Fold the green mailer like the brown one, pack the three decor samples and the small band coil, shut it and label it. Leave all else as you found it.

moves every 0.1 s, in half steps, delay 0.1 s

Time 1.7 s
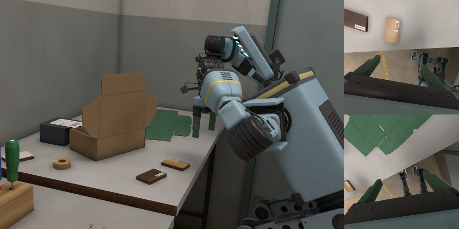C514 R549565623500600499554500584110e595535681 L536584530500600499554501584110e559566467

hold
R500496500 L500496500e500496500
R502484499e492504499 L502486499e503484497
R502472499e486504496 L502474499e505470496
R502462499e492490493 L500464500501500502500e503462497
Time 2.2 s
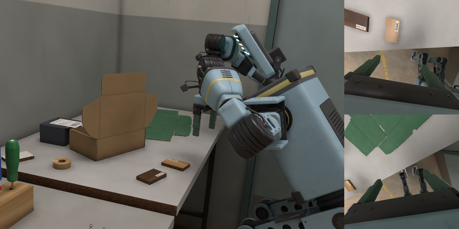C514 R549562623500600499553500585110e594535681 L537581530500600499554501584110e560562466

R502452499501500502500e495480491 L502454499e499462498
R500444500e497474487 L506442498503500503500e497460500
R500452500e498474488 L506446498503500503500e502462499
R500464500e499476493 L505458496503500503500e505466496
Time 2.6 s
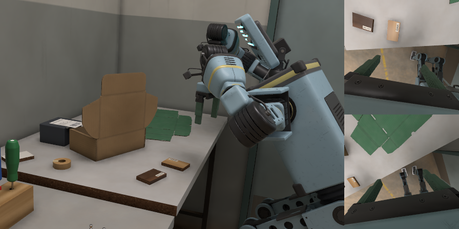C514 R550550623499600500553500585110e593529678 L537569529498600501554500584110e559554466

R500462500e499472493 L505456496503500503500e506464495
R498458501e501468492 L505454496503500503500e509458495
R500460500e502466493 L505456496503500503500e507462497
R500462500e503464495 L503458497503500503500e506464495
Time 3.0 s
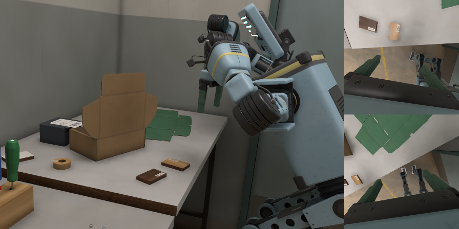C514 R550542623499600500553500585110e593522677 L538560529495600503554500584110e561546465

R498458501e506458495 L503452497501500504500e505460496
R498460501e506458495 L506454498501500504500e507462497
R500464500e505462496 L506458498503500503500e505468496
R500462500e505462496 L503456497504500505500e506466495
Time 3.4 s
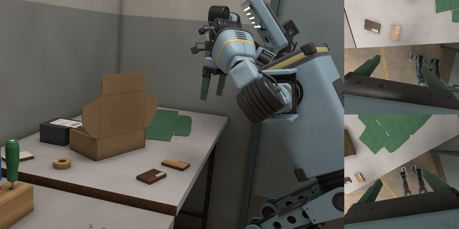C514 R549534623500600500553500585110e594515676 L539551528493600504554501584110e562539465

R498462501e505460496 L503458497e511462494
R498474501499500498500e504468499 L503468497501500502500e515462493
R498488501e501482502 L502484499501500502500e512476493
hold
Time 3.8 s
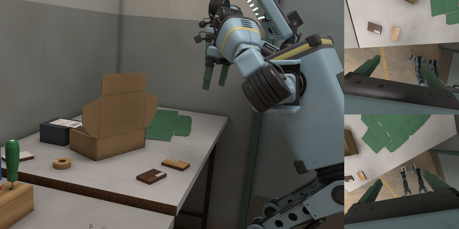C514 R549527623500600500553500585110e595508675 L540543528490599506554500584110e564531463

hold
L500498500
hold
hold
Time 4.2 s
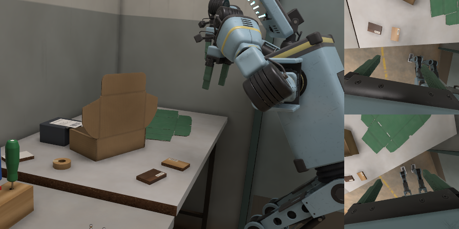C514 R549527624500600499553500585110e595507675 L540543528490599506554500584110e564530463

B500501500
B501506500
B503512500
B504519500
B505524501
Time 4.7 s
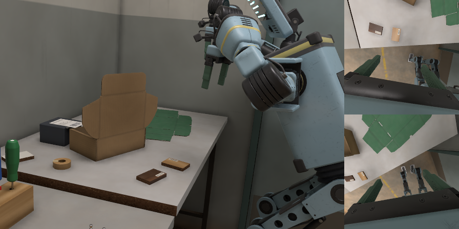C514 R547527621500600499553501585110e592507672 L538542525490599506554500584110e561530459

B506528501
B506531501
B506534500
B507534500
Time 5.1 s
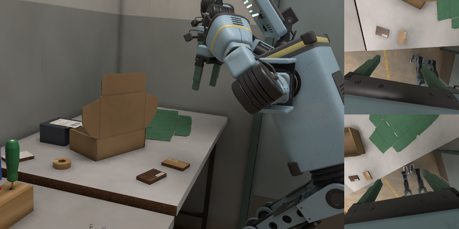C514 R539527613500600499553500585110e585507665 L530543517490599506554500584110e554530452

B507533501
B506531501
R501500502 B506528501
B505524500
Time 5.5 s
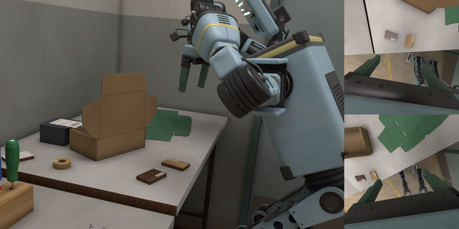C514 R527527600500600500553500585110e572507651 L518543504490599506553500585110e542530439

B504519500
B503514500
B501507500
hold
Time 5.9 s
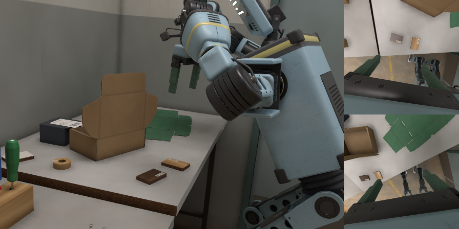C514 R521527594500600500553500585110e568507646 L513543499490599506553500585110e538530434

hold
hold
hold
hold
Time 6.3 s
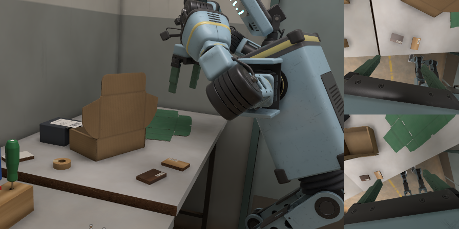C514 R522527595500600499553500585110e568507647 L513543499490599506553500585110e538530434

hold
hold
hold
hold
R498504501500496500500
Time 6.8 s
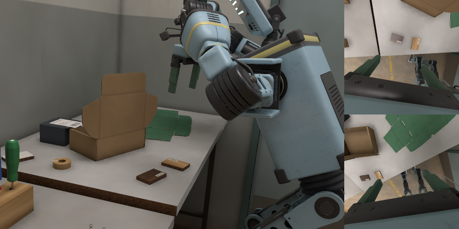C514 R522527595500600500553500585110e568507647 L513543499490599506553500585110e538530434

R497508503499494498500
R495512504497490497500e500502503
R493516503499486496500e501500502
R491518505499484496500e501500502
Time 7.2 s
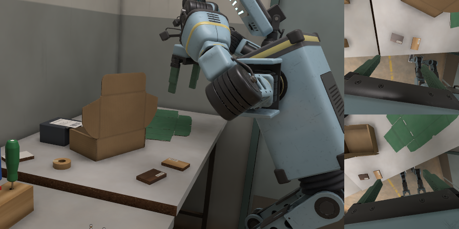C514 R521529595502600499548500588110e568508647 L513543499490599506553500585110e538530434

R489522506497482497500e501502504
R488526510496478495500e502502506
R487530513495474494500e499506506
R486532514493474495500e502504509
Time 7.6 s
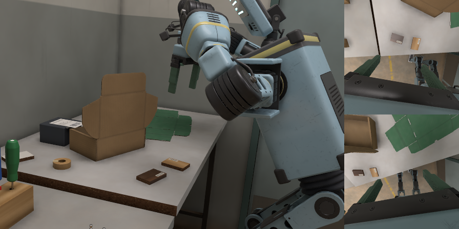C514 R518534597506600497534501594110e568508648 L513543499490599506553500585110e538530434

R486536514493472495500e502506509
R484538518493468495500e502508509
R482542519492466496500e503508510
R482544522490466498500e500510510
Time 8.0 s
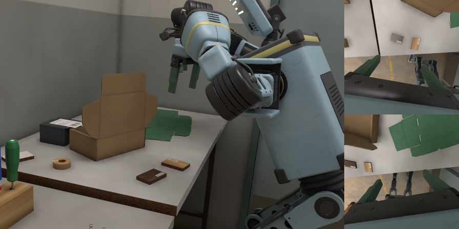C514 R515541600510599494514505599110e568509649 L513543499490599506553500585110e538530434

R482546525490466498500e503508510
R481548531489464499500e506506513
R481548533488464502500e504508515
R482550535488464502500e503510513
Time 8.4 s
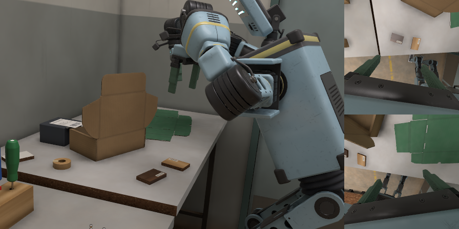C514 R511553607514598489484513598110e569512653 L513543499490599506553500585110e538530434

R482552538488462502500e503510510
R481550541488462504500e506510513
R482550545489462506500e504508512
R483550549491462508500e504508512
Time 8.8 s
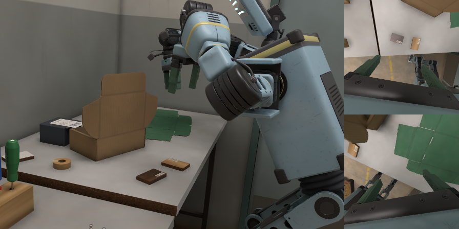C514 R506564615515598484457521588110e569514655 L513543499490599506553500585110e538530434

R484550551489464509500e503510513
R486548553490464510500e508508517
R487548554492464512500e503508513
R488546556493466511500e507508512
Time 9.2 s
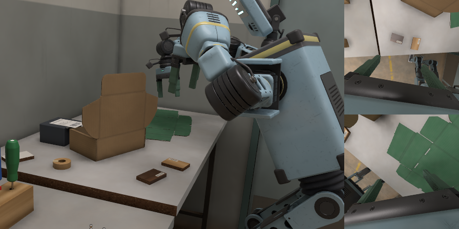C514 R503575627513597481433523571110e570516658 L513542499490599506553500585110e538530434

R490544557496466511500e507510512
R491540559497468513500e504508512
R494538559497470513500e506508513
R495534558498470514500e506504513
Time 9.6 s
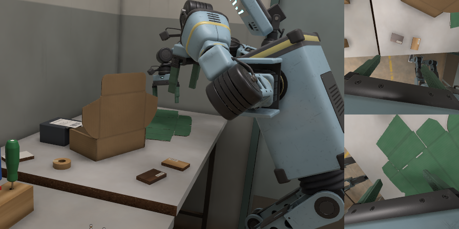C514 R501584638510598480418519553110e571518660 L513543499490599506553500585110e538530434

R495532555500470513500e506504511
R499530552500472510500e506508511
R499526552500476510500e503508510
R499524550503478510500e505504509
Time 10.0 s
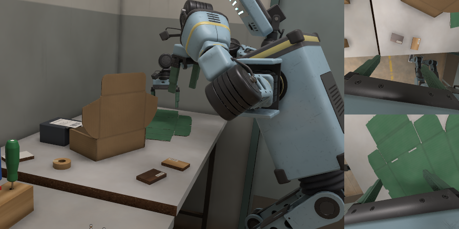C514 R500592652505598481406511531110e572520663 L513543499490599506553500585110e538530434

R499522544505480509500e503504507
R500518538503482507500e506504508
R500514536502484506500e502506506
R501512530502486506500e503500503
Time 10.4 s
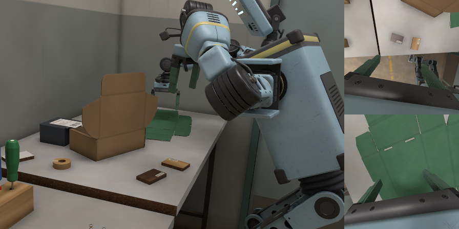C514 R499596660501599484402504518110e573521664 L513543499490599506553500585110e538530434

R502510524503488503500
R502508519503492503500
R500506513503494503500
R501502507
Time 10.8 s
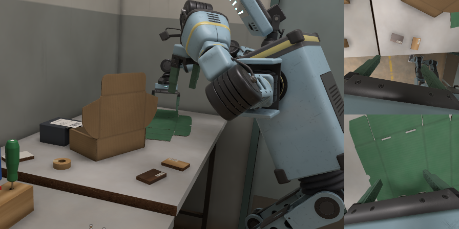C514 R500598666499599486400500509110e574522666 L513543499490599506553500585110e538530434

hold
hold
hold
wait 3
L498500501503498500500
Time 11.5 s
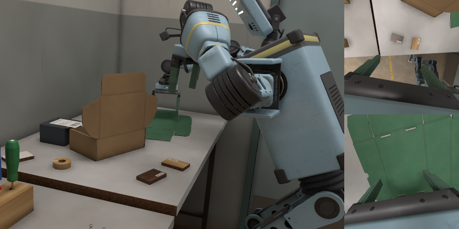C514 R500598667499599486400500508110e574522666 L513543499490599506553500585110e538530434

L498502501503496500500
L497502500503496500500
L497502500503496500500e500506500
L497500500504496499500e499512498
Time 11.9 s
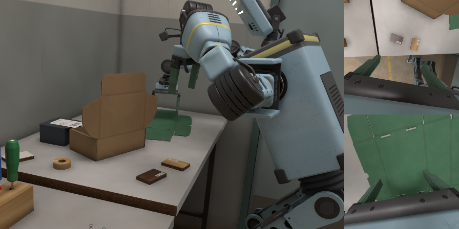C514 R500598667499599486400500508110e574522666 L513543499490599508551499586110e539530434

L497502503504496499500
L497502503504494499500
L496502501506494501500e504506499
L496502501507492499500
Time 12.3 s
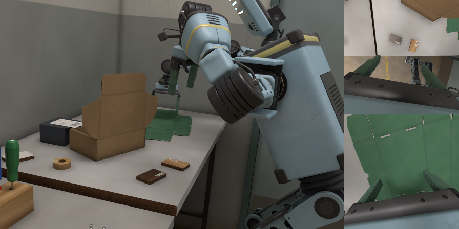C514 R500598667499599486400500508110e574522666 L512543499490599511547495588110e540532433

L494502502507492499500e503510497
L494504502507492499500
L493504503510492500500e507512497
L493504503512490498500e505520496
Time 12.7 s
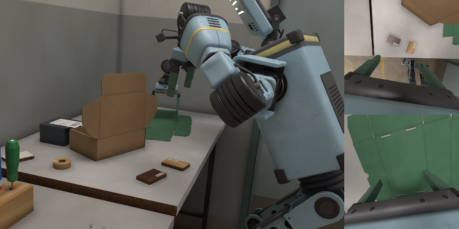C514 R500598667499599486400500508110e574522666 L511544500490598516542490590110e541534433

L493504503512490498500e503520497
L493504503510490500500e506514498
L491506505512490498500e506514498
L491506508513490497500e505518496
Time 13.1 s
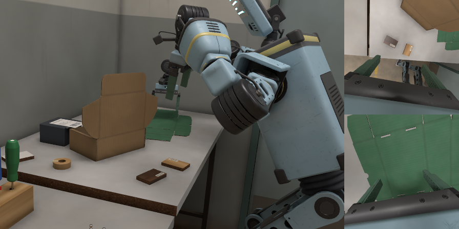C514 R500598667499599486400500508110e574522666 L509545501489596525534480592110e542538432

Re501500502 L491504508513490497500e504520499
Re497496497 L491506508513490497500e503520500
L488506510516490497500e504528499
L488506510516488497500e503530500
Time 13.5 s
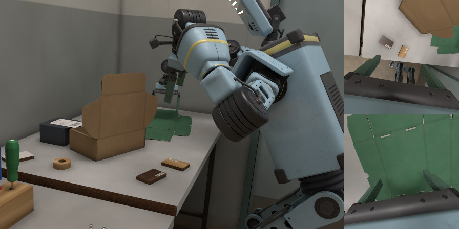C514 R500598667499599486400500508110e574521665 L506547503489593535527469591110e543543432

L489506512516488497500e501530502
L487506516517490496500e501524504
L485506517518492493500e495526507
L485506517519490495500e496528508
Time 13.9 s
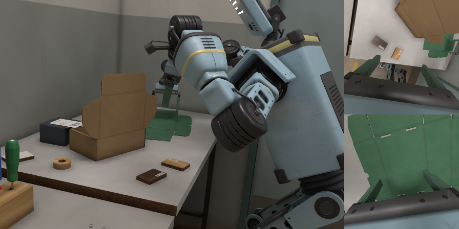C514 R500598667499599486400500508110e574521665 L504547506488589544519458589110e543548432

L485508520519490495500e495532509
L485504523519492495500e490534510
L484504525519494495500e487534513
L484504528519494492500e486534514
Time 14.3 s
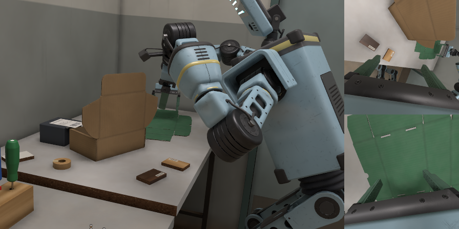C514 R500598667499599486400500508110e574521665 L500549511489581557511444582110e541557435

L485502533521494494500e485532517
L485500535521494494500e484532518
L487498538519496492500e479532522
L487498541519498492500e478530523
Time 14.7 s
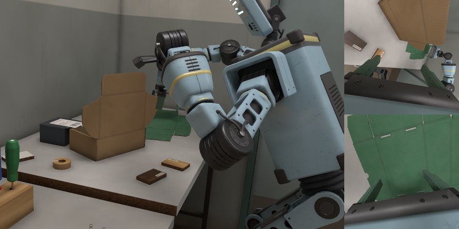C514 R500598667499599486400500508110e574521665 L497549519491572569504431573110e537564439

L487496544519500492500e476530524
L488494546519500492500e473528527
L490490549519500492500e471526531
L494490553518502491500e468526533
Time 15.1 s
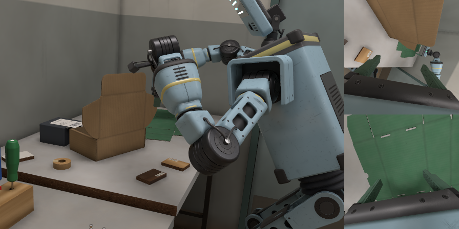C514 R500598667499599487400500508110e574521665 L494548529495562579499421562110e531570445

L498488558518506491500e466522538
L503488562517508489500e464522539
L507488563517510489500e463518543
L513488567514512489500e462518546
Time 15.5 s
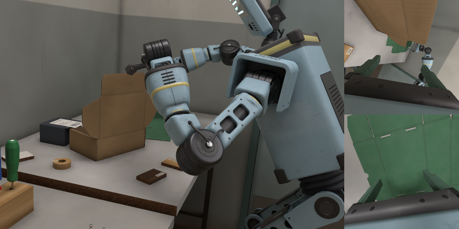C514 R500598667499599486400500508110e574521665 L495545543505551586496414551110e523574453

L521486571513514487500e460512550
L529484571510516487500e459508551
L535486572508518488500e459506554
L540484573508520488500e460502558
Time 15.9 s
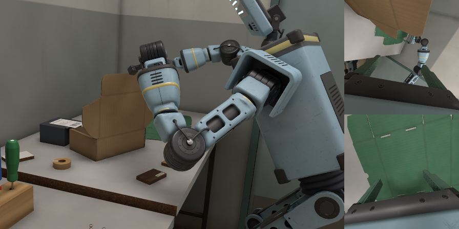C514 R500598667499599487400500508110e574521665 L501542559520543588494411545110e513576465

L548484572506522488500
L552482568502522490500
L555484566498522491500e461482557
L559486563497522493500e461472554
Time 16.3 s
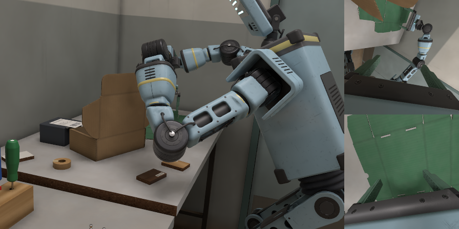C514 R500598667499599486400500508110e574521665 L512538574538540583494411545110e504574478

L563488560496522495500e464470557
L565490555493522498500e465466556
L564492551490520498500e468462556
L565498545487518500500e471456554
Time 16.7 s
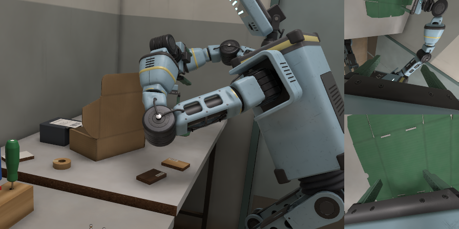C514 R500598667499599486400500508110e574521665 L526536587552544573500414551110e496566491

L567502541487518503500e475452551
L564506535485516504500e478448549
L562510532484514505500e480446549
L557514529482512507500e483442542
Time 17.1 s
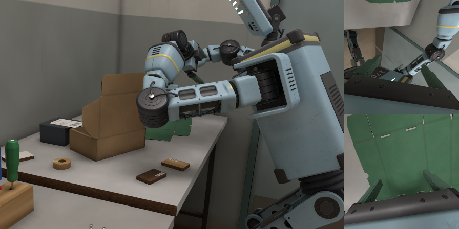C514 R500598667499599486400500508110e574521665 L539537594559552562508420559110e492558499

L553520524482510507500e489440540
L548524521481508508500e492440538
L541528516480508511500e496440539
L536530512480506513500e497438531
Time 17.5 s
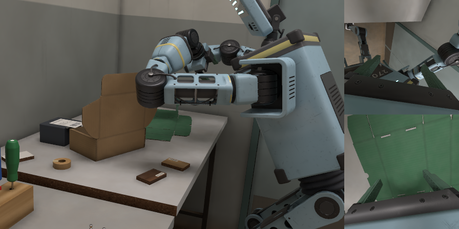C514 R500598667499599486400500508110e574521665 L550542600559564549518430569110e489544509

L530532509480502513500e502434532
L523534507480500513500e505436529
L517536505480500513500e506440523
L510536502481498515500e510440522
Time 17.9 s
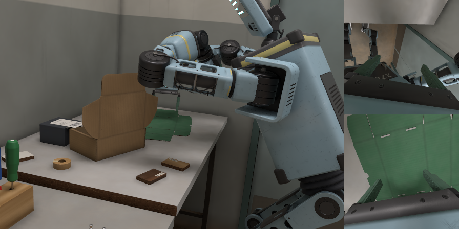C514 R500598667499599486400500508110e574521665 L557551602552578535526446580110e490527517

L503536500483496517500e512440518
L499536498484494515500e515440516
L493534498484492515500e516444513
L488532494484492515500e518446513
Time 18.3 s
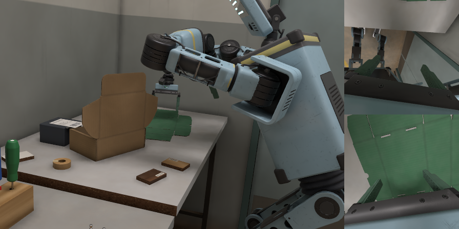C514 R500598667499599486400500508110e574521665 L556559601540588527528460587110e493514521

L482530494484492515500e519448511
L479526493487492516500e520450509
L477524493487490516500e522452508
L474522493488490514500e521458507
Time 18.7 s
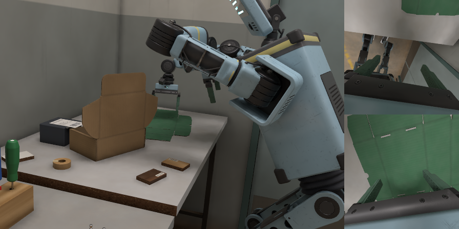C514 R500598667499599486400500508110e574521665 L552565600528594519526474593110e498503523

L472520491490490513500e522460505
L472516491491490515500e521460504
L472514491491490515500e521464504
L471512493492490512500e520468502
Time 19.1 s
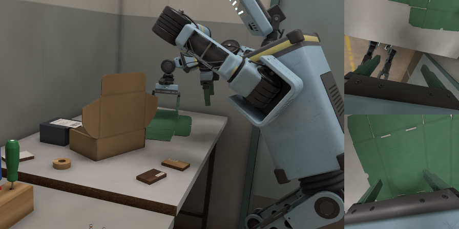C514 R500598667499599486400500508110e574521665 L547568598518597514521482596110e501497524

L470510491493490511500e518472501
L472508491493490511500e518472501
L477506490495490509500e517474499
L478504492496492508500e516478500
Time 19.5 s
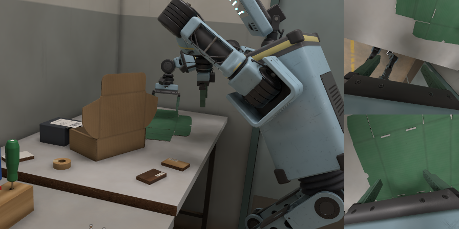C514 R500598667499599486400500508110e574521665 L540571596508599510514489598110e506489524

L479502493496494508500e513482500
L482502494496494508500e511486501
L485502494497494505500e510486500
L488502494498496504500e510488500
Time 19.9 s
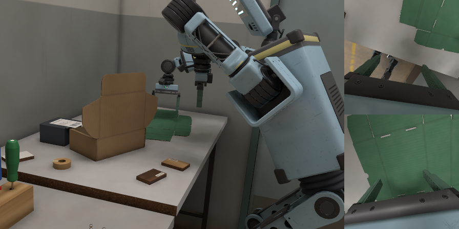C514 R500598667499599486400500508110e574521665 L536571595503600508510492599110e509486524

L490502498
L493500498500498503500
hold
hold
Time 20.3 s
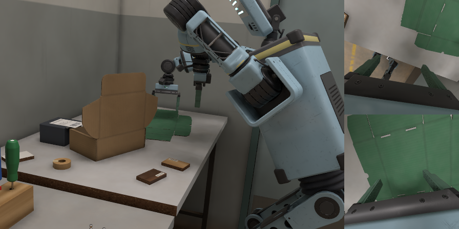C514 R500598667499599486400500508110e574521665 L534571594501600507508493599110e509485524

R496556498500500500490e495548507 L487510516500500500475e489518512
R495606497e492592509 L474520528e475538520
R497596500497500500500e495584507 L468524536e470550524
R497548503e500546503 L468522536e473548521
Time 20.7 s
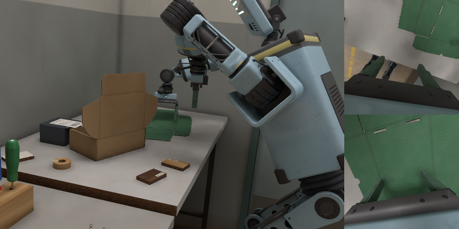C514 R499613667498599486400500508099e573534667 L529575599501600507508493599085e505492527

R502526499e499526498 L469522532e483538524
R509526498e503512503 L468522533
R529526495e525496528 L466524538
R557524491 L468524536
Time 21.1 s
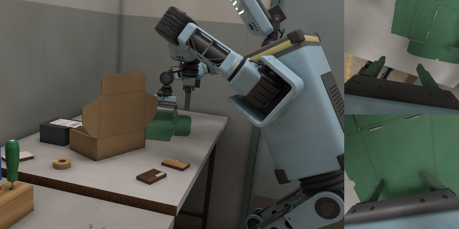C514 R500613667498599486400499508099e574535669 L523579606501600507508493599085e502498533

R572524488 L470522537
R577524487 L470520537
R574524487e556494550 L468522533
R572524488 L468524533498500501500
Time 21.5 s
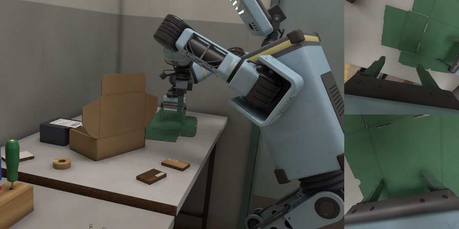C514 R512613665498599486400499508099e583530677 L517584613501600507508493599085e502503537

R575524488 L468524533
R572524488 L468524531
R555524492 L467526529
R533520494 L466528528
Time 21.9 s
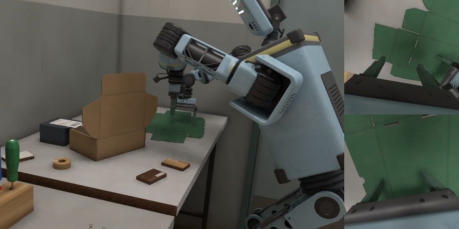C514 R525613663498599486400499508099e594526686 L509590621501600506508494599085e501511544

R520498497e521508514 L464530522
R514474499e520498512 L464532516e500526516
R504458499 L465532510e499524511
R494458502 L464532506e498526510
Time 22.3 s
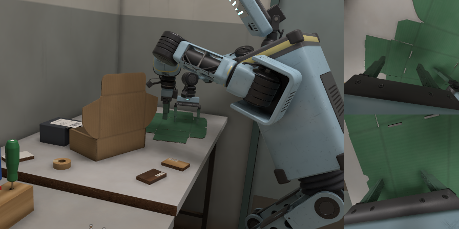C514 R528609663499599486400500508100e598525688 L501596625501600506508494599085e501517548

R461476521494500499500 L464534503e497526505
R427490540487500500500 L468534502
R421494543486500501500 L478522502
R432498537490500500500 L492510499
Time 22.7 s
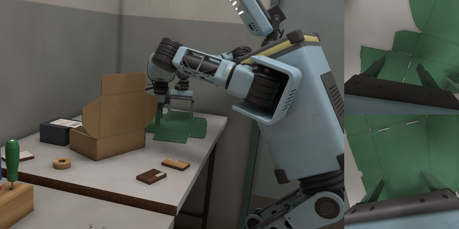C514 R515605670499598478400501508100e590530684 L495603625501600506508493599085e500522549

R437496533491500502500 L500500500
R455498524
R479500512498500501500
hold
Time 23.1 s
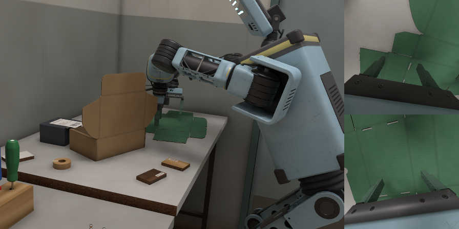C514 R506604674498596474400500508100e581536677 L494603625501600507508493599085e500523549

hold
hold
hold
R501500502500502500500 L500500503
R508500509 L503500510500502500500 B499501503
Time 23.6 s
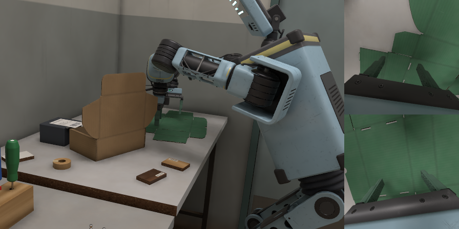C514 R506604675498597474400500508100e582536677 L495603625501600507508493599085e501523549

R515500522500504500500e512492511 L510500522500504500500 B498504507
R524500532500504500500e519490518 L518500535500504500500 B497506512
R530498540500506500500 L518500542501506502500 B497508516
R534502545500508500500 L520502548500508500500 B496509518
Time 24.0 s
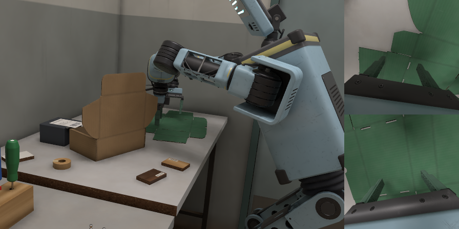C514 R506604675498597474400500508100e582535677 L495603626501600507508493599085e504525549

R532500546500506500500 L520500551500506500500 B496509518
R530500540500506500500 L518500545500506500500 B496508516
R524500532 L515500534 B497507513
R515500522500502500500 L510500522500502500500 B498504508
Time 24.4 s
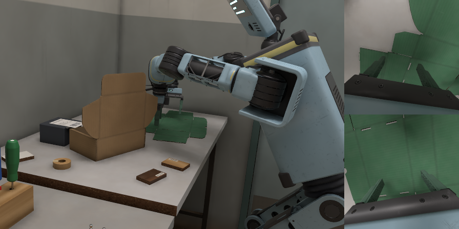C514 R506604674498597474400500508100e581535676 L494603625501600506508493599085e509529548

R506500511 L503500510501502502500
hold
hold
hold
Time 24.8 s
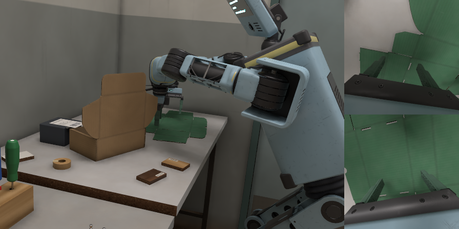C514 R506604675498597474400500508100e582535676 L495603626500600507509493599085e509529548

hold
L500500500
hold
hold
R478524505500504500500
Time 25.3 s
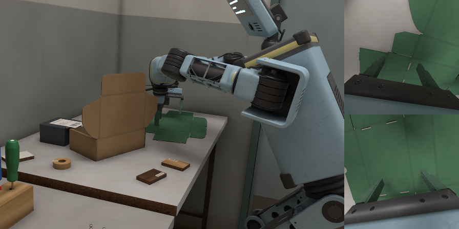C514 R506604675498597474400500508100e581535676 L495603625500600507508493599085e509529548

R455546511502508499500
R455554508502506499500
R477544503
R496530501
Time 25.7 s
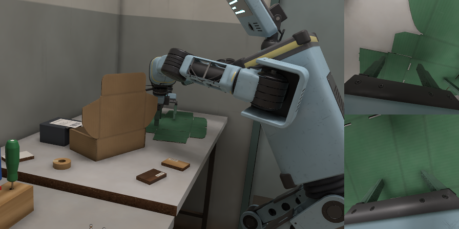C514 R498613676497597474401500512099e572544667 L494603625500600507508493599085e509529548

hold
R510522502
R525522506
R542522507 L499512506500502500500
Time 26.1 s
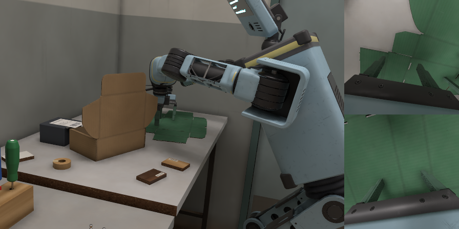C514 R499613676496597475401499512099e573543669 L494603625500600507508493599085e509529548

R552522510 L505542516500506500500
R547522508e544488539 L509560521499508498500
R535522505 L504552515
R524522504 L498532504
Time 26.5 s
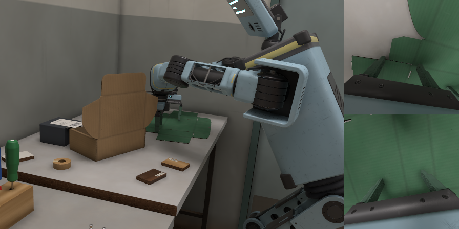C514 R506613678496597475401499512099e581540676 L496613628501600507512493599085e512537552

L498514501
hold
hold
hold
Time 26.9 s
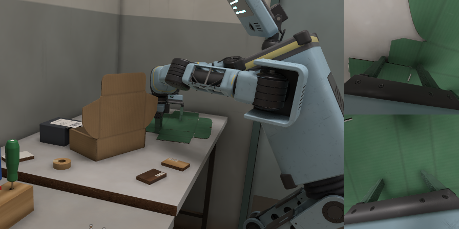C514 R507613678496597475401499512099e582540677 L496613628501600506512494599085e513538553

hold
Le492520486
Le489534483
L500514500e489536483
L499514498503500500500e489536483
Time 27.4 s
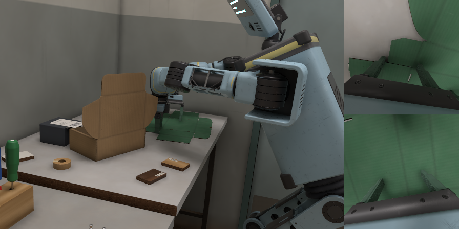C514 R507613678496597475401499512099e582540677 L496613628501600506513494599085e512543552

Le492536486
Le494538487
Le497538490
R507526502 L499502498
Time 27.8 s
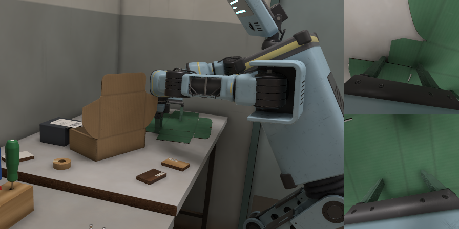C514 R507613678496597474401499512099e582539677 L496613628501600506513494599084e511549550

R504534502 L497486500
R503536500 L487484506503502500500
L472498510500506500500
L473518508
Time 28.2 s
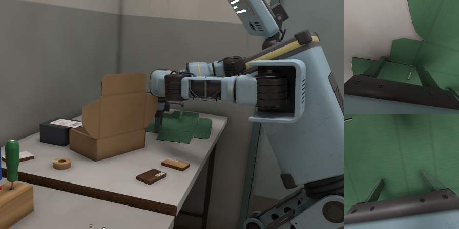C514 R507613678496597475401499512099e581540676 L495611628500600507513493599085e511549550

L487528506
L495522504
hold
L499512511
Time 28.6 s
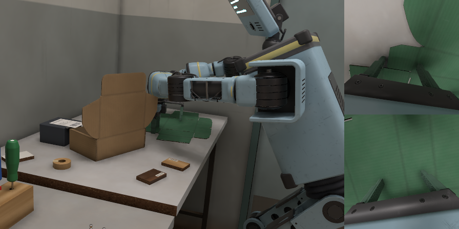C514 R507613678496597475401499512099e581540676 L492614629501600506515494599085e513550553

L500510523
L501508527
L500506523
L500498516
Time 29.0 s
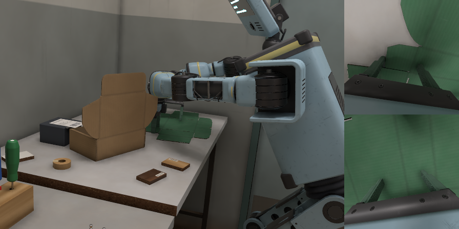C514 R507613678496597475401499512099e581540676 L492614631501600504515496599087e518550557

L500488516
L501478517
L502474519
L503472526504502499500
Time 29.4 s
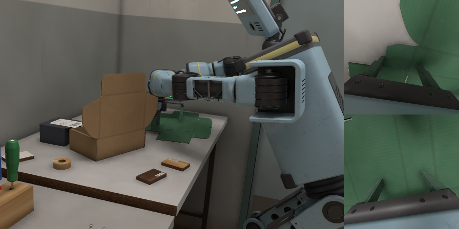C514 R507613678496597475401499512099e581540676 L492611631500600505515495599087e517549557

L505468535
L507466543509500498500
L507478541513500497507
hold
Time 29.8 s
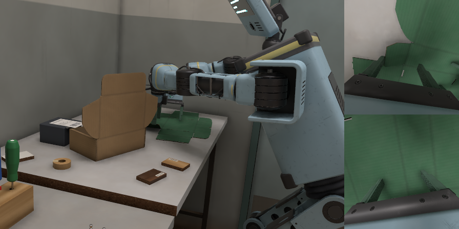C514 R507613678496597475401499513100e581540676 L492602635501600506515494599088e522544562

hold
hold
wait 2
R505554496 L505516529512502506500e485518484
R505568496 L506518536517504512500
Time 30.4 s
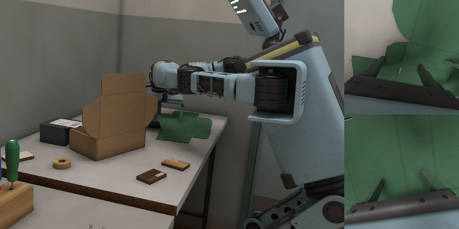C514 R507613678496597476401499513100e581540676 L493601636500600507515493599089e521544561

R505572496 L506514546521504514500
L509510557526502513500
R505572496496498498500 L511506568536504507500
L513508577547506501500
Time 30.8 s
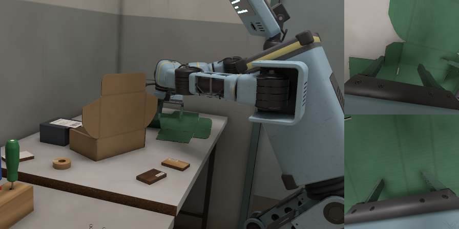C514 R507613678496597476401499513100e580541675 L494598639488598514519488598090e517543557

L514518578552506494500
L512534572551508490500
L510548561542506489500
L504554550534504488500
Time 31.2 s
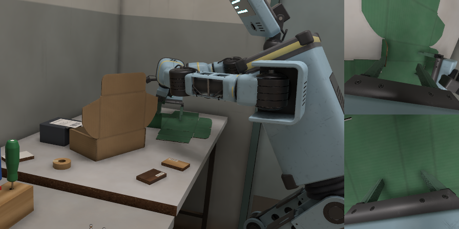C514 R507613678496597475401499513100e581541676 L497596652491590543524460589085e513550553

R494508505499500498500 L489482493488500502500 B500500500
hold
R495510504
hold
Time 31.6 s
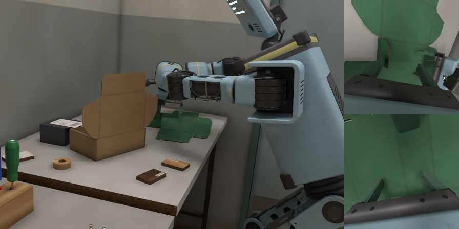C514 R506613679496597474401500513099e581541676 L496595653491591541524462590085e513547554

hold
hold
R503524497 L498510517516502497500
R503536497 L498522530526502494500
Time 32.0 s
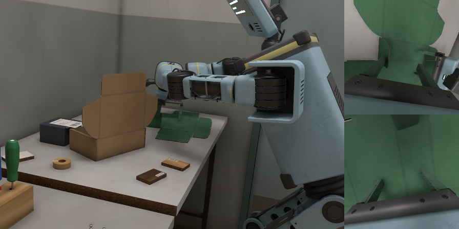C514 R506613679496597475401499513100e581541676 L496595653491590542524461589085e513549553

R503538497 L499532534519502495500
L502538537
R503538497 L502542532
L501538520
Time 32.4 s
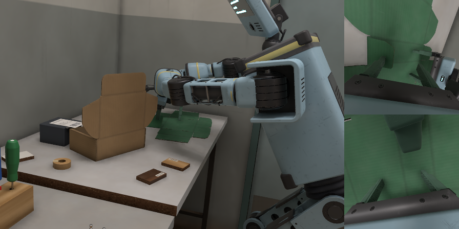C514 R506613679496597475401499513100e580542675 L497600659494585553524450583085e516553555

L499524511
L497502503
L496458485
L499422467498504501500e447460453
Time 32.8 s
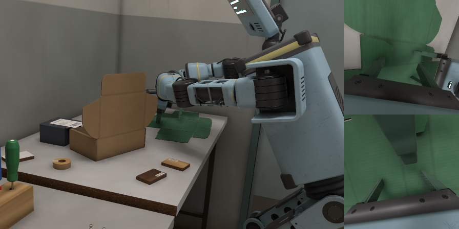C514 R506613679496597475401499513100e580542675 L497603661494585553524450583085e517553555

R503536497 L522436454491526508500
R502534493 L547476450480548513500
R502532470 L556502452477560516500
R501532440e508494504 L556512455475564517500
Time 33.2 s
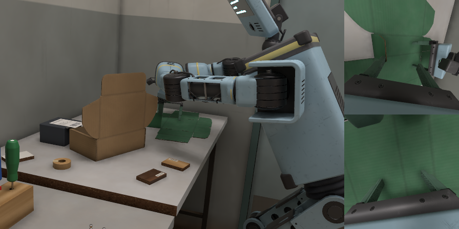C514 R506613679496597475401499513100e580541676 L503592651498588547542458580085e510548549

R502534419 L558518454475564517500
R501534415 L558516454477562519500e498486501
R502534416 L553516455477562519500e500484503
R503534418 L552516456477562516500e502484506
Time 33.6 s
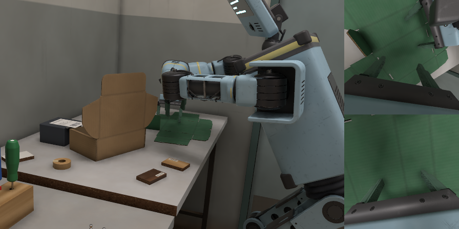C514 R505613666496597476401499513100e581537676 L517595640503596528584482552085e508545547

R505534417 L553516457477562516500
R505534419 L556514458477562519500
R505534445 L563516460477562519500
R505530471 L575518468477558516500
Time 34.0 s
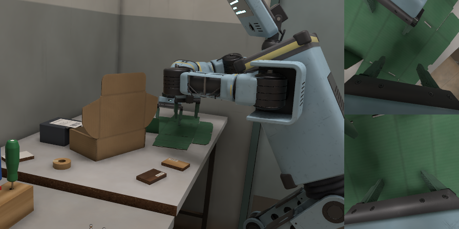C514 R505613652496597476401499513100e580536675 L530598630498599511600501508085e510543550

R505508483 L592522493485538510500
R504484486e505486503 L598520516494518505500e549502551
R504468492 L564512515
R501460504498500501500 L522502505
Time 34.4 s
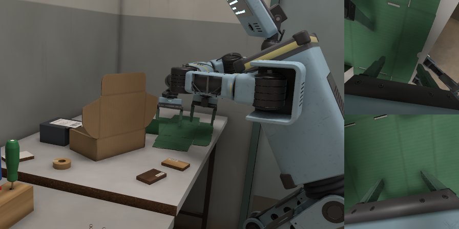C514 R505611650497597475401500513100e580533675 L549602629493600502598507483085e519543559

R496476539500506500500
R491490569500510500500 L497502500499500498500
R496498552
R499500518
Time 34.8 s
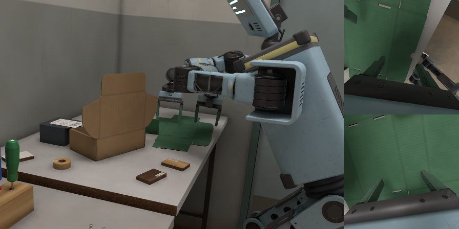C514 R504606659495597475402500517100e582534677 L549602629493600502598507483085e519543559

hold
hold
hold
hold
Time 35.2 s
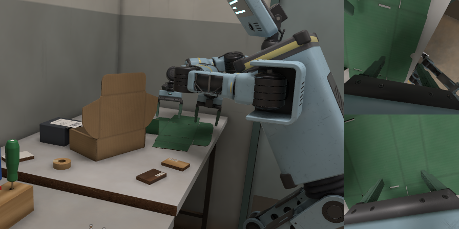C514 R504606660495597475401500517100e582534677 L550602629493600502598507483085e519543559

R496526475e488506492
R494548454499500498500e483516485 L501506494
R495548465e484520487 L497536464
R497534490 L494564438498502501500
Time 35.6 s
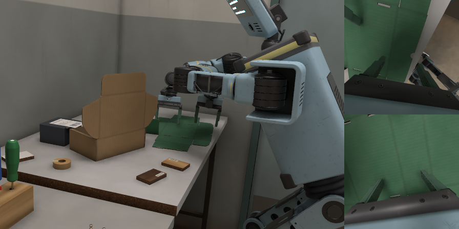C514 R504612654496597474401501517100e580535675 L550603628493600502598507483085e518543559

R500524497 L496560454
R503524495 L499542486
R507524477 L500522500
R510522458
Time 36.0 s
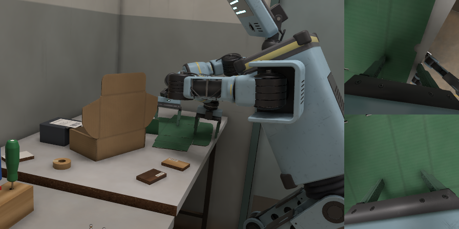C514 R503613653495597475402500517100e579536674 L549614620493600501598507482085e514549553

R510524461
R507524479
hold
L498508501
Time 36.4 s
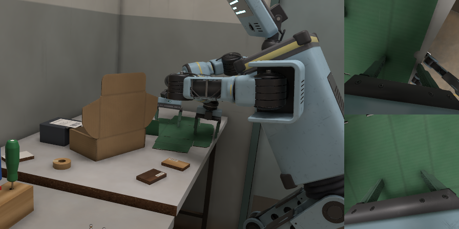C514 R504613649495597476402499518100e579535674 L549614620494600501598506482085e514550553

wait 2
R503530495 L494510502
R503536497 L488510502
R502538499 L480510503
R502538499499500498500 L470508504
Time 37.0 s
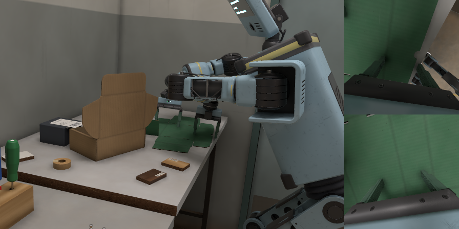C514 R504613649495597475402499518100e579536674 L549614620495600501598505482087e513550553

L468506505
L475504504
L483496504
L483484504e497480500
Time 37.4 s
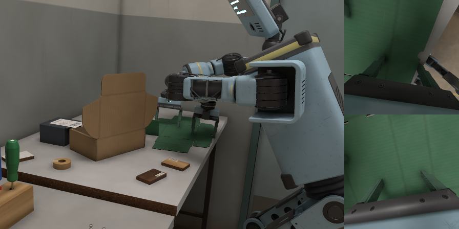C514 R504613649495597475402499518100e579536674 L547614620495600501598505482087e513550552

R503538497 L481474505e496472501
L478470508
L472468510
L463462512
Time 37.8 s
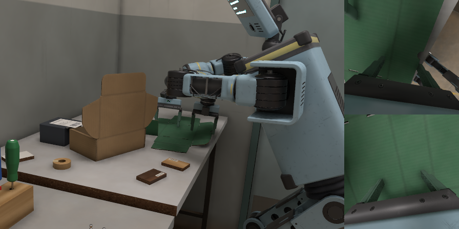C514 R503613649495597475402499518100e579536674 L545608620494600500598506481088e512545552

L452460513503498510500
L458462511504500517500
L455466511506500526500
L451472509507500531500
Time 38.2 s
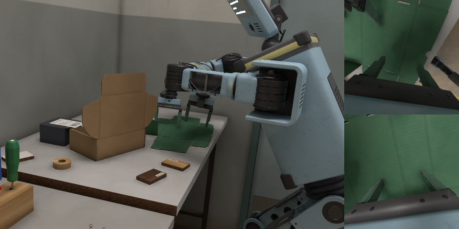C514 R503613649495597475402499518100e579536674 L536600622484599503597516482085e511541551

L448484506503500523500
L444498501501500514500
L443512497
L445520495e486506483
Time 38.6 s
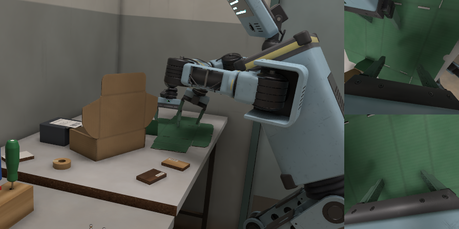C514 R503613649495597475402499518100e579536674 L525597623469595506593531482085e510536551

L452530498e490510488
L459536500e492514491
L471536503
L483528504
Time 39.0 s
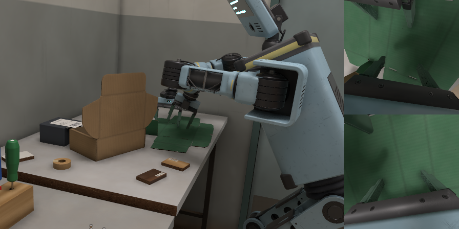C514 R503613649495597475402499518100e579536674 L516604622469595506593531482085e508539547

L490518503
L497500503
L510456497
L527418489500500497500
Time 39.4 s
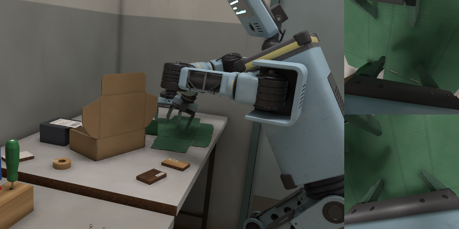C514 R503613649495597475402499518100e579536674 L515605622469595506593531482085e508540547

L551426464500498490500e487456477
L570456441497500484500
L580480428495500481500
L584494422494500479500
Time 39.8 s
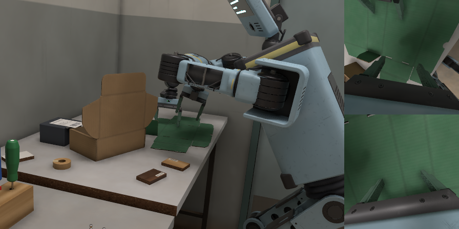C514 R503613649495597475402499518100e579536674 L528590612477597505595524482085e505532542

L585498421494500477500e482508468
L587496420494500477500e486506473
L587496420495500478500e488508476
L579496426494500479500
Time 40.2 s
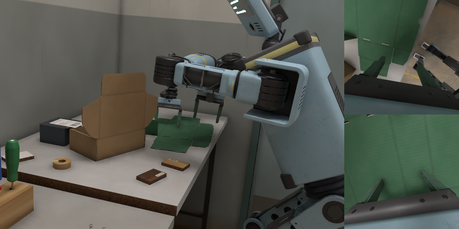C514 R503613649495597475402499518100e579536674 L547589594492600502598508482085e501533535

L549500456496500485500
L517502486
hold
hold
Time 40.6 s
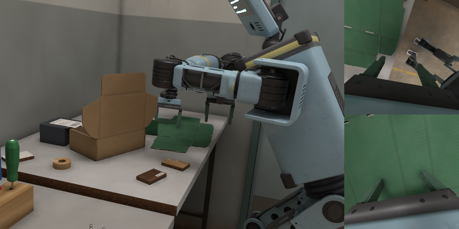C514 R503613649495597475402499518100e578536674 L556588586500600501598500482085e500535533

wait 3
L495504504
L494504505
hold
hold
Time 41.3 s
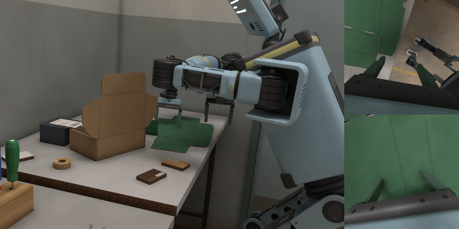C514 R503613649495597475402499518100e579536674 L556589586500600500598500482085e500535533

hold
R506532498 L503518542502500512500
R511526494 L507534579504500525500
R530526483 L512538595505500529500
R554524472 L513540592505502529500
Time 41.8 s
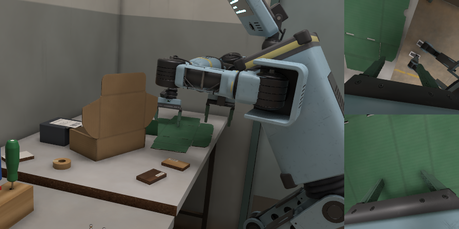C514 R503613649495597475402499518100e579536674 L557592595491600502598509482085e504535542

R569526465e535492528 L513550580506502526500
R568526466e533490525 L511564568505502522500e557534562
R545524476 L504580543504500515500e536558535
R520526489 L499586518
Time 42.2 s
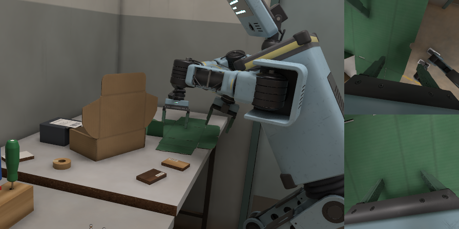C514 R514613643495597475402500518100e585532679 L559604612472596505594528481085e518539559

R507530497 L501558504
R503536497
hold
L496502501
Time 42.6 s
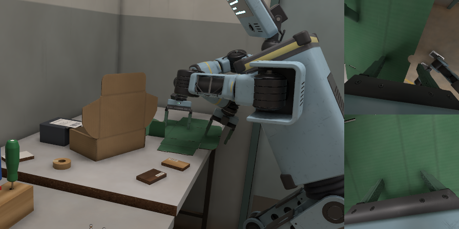C514 R516613643495597475402500518099e586532680 L560615614469595506593531482085e520547561

R504536499
hold
L498502501
hold
L494502502500502500500
L476502499500504500500
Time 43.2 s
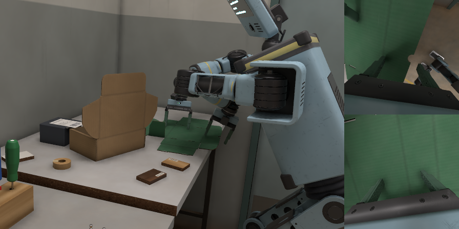C514 R516613643495597475402500518099e586532680 L560615614469595506593531482085e520547560

L457500494500506500500
L459500497
L473498504
L487492506
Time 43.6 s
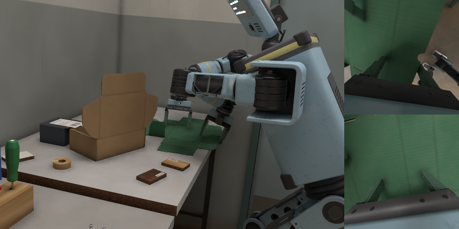C514 R516613643495597475402500518099e586532680 L553615613470595507593531479086e516546556

L487482506
L487474506
L484468505
L478460508
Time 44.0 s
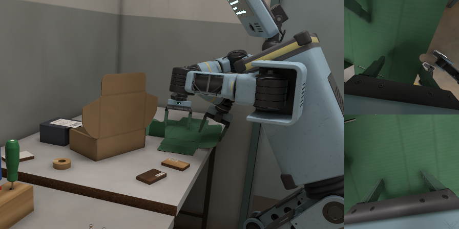C514 R516613643495597475402500518099e586532680 L553610614470595507593531478087e515543556

L472452510
L460452511
L452458513
L444470514e486474483
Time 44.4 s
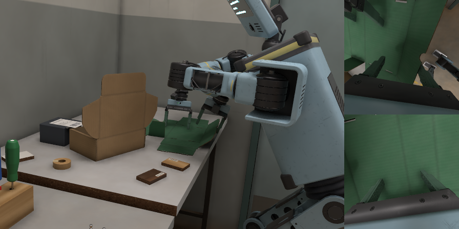C514 R516613643495597475402500518099e586532680 L547601615470595507593531478086e512538553

L443482515
L439494510
L438504503
L438512499
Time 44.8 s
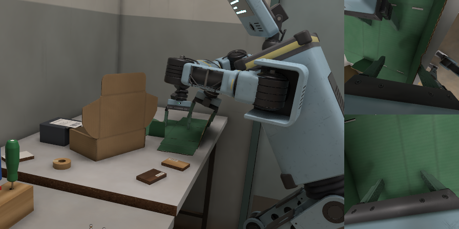C514 R516613643495597475402500518099e586532680 L536597617470595507593531479086e509536548

L439522498
L445532498
L452540500
L466538502
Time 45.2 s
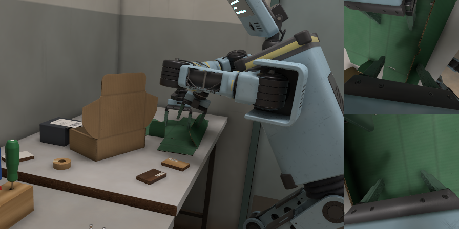C514 R516613643495597475402500518099e586532680 L526600616470595507593530479086e506538545

L473536501
L474534500
L479524499498500507500
L491482495e500478500
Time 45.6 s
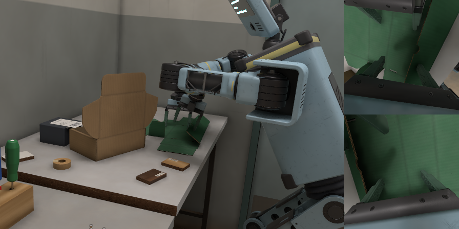C514 R516613643495597475402499518099e586532679 L524603617473596508594528479086e506540544

L507440484499500506500e497456497
L538432461500500497500e489456480
L567456436496500488500
L577478423495500484500
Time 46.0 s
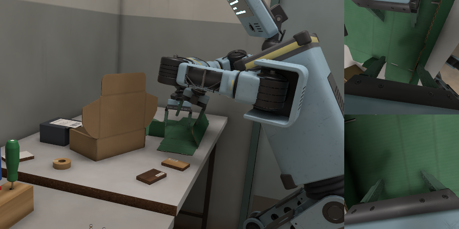C514 R516613643495597475402500518099e586532680 L528594612474596507594527479085e504534542

L581492419495500481500
L582494416494500479500e487504474
L583494415492500478500
L584494417492500478500
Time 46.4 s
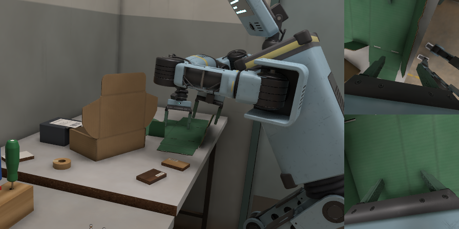C514 R516613643495597475402500518099e586532680 L548590592488599503597512478085e500534534

L578496422494500479500
L546498452
L515500483498500494500
hold
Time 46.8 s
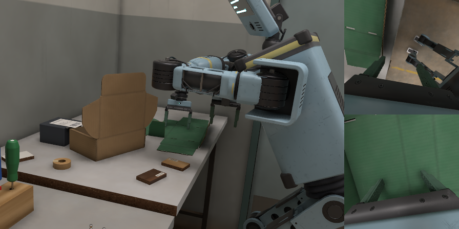C514 R516613643495597475402500518099e586532680 L561589579498600501597502477085e500536532

L497502503
hold
hold
R504512499
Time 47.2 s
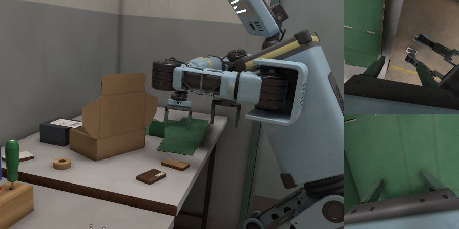C514 R516613643495597475402500518099e586532680 L561589579500600500597500477085e499537532

R503488500
R502470499
R505462496
R530482483500502500500e519480511
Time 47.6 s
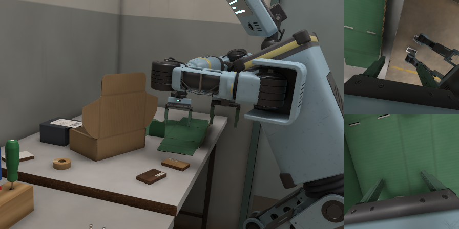C514 R516608642496597475402500518100e588529680 L561589579500600500597500477085e499537532

R556504471500506500500e531480516 Le501494502
R569512465500506500500e535488521
R565510466498506501500e533492515
R541520477e513502507
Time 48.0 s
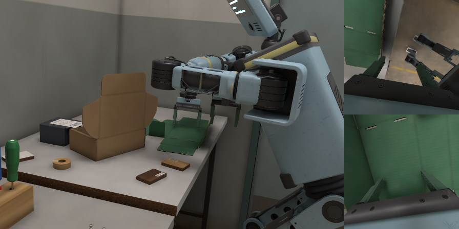C514 R530610635494597475402500522100e595526684 L561589579500600500597500477085e499536532

R512524493 L500506500
R502532499 L504534499
R500534500 L504566499
R500528500 L483574504
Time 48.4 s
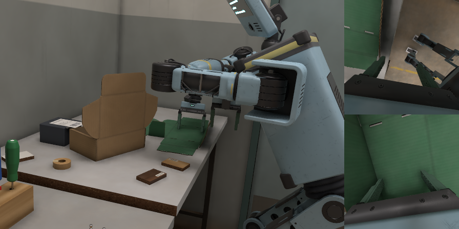C514 R531613634494596474403500523100e595528684 L562596579500600500597500477085e500541533

L455562511
L438536512
L433512513
L436506523
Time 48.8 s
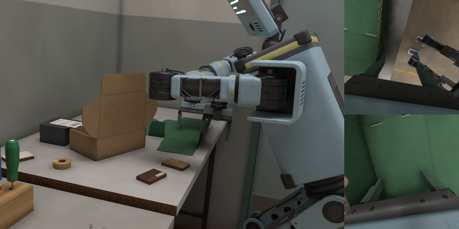C514 R531613634494597475403500523100e595528684 L551604581499600501597501477084e497545525

L443508538
L457510555
L475508564
L495508568e520498551
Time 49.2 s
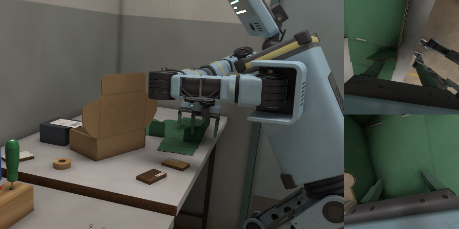C514 R531613634494597475403500523100e595528684 L543604590499600501597501477084e497544526

L511506565499500498500
L513500541
L505500516
hold
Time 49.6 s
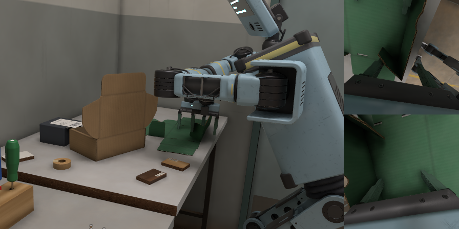C514 R531613634494597475403500523100e595528684 L544604600499600500597501477085e502544536

L498500501
hold
hold
L495502507500500500460
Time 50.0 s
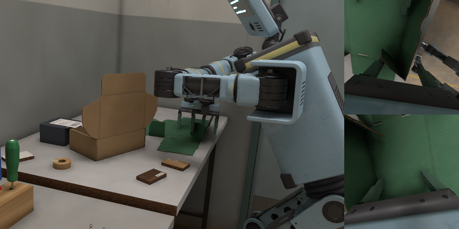C514 R531613634494597475403500523100e595528684 L544604600499600500597501477085e502544536

L494502512500500500460
L494502515500500500460
L496502514499500498460
L494502512499500498460
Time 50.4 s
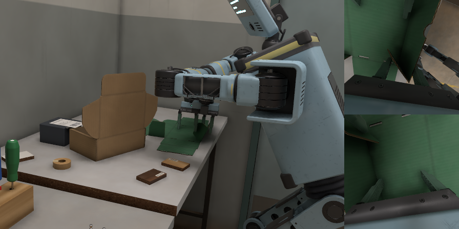C514 R531613634494597475403500523100e595528684 L544604603499600500597501477046e502544537

L493502513500500500473
L493502513
L494502512
L495500509
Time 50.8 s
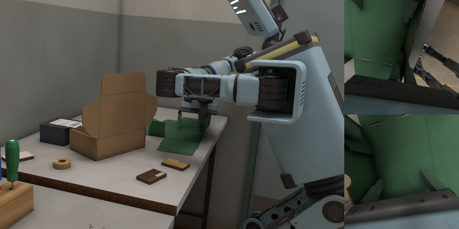C514 R531613634494597475403500523100e595528684 L543604605499600500597501477012e503545539

L497500505
hold
hold
R500504500499500498486 L497500503502500499540
R500480500 L493490503502500499540
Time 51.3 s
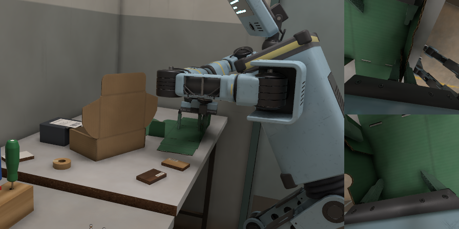C514 R531613635494597475403500523092e595528684 L543604606499600500597501477012e503545539

R500464500500500500500 L488450504502500499540
R498460504502504499500e506474498 L482414509504500499540
R486472524503528495500e503476497 L453430530517500496540
R472484548502554490500e500486497 L426474552532500492540
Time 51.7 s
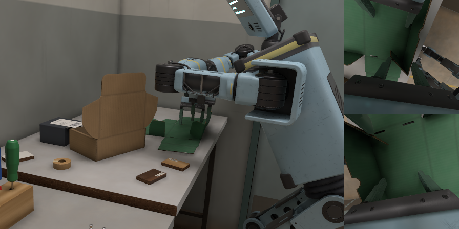C514 R531606635494597475404501527086e596525685 L539592608500600504597501477062e502540538

R465492559503566487500e496486495 L432524560532500492531
R466494560504568486500e492488493 L460564555525500496500
R468498559506568488500e487488490 L492592538514500499500
R470504558506568488500e484498490 L513604520e513556510
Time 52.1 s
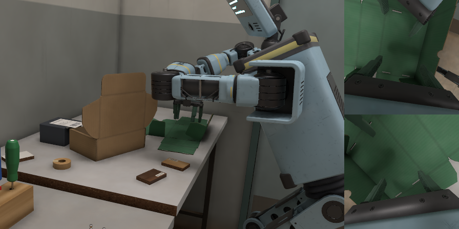C514 R524604648493598481429508570086e595521684 L527599620505597524597500477100e500545533

R468506556506566488500e485514494 L515578509e511538507
R471512554506566488500 L507544502e505520503
R473520553506568488500 L502534499
R472520551504568489500 L502532499
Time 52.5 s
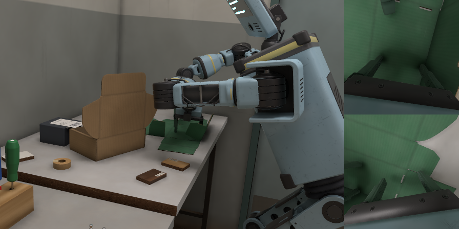C514 R516607662495599489480509597086e590523681 L529613622506597526597500477100e502554534

R472526551503566487500e472532487 L500530497e504514502
R473530550504562489500e472538487 L500532497
R484532531504538492500e477526488
R493530511
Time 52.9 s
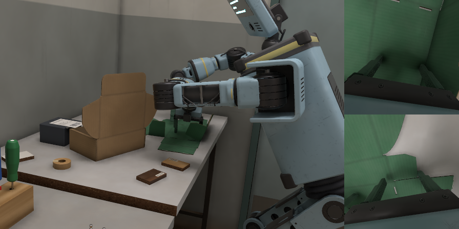C514 R511612671499600493522507597086e584530678 L529613622506596526597500477100e502554534

R498520501
hold
R498510501498500501500
hold
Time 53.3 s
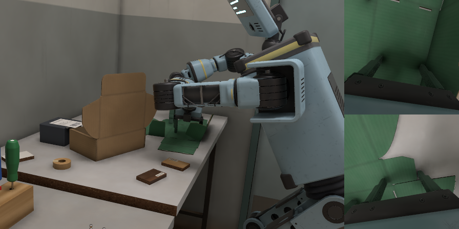C514 R511614671499600494523506597085e583531677 L529613622506596526597500477100e502554534

hold
R491508495497496500500 L500536497
R483508488497494500500 L500538497
R483506488 L502540499
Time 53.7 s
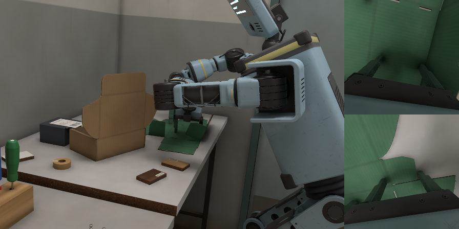C514 R510614670500600495523505597087e582531676 L529613622506596526597500477100e502555534

R488504492
R488494492 L502540499
R490484490
R491476489
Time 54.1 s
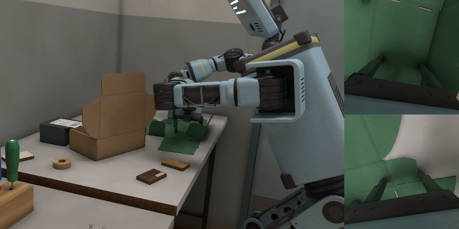C514 R510613670500600495523505597087e581531676 L529613621506596526597500478100e502554534

R490472485
R488468479
R486466470
R486466460488496504500e499480498
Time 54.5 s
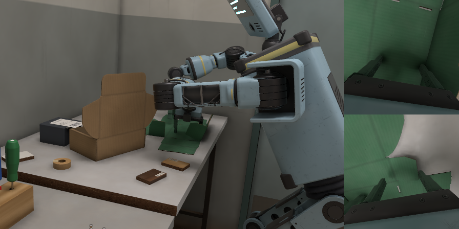C514 R509605667499600495523505597088e582527676 L529613621505596526598500478100e502554534

R484468451478496505500
R483476444469498507506
R482486440461498509500
R483498437455496511500
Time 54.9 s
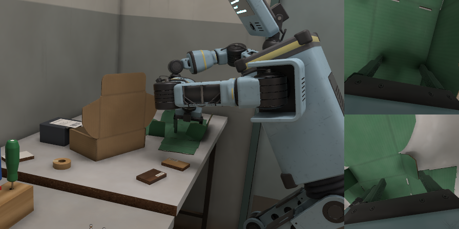C514 R507596661497599484523517596087e583524676 L529613621505596526598500478100e502554534

R482514440453496512500
R483530447456496512500
R485544456462496510500
R487550462475496507500 L502540499
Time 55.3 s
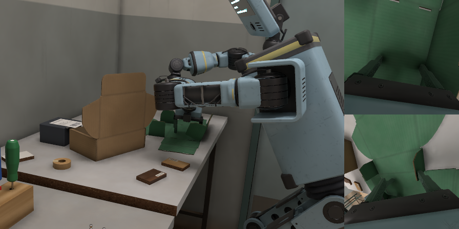C514 R504598648491589455520546587085e585533679 L529613621506596526598500478100e502554534

R488532466e491518495
R493534472
R495534484
R497522493
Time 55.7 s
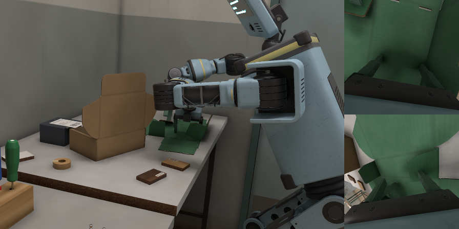C514 R503605642490587452518549585085e583537677 L529613621506596526598500478100e502555534

R498500501
R501456520
R507420538500496500500
R528428541507474505500e524456514
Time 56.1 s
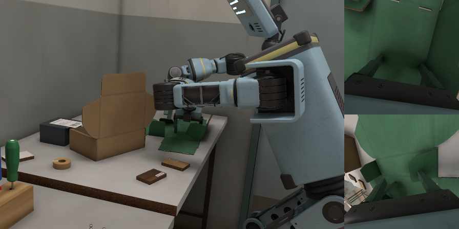C514 R504596645490587452517549585085e585533679 L529613621506596526598500478100e502554534

R549460535515450509500
R558484528519440511500
R558494525518438513500
R557500523518436513500e530484515
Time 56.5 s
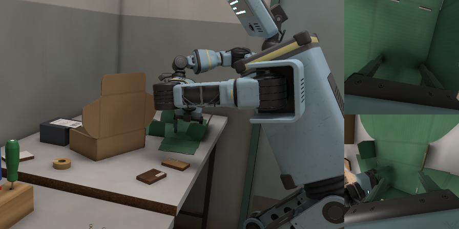C514 R516590651500592462476537590085e592528683 L529613621506596526598500478100e502555534

R554500523520436512500e531478513
R554500523520436509500
R554500523519436511500
R553498524520436512500
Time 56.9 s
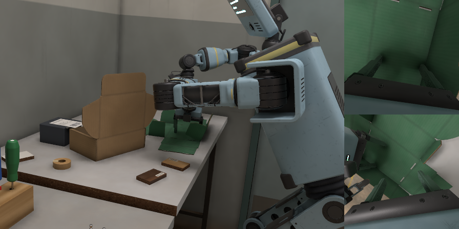C514 R529589656506597478432520571085e600524686 L529613621506596526598500478100e502554534

R553498524520438512500e549486517
R557498523522438511500e554484516
R563498521522440508500
R581500514531454501500
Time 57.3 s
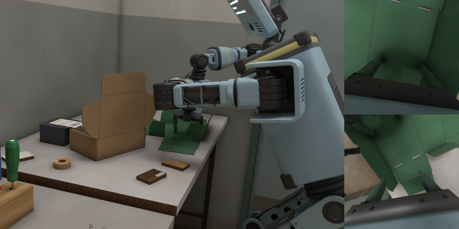C514 R542588660503600498406503533085e612522690 L529613621506596526598500478100e502554534

R600504507540472496500
R612504499545488492500e538484503
R613506497545498489500
R603522497542502489500
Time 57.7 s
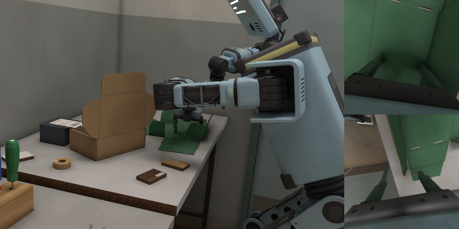C514 R567589660506595531402499520085e621519692 L529613621506596526598500478100e502554534

R583544498538502490500
R525568506522502492500
R467578514505502496500e443526492
R441554519488500502500
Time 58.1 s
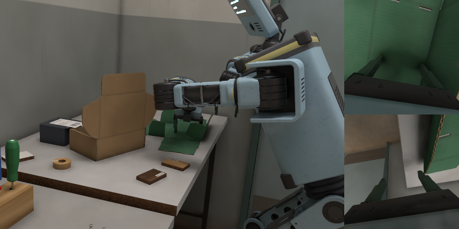C514 R575599661510587547402500521085e616523691 L529613621506596526598500478100e502554534

R435520519477500506500
R438514509463502504500
R438516496451502503500
R440518476447500504500
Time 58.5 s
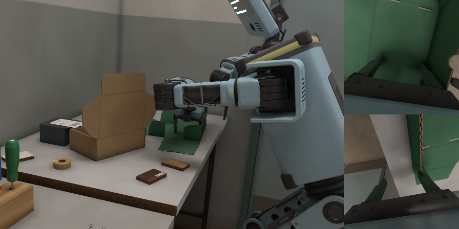C514 R560602661504597524402499521083e617526692 L529613621506596526598500478100e502555534

R449514459451502506500
R466510445467502504500e482508497
R481506441e461496490
R491502461
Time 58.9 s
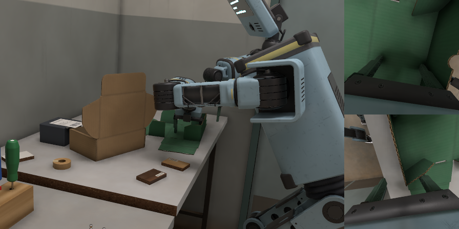C514 R553604650500600500402500521085e614527692 L529613621506596526598500478100e502555534

R497500487
hold
hold
hold
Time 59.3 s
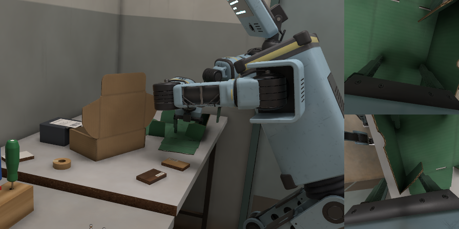C514 R553603648500600500402500521085e613527691 L529613621506596526598500478100e502555534

hold
R497504503
R497506505
hold
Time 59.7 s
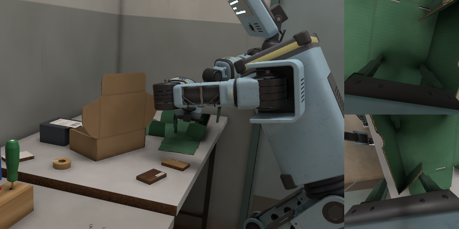C514 R552604648500600500402500521085e613527691 L529613621506596526598500478100e502555534

hold
hold
R493502498500500500460
R491502495500500500460
R489502493500500500460
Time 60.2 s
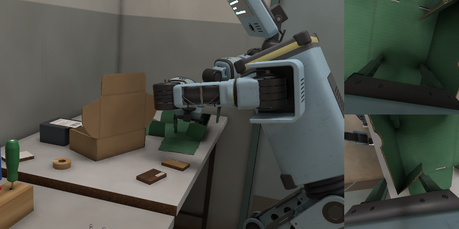C514 R552604648500600500402500521075e612527691 L529613621506596526598500478100e502555534

R491504492499500498460
R489504493499500498460
R488502494500500500472
R488502494
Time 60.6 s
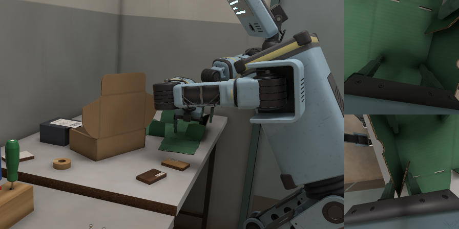C514 R550604646501600500402501521018e609527690 L529613621506596526598500478100e502555534

R491502495
R493502498
hold
hold
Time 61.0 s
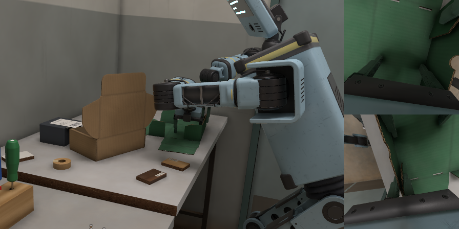C514 R549604644500600500402500521012e607527690 L529613621506596526598500478100e502555534

R498502501
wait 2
R495500504500500500540
R494490505500500500540
R492452512499500498540
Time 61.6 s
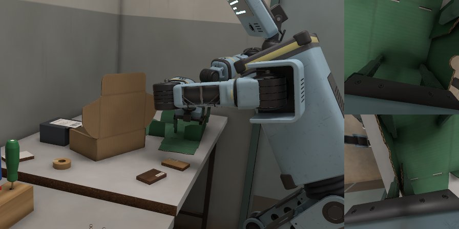C514 R549604644500600500402500521020e607527690 L529613621506596526598500478100e502555534

R485418520499500498540e513460497
R458426531500500500540e497464493
R426452539500500500540e467480485
R407482544499498498540e444496478
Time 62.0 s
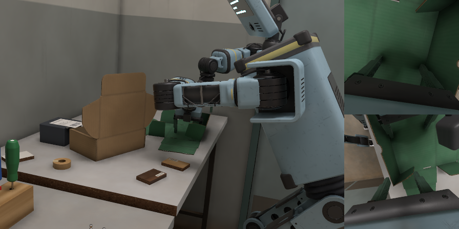C514 R544590648500600500402500521071e608521689 L529613621506596526598500478100e502554534

R397498544e435502473
R395504546e428510468
R395506546e427514464
R403524542e427522461
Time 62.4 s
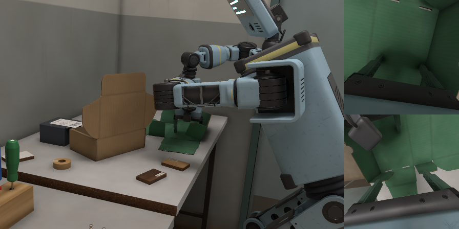C514 R520587658501600499402501521110e591522681 L529613621506596526598500478100e502554534

R418548535e434532463
R452580523e458544477
R483600511e481550492
R497580505
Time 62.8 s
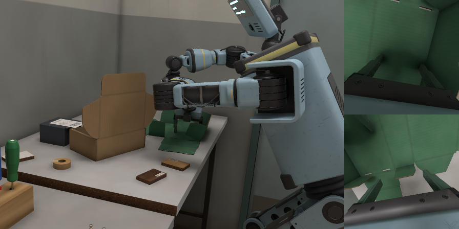C514 R506599664501600499402501521110e581531675 L529613621506596526598500478100e502554534

R501548502
R513520500
R527508496
R524500498
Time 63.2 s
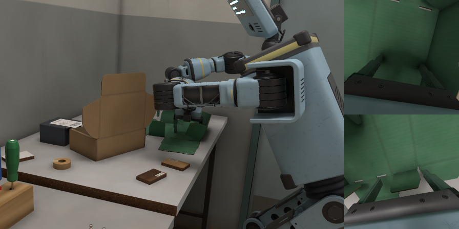C514 R508607663500600500402500521110e581534676 L529613621506596526598500478100e502555534

R517498499
R517492496
R519480498499500496500
R525472496498500491500
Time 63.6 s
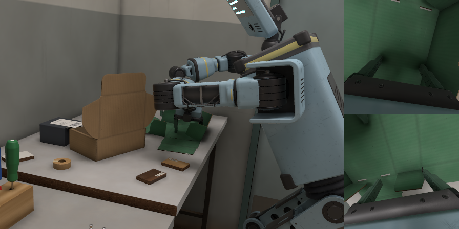C514 R512604662498600500402498521110e586531680 L530613621506596526597500476100e502555534

R530472496497500487500e507476502
R537472496496500483500
R543476493495500481500
R545480492495500481500
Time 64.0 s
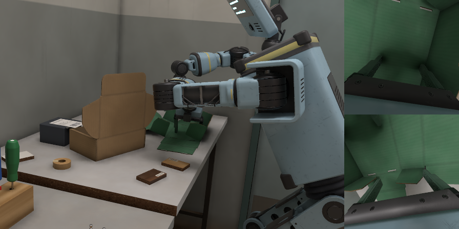C514 R516597661504600499402504521110e588527680 L530613621506596526597500476100e502554534

R545486492496500483500
R545496492497500487500
R543504493
R542512495499500496500
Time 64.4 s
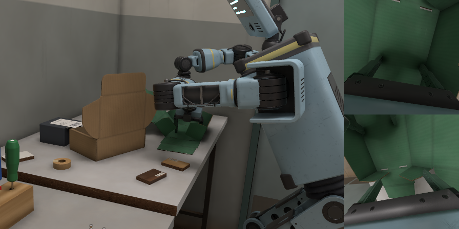C514 R525592659511599498403511520110e592524682 L530613621506596526597500476100e502555534

R537520496500500503500
R524532498500500510500e535506518
R513540500501500514500e530508515
R508538501501500507500
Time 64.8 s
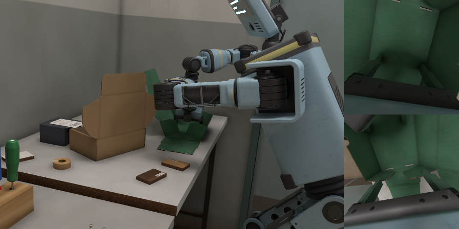C514 R531593658501600500402501520110e602524687 L530613621506596526597500476100e502555534

hold
hold
hold
hold
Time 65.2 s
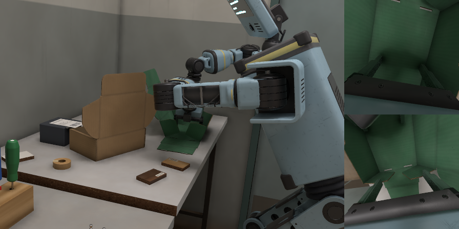C514 R531593658499600501402499520109e602524687 L530613621506596526597500476100e502555534

R508536504499502496460 L497540500497496500460
R509540505499504496460 L497540500497496500460
R509542505497504497460 L497540500496498501460
R508542507496504495460 L499536498496498501462
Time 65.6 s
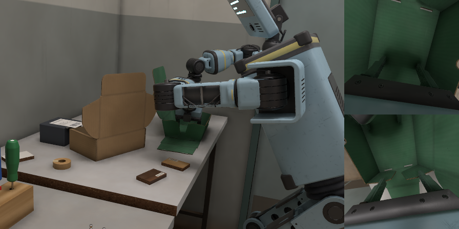C514 R532595658498600501402498522073e602524687 L530613621506596526597500476067e502555534

R505536506498502494464 L497516500
L493492501
L496474501
L501456502501496502500
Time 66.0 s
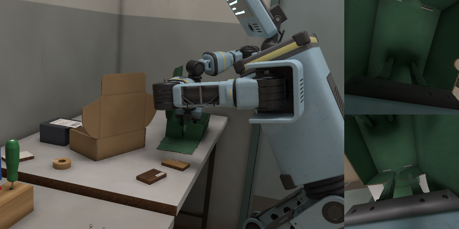C514 R531596659498600501403498522037e602525688 L529610621506597525597500477044e502553534

L507430502500478500500e497456505
L510408500499458498500
L510420487497440497500
L504450473497428497500
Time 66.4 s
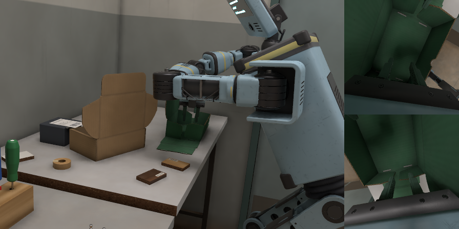C514 R531596659497600501403497522037e602525688 L531595620500597526600500499044e501546535

L498472466496422498500
L494484461496422498500e495482491
L487494462497422497500e495486491
L480498465497420497500e495494491
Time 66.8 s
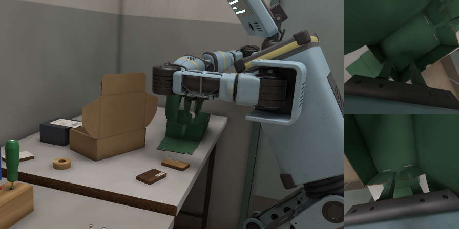C514 R531596659497600501403497522037e602525687 L530589611486597519579499561044e500540533

L471504467496420498500e497500493
L465512469496424498500e497504493
L468542477497436497500
L476572483499452498500
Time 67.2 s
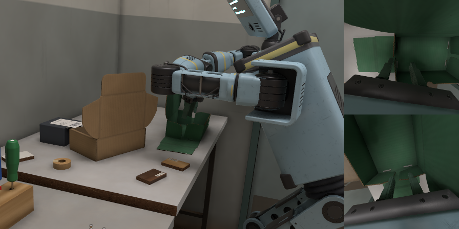C514 R531596659497600501403497522037e602525688 L523593604480598508535500594044e499542531

L487594490498474501500
L496602498
L500578503e506538498
L500546503e503518497
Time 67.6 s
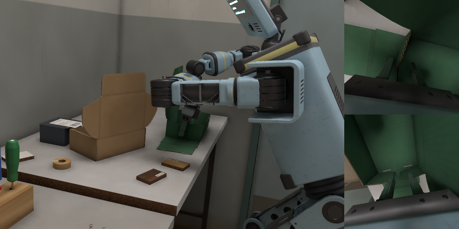C514 R531596659498600501403497522037e602525688 L522612603479598505524500597044e500553531

L500520503
hold
hold
R506524501500502503500
R501524502502502512500
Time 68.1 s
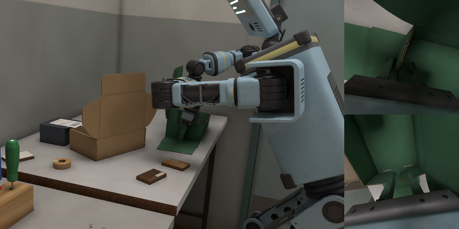C514 R531596659497600501403496522037e603525688 L521613603479598505524500597044e500553531

R497524505504500517500
R494524505505500519500 L501510502
R491522505502500512500
hold
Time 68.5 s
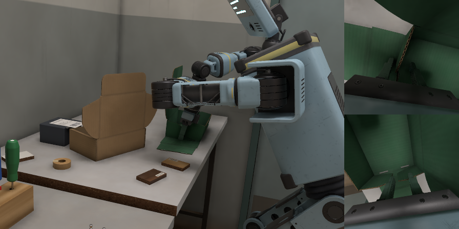C514 R531597659483598505404482522036e608526690 L522613603478597505524500597044e500553531

hold
R497518503
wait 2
L500510500500502497460
L500510500500502497460
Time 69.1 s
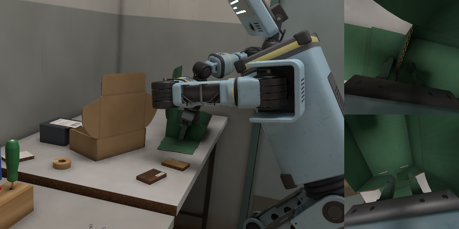C514 R530597659481598505404480522036e608526690 L522613603478598505524500597044e500553531

L500510500499500498460
hold
R501518502497500497500
hold
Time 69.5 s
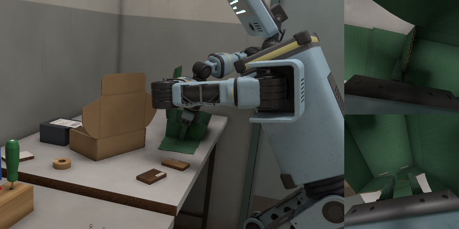C514 R530597659480598505405480522037e608526690 L522613603479598504523501597003e500553531

L500514503
L500522503
R500506503 L500526503502502499500
R500482503
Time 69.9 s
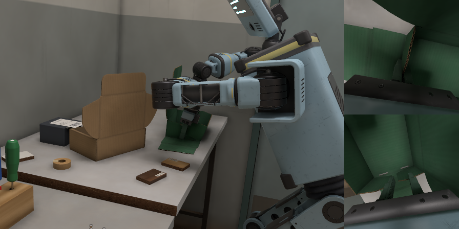C514 R530597659480598505405480522037e608526690 L522613603479598504523501597003e500553531

R504466502497500490500
R508464501495500481500
R519476498494500474500e485478491
R533490494494500477500
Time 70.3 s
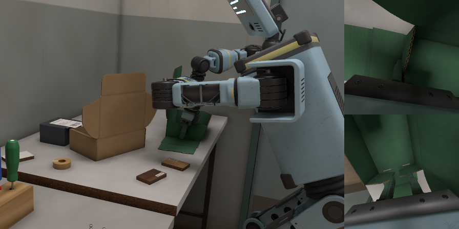C514 R533590659493600502403493523037e606522689 L522613603479598505524501597003e500553531

R532498495495500484500
R517500499
R501502502500500497500
hold
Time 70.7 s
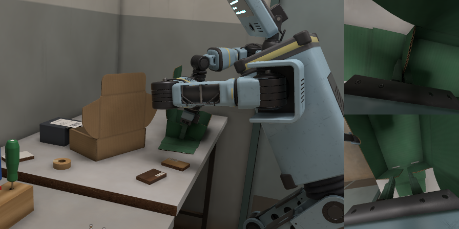C514 R537590658500600500403500523037e607522689 L522613603479598505524501597003e500553531

hold
hold
R498502501500500500540
R498502501500500500540
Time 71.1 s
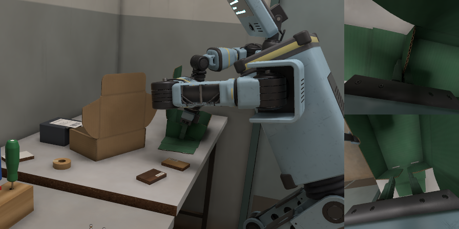C514 R537590658500600500403500523045e607522689 L522613603479598505524501597003e500553531

R497502503500500500540
R497502503500500500540
R497502503499500498532
hold
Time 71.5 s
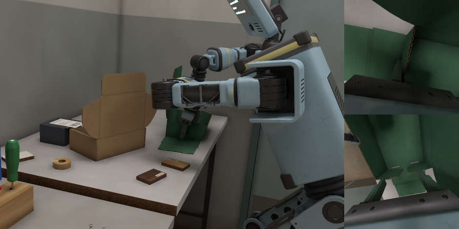C514 R537590658500600500403500523095e607522689 L522613603479598505524501597003e500553531

hold
hold
R498506501
R500516503
R500526503
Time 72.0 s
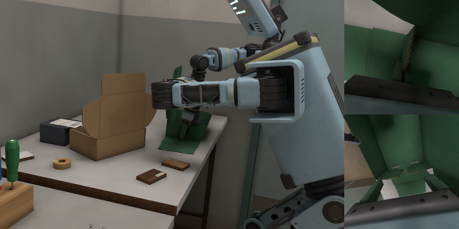C514 R537590658501600500403501523105e606523689 L522613603479598505524501597003e500553531

R497532503
R497532503
R498520501
hold
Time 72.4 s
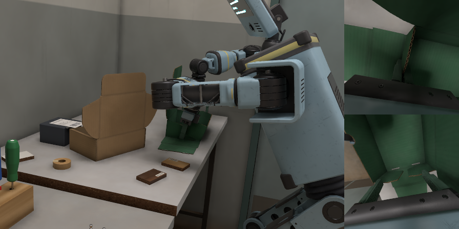C514 R537594658501600500403501523105e605524689 L522613603479598505524501597003e500553531

R500518503500500503500
R498518504
hold
hold
R499522506 L498518501502500499527
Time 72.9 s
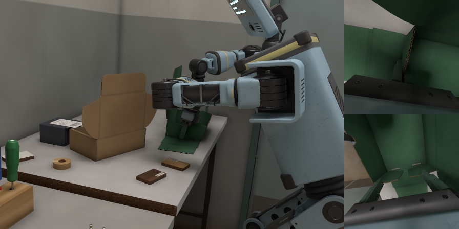C514 R537594658502600500403502523105e605525689 L522613603479598505524501597003e500553531

R501526507 L498512501
L500510503
hold
hold
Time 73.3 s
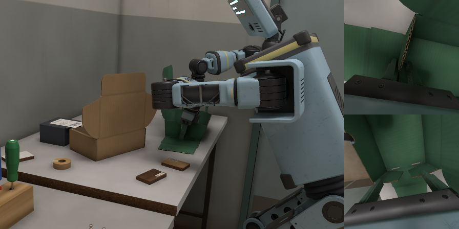C514 R537595658502600499403502523105e606525689 L522613604479598506524500597029e500553531

hold
hold
R492528506501498504463
R486530508501496504500
R489532506e494508499
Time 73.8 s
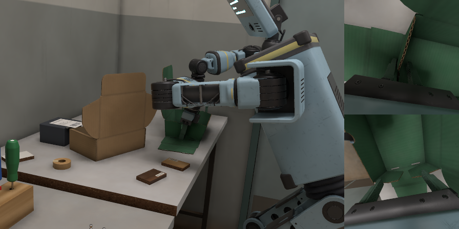C514 R536595659501600500402501522097e605525689 L522613604479598506524499597029e500554531

R495530504e493504498
hold
hold
L499510496
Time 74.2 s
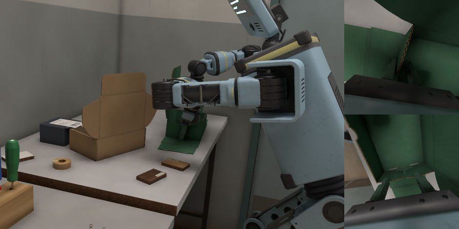C514 R535596659501600500402501521069e604524688 L522613604479598506524499597029e500554531

hold
hold
L499510496496500498472
hold
L499510498
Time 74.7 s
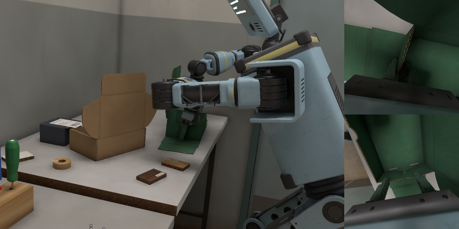C514 R535596659501600500402501521069e604524688 L522613603479598505523501597010e500553531

R497524503
hold
L498510504502502499500
L498518504
L498530504
L499538506
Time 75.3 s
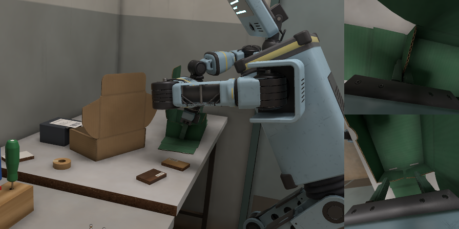C514 R535596659501600500402501521069e604524688 L522613603479598504523501597003e500553531

hold
R497524503498500501500
hold
hold
R497500503498500501491
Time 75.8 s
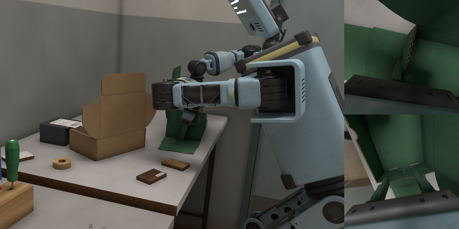C514 R535596659501600500402501521069e604524688 L522613603479598504523501597003e501554531

R497476503
R495462504
R498464507500504503500
R502488519498528501500
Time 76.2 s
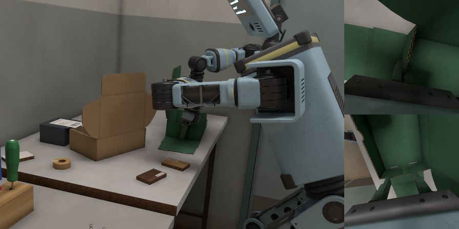C514 R535589659500600500402500522060e606522688 L522613603479598504523501597003e501554531

R508508532499552498500e518500506
R511512540497564497500e521500507
R510508541496568498500e523498507
R511506542496570498500
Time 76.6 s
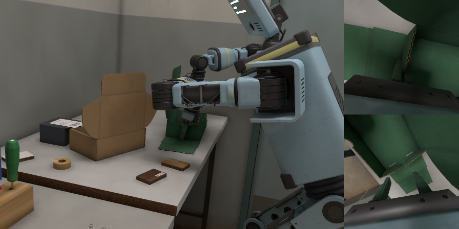C514 R538590666501600498422502563060e610522690 L522613603479598504523501597003e501554531

R511506542499570498500
R511508542497570497500
R508512542496570498500
R505518547497568500500e517506505
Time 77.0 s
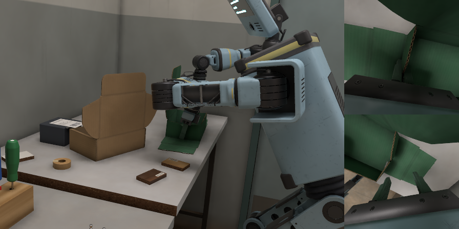C514 R541591674500600496459504591060e614523691 L522613603479598504523501597003e501554531

R501526556499568498500e510502502
R495540563497568497500
R490558570497566497500
R488580561499556498500
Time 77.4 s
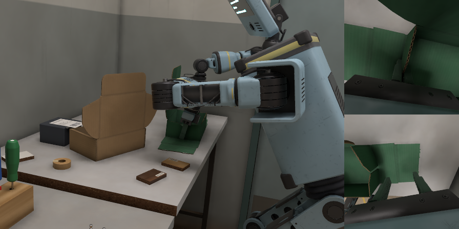C514 R541597686499600494510506599060e617525692 L522613603479598504523501597003e501554531

R491592546499542498500
R494576525500522500500e483524498
R496546511
R495520504
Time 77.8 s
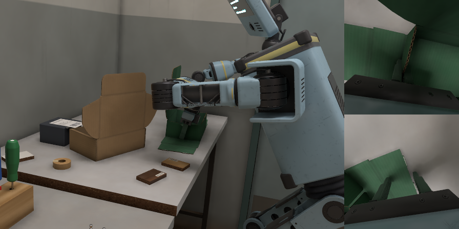C514 R539614694498600494536507593060e613533692 L522613603479598504523501597003e501554531

hold
R500512503
hold
hold
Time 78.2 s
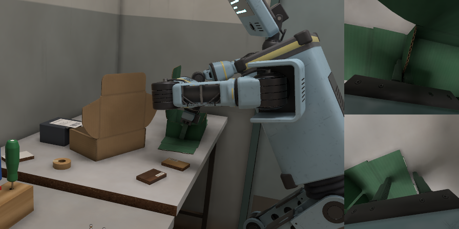C514 R539614694498600495536506593060e613533692 L522613603479598504523501597003e501554531

R495510491
R494510479
R494508479
R494506487493498495500
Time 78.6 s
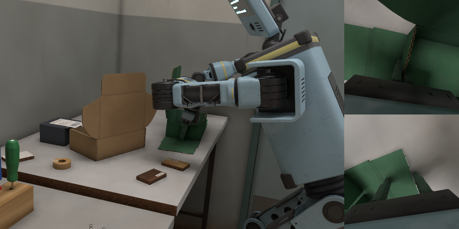C514 R539614693498600496536505593062e612533692 L522613603479598504523501597003e501554531

R497502493486502476500 L499538506
R497496493476504455500
R496486488476492460500
R497478484476472486500
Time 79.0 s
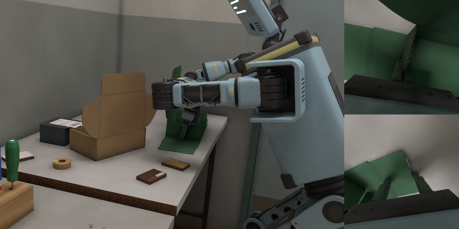C514 R539612692522596485537507593062e599535687 L522613603479598504523501597003e501554531

R498470481469476512500
R494468479459494528500e546502519
R490472472454504539500e568508525
R490482465458504549507e585518526
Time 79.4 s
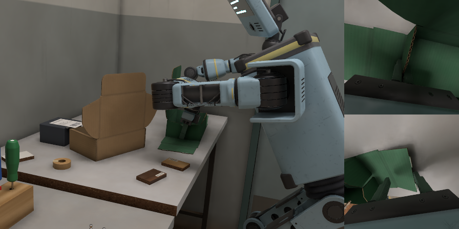C514 R540605691507593464525533591064e608535691 L522613603479598504523501597003e500554531

R490490462469502541500
hold
R494502492494500505500
hold
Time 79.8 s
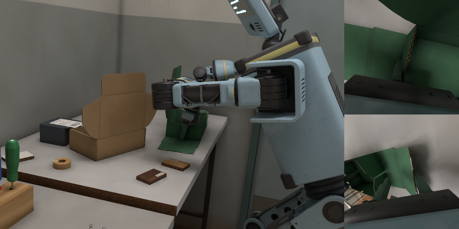C514 R539604686490587452519549585061e616538693 L522613603479598505523501597003e501554531

hold
R497502500499498498490
hold
hold
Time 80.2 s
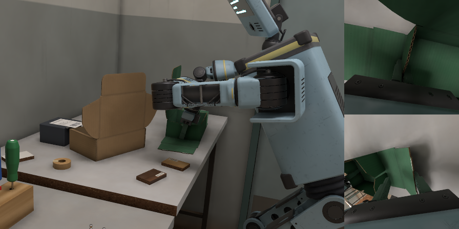C514 R539604686490587451518550585054e616538693 L522613603479598505523500597003e501554531

R497504500500500500460
R497504500500500500460
R497502500500500500463
hold
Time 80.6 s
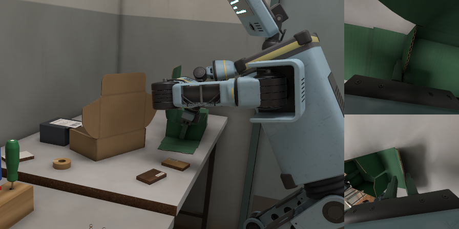C514 R539604686490587452518550585009e617538693 L522613603479598504523501597003e501554531

R497504503
R497504500506500498500
R494498487537500491500
R490490472567498485500
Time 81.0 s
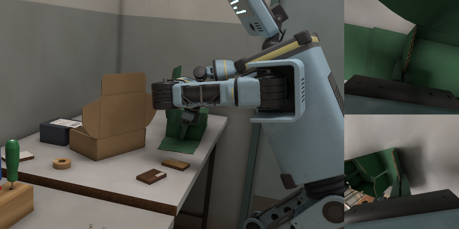C514 R539603685491590456519545587003e617537693 L522613603479598504523501597003e501554531

R488486463585498481500e453432484 Le502518496
R486486460589498480500e417428467
R486470467561498487500
R488450476519498495500
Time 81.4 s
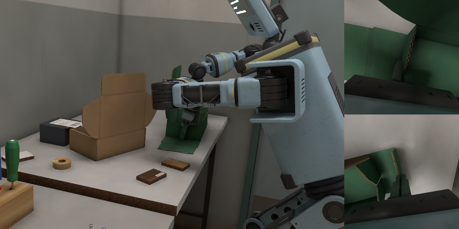C514 R537600677504598519521480596003e607524689 L522613603479598506524499597003e500554531

R488442476490500500500
R488442466483500504500
R484450454483500504500
R484462448484500503500
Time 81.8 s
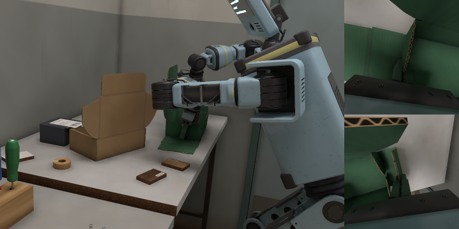C514 R536586670504599516521484596003e605517687 L522613604478597505524500597003e501554531

R483476447488500502500e487484490
R483486447e479484486
R486494463e481490489
R490500485
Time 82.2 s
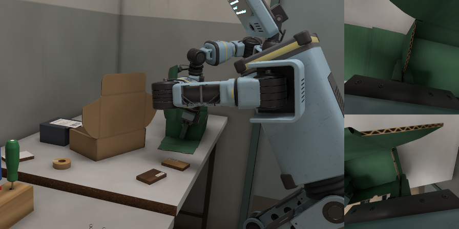C514 R534582659503599512521488597003e601514684 L522613604478597506524500597003e501554531

R493502498
hold
R494502502497500500540
R499506521496500501540
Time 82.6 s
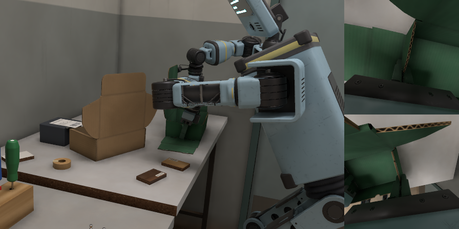C514 R533582659503599511521489597008e601514684 L522613604478597506524500597003e501553531

R503510549491500502540
R510492569480500503538
R513460577467500506500
R516462587467500506500
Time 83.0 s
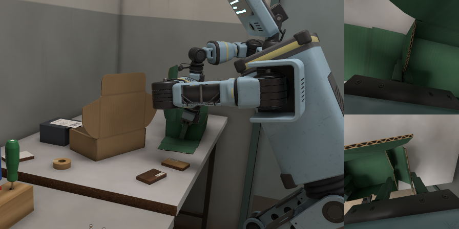C514 R535580669500600500521500598058e607517688 L522613604478597505524500597003e501553531

R518488599475500504500e543518515
R520512605481500502500e529520510
R519522603484500503500e515526509
R514552578486500501500e505530506
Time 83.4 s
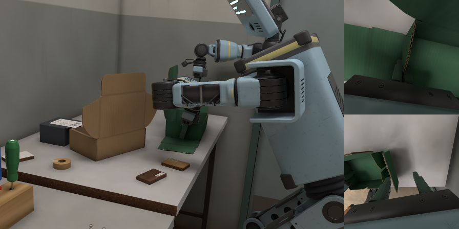C514 R540578693496598480521521596060e618523692 L522613604478597505524500597003e501554531

R505586542487500503500
R495592491475500504500
R486576444458500508500
R481540428459500510500
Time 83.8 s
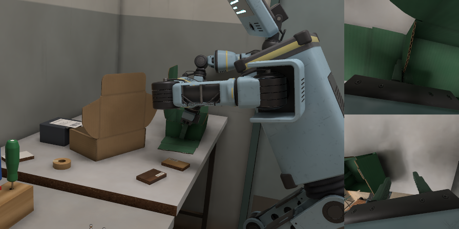C514 R541593695493593464520536591060e618530693 L522613604478597505524500597003e501553531

R480504431469500507500
R481484435478500505500e500498500
R483482434484500503500
R482488433487500503500
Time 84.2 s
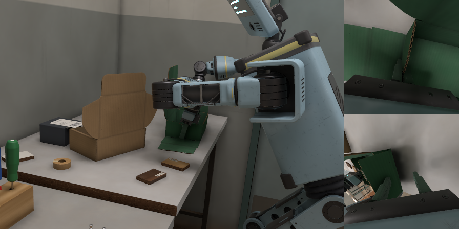C514 R537593677488582444517557580060e617535693 L522613604478597505524500597003e501553531

R482498433487500503500
R483506437487500503500
R484512441488500502500
R487520449
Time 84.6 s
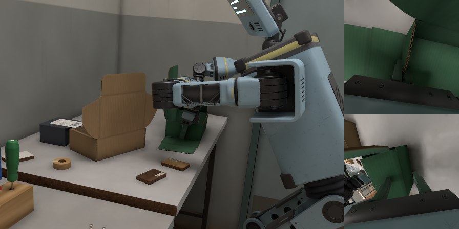C514 R534593663487576437516565575060e616537693 L522613604478597505524500597003e501553531

R488522456502500499500e487496497
R491528469523500494500
R493534482552500489500
R491538492566500496500
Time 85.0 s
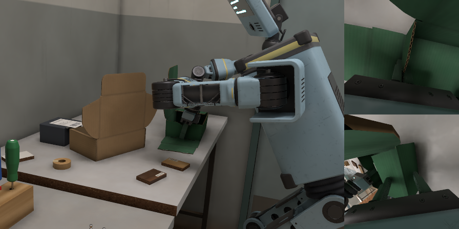C514 R532599655490587452519549585060e612533692 L522613604478597505524500597003e501553531

R486540498567502507500
R484538503563506518500e474460487
R483534504557508526500e474468487
R485528510541508531500e491488495
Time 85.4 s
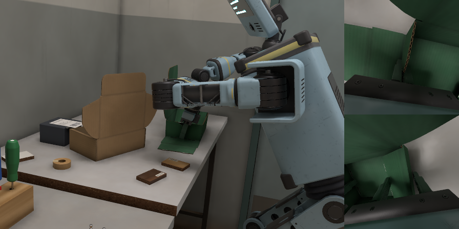C514 R530606655480598493519511598060e607526690 L522613604478597505524500597003e501554532

R484524518522504534500e516508507
R489518519508502527500e524518511
hold
hold
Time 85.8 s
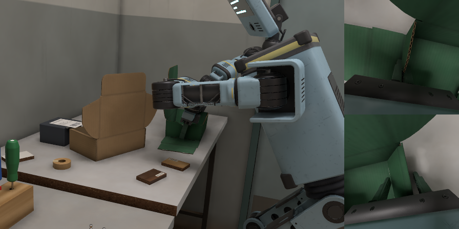C514 R528610657460592508521501598061e609527690 L522613604478597505524500597003e501553531

hold
R498504514502500499460
R502504524502500499460e519508508
R501502520500500500460
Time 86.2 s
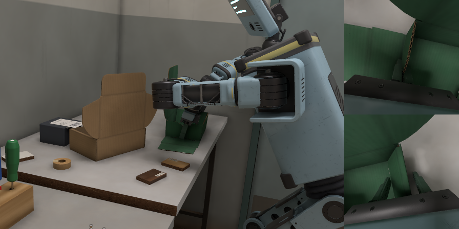C514 R528610658460591508521500598053e609527690 L522613604478597505524500597003e501553531

R499502508500500500460
R498502510502502499467
hold
hold
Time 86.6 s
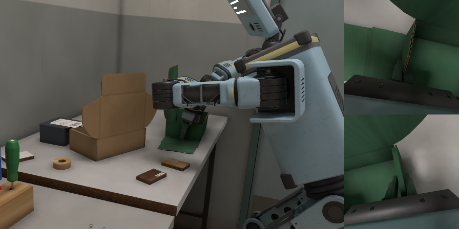C514 R529609660461592508522501598013e612528691 L522613604478597505524500597003e501554532

R496504501503498500500
hold
hold
R496516498500498500497
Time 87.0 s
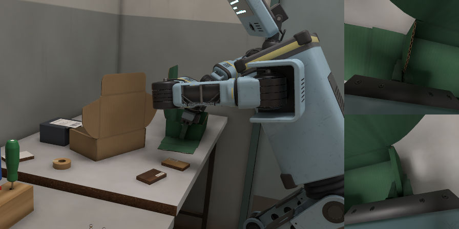C514 R529609661461592509521500598009e612528691 L522613604478597505524500597003e501554532

R497528503
R497538503
R498544504499500498506
R498538501
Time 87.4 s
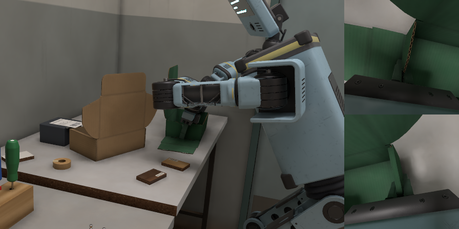C514 R529611661460591509521500598010e612529691 L522613604478597505524500597003e501554532

hold
R497530503
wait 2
L497538497499500496540
L497538497499500496540
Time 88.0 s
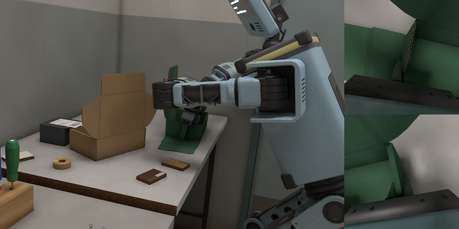C514 R529612661461592509521500598010e611530691 L522613604478597505524500597003e501554532

L497538497500502497540
L496538488496500498540
L494540479493500498529
hold
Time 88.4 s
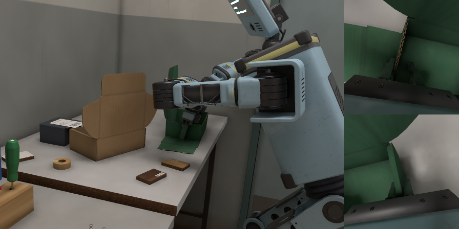C514 R529612661461592508521500598010e611530691 L523613606479597507524498597053e501554533

hold
L491538479496498498500
hold
hold
hold
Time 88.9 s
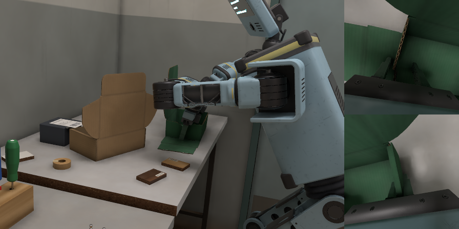C514 R529612661461592508521500598010e611530691 L523613606479597507524498597055e501554533

hold
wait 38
L491524482
L491500482
L492482483e491482489
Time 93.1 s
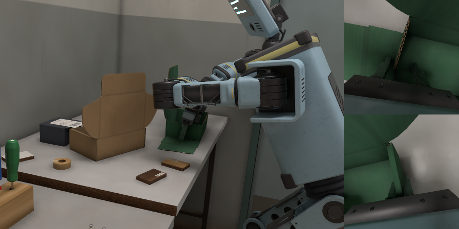C514 R529612661461592508521500598010e611530691 L522613604479598504524501597060e501554532

L496464498
L500444503
L501414502
L502410480501502494500
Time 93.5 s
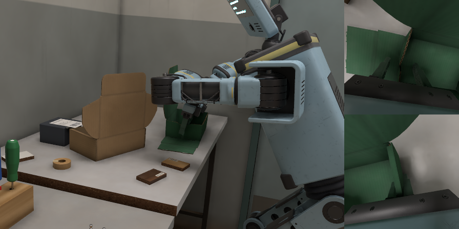C514 R529612660461592508521500598010e611530691 L522600603479598505524500597060e499546531

L502434445500508487500e476468442
L496470416498512481500e470488409
L491500399498514478500
L483530399499512480500
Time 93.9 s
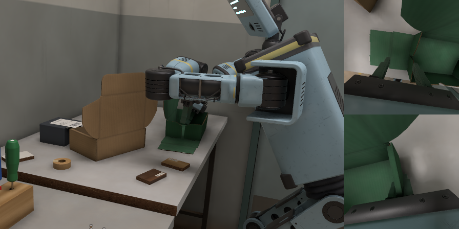C514 R529612660461592508521500598010e611530691 L523590589489599506530497595060e495542520

L471556410499510483500
L468578428498506488500
L474596449499504493500
L485588471e509536457
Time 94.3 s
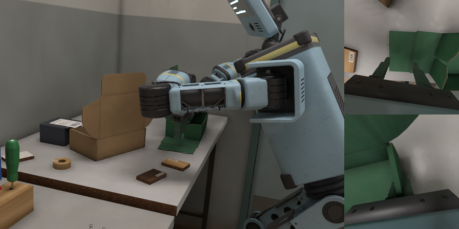C514 R529612661461592508521500598010e611530691 L517606569501600507536493593060e494553492

L492560491499502498500
L496530501499500498500
L498512504
hold
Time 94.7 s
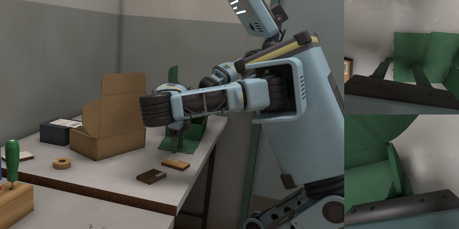C514 R529612660461592508521500598010e611530691 L516614568502600506537493593061e495556490

hold
L503510516
L505510529
L507508531
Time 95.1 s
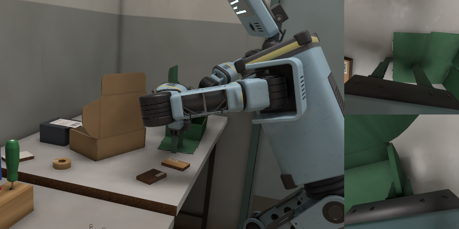C514 R529612660461592509521500598010e611530691 L516614569502600505536495593063e495556491

L505506522507500502500
L503500516517502527500
L503490516526502548507
L501480520528488534500
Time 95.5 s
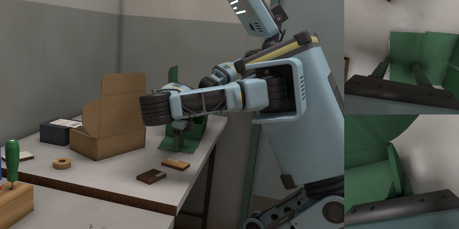C514 R529612661462592509521500598010e611530691 L517614570487599510537495593063e495556494

L496472524528474506500
L499468524535486480500e506498444
L504466527545504464500e514498412
L505472532546508455500e519506412
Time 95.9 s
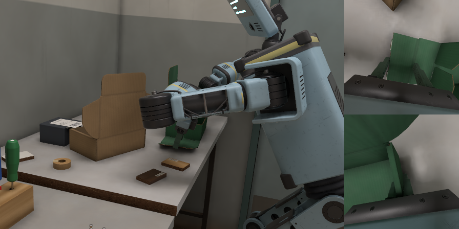C514 R529612661462592508521500598010e611529691 L517607572488594532525472593065e496556483

L504480540539506453500
L503488539528506467500
L499500518513502487500
hold
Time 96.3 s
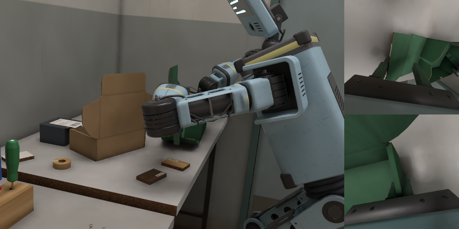C514 R529612662462592508521500598010e611529691 L517604577510587549519450585061e499558474

L500500503
hold
hold
L497502503500500500460
L497502503500500500460
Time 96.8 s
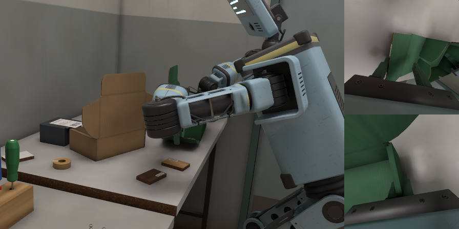C514 R529612662462592508521500598010e611529691 L517604577510587549519450585061e499558474

L497502503500500500460
L498502501499500498460
L498502501499500498472
hold
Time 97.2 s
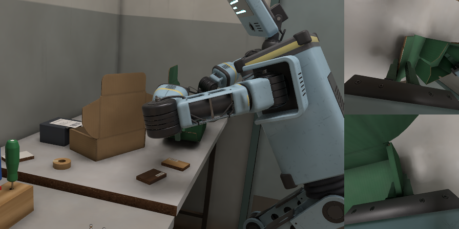C514 R529612661462592508521500598010e611529691 L518604578510586549519450584010e499558475

hold
hold
L497502500488500502500
L501498514459500507500
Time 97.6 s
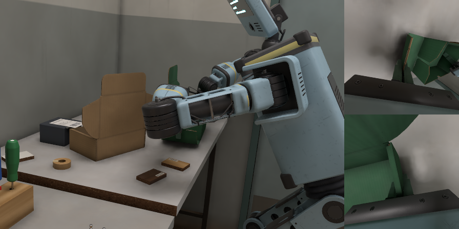C514 R529612661462592508521500598010e611529691 L518604578510586550518449584002e498558476

L507490531432498514500
L510486541420498515500e480440698
L511488545423500516500e510442700
L511482545436500513500e528448665
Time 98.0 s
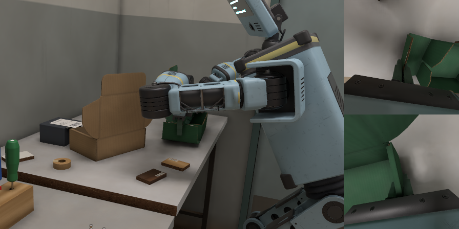C514 R529612661462592508521500598010e611529691 L518601583500600499520501598003e495547515

L510462541472500507500e521444591
L507448538504500502500e508448529
L506444539517500499500e502462506
L508448545519500498500
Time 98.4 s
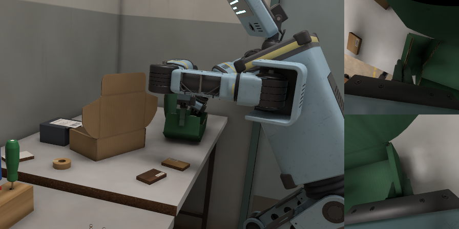C514 R529612661462592508520500598010e611529691 L520593588496597477519523595003e498538528

L509456549516500500500
L509464552513500500500
L509474557
L507484551
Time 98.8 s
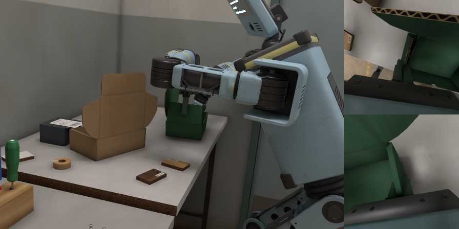C514 R529612661462592505520503598010e612529691 L523583600498599489520511597002e500534534

L504492530
hold
hold
L495502478508498501540
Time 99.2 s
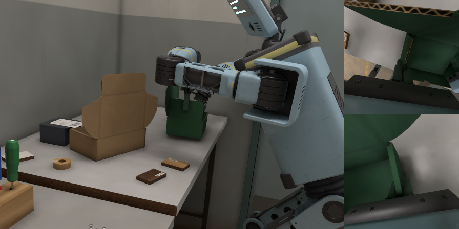C514 R529612661461592504519504598010e612530691 L524582605498599488520512597002e502533537

L491504451513498500540
L486480432523498497540e460498396
L483456424533498494540e461490365
L481466413531500493527
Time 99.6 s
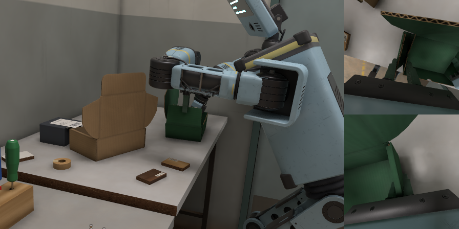C514 R529612661462592508520500598010e611529691 L522579593500600502518498598041e494533516

L479492401522500495500
L479514397517500496500
L479528404515500496500
L486560434513500497500
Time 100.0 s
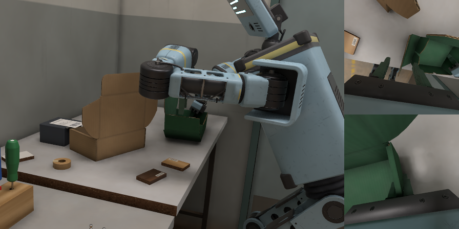C514 R529612661462592508520500598010e611529691 L518578571503598520518480596060e494539484

L493588475516500497500
L503588529529500495500
L510566567542500492500e515562483
L512528575538500493500e505540503
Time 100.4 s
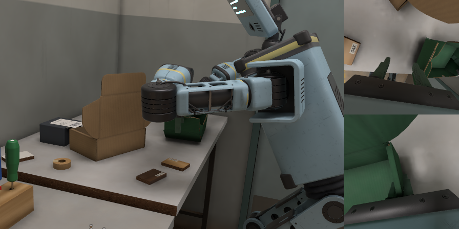C514 R529612661462592508520500598010e611529691 L518594570507592538517461591060e498552474

L511494571529500495500e498520522
L512480572520500497500
L510482574515500496500
L510490574513500497500
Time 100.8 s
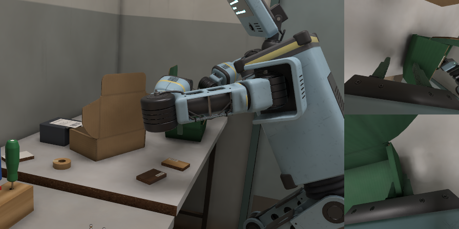C514 R529612661462592508520500598010e611529691 L520594584510583555515444582060e497555479

L511498571513500497500
L510508567512500498500
L509514562509500498500e500518548
L507520553e501512546
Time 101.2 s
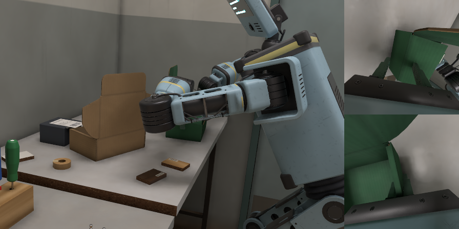C514 R529612661462592508520500598010e611529691 L523593600511577563514436575060e496561493

L507524543493500501500
L504530530467500506500
L502534522443500512500
L497538515438498525500
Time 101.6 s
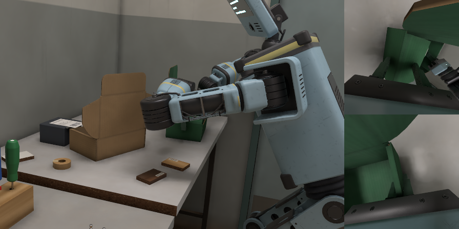C514 R529612661462592508520500598010e611529691 L524598608509586551516448584061e496557511

L492542512442496536497e521448625
L488544510451492544509e531456616
L483540508462490549500
L481534502482494545500
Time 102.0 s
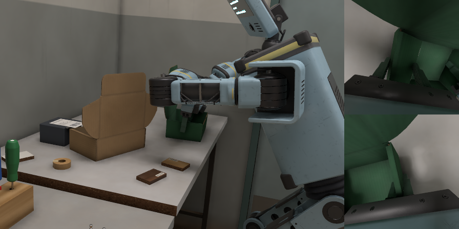C514 R529612661462592508520500598010e611529691 L523605610481598511520493598061e502547536

L482528494499498537500
L487516493505500522500
hold
hold
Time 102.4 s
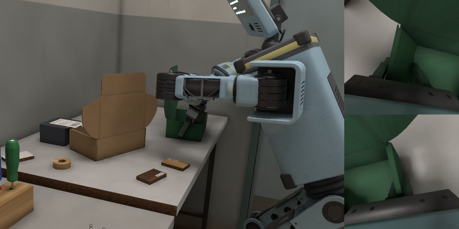C514 R529612661462592508520500598010e611529691 L521610609460591508519500598060e503547539

hold
L496500488500498500460
L494500479500498500460
L495500484500500500460
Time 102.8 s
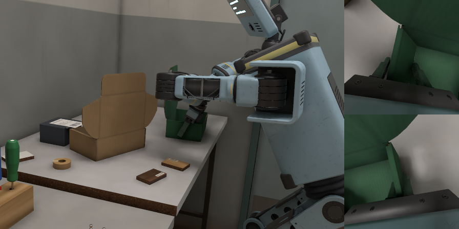C514 R529612661462592507520501598010e611529691 L520610607460591508518500598054e502547537

L496500495499500498460
L498500501497500500468
hold
hold
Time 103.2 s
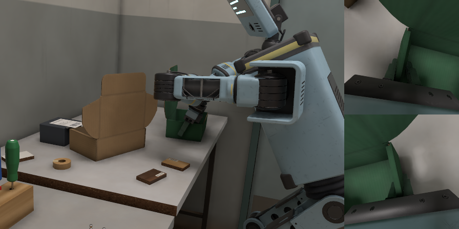C514 R529612661462592508520500598010e611529691 L520609606460591508518499598025e502547536

hold
hold
hold
hold
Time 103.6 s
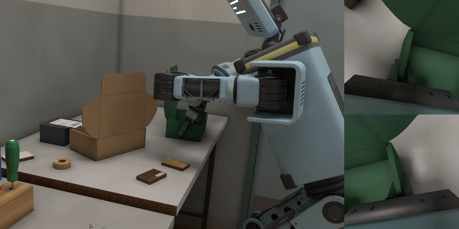C514 R529612661462592508521500598010e611529691 L519609605460591508518500598015e502547536

hold
hold
L502514509502498499497
L501526504
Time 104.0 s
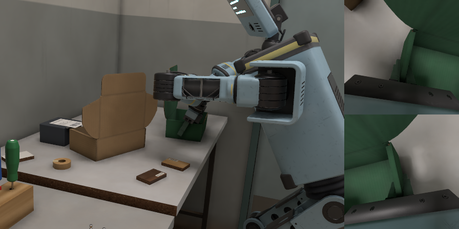C514 R529612661462592508521500598010e611529691 L519609604459591507519501598009e502547536

L501536504e504512505
L501542504499500498506
L499536506
hold
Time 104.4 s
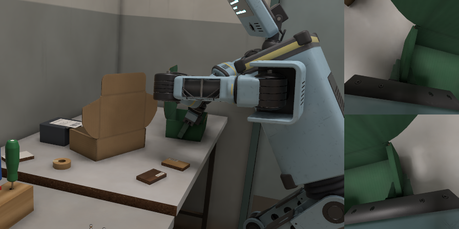C514 R529612661462592508521500598010e611529691 L520612604461592507518500598010e502548536

hold
hold
hold
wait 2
R498512501 L497514505
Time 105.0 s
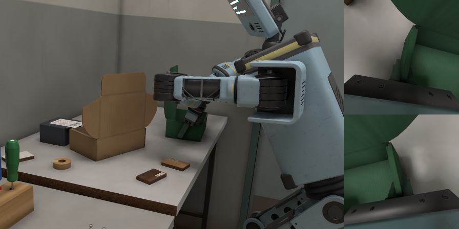C514 R529612661462592508521500598010e611529691 L520612604461592507518500598010e502548535

R499498498 L497500503
R496492485501498504500 L497492490501498504500
R492488468 L496488473
R489490442500496503500e466490489 L497492446501494502500
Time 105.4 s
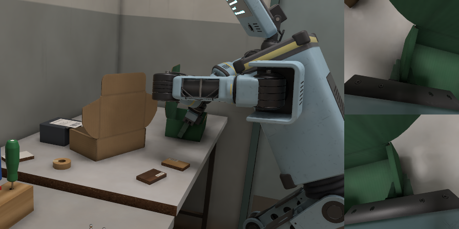C514 R528611659461592508520500598010e611529691 L519611603460591507518501598010e501548535

R484494423498494501500e445490480 L498496424502492499500
R480498408500492500500 L497500410500492497500
R481500400500492500500 L496502403499492498500e476496422
R483500399498494501500 L497500400e481490423
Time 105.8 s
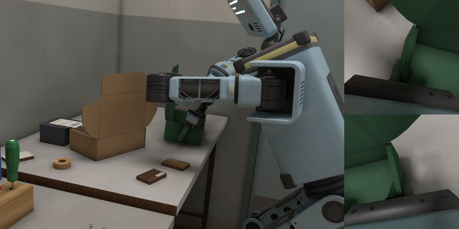C514 R524610640461592507515499599010e597528685 L518610582459591505513500599010e495546518

R484500400498496501500 L494500403500494500500
R487500408 L493502411
R489502422498498501500e443500461 L493502424
R493508444e459502469 L496506447e499498447
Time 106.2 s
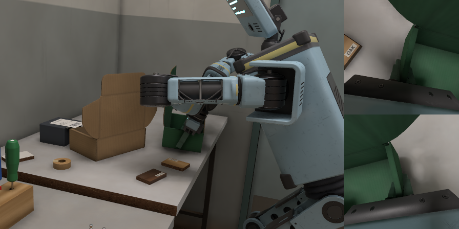C514 R522610620460592506513500599010e582529677 L517610563459591505511500599010e493546500

R496510467 L498510468
R496512485 L498512488
R501520494 L500520497
R500516497 L500518500
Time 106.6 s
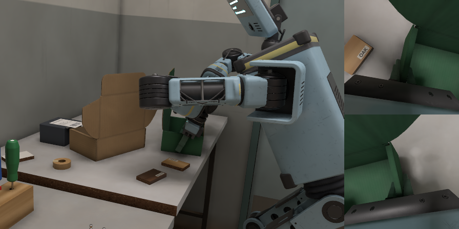C514 R521612616461592505513500599010e579530674 L516612559461592504511500599010e493546495

hold
hold
R502510496501500504514 L500512500499500506514
hold
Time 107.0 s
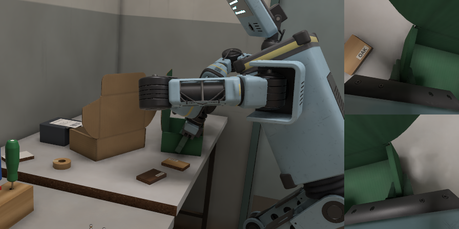C514 R521612616462592505513500599011e579530674 L516612559461592504511500599011e493546495

R502512499
L502512499
R501508502 L502508499
R498488504501498504500 L497488500
R495462507501496502500 L494464502500502500500
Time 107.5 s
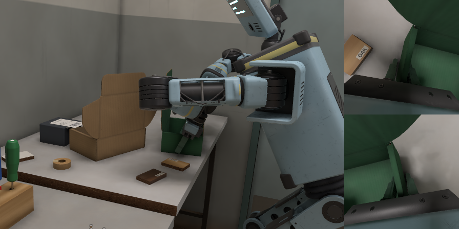C514 R521612615462592504512501599024e579530674 L516612559461592504511500599024e493546495

R499438508500498484500 L500438503497502484500e498456478
R511428504498500466500 L510426500495500465500e502446470
R514426499496500457500 L513424500495500458500
R514432499495500455500 L514432499496500457500
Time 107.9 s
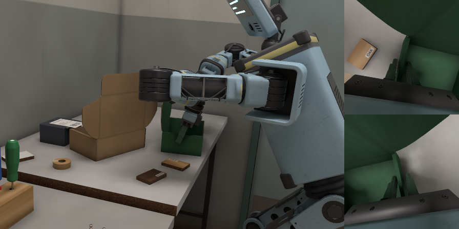C514 R522598616477597503511500599024e580520672 L517598559477597502511501599024e493536489

R512460511495500465500 L511462488498500466500
R511494520497500477500 L505494478498500478500
R508522517500500487500 L502520483498500488500
R502534506 L501534494
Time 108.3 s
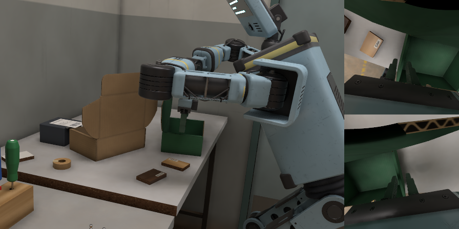C514 R524591618499600500511500599024e579519671 L519591556498600500512500599024e494535483

R498538501e493514498 L499538498
R500536503e493514498 L499536498
R500540503e493516498 L497536497
hold
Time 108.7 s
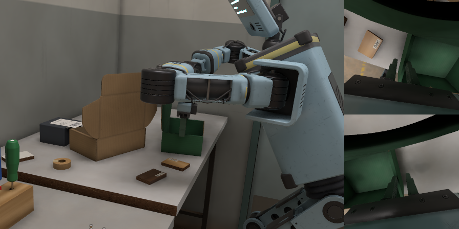C514 R525594619499600500510501599023e578520671 L519595556499600502512498599024e494538481

L499536496
hold
hold
R500514503 L499510498
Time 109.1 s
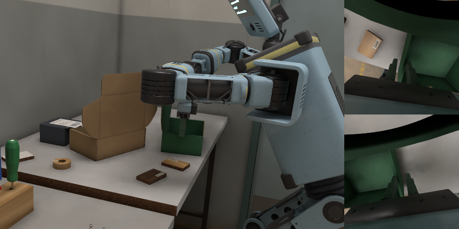C514 R525595619499600499510501599023e578520671 L519595556499600503512497599024e494538481

R498490504 L499488498
R500472503 L499470498
R507458505 L498458491498502501500
R536446522e540466521 L483458457505518506500e518474439
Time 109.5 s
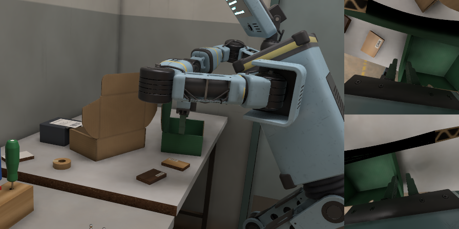C514 R525589619500600500510500599024e580518672 L519589555500600501512499599024e494535481

R560442539e567464539 L460460422510536510500e540484383
R545460528e549478530 L437464415510542510500e548494372
R516488510 L417474423509542508500e556500388
L402484432505540506500
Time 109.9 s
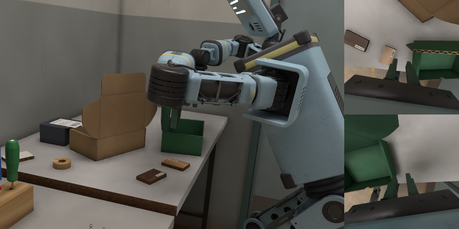C514 R534581625500600500510500599024e589513677 L506582538495599510541493591024e505533456

L394496439502540506500
L393512447499538506500
R502500499 L392526456497536505500
L392536461495536504500
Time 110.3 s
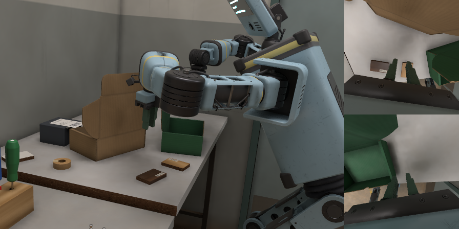C514 R534581625500600500510500599024e589513677 L486582527495599512562494578024e510535447

L400538465496534501500
L438526480498522501500
L479510496
hold
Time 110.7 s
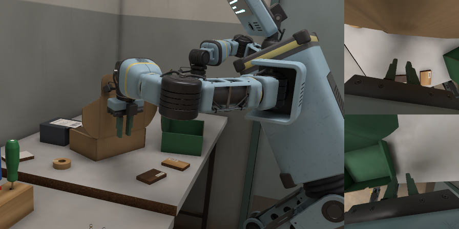C514 R534581625500600500510500599024e589513677 L469588521497599511577495564024e510538448

L501500502
hold
hold
hold
R502498499 L503500500
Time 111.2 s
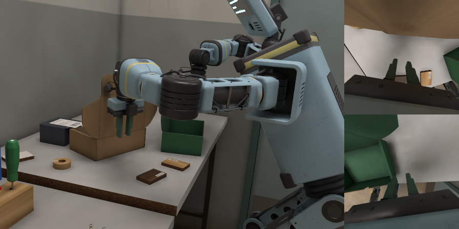C514 R534581625500600500510500599024e589513677 L469588521496599511576496564024e510538448

hold
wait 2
B499501499
B497504496
B494508492
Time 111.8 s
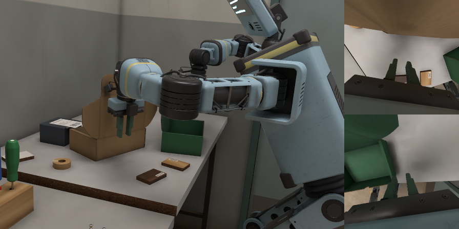C514 R534581625500600500511500599024e590513677 L469588521496599511577496564024e509538448

L500500497 B490513488
B486517484
B483521480
B481524477
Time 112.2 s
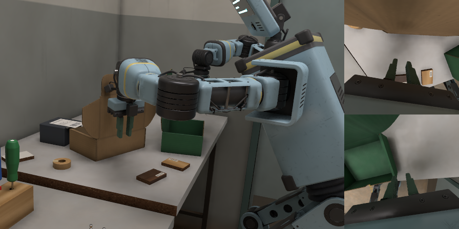C514 R539581621500600500515500599024e598513669 L470588520497599511579496561024e507538444

B478528474
B476531471
B474533469
B473535467
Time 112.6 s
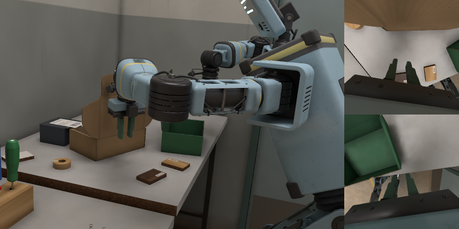C514 R548581611500600500523500597024e611513654 L471588517498599511584496554024e501538438

B472536465
B471538464
B471538464
B471538464
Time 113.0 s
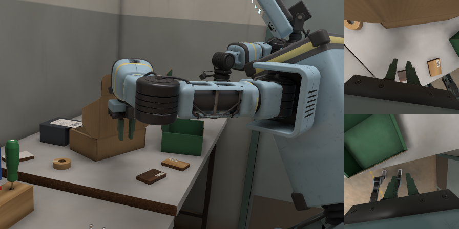C514 R559581598500600500533500594024e627513634 L472588513499599512589496545024e493538431

B471537465
B472536466
B473535467
B475533469
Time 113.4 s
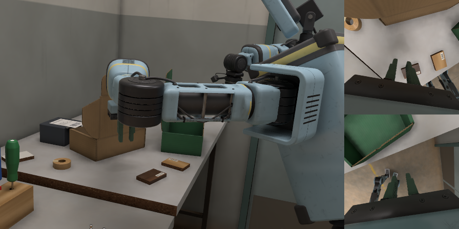C514 R567581586500600500542500591024e636513618 L472588509500599512593496536024e487538427

B477530471
B479527474
B481524477
B484520481
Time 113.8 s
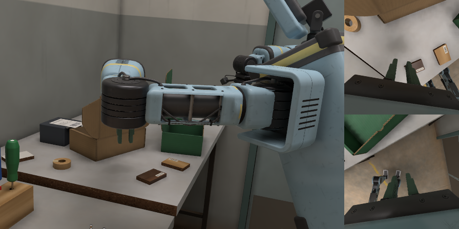C514 R574581572500600500551500586024e647513595 L472588505501599512596496527024e478538421

B487516485
B490512489
B494508492
hold
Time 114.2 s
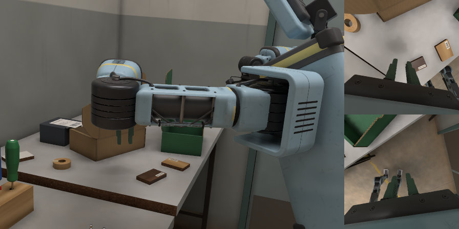C514 R577581566500600500554500584024e650513588 L472588503502599512597496523024e475538420

hold
hold
R500500500
hold
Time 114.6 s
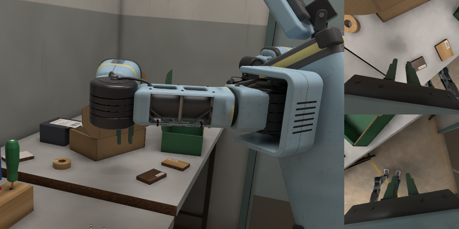C514 R577581566500600500555500584024e650513587 L472588504502599512597496522024e475538420

hold
hold
L456508497506518501540
L414516492511534501540
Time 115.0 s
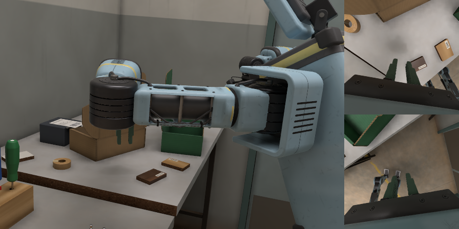C514 R577581566500600500555500584024e650513587 L471588504502599512598496520024e475538419

L400520488513538500540
L403518488513538500540
L403516488511540504532
L404518492508540507500
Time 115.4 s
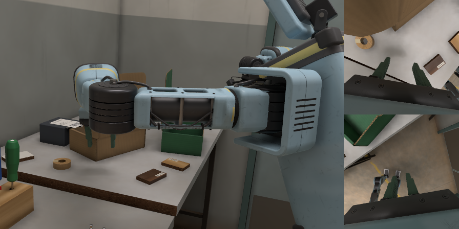C514 R577581566500600500555500584024e650513587 L450593501507598520599495491075e475540419

L410518506504540505500
L417518521501540504500e493502580
L432516534499534506500
L448512537498526507500
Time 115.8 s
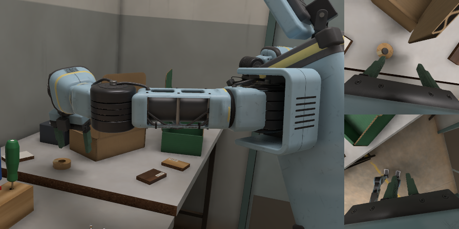C514 R577581566500600500555500584024e650512587 L432596502511597521593498465085e474541430

L458512537497524505500
L470506529498518504500
L487502516
hold
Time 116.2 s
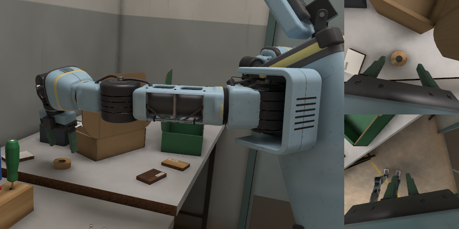C514 R577581566500600500555500584024e650512587 L422598510511598518586500448085e475542450

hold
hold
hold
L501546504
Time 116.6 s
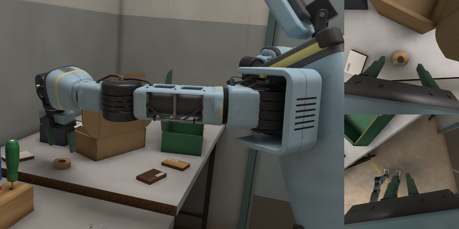C514 R577581566500600500555500584024e650512587 L422598510511598518586500448085e475542450

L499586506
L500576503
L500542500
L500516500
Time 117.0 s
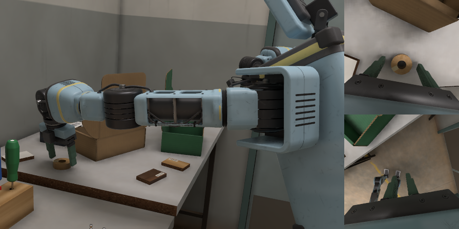C514 R577581566501600500555500584024e650512587 L422612511511598518586500448085e476549453

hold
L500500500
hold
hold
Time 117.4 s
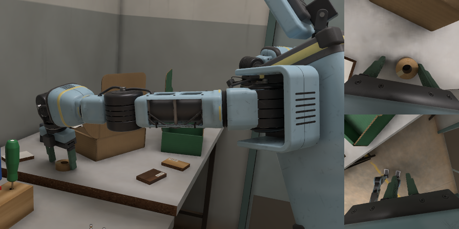C514 R577581566500600500555500584024e650512587 L422613511511598518586500448085e477550453

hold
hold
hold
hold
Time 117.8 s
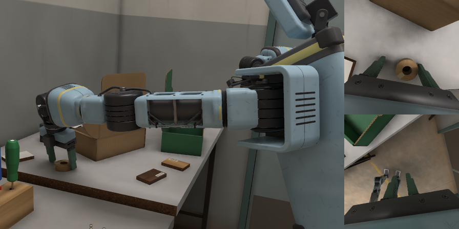C514 R577581566500600500555500584024e650512587 L422613511511598518586500448085e477550453

L507500484
L515500470
L510500477
hold
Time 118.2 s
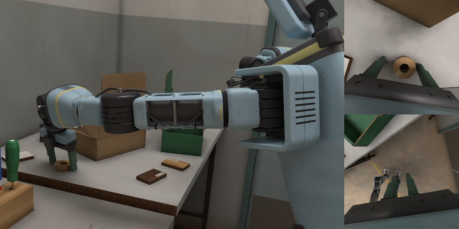C514 R577581566500600500555500584024e650512587 L424613507510598518586500449085e475549445

hold
hold
L500500497500502500460
L500500497500502500460
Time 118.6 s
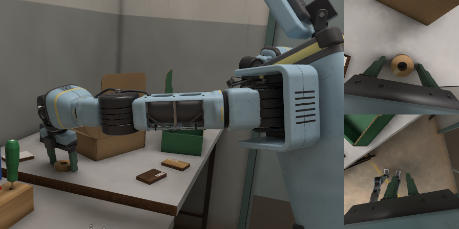C514 R577581566500600500555500584024e650512587 L424613507511598518586500448085e475549445

L500500500500500500460
L501500502500500500460
L500500500500500500460
L499500498500500500490
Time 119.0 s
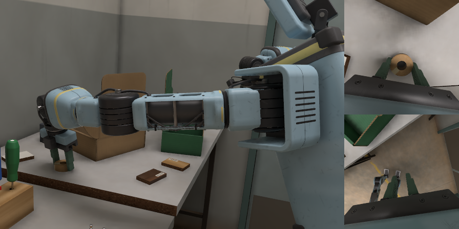C514 R577581566500600500555500584024e650512587 L424613507511598518585500448053e475549445

L500496500500500500490
L501480502500500500490
L500460500e493476495
L500436500e494466492
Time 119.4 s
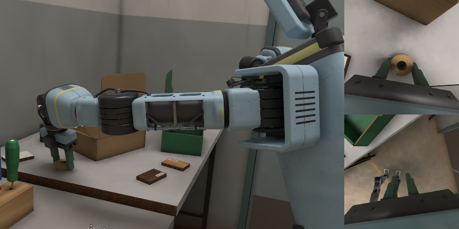C514 R577581566500600500555500584024e650512587 L424612507511598518585500448053e475549445

L504422499e494464487
L524444488500496500500
L548474477501494502500
L560488470503494500500
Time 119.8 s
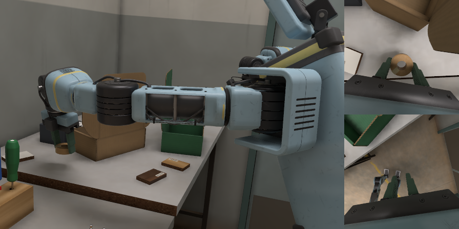C514 R577581566500600500555500584024e650513587 L428598505510598518586501449053e474542434

L571488474503492500500
L587488484504490502500
L602484500504490502500
L614482514504490502500
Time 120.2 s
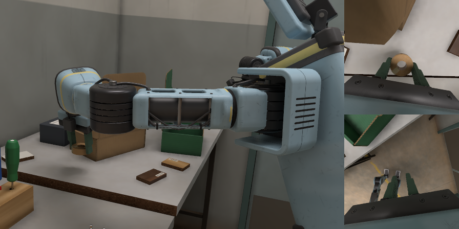C514 R577581566500600500555500584024e650513587 L445595500506598521589504455053e475541417

L617480527504490502500
L614482537504490502500e500492503
L609480543503490500500e495490522
L609478553503490500500e491492546
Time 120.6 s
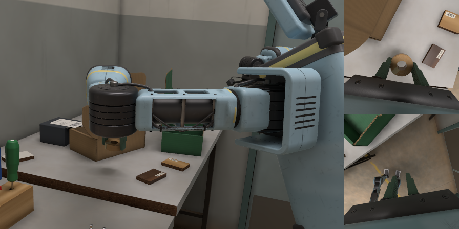C514 R577581566500600500555500584024e650512587 L470591506502597524593508463053e475539417

L609480559503490500500e489496560
L604478563503490500500
L600478563502490499500
L594478569502492499500
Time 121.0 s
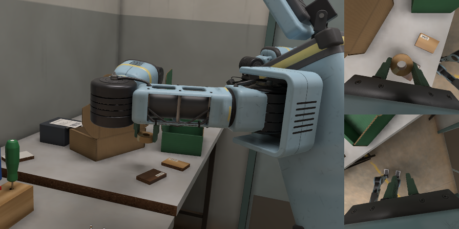C514 R577581566500600500555500584024e650513587 L493586519499597526595509470053e473538433

L589482572502492499500e507490605
L584482579502492499500e516488613
L577484587500492497500e525486614
L572488596500492497500
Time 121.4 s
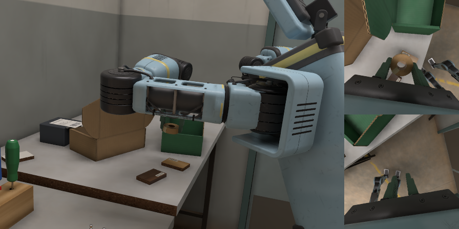C514 R577581566501600500555500584024e650513587 L513582535498597526597509476053e477536457

L564492602500492497500
L551496605497494497500
L539500610497494497500
L529504616499494496500
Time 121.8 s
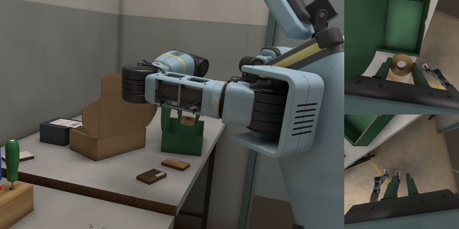C514 R577581566501600500555500584024e650513587 L525580558498597524598506482053e488535482

L519506616499494496500e572498586
L507508607499496496500e573496575
L501508597499496496500
L497508579
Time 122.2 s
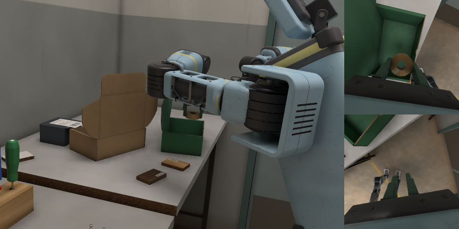C514 R577581566500600500555500584024e650512587 L530582582501598522599502486053e505535500

L493508562500498500500
L491504553500498500500
L492504550499498498500
L493516539
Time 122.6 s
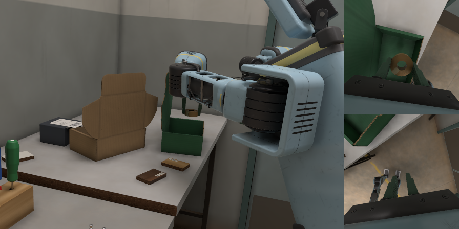C514 R577581566501600500555500584024e650512587 L529583596502598521599500488053e521535510

L495538517
L494562502
L494578499
L497588500
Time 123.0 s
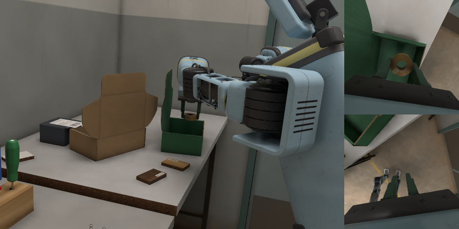C514 R577581566500600500555500584024e650512587 L529593600503598520599500488053e525542511

L500590500
L500578500
L500552500
L500528500
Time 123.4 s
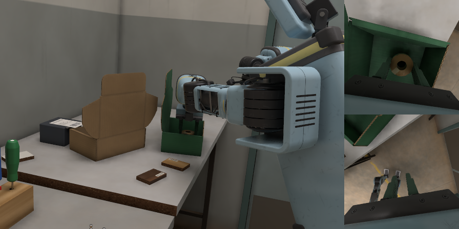C514 R577581566500600500555500584024e650512587 L529609600503598520599500488053e528549512

hold
hold
hold
L500504500500500500514
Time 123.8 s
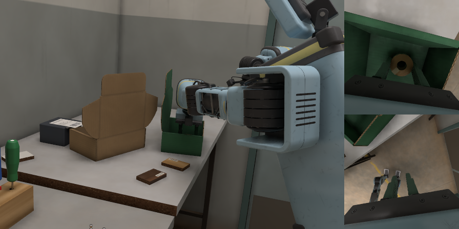C514 R577581566500600500555500584024e650512587 L529612600502598521599500488053e529551512

hold
hold
hold
L500490500
L500470500
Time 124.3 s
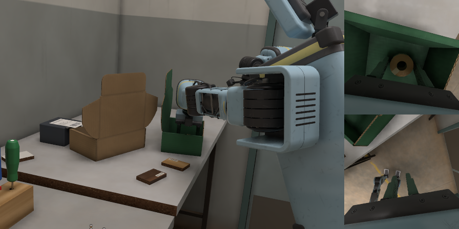C514 R577581566500600500555500584024e650512587 L529613600503598521599500488067e529551512

L500446500e479468499
L500426500
L500412500
L500408500
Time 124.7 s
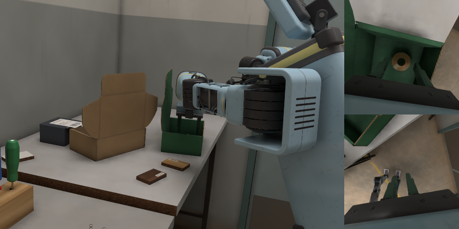C514 R577581566501600500555500584024e650513587 L529602600502598521599500488067e525545511

L501430489
L503466469500498503500
L505490455e433492464
L506496449500498503500
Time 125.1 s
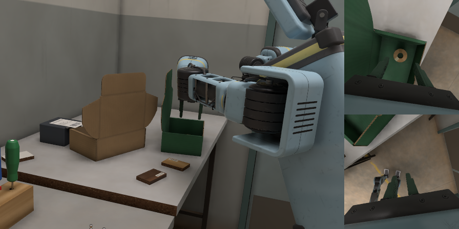C514 R577581566500600500555500584024e650513587 L529588597501598521599502488067e519538509

L506494447501498504500
L500496430
L494498413500500503500
L489500396500500503500
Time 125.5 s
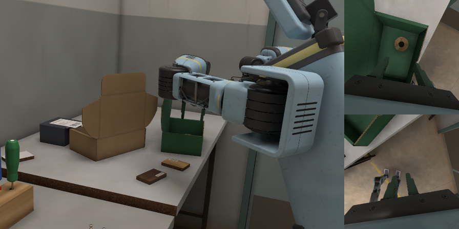C514 R577581566500600500555500584024e650513587 L529587581497598522599505490067e500537496

L484502384e425496419
L480502380
L480502383
L478504384
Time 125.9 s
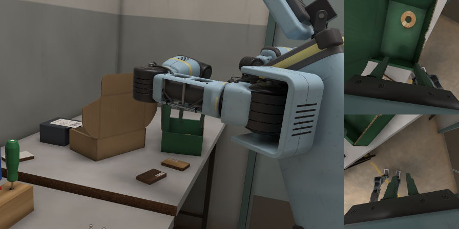C514 R577581566500600500555500584024e650513587 L526587559496597522599506490067e488537481

L476506381497500497500
L473504380498502494500e458500387
L473504383498502494500
L471504384498502494500
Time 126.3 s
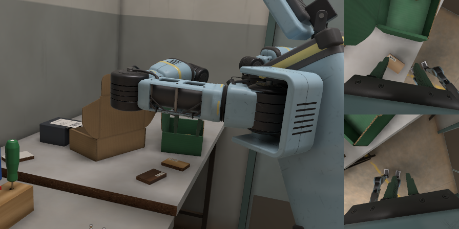C514 R577581566500600500555500584024e650513587 L521587533498597522599505490067e477538458

L471506387497502493500
L477502414
L490500459497502497500
hold
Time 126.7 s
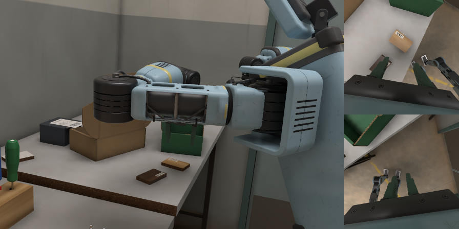C514 R577581566500600500555500584024e650512587 L515588509502598521599500489067e474539432

hold
hold
B503502499
B511508494
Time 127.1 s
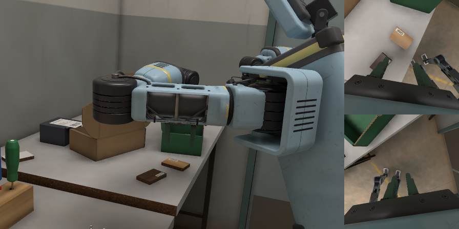C514 R577581566500600500555500584024e650512587 L515588509503598521599500488067e474539432

B521516487
L493504503500500500500 B531523482
B537527478
B540528477
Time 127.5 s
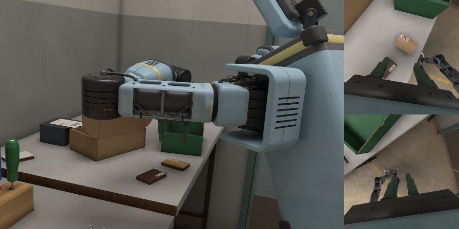C514 R570581571500600500558500581024e642512590 L505588518503598521599500484067e458539445

B538527478
B532523481
B523517486
B512509493
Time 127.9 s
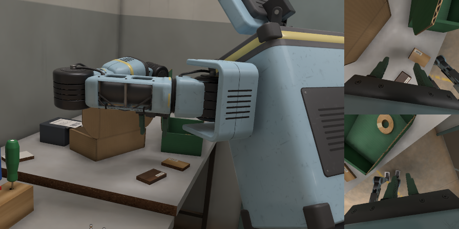C514 R558581581501600500564500577024e633512595 L490588532505598520597500477067e440539460

hold
hold
hold
hold
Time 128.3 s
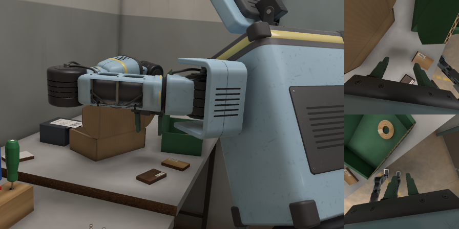C514 R558581582500600500564500577024e633512595 L490588533505598520597500477067e440539461

hold
hold
hold
R465510456500496500540 L460490463500502503500
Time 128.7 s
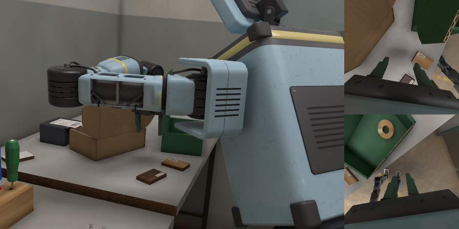C514 R558581582500600500564500577024e633512595 L490588533505598520597500477067e440539461

R431520414502492499540 L418482427
R417522397502492499540e387498483 L403480411500504503500
R420520400500492500540e389494474 L405482414498504504500
R425520404500492500533 L405482420498506504500
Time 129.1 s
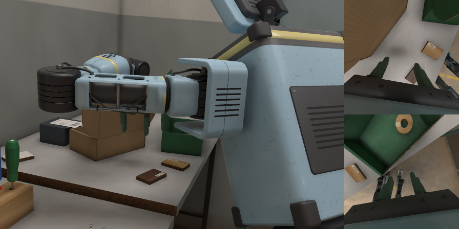C514 R543585564501600501560499580059e610512591 L473585518503598520597502475067e442537433

R425522404501490502500 L397484426497508505500
R422528403500490503500 L387492439495510507500
R422538409498490501500e399526448 L381500457495512507500
R423548413498490501500e404530441 L380512481494514505500
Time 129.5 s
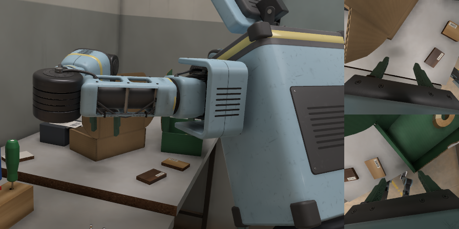C514 R527591543501600501554499584085e586516581 L450582503501598517595504468067e448536416

R429550421497490503500e419536444 L380520504494516505500
R457532453e454524465 L385526523491516505500
Re486508488 L390530535491518505500
R500500503 L392532541491520505500e471504582
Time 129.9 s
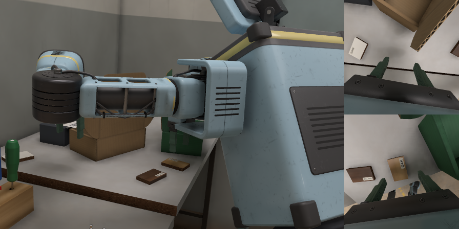C514 R515599529500600500549500587085e575521573 L424586505501599512590504457067e444538426

L390534542491520505500
L395532538491520505500
L401534533493520503500
L414528530493518503500
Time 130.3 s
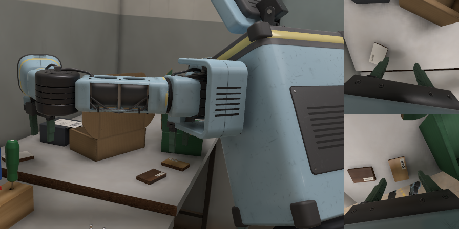C514 R515599529500600500550500587085e575521573 L403593512501600506584503445067e440539441

L432522527493516503500
L442518524494514502500
L447516520495512504500
L466510515497508503500
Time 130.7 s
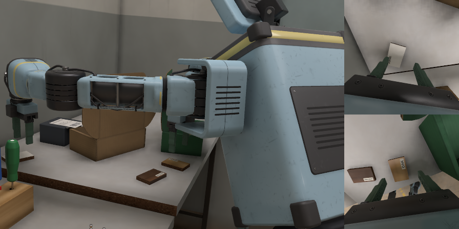C514 R515599529500600500550500587085e575521573 L385598517501600501576500435067e440541465

L488504510
hold
hold
hold
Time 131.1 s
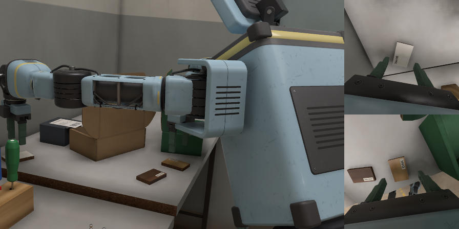C514 R515599529500600500549500587085e575521573 L382599518500600500574500433067e441541468

hold
hold
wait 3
R502500499
hold
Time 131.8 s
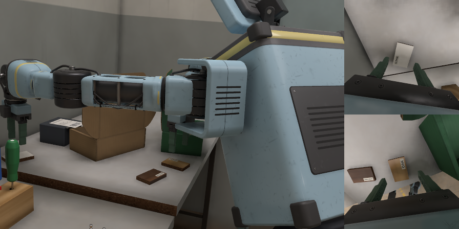C514 R515599529500600500550500587085e575521573 L382599519500600500574500433067e441541468

hold
R496522495 L502546499500500500518
R494544489 L503586497
R492554491 L503576497
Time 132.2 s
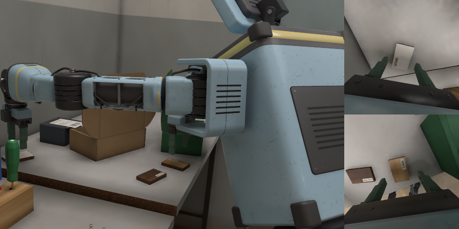C514 R515602528500600500549500587085e574522573 L382606518500600500574500433079e441543468

R495552497e492546499 L502540499
R500542497e498548504 L500516500
R502532499e500534503
R500518500e496518498
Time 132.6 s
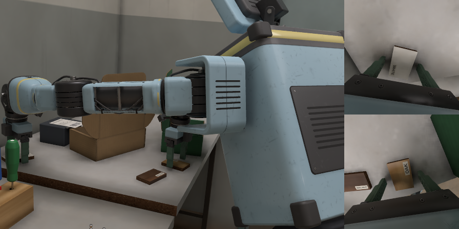C514 R514613528500600500550500587085e572533572 L383614518500600500574500433085e442548470

hold
hold
hold
hold
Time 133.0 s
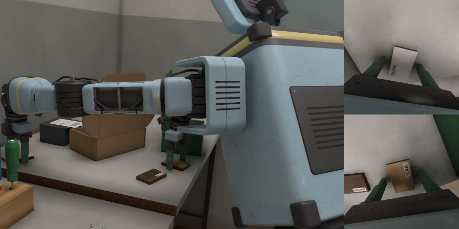C514 R514614527500600500549500587085e572534572 L383614518500600500574500433085e442548469

hold
R500500500500498500460 L500500500500500500460
R500500500500498500460 L500500500500500500460
R500500500500500500460 L500500500500500500460
R500500500500500500460 L500500500500500500460
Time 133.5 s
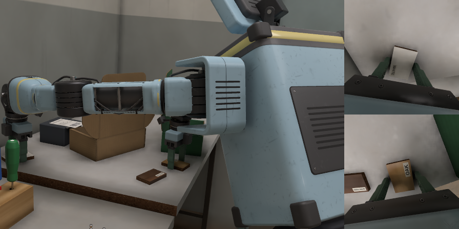C514 R514614527500600500549500587056e572534572 L383614518500600500574500433055e442548469

R500500500500500500460 L500500500500500500490
R500500500500500500490 L500500500500500500490
R500490500500500500490 L500490500500500500490
R500470500500500500490 L500472500
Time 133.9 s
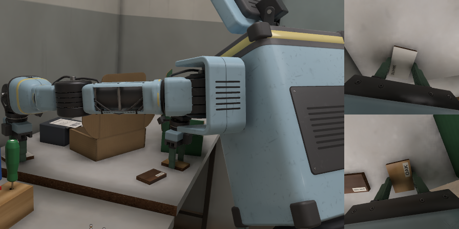C514 R514614527500600500549500587054e572534572 L383614518500600500574500433054e442548469

R500446500 L500446500e497470487
R498426501 L502424499e494460487
R504428512500498500500 L515432493
R512452531501492502500 L537466486502500499500
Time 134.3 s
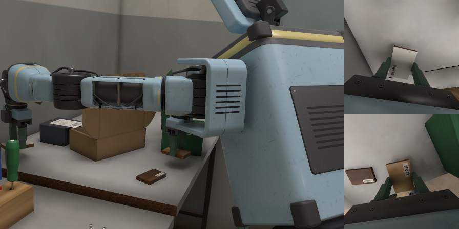C514 R514599528500600500548500588054e575526574 L384599518500600500574500433054e440541465

R516472546501488502500 L554490477503498500500
R516478549501486502500 L561494474504498499500
R517476556501486502500 L569492470504498499500
R518470570501482502500 L581492466504496499500
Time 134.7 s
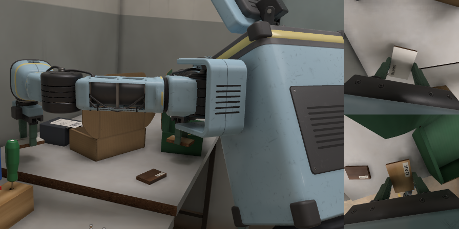C514 R517594537498600500540500592054e580523578 L395598513499600502575502434054e439540450

R518468583501480502500e551482531 L592492462506496498500
R515470596502478499500 L601488460506496498500
R513472605500476497500 L606488456
R512474611499474496500 L611490457504498499500
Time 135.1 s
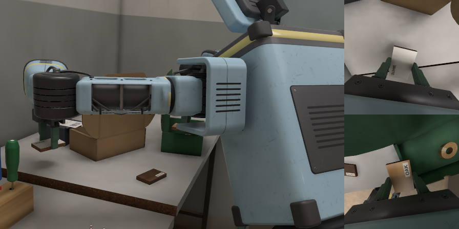C514 R521587557498600501525500597054e591521585 L415595504499600506577505436054e443538431

R510480605499476496500 L617488457506496498500
R506510565500486497500 L622486463
R502542522e503518503 L625488477e518498462
R500570500e497528503 L622490508
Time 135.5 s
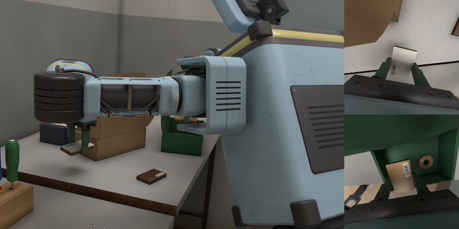C514 R523587575500600500512500599054e598523590 L441593495498600509578507438054e449536415

R499584498500498500500e491542502 L617490540496504498500
R500592500e490546500 L610488563492506496500
R500592500 L603488574492506496500e456510628
R500568500 L601488575492506499500e464504644
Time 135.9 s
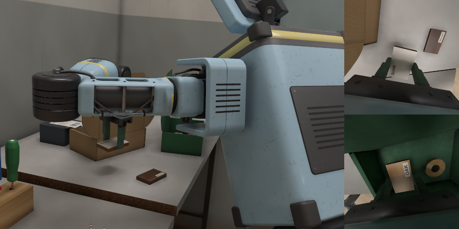C514 R522605575501600500511500599054e596531590 L466590504500600505576503435054e445538424

R502542499 L597488566492506499500e478502641
R500518500 L564492541e492500589
L523498515499502498500
hold
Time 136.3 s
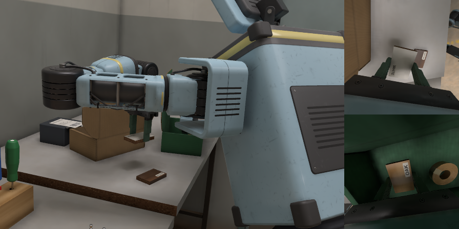C514 R523613575500600500511500599054e595537589 L483588516499600500574500433054e439538451

hold
hold
hold
R500504500500500500513
hold
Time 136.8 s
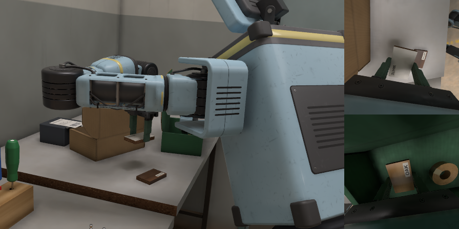C514 R522613575500600500511500599054e595537589 L482588516500600500574500432054e439538452

hold
hold
R499488498
R500470500
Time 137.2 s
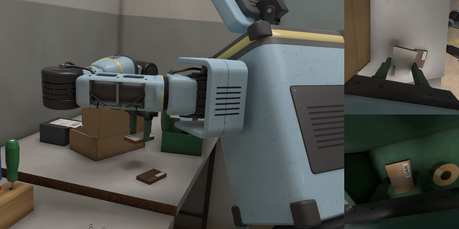C514 R522614575500600500511500599067e595536589 L482588516500600500574500432054e439538452

R500450500
R500428500
R500412500
R501408502
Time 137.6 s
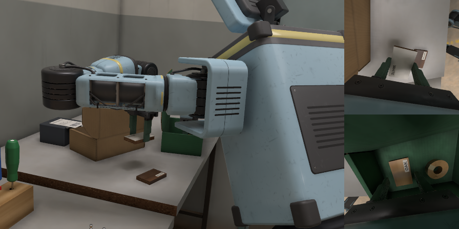C514 R522600575500600500511500599067e597529590 L482588516500600500574500432054e439538452

R524428504e526456507
R572464514e569466522
R612490521e606482533
R624498523e622494530
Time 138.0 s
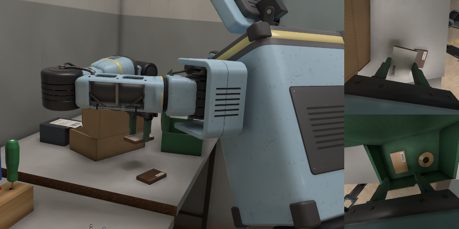C514 R533588577500600500511500599067e611522594 L482588516500600500574500432054e439539452

R624500521e624496521
R623500519e627498511
R623498522e627504501
R624500523e628504490
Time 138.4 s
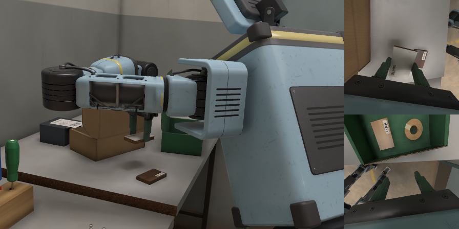C514 R560587581500600500511500599067e639522597 L482588516500600500574500432054e439538452

R623502522
R619500520
R595500516
R547500508
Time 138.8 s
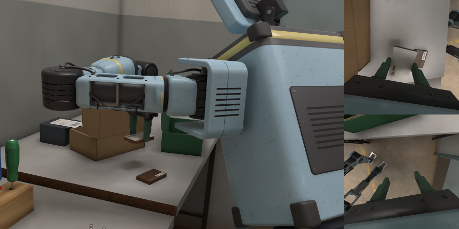C514 R586587586500600500511500599067e665525591 L482588516500600500574500432054e439539452

hold
R497500500
hold
B500499501
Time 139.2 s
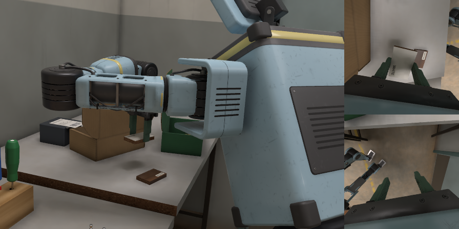C514 R589587587500600500511500599067e667525591 L482588516500600500574500432054e439539452

B499497504
B499494508
B499490513
B499486518
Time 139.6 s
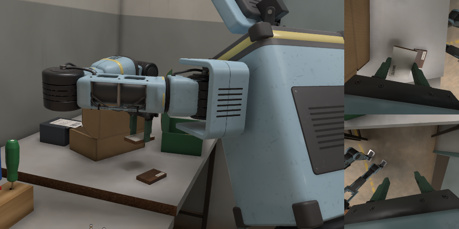C514 R589587587500600500509500600067e666525593 L483588515500600500575500434054e442539449

B498483523
B498480527
B498477530
B498475534
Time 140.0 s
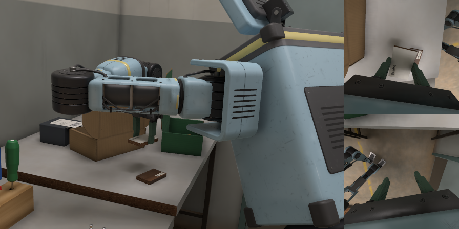C514 R588587590500600500503500600067e664525600 L487588511500600500579500439054e449539443

B497472538
B497470541
B497468543
B497466545
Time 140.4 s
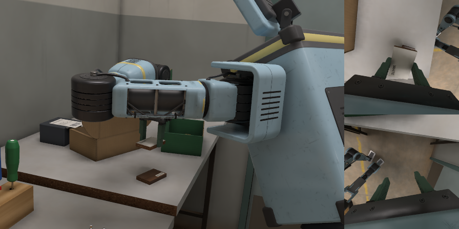C514 R585587595500600500491500600067e660525613 L494588504500600500585500448054e464539433

B497464548
B498463550
B497462550
B497462551
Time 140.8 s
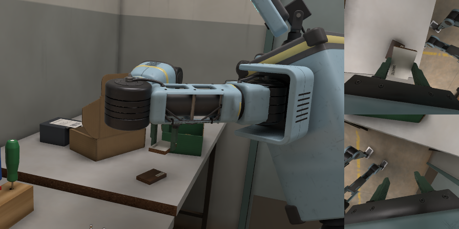C514 R581587600500600500477500597067e652525629 L504588497500600500592500461054e484539422

B497462551
B497461551
B497462551
B497463550
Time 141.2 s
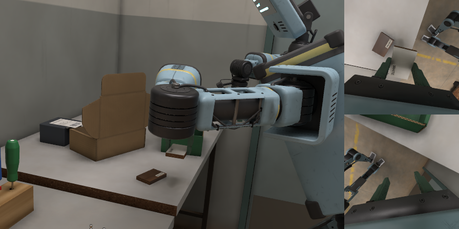C514 R575587606500600500460500592067e638525649 L517588491500600500598500478054e514539413

R500500500 B497464548
B498465546
B498467544
B497469542
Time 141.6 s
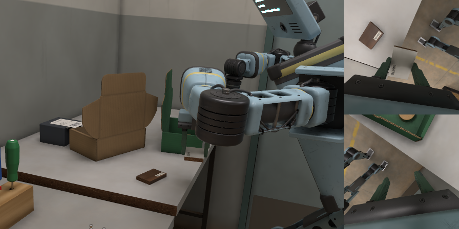C514 R569587610500600500447500585067e625525661 L529588487500600500600500492054e537539410

B497472539
B498474535
B498477531
B498480527
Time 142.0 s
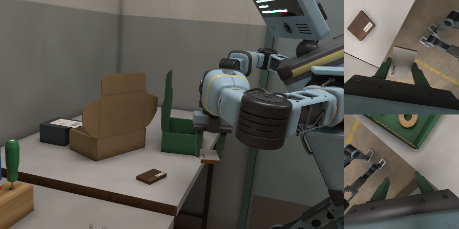C514 R565587612500600500439500579067e617525668 L537588486500600500600500503054e551539410

B498483523
B498486519
B499489515
B499492510
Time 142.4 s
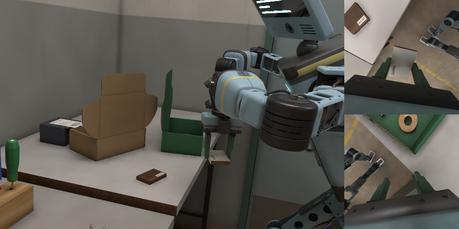C514 R561587613500600500433500574067e609525673 L543588485500600500599500510054e562539411

B500496505
hold
hold
hold
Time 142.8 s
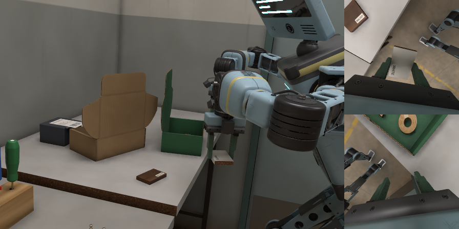C514 R560587613500600500431500573067e607525674 L545588485500600500599500512054e565539411

hold
hold
R500496500e503506503 L500494500
R500482500e501522504 L500482500e500508503
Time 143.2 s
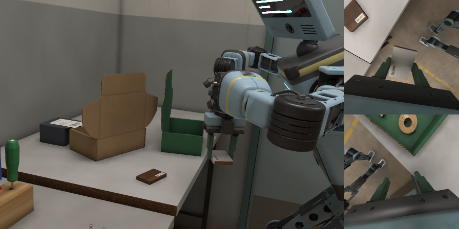C514 R560587613500600500431500573067e607526674 L545588485500600500599500512054e565539411

R500464500501500502500e500522503 L500464500e501504504
R498450501e502510499 L498452501500500503500e502494506
R498448501e500502497 L500448500e502486506
R498454501e502490496 L499454498e504478505
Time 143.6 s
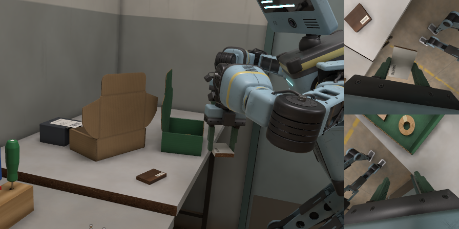C514 R560578613499600500431499573067e608528674 L544579486499600500599501512054e566538412

R500460500e503486495 L499460498e504478505
R499462498501500502500e503486495 L500462500e505478506
R500462500e504488492 L501462502e507476505
R500466500500500500500e507490492 L500466500e509478505
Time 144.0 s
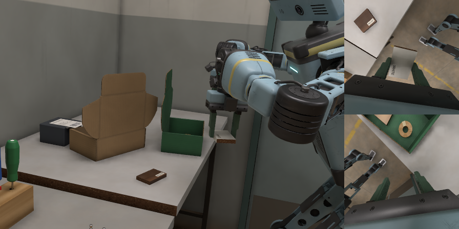C514 R560569613499600501431499573067e608525673 L544570485499600500599501512054e567532413

R502482499499500498500e507498489 L500480500499500498500e512486506
R502500499e504514492 L502498499e508504507
R500506500499500498500e502516496
hold
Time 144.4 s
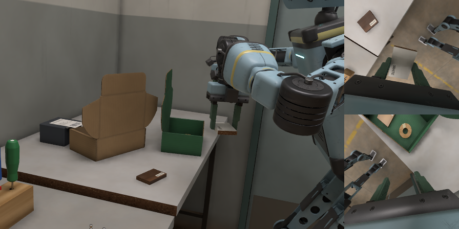C514 R560566613500600500431500573067e609527671 L545567485500600500599500512054e568532414

L498494501500500500500
hold
L499500511500496500500
L490508549500480500500e464498534
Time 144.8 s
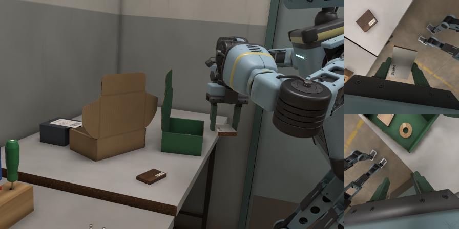C514 R560566613500600500431500573067e609527671 L544567486500600500599500512054e567532415

L481516585500464500500e438492563
L476516601500458500500e433498582
L477516603502456499500e438496586
L479518602501456502500e446500589
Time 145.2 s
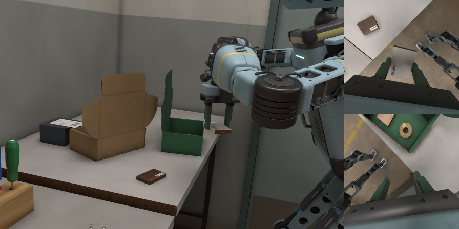C514 R560566613500600500431500573067e609527671 L541570501500600499594500534054e557531427

L479518602501456502500e456512595
L477516603501456502500e464514596
L479518602502456499500
L478520600500458500500
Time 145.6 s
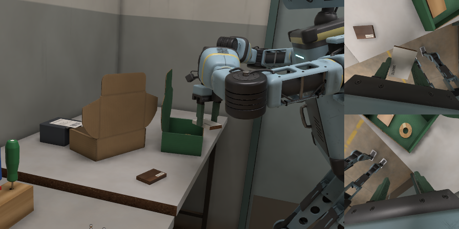C514 R560566613500600500431500573067e609527671 L535574526500600500574500567054e545534454

L478518600500458500500
L476518601501456502500
L476518601501456502500
L479518602501456502500
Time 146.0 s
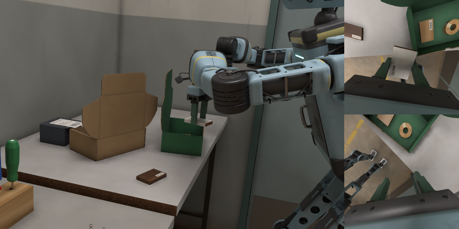C514 R560566613500600500431500573067e609527671 L530578549501600499549500587054e543536477

L478518600501458502500e509496601
L478518597501458502500e516492600
L479522586503462500500e521496591
L489536550503478500500
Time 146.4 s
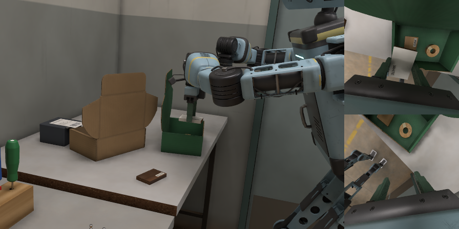C514 R560566613500600500431500573067e609526671 L526582571501600500518500598054e546535499

L496554514
L499566498
L500576497
L499580498
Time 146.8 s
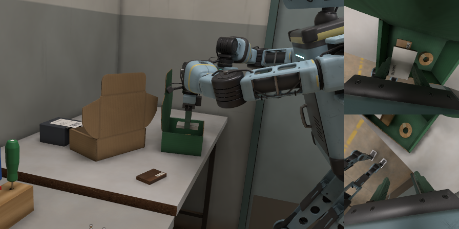C514 R560566613500600500431500573067e609526671 L525593575501600501512499599054e548540501

L500574500
L502556499
L502534499
L500514500
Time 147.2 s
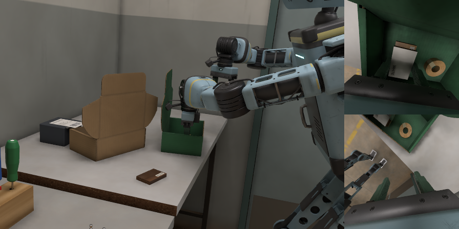C514 R560566613500600500431500573067e609526671 L525608575501600501512499599054e552547502

L500504500
L500504500500500500500
hold
L500504500500500500513
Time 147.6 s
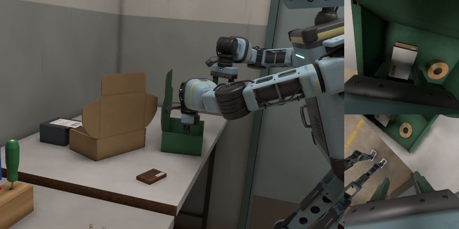C514 R560566613500600500431500573067e609526671 L525610575500600500512500599054e552548502

hold
hold
hold
L500494500
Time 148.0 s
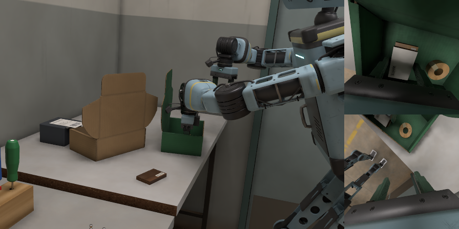C514 R560566613500600500431500573067e609526671 L525610575500600500512500599067e552548503

L500478500
L500458500
L500440500
L498426501
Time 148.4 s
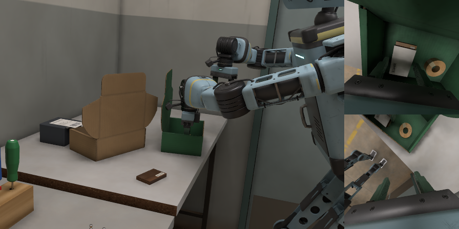C514 R560566613500600500431500573067e609526671 L525606574500600500512500599067e551546502

L498422501
L498430488500496500500
L491460448501484502500
L486492409501470502500e479512404
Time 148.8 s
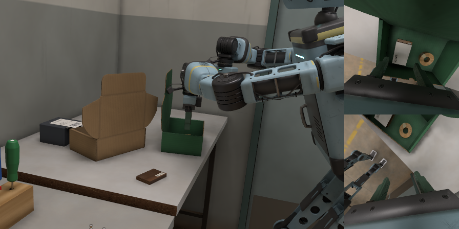C514 R560566613500600500431500573067e609526671 L525588572500600501510499600067e547540495

L485508389503464500500e487520388
L485508389503464500500e495520389
L486508393501464502500e504516397
L483514396501462502500e510516404
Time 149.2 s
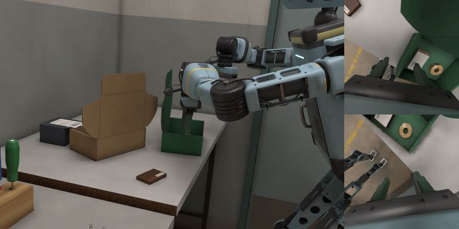C514 R560566613500600500431500573067e609527671 L521589549498600502483497598067e546545471

L475516399500462500500e514510412
L467520401500460497500
L456520407500458497500
L447520409500458497500
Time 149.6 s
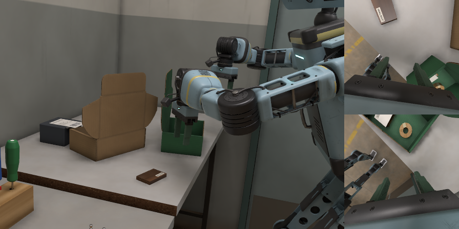C514 R560566613500600500431500573067e609527671 L515593526497600503454496589067e549547454

L440522412497458497500
L434520417497458497500
L436518420497458497500e503490482
L445516429497462497500
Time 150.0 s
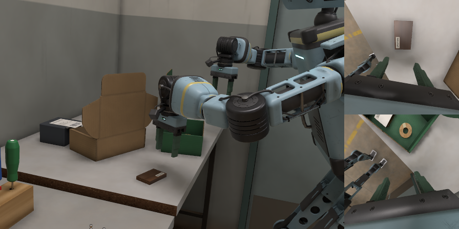C514 R560566613500600500431500573067e609527671 L503597510499600501431498572067e551547448

L470508460499478498500
L493504488
hold
hold
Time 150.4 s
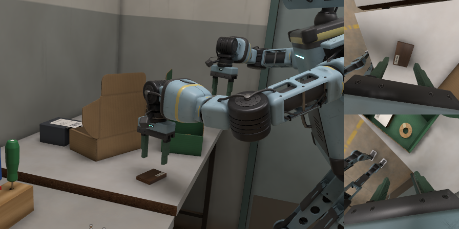C514 R560566613500600500431500573067e609527671 L496599500501600501419500558067e551545446

hold
L500508500500500500518
L496546501500502500500
L493582501
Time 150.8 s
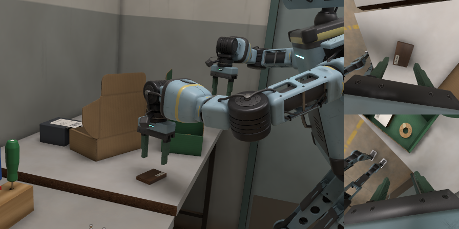C514 R560566613500600500431500573067e609526671 L496601500501600501419500559078e552547447

L496572501
L498540501
L500516500
hold
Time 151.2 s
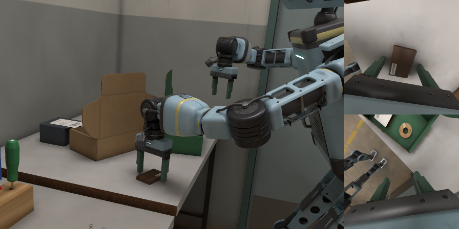C514 R560566613500600500431500573067e609527671 L495614500501600500419500559085e553551450

L500500500
hold
L498500501500500500460
L500500500500500500460
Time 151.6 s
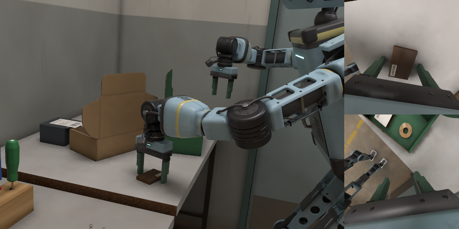C514 R560566613500600500431500573067e609527671 L495614500501600500419500559076e553551450

L500500500500500500460
L500500500500500500460
L500500500500500500490
L500500500500500500490
L500496500500500500490
L500480500
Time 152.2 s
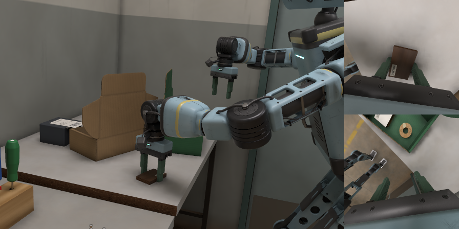C514 R560566613500600500431500573067e609527671 L495614500501600500419500559054e553551450

L498458501
L500436500e490470488
L505424506500504500500
L529438536501520502500
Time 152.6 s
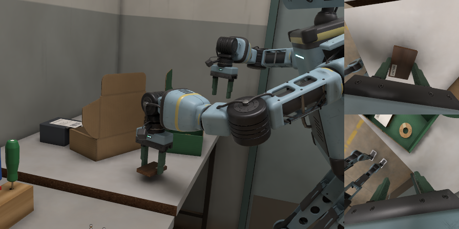C514 R560566613500600500431500573067e609526671 L495603500500600500420500560054e551546447

L555466569503536503500
L568480581501542504500
L565480581500544503500
L561480582500544503500e486496534
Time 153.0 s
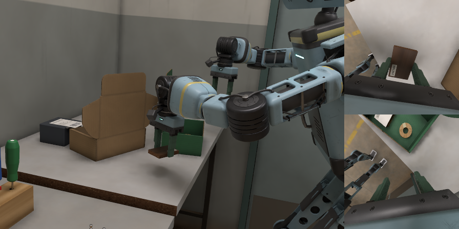C514 R560566613500600500431500573067e609527671 L507595515498600502438497579054e551547450

L557480587501542502500
L547478593500540500500
L536478599500540500500
L527480604499538498500
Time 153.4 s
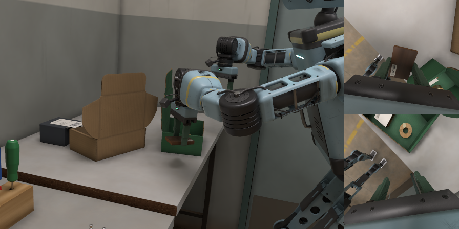C514 R560566613500600500431500573067e609527671 L518591534497600502467497594054e547546464

L521480606499536498500
L515478608499536498500e490472603
L514478610499534498500e498466607
L514480607499534498500
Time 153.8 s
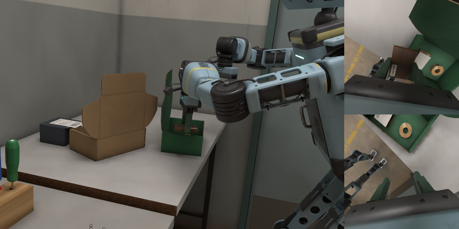C514 R560566613500600500431500573067e609527671 L523586558499600501494499600054e545540487

L514486597499530498500
L509514559499518498500
L502542519
L499560498
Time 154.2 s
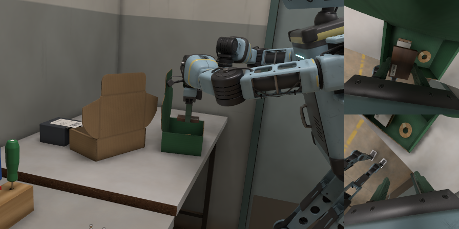C514 R560566613500600500431500573067e609526671 L525585575501600500512500599054e548537501

L499564496
L502566499
R501500502 L501562502
L500550500
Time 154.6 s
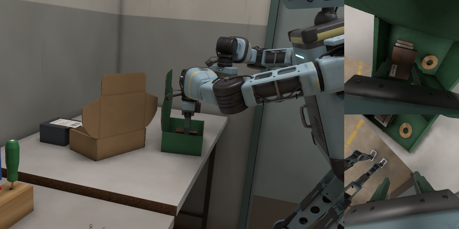C514 R560566613500600500431500573067e609526671 L525599574501600500512500599054e550544501

L502536499e503510500
L500518500
hold
hold
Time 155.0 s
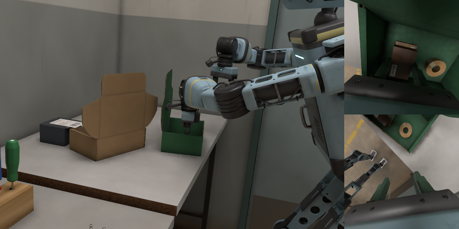C514 R560566613500600500431500573067e609527671 L525607575501600500512500599054e551547502

hold
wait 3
L502498499
hold
hold
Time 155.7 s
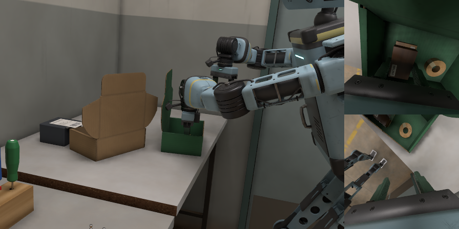C514 R560566613500600500431500573067e609527671 L525607574501600500512500599054e551547502

hold
L500500500500500500513
hold
hold
hold
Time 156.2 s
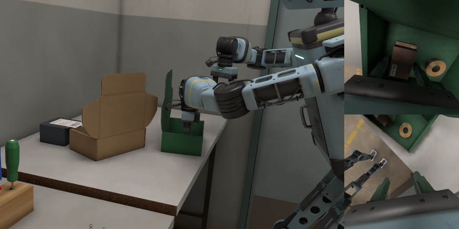C514 R560566613500600500431500573067e609527671 L525607574501600500512500599067e551547502

R477490493503490513500 L500490500
R438474480506472539500 L500472500
R412464471507458556500 L497438500
R405460468505454560500 L497402500
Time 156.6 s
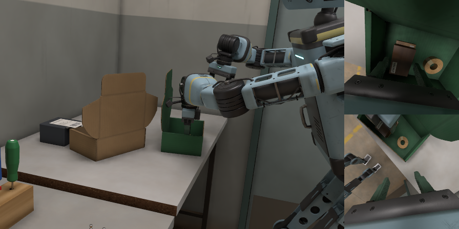C514 R549561609476597501422480559067e607526670 L525600574501600500512500599067e550544501

R405456468505454560500 L499406493505520503500
R410456467508454561500 L498452478513552510500
R410456462508454561500e507506502 L494488467518574513500e480500421
R409454457506452562500 L494498464520580515500e485502414
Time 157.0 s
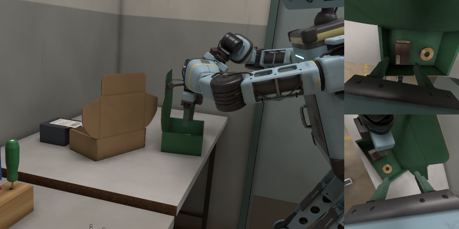C514 R529552602437577489424442529067e607527670 L524587570496599510544493589067e545540490

R409456457506452562500 L496496467521582517500e491504415
R411466456505456557500 L499498467521582517500
R431478465504468543500 L498496466520580515500
R469490484502484522500 L498496466520580515500
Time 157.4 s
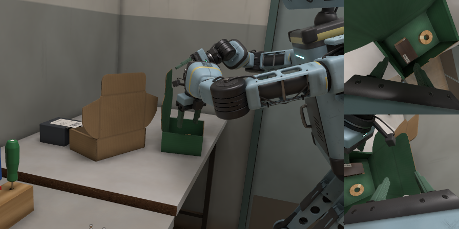C514 R511544593418548469448415506067e606532668 L524587563496596528589491545067e545542472

R495498497 L501494466521580517500
L504494466521580517500
L502496473514560512500
L500500487505528506500
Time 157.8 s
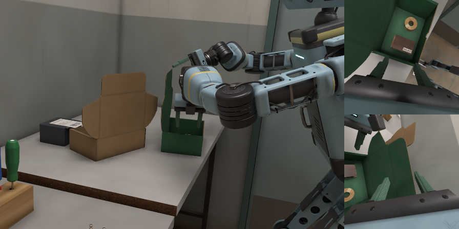C514 R510544593417546467450414505067e606532668 L524585556505591542600499491067e547543460

hold
R498500501 L500500503500500500500
hold
hold
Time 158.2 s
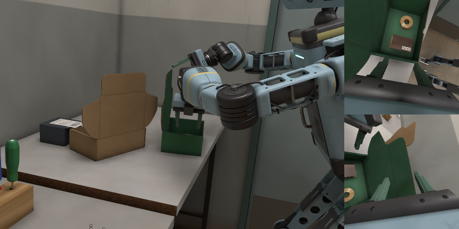C514 R510544593417546467450414505067e606532668 L524585556506590542599500488067e547543460

hold
hold
R498498501 L500530503
R493500503 L498556504e507518505
R478510505 L500554503
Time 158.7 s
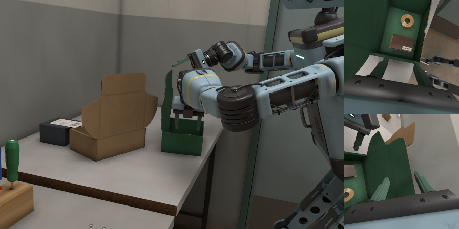C514 R509544593417546467450414505067e606532668 L524590556506591542599499488067e547544460

R464520506 L500536503
R457528507 L501520502
R458526505500502503500
R477516503501502514500
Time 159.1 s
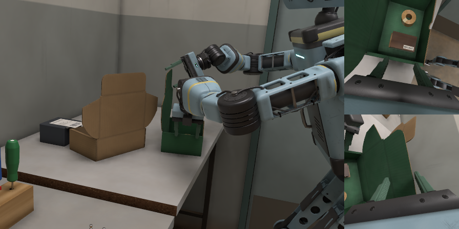C514 R501549594417545468451413505067e602535665 L524595557505590543599500488067e548547460

R498502501503500529500
R510496500503500536500
R510496500504500537500
R512498498504500537500
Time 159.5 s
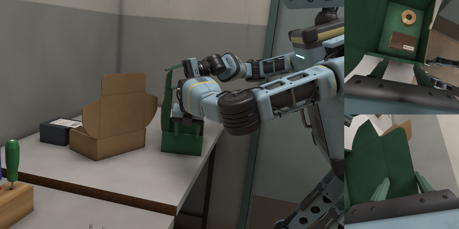C514 R501549594409528469470405504068e606541665 L524595557505590543599500488067e548547460

R513500497504500537500
R513502497506498536500
R515504496506498533500
R525514496503500520500
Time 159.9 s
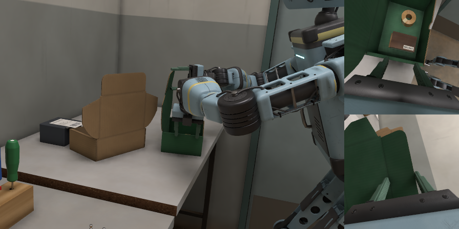C514 R505548594405500469501400500068e616559661 L524595557505590543599500488067e548547460

R536524494
R536534494
R530546496
R523560497502500493497
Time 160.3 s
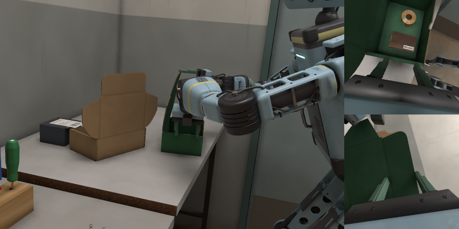C514 R513550593405494469507400500072e624566659 L524595557505590543599500488067e548547460

R517572496
R510562497
R506554498
R502544499
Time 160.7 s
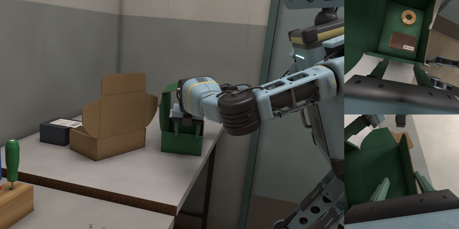C514 R517562592405496469504400499069e629571657 L524595557505590543599500488067e548547460

R497536500
R493530501
R488526502
R484526503
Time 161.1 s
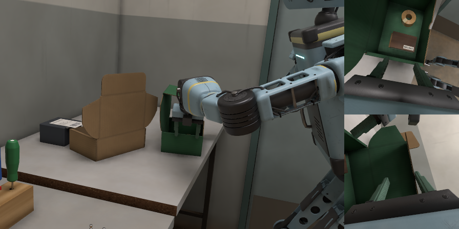C514 R516569592405497469504400499069e633575653 L524595557505590543599500488067e548547460

R484520503
R500472503498500488500
R522424505497500477500
R546416522496500467500
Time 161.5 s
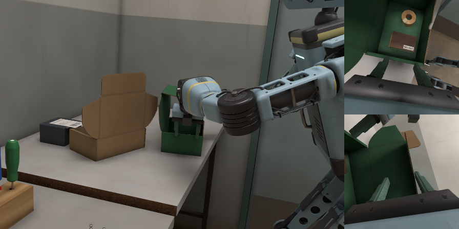C514 R516565593405501469499400500069e630573655 L524595557505590543599500488067e548547460

R563434537496500460500e504360592 L500510497
R563458547495500455500e520364576 L500488497
R553478553495500455500e532380556 L500462500
R539488551493498457500 L497442497
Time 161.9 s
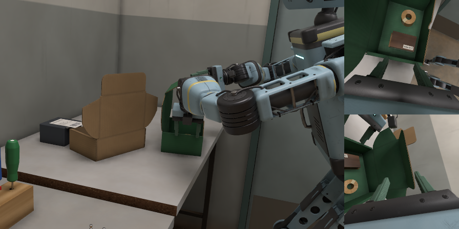C514 R530553603411532469465406504068e632538677 L524591556506590542599499488067e547545460

R516488546492498458500 L497442487
R497492541493498459500 L495450478
R490494539493498459500 L494452474
R491494543491500456500 L490444475503500500500
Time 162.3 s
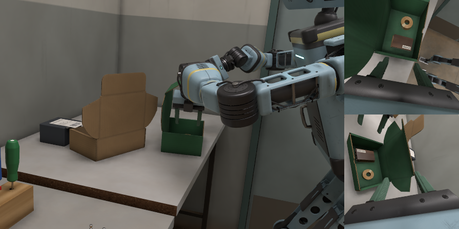C514 R531550612425556465439421508068e633526680 L523579552505590542599500488067e546540457

R490492549491500451500 L487436474506500501500
R490488552490498446500 L484430474507500499500
R487486554488496440500 L482426471507500499500e499464473
R485486558488498438500 L478420469507500499500
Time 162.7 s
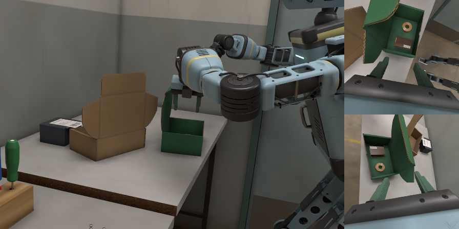C514 R529548622447575460416447511068e627523679 L520566547505589546599500488067e546536452

R471496547489498445500 L463434476506500501500
R448516531492498458500 L447462489504500499500
R434530523494500467500 L439480498503500500500
R435538519496500473500 L441500504
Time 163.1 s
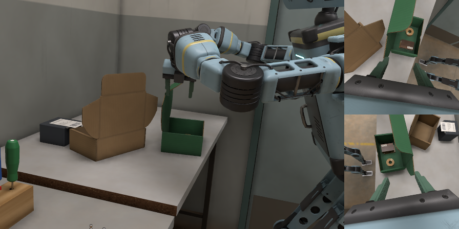C514 R518549632482586452402486512068e603521668 L510553543505587550599501488067e544528452

R443546515498500478500 L444520507
R452552508499502483500 L451532509
R470554491 L473542517
R487554480 L494548525
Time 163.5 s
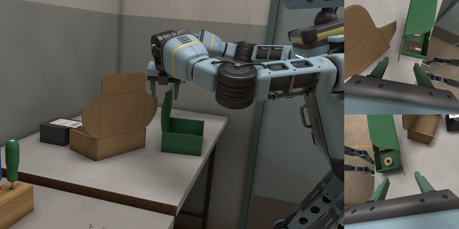C514 R508559633493586450401499512068e589522656 L500559545505587550599501488067e543530459

R496554475 L504550530
R496546475500500500500 L504544527
R499528486 L501526514
R499510496 L500508503
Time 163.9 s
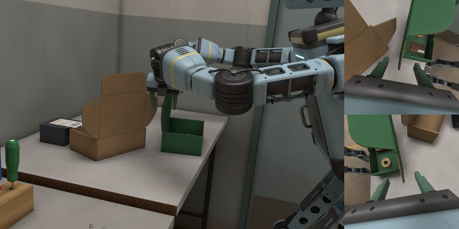C514 R507568628493587450401499512068e589527655 L500568551505587550599501488067e543534462

hold
hold
hold
R500500500500500500460 L500500500500500500460
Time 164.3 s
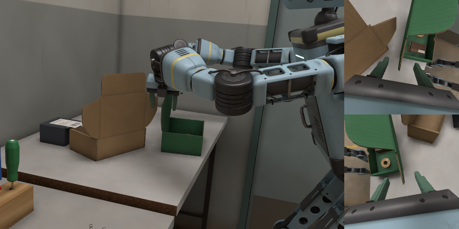C514 R507568628493587451401499512068e589527655 L500568551505587550599501488067e543534462

R500500500500500500460 L500500500500500500460
R500500500500500500460 L500500500500500500460
R500500500500500500460 L500500500500500500460
R500500500500500500463 L500500500500500500463
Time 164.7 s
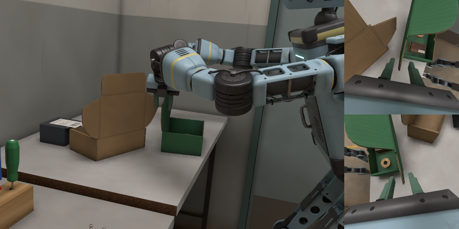C514 R507568628493587451401499512023e589527655 L500568551505587550599501488023e543534462

hold
hold
hold
hold
R506500498500516500500 L506500501500484500500e500496484
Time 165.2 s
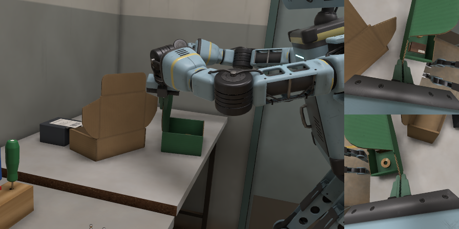C514 R507568628493587451401499512002e589527655 L500568551505587550599501488002e543534462

R515502493500542500500e549506545 L515500503502458499500
R521502488500558500500 L525500506502442499500
R522504482500562500500 L528500509502438499500
R521504481500562500500 L527500511502438499500
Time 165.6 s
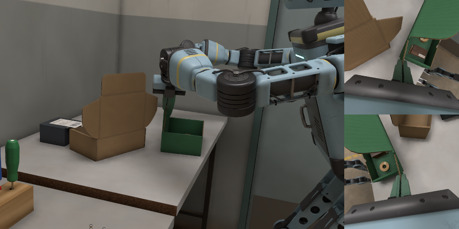C514 R510568627480587454408499538002e598528663 L503568551492586550599501515002e545534457

R519504479500562500500 L525500516502440499500
R518502478499560498500 L525500518500440497500
R517502476499560498500 L525500521500438497500
R514502476498560501500e508492507 L522500524500438497500
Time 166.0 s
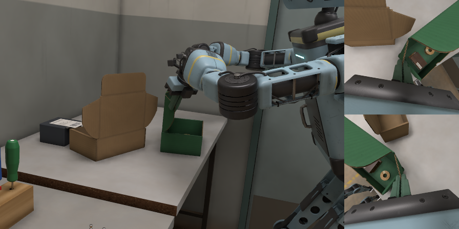C514 R515568623459587471440499580002e609528670 L509568553467586539577501564002e544536459

R511502476498560501500 L519500523500440497500
R507502474500562500500 L516502526500440497500
R503502472500562500500 L513502526500440497500e496500575
R504504473498560504500 L514502527501440502500e500500577
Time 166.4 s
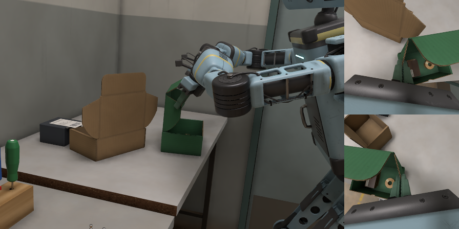C514 R518568617450586492484499599002e605528668 L513568558453586520539500592002e543537473

R506506475499558508500 L514506527502442506500e506506577
R517516479502542524500 L525516518505458522500e509518552
R534530488505520545500 L541528506507480543500e511530517
R543536493507504553500e558540525 L547536498507496553500e511536501
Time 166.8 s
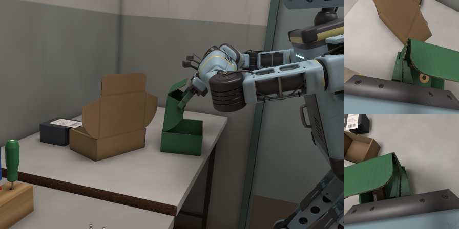C514 R520570613442581511519500598002e602531666 L516570562442581503505499600002e544539484

R537538496506498549500e555540517 L539538497506500549500e513534503
R529538495506500546500e547548508 L532538498506500546500e515532509
R525538496506500546500e543554499 L529540497506500546500e517532515
R523540497506500546500e539556494 L527542499505500547500e519534521
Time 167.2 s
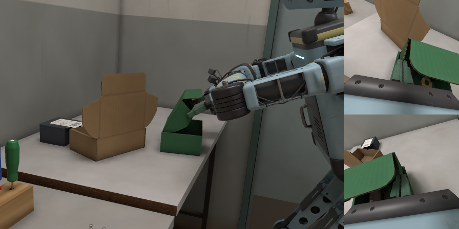C514 R529579612414548515520505598002e617544669 L525578561413549505504495600002e548547486

R519532498506500536500 L523536500504502537500e516530520
R509514498504500517500 L511518501503502520500
hold
R497498500 L501500502
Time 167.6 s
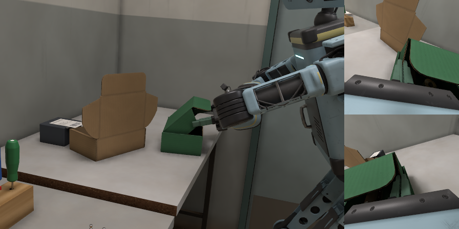C514 R533585611405528516518507598002e621550668 L528584561404528507505494600002e550551488

hold
R497500500503500500540
R497500500503500500540
R499498498502500499540
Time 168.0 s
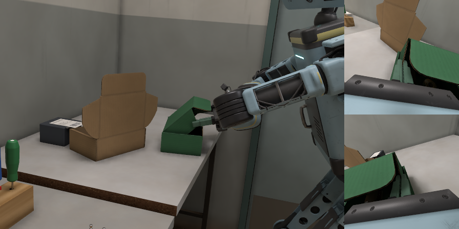C514 R532585611405528516518506598002e621551668 L528584561404528506505494600002e550552488

R500498500502500499540
R497498500502500499540
R498498501502500499536
hold
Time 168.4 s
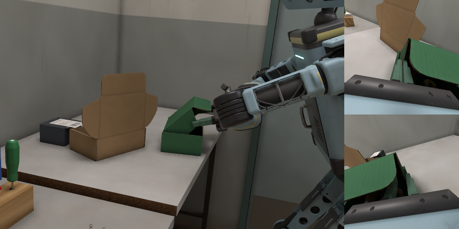C514 R532584611405528516518506598038e621550668 L529584561404528507505494600002e550551489

R500500500
hold
hold
R516496507
R551486518
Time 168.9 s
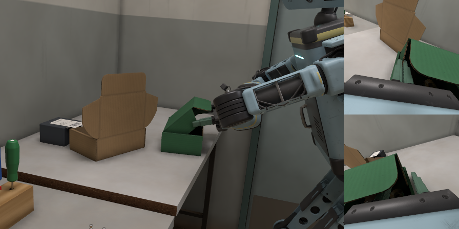C514 R532584611405528516518505598052e621550668 L529584561404528507506494600002e550551488

R564476535503494497500
R541472554507480489500
R514470553511468481500
R502466524515462477500
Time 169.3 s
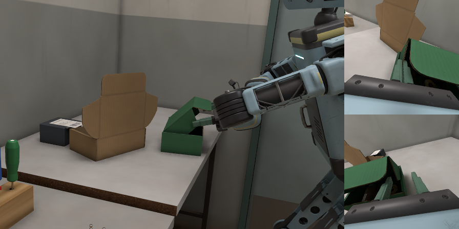C514 R543579620406533508508501600052e638535678 L529584561404528507506494600002e550551488

R500464500516458475500
R501464492514458476500
R502468493512464480500e515450506
R502474496512470483500
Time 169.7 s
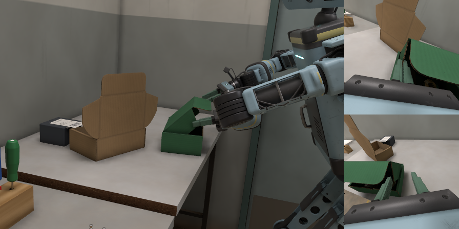C514 R543571621414549484477491597052e644522681 L528584561404528507505494600002e550551488

R500476497510470484500
R502478496509470482500
R501476494511470481500
R502476493511470481500
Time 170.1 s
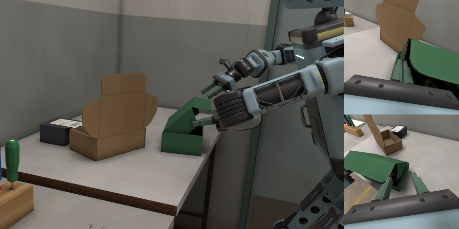C514 R543565620426561471455488589052e644517682 L529584561404528507505494600002e550551488

R502474493511468481500
R502476490512466480500
R492478468516458475500
R482482440519448469500
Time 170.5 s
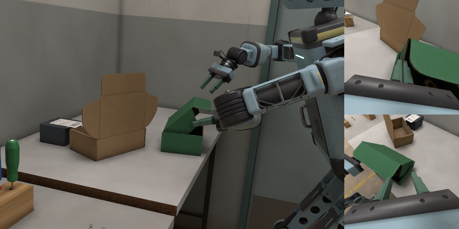C514 R543560618445574461433489573052e636514681 L529584561404528507505494600002e550551488

R472492417519444469500e359476462
R465502405519448472500e354474446
R462504402519452472500e353478426
R465506405517452473500e360486409
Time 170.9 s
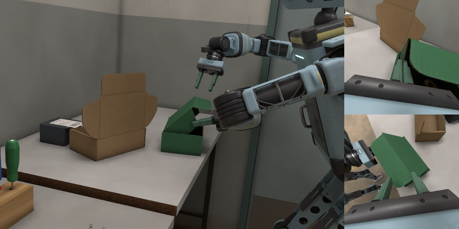C514 R537558600480588457408499539052e604509669 L529584561404528507505494600002e550551489

R469524417514458476500e386494409
R475542433512466480500e410508416
R486540463507482489500
R497534490
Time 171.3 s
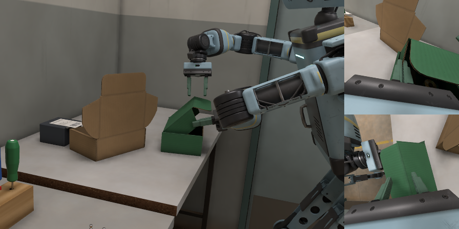C514 R530564583508593465401513511052e585510652 L528584561404528507505494600002e550552489

R500516500500500503500
R501506502
hold
hold
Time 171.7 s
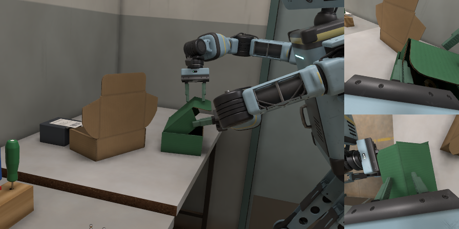C514 R530567583508593465401512511052e585511652 L529584561404528507505494600002e550551488

L500500500500500500540
L500500500500500500540
L500500500503500500540
L500500500503500500536
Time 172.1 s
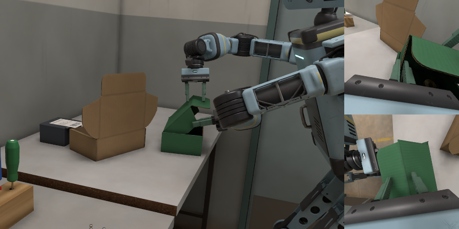C514 R530567583508593465401512511052e585511652 L528584561404528507505494600023e550552488

L500500500500500500500
hold
L503500497
L520494489
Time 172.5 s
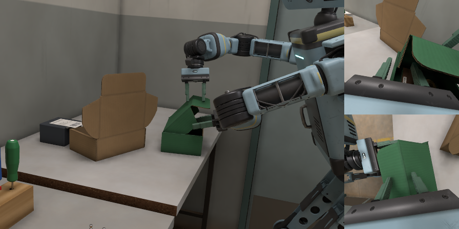C514 R530567583508593465401512511052e585511652 L529584561404528507505494600052e550552488

L538488480e510520487
L545486476e538570464
L527490460496508498500e539574430
L501498438489522493500
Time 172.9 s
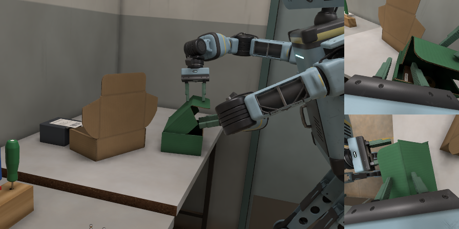C514 R530567583508593465401512511052e585511652 L536582557405530508507494600052e555562480

R499500498 L481500448482538487500
L476504476473552483500
L476506496470560478500e472418404
L480506503470562475500e475406415
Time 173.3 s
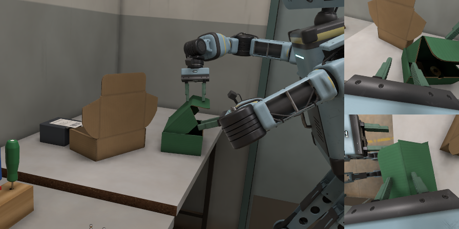C514 R530567582508593465401512511052e585511652 L533582548412540528532505594052e552555461

L483508504470564475500e484402429
L481508502468564477500e488400443
L483506501471560477500e488402463
L486504501475554479500e487406484
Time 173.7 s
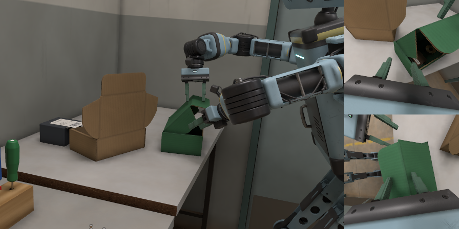C514 R530567583508593465401512511052e585511652 L529584548441563551574516566052e548534446

L487504500477550480500e487408506
L488504504479544483500e484406528
L488506507482538487500e486420540
L489508506482536487500e489450540
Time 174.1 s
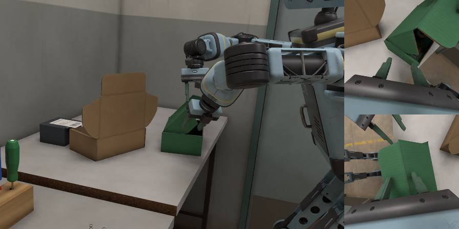C514 R530567582507593465401512511052e585511652 L526585549475580554596512527052e544510449

L488516520480538485500e486482553
L487528538480540485500e483526568
L489532547480540485500e485558571
L497532531487526490500e492552547
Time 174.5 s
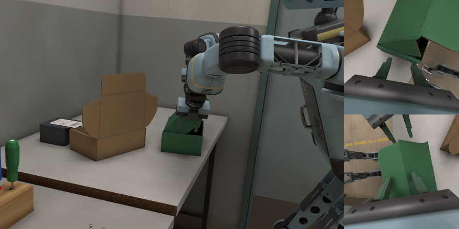C514 R530567582507593465401512511052e585511652 L523588553496588547600505501052e542510458

L500528510
R504510502503500516500 L500522500500502500500
R507520502504500533500 L502520499
R511524504504498540500 L503514500
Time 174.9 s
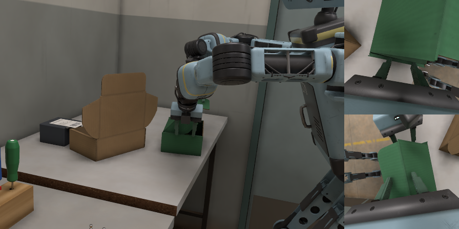C514 R530568583503594466401507511052e586511654 L522595557505590542599499489052e541518465

R509524505504498540500
R505528503503500539500 L502512499
R501532502504500537500
R497532500504500533500e516514513
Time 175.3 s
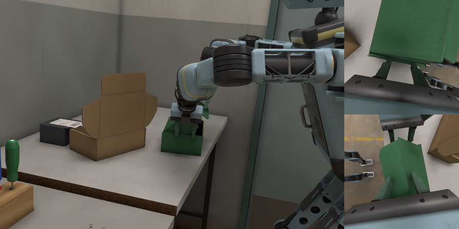C514 R533574583471591469404473510052e595514662 L522595557505590543599500489052e541519464

R493530501502500524500
R488526502
R484524503
R491524502502500509500
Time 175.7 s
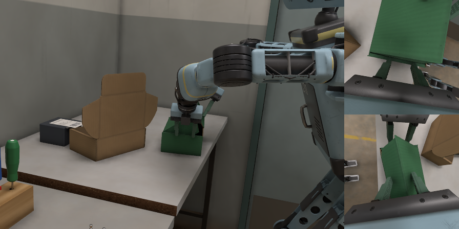C514 R532579583459586470409460510052e596516663 L522595557505590543599500489052e541519464

R504524502503500520500
R513528500504500530500
R513526500504502533500
R510522500503502526500
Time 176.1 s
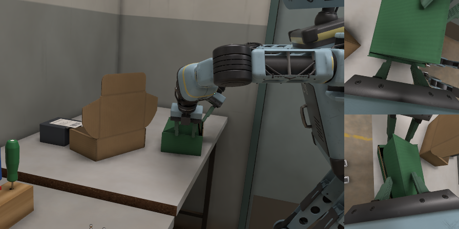C514 R533585583445578472417445508053e600525665 L522595557505590543599500489052e541519464

R510514500501500517500
R516508500500500500500
R524506498500500484500e496482501
R524518498499500486500
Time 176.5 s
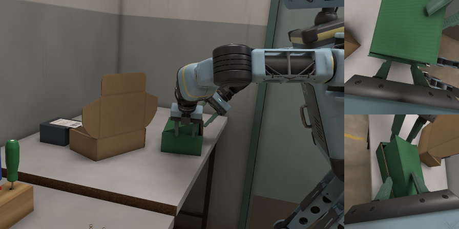C514 R536587583438573472422437508053e602528666 L522595557505590543599500489052e541519464

R520536497499500493500
R514546499
R506546501
R501538502
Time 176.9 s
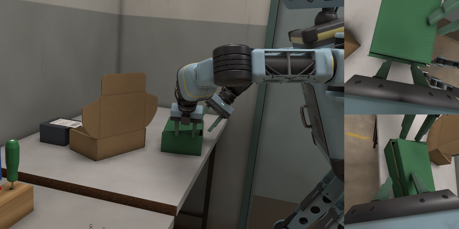C514 R540595582443577472419443508052e602531666 L522595557505590543599500489052e541519464

R498526501
R498512501
hold
hold
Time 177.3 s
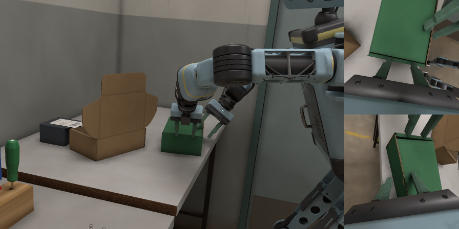C514 R540599582442577472419442508053e602533665 L522595557505590543599500489052e541519464

R500470500 L502476499
R500436500e498456510 L502444499
R504426505 L504428492
R503442510498500501500 L508442481e504460476
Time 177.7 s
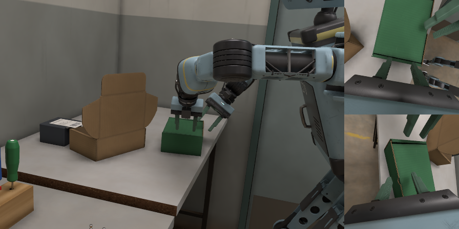C514 R541588583443577472419443508052e602526667 L523585556505590542599500489052e541513462

R461458521493500511500 L504468486
R417470534486498521500
R402476548486496527500
R409474555488496530500e523500512 L500500500
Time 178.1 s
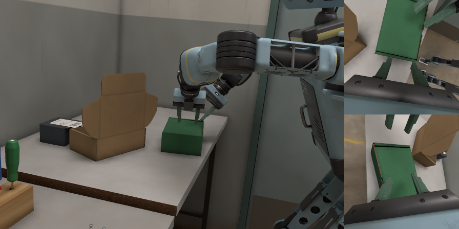C514 R529581588435568467425435512052e605524669 L523581555505590542599499489052e541510460

R419474562491494530500
R428476570495492529500
R437480581498492530500
R443480589501490530500
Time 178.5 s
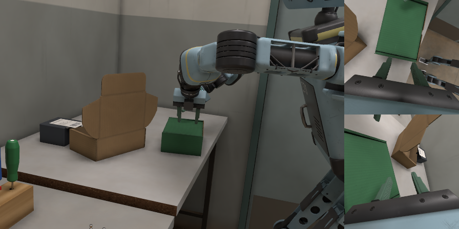C514 R510575605423548459443419512052e612524672 L524581555505590542599499489052e541510460

R456484595504486527500
R470490596507484525500
R485498599509484524500
R498502599511484520500
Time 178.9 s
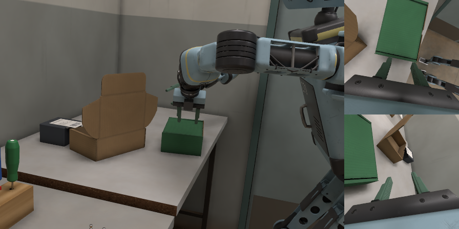C514 R503572627419535452460409502052e615521674 L524581555505590542599499489052e541510460

R511508596513482516500
R518510586511482514500
R514508553506490508500
R505504516
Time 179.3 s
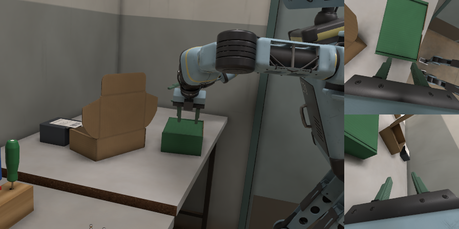C514 R505574644422531446469405491052e617520675 L524581555505590542599499489052e541510460

hold
hold
hold
hold
R499500498
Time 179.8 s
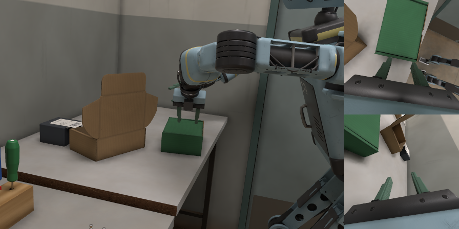C514 R506574645422531446469405491052e617521675 L524581555505590542599499489052e541510460

hold
hold
hold
B503499504
B512497516
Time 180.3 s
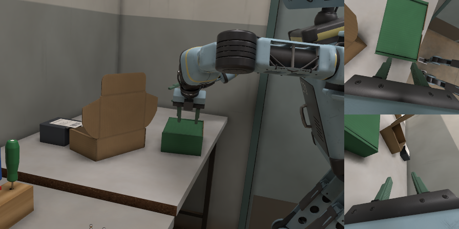C514 R505574644422531446469405491052e617521675 L524581555505590542599499489052e541510460

B524495532
B536492547
B546491559
B551490566
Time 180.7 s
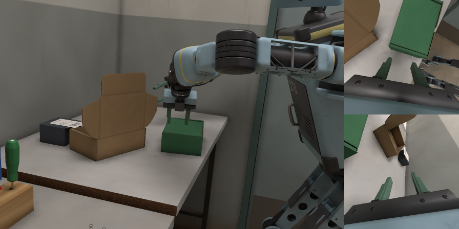C514 R478574630430530435471405487052e584521675 L508581543499591542600500503052e538510452

B551490567
B548490563
B542491556
B533493544
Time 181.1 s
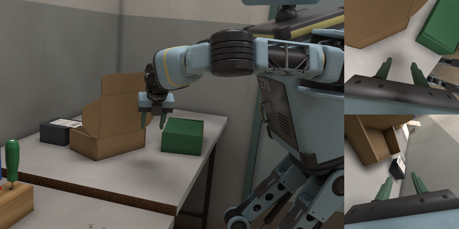C514 R445574605442531424473405482052e547521670 L490581526492590542598499520052e536510442

R503498500 B522496529
B509498513
hold
hold
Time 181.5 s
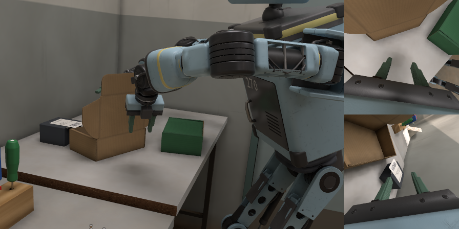C514 R433574593448531420475405480052e524521664 L483581517489590541596499527052e536510436

hold
hold
hold
hold
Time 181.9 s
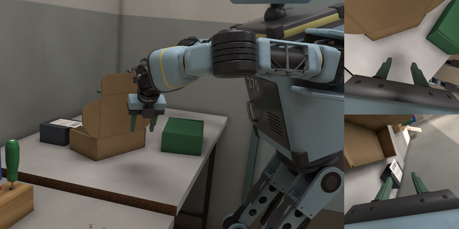C514 R433574594448531420475405480052e525521664 L484581517489590541596499527052e536510436

hold
hold
hold
R491516482500500500488
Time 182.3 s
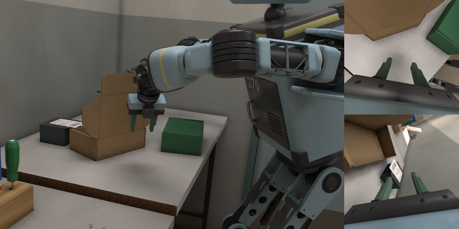C514 R433574594448531420475405480052e525521664 L484581517489590541596499527052e536510436

R481530464
R476538458500498500500
R478534464
R487520477
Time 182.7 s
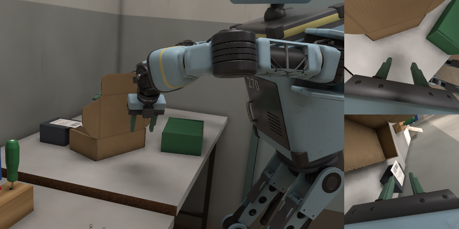C514 R429581585449531420475405480040e519526657 L484581517489590541596499527052e536510436

R497506493
hold
hold
hold
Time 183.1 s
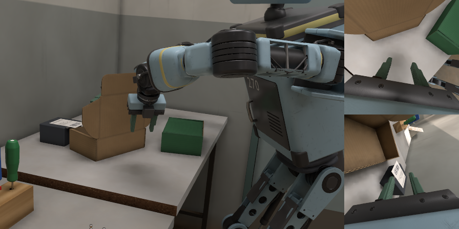C514 R428582584449531420475405480040e518527656 L484581517489590541596499527052e536510436

R492532491485500510500e497550480
R487560480469500519500e494602451
R477564465468502521500e487608423
R461540449475502517500e478584402
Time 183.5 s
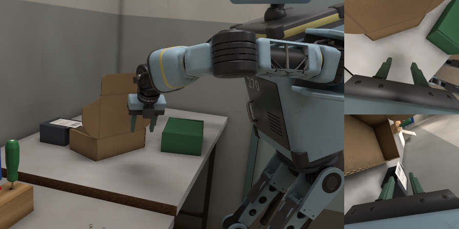C514 R425591580446511416486401496040e517543646 L484581517489591541596499527052e536510436

R467522447485502510500e478554412
R480510462
R486498483
R496502495
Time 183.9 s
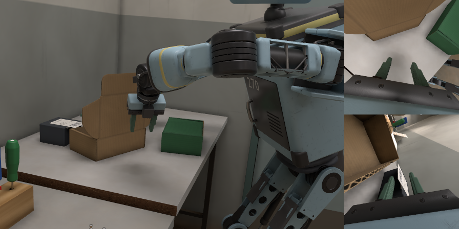C514 R420594572445503416490401503040e513550632 L484581517489590541596499527052e536510436

hold
hold
R499500498500500500460 L500500500500500500460
L500500500500500500460
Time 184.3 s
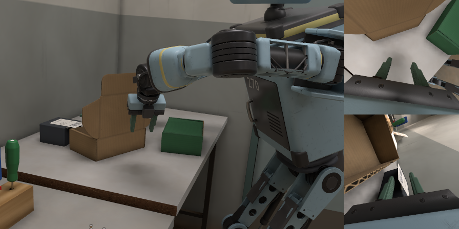C514 R420594572445503416490401503040e513550633 L484581517489590541596499527052e536510436

L500500500500500500460
L500500500500500500469
hold
hold
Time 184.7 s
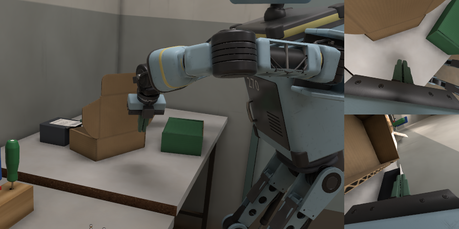C514 R420594572445503416490401503000e513550632 L484581517489590541596499527000e536510436

hold
R501486502504500499500
R504464505507500497500
R511436514506498495500
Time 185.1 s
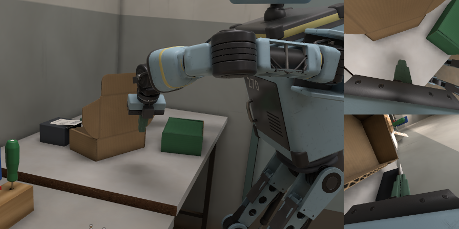C514 R420592572445505416489401501000e513549634 L484581517489590541596499527000e536510436

R517414525505498496500
R534422545505498496500
R553448565502496496500
R562472581499496496500
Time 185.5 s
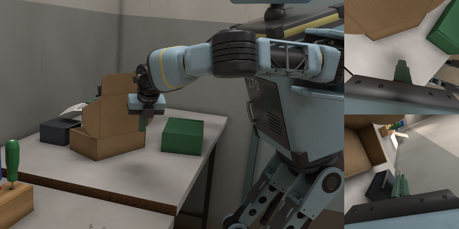C514 R427575582447510416485401497000e520534655 L484581517489590541596499527000e536510436

R568484584499494496500e554464570 L501500502
R568488584499494496500 L520496522503494497500
R569488583497494497500 L546492548509484495500
R575492578497492497500 L557490562511480494500
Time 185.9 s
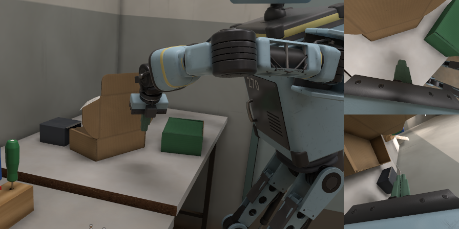C514 R440572598449511414483402497000e529528667 L487581521489590542595498531000e536510436

R582494570496492495500 L559488563512480493500e493482513
R592496554496494495500 L559490563513480494500
R600496538497494497500 L557494565513480494500
R604498524497494497500 L555494569512480493500
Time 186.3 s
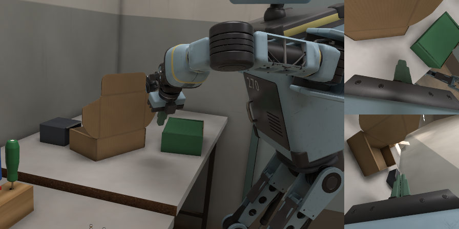C514 R462571613454511412480402499000e549522681 L501578536485586549588489546000e534506440

R609502515497494497500 L554498570514478492500
R609502508496492498500 L548500572514478492500
R609504502496492498500 L542502574514478492500
R609508495496494498500 L537506575512476493500e477540552
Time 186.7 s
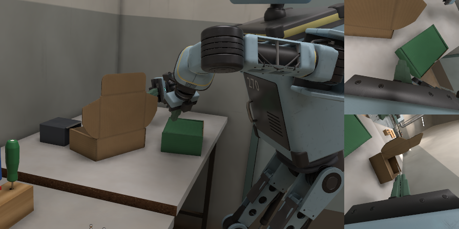C514 R486571615458509410478403500000e565517686 L512578552481582554579480558000e529511449

R608510485497496497500e560484511 L536508576512476493500e480548555
R604510473497496497500e553488506 L534510578514476492500e484558559
R600512465496496498500 L532510575514478492500
R600516458497496497500 L522506549509486495500
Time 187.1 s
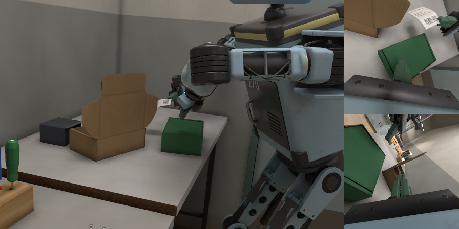C514 R507574611460508409476403502000e575514688 L519580567476578558567471568000e526519458

R599516457499496498500 L508502519
R597516455497496500500 L501500502500498500500
R596516456497496500500e498492501
R564510471499496498500e490492500
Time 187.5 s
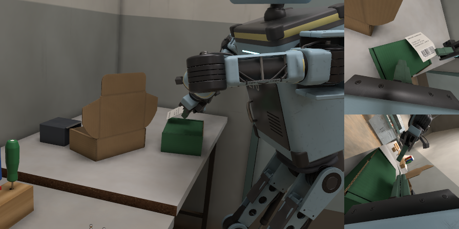C514 R529577602462507408475403503000e581512688 L521580572474577559564468570000e525525464

R522504490e496496501
R502502499
hold
hold
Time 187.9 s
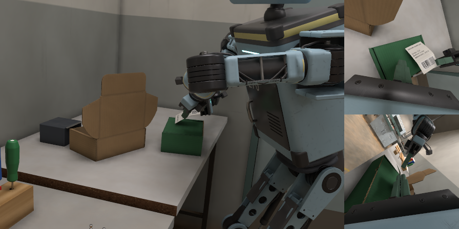C514 R535578599464507407474403503000e580512688 L521581572474577559564468570000e525525464

hold
R481492502
R467486506
R475502504500502500500
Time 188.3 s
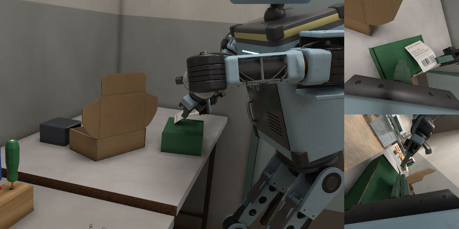C514 R531577600464507407474403503000e580511688 L521581571474577559564468570000e525525464

R494522502
R510532500
R519538498
R522538498e465520498
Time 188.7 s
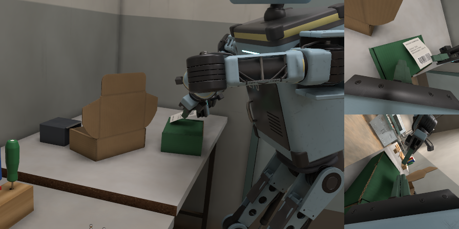C514 R531582600463507407474403503000e576514688 L521581571474577559564468570000e525525464

R517536499e465518498
R512528498
R509522498
R504510499
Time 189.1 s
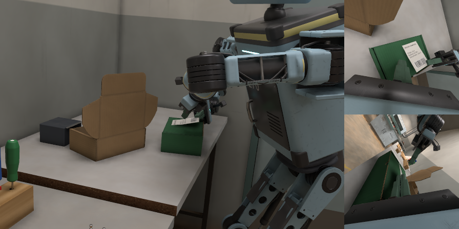C514 R535589599463507407474403503000e569519687 L521581572474577559564468570000e525525464

hold
hold
R500498500500500500512 L490508536
R500496500 L480514575e491512572
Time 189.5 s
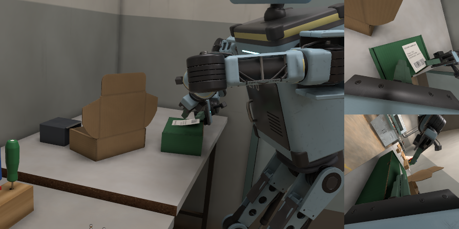C514 R535590599463507407474403503000e568519687 L520581572474577558564468570000e525525464

L479516589e493510587
L479518586e498512584
L481528579e504522582
L487538570501498502500e508528571
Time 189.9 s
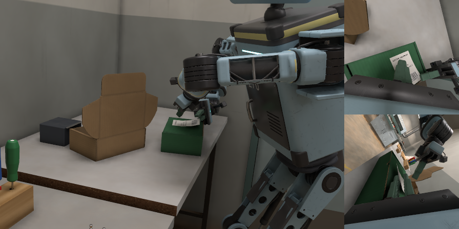C514 R535590599463507407474403503012e569519687 L515586593475577558564468570000e524529485

L493536542
L497532513
L499526498500500500500
R502500499 L500524497
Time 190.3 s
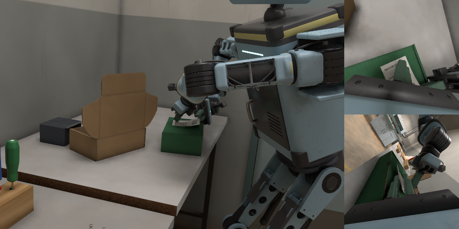C514 R535589599463507407474403503012e569519687 L514593599474577559563468570000e526533491

R513500497 L502518499
R526500497
R534498498
R535494502
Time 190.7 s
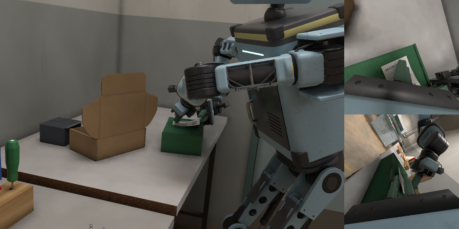C514 R540589599463507407474403503012e570518687 L514593599473576559564468570000e526534491

R526488533
R513480567e537454504 L502512499
R496472578 L500496500
R483466575 L504480499
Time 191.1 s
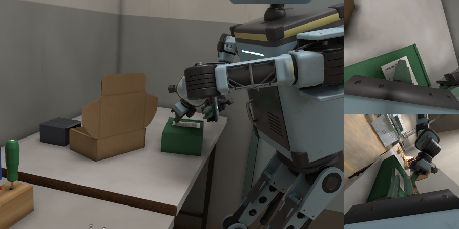C514 R543585610463507407474403503012e577509688 L514593599473576559563468570000e526534491

R478464574 L523464497
R478466569 L540460496e496476495
R487478541500500500500 L530476496
L510492500
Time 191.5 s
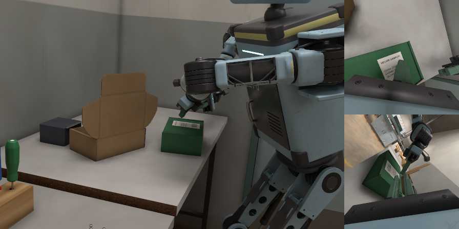C514 R539578624463507407474403503012e583501687 L520586598473577558563468570000e525530490

hold
hold
R500500500
hold
hold
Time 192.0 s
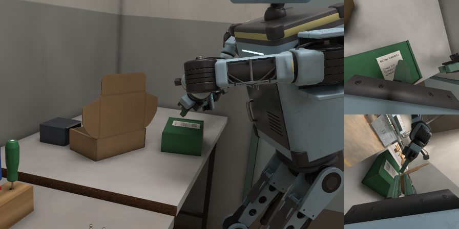C514 R539578624463507407474403503012e583501687 L520586598474577558563468571000e525530490

hold
L509518498
L519534498
L516542497
L509538498
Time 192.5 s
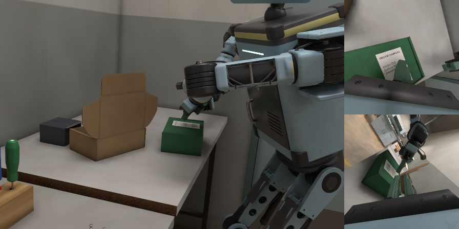C514 R539578624463507407474403503012e583501687 L523592598474577558563468571000e526535491

L503524500
L503510500
L503494500e496488501
L510480500e493480501
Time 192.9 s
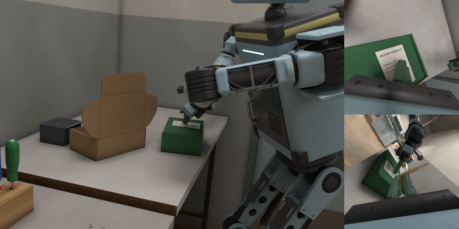C514 R539578624463507407474403503012e583501687 L523593598473576559563468570000e526535491

L536480497e498492501
L559496494e503510503
L545516495e505520503
L519530498e507522502
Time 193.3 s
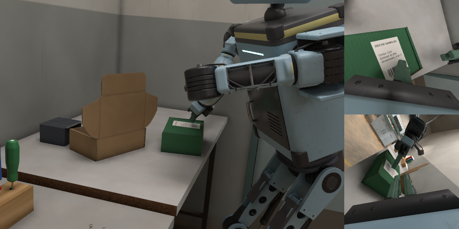C514 R539578624463507407474403503012e583501687 L532592597473577559563468571000e527537491

L503520500
hold
L500510500
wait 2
L500490500
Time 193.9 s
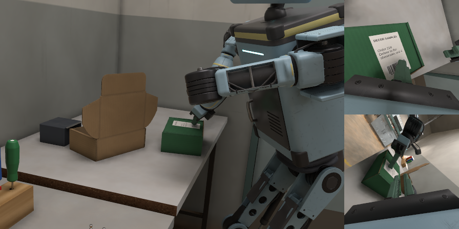C514 R539578624463507407474403503012e583501687 L533594597473576559563468570000e527538491

L500470497
L502444483
L502434465e486456467
L502456473e490466475
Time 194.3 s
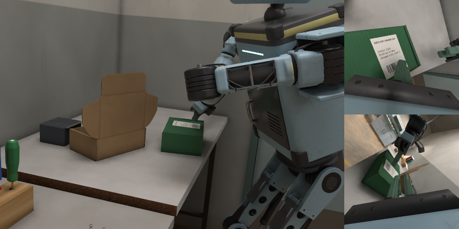C514 R539578624463507407474403503012e583501687 L533585594473577559563468571000e525531487

L501486492
hold
hold
hold
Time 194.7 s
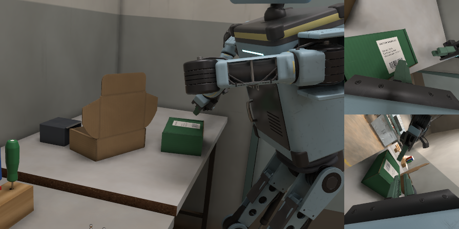C514 R539578624463507407474403503012e583501687 L533582592473577558563468571000e525530486

hold
R496492508500500500540 L501482466500500500540
R494482518500500500540 L500462433500500500540
R495476519500500500540 L498456417500500500540e496464418
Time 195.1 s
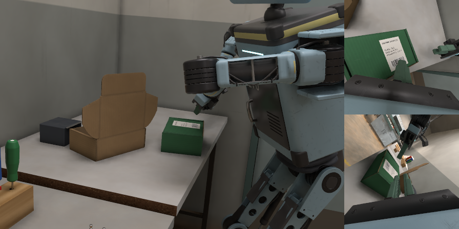C514 R538577626463507407474403503012e583501687 L533579587473577558563468571000e524529484

R494476518500500500540 L498462417500500500540e501464415
R492478519500500500540 L496468416500500500540e509468408
R493478521500500500537 L492474414500500500540e516472405
R495478519 L491480412499500498540e525474403
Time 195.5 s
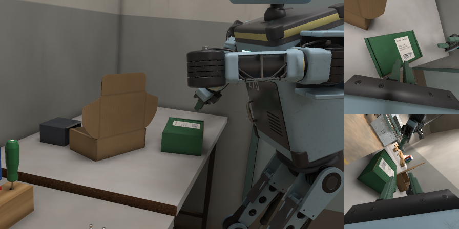C514 R537571630463507407474403503052e587495686 L532570566473576559563468570023e526520459

R495480517 L492484417500500500537e530476409
R496488511 L496490450e522484444
R498496504 Le506496482
hold
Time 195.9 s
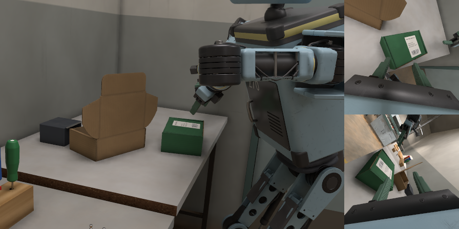C514 R536568633463507407474403503060e588493686 L532568554473576559563468570060e530517447

L500502503499500498500
hold
hold
L500500500
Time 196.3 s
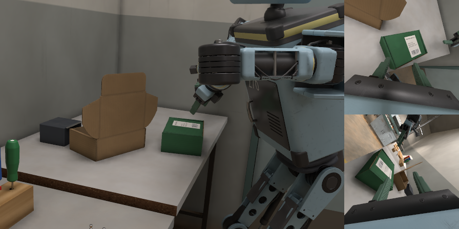C514 R536568633463507407474403503060e588493686 L531568554474577559563468570060e530517447

hold
hold
hold
hold
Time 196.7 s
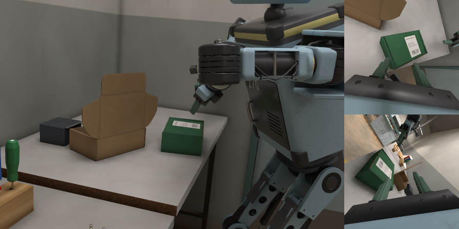C514 R536568633463507407474403503060e588493686 L531568554474577558563468570060e530517447

hold
hold
hold
hold
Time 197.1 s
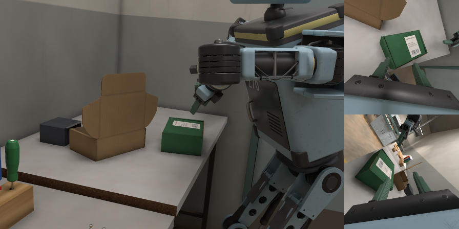C514 R536568633463507407474403503060e588493686 L531568554474577559563468570060e530517447

done
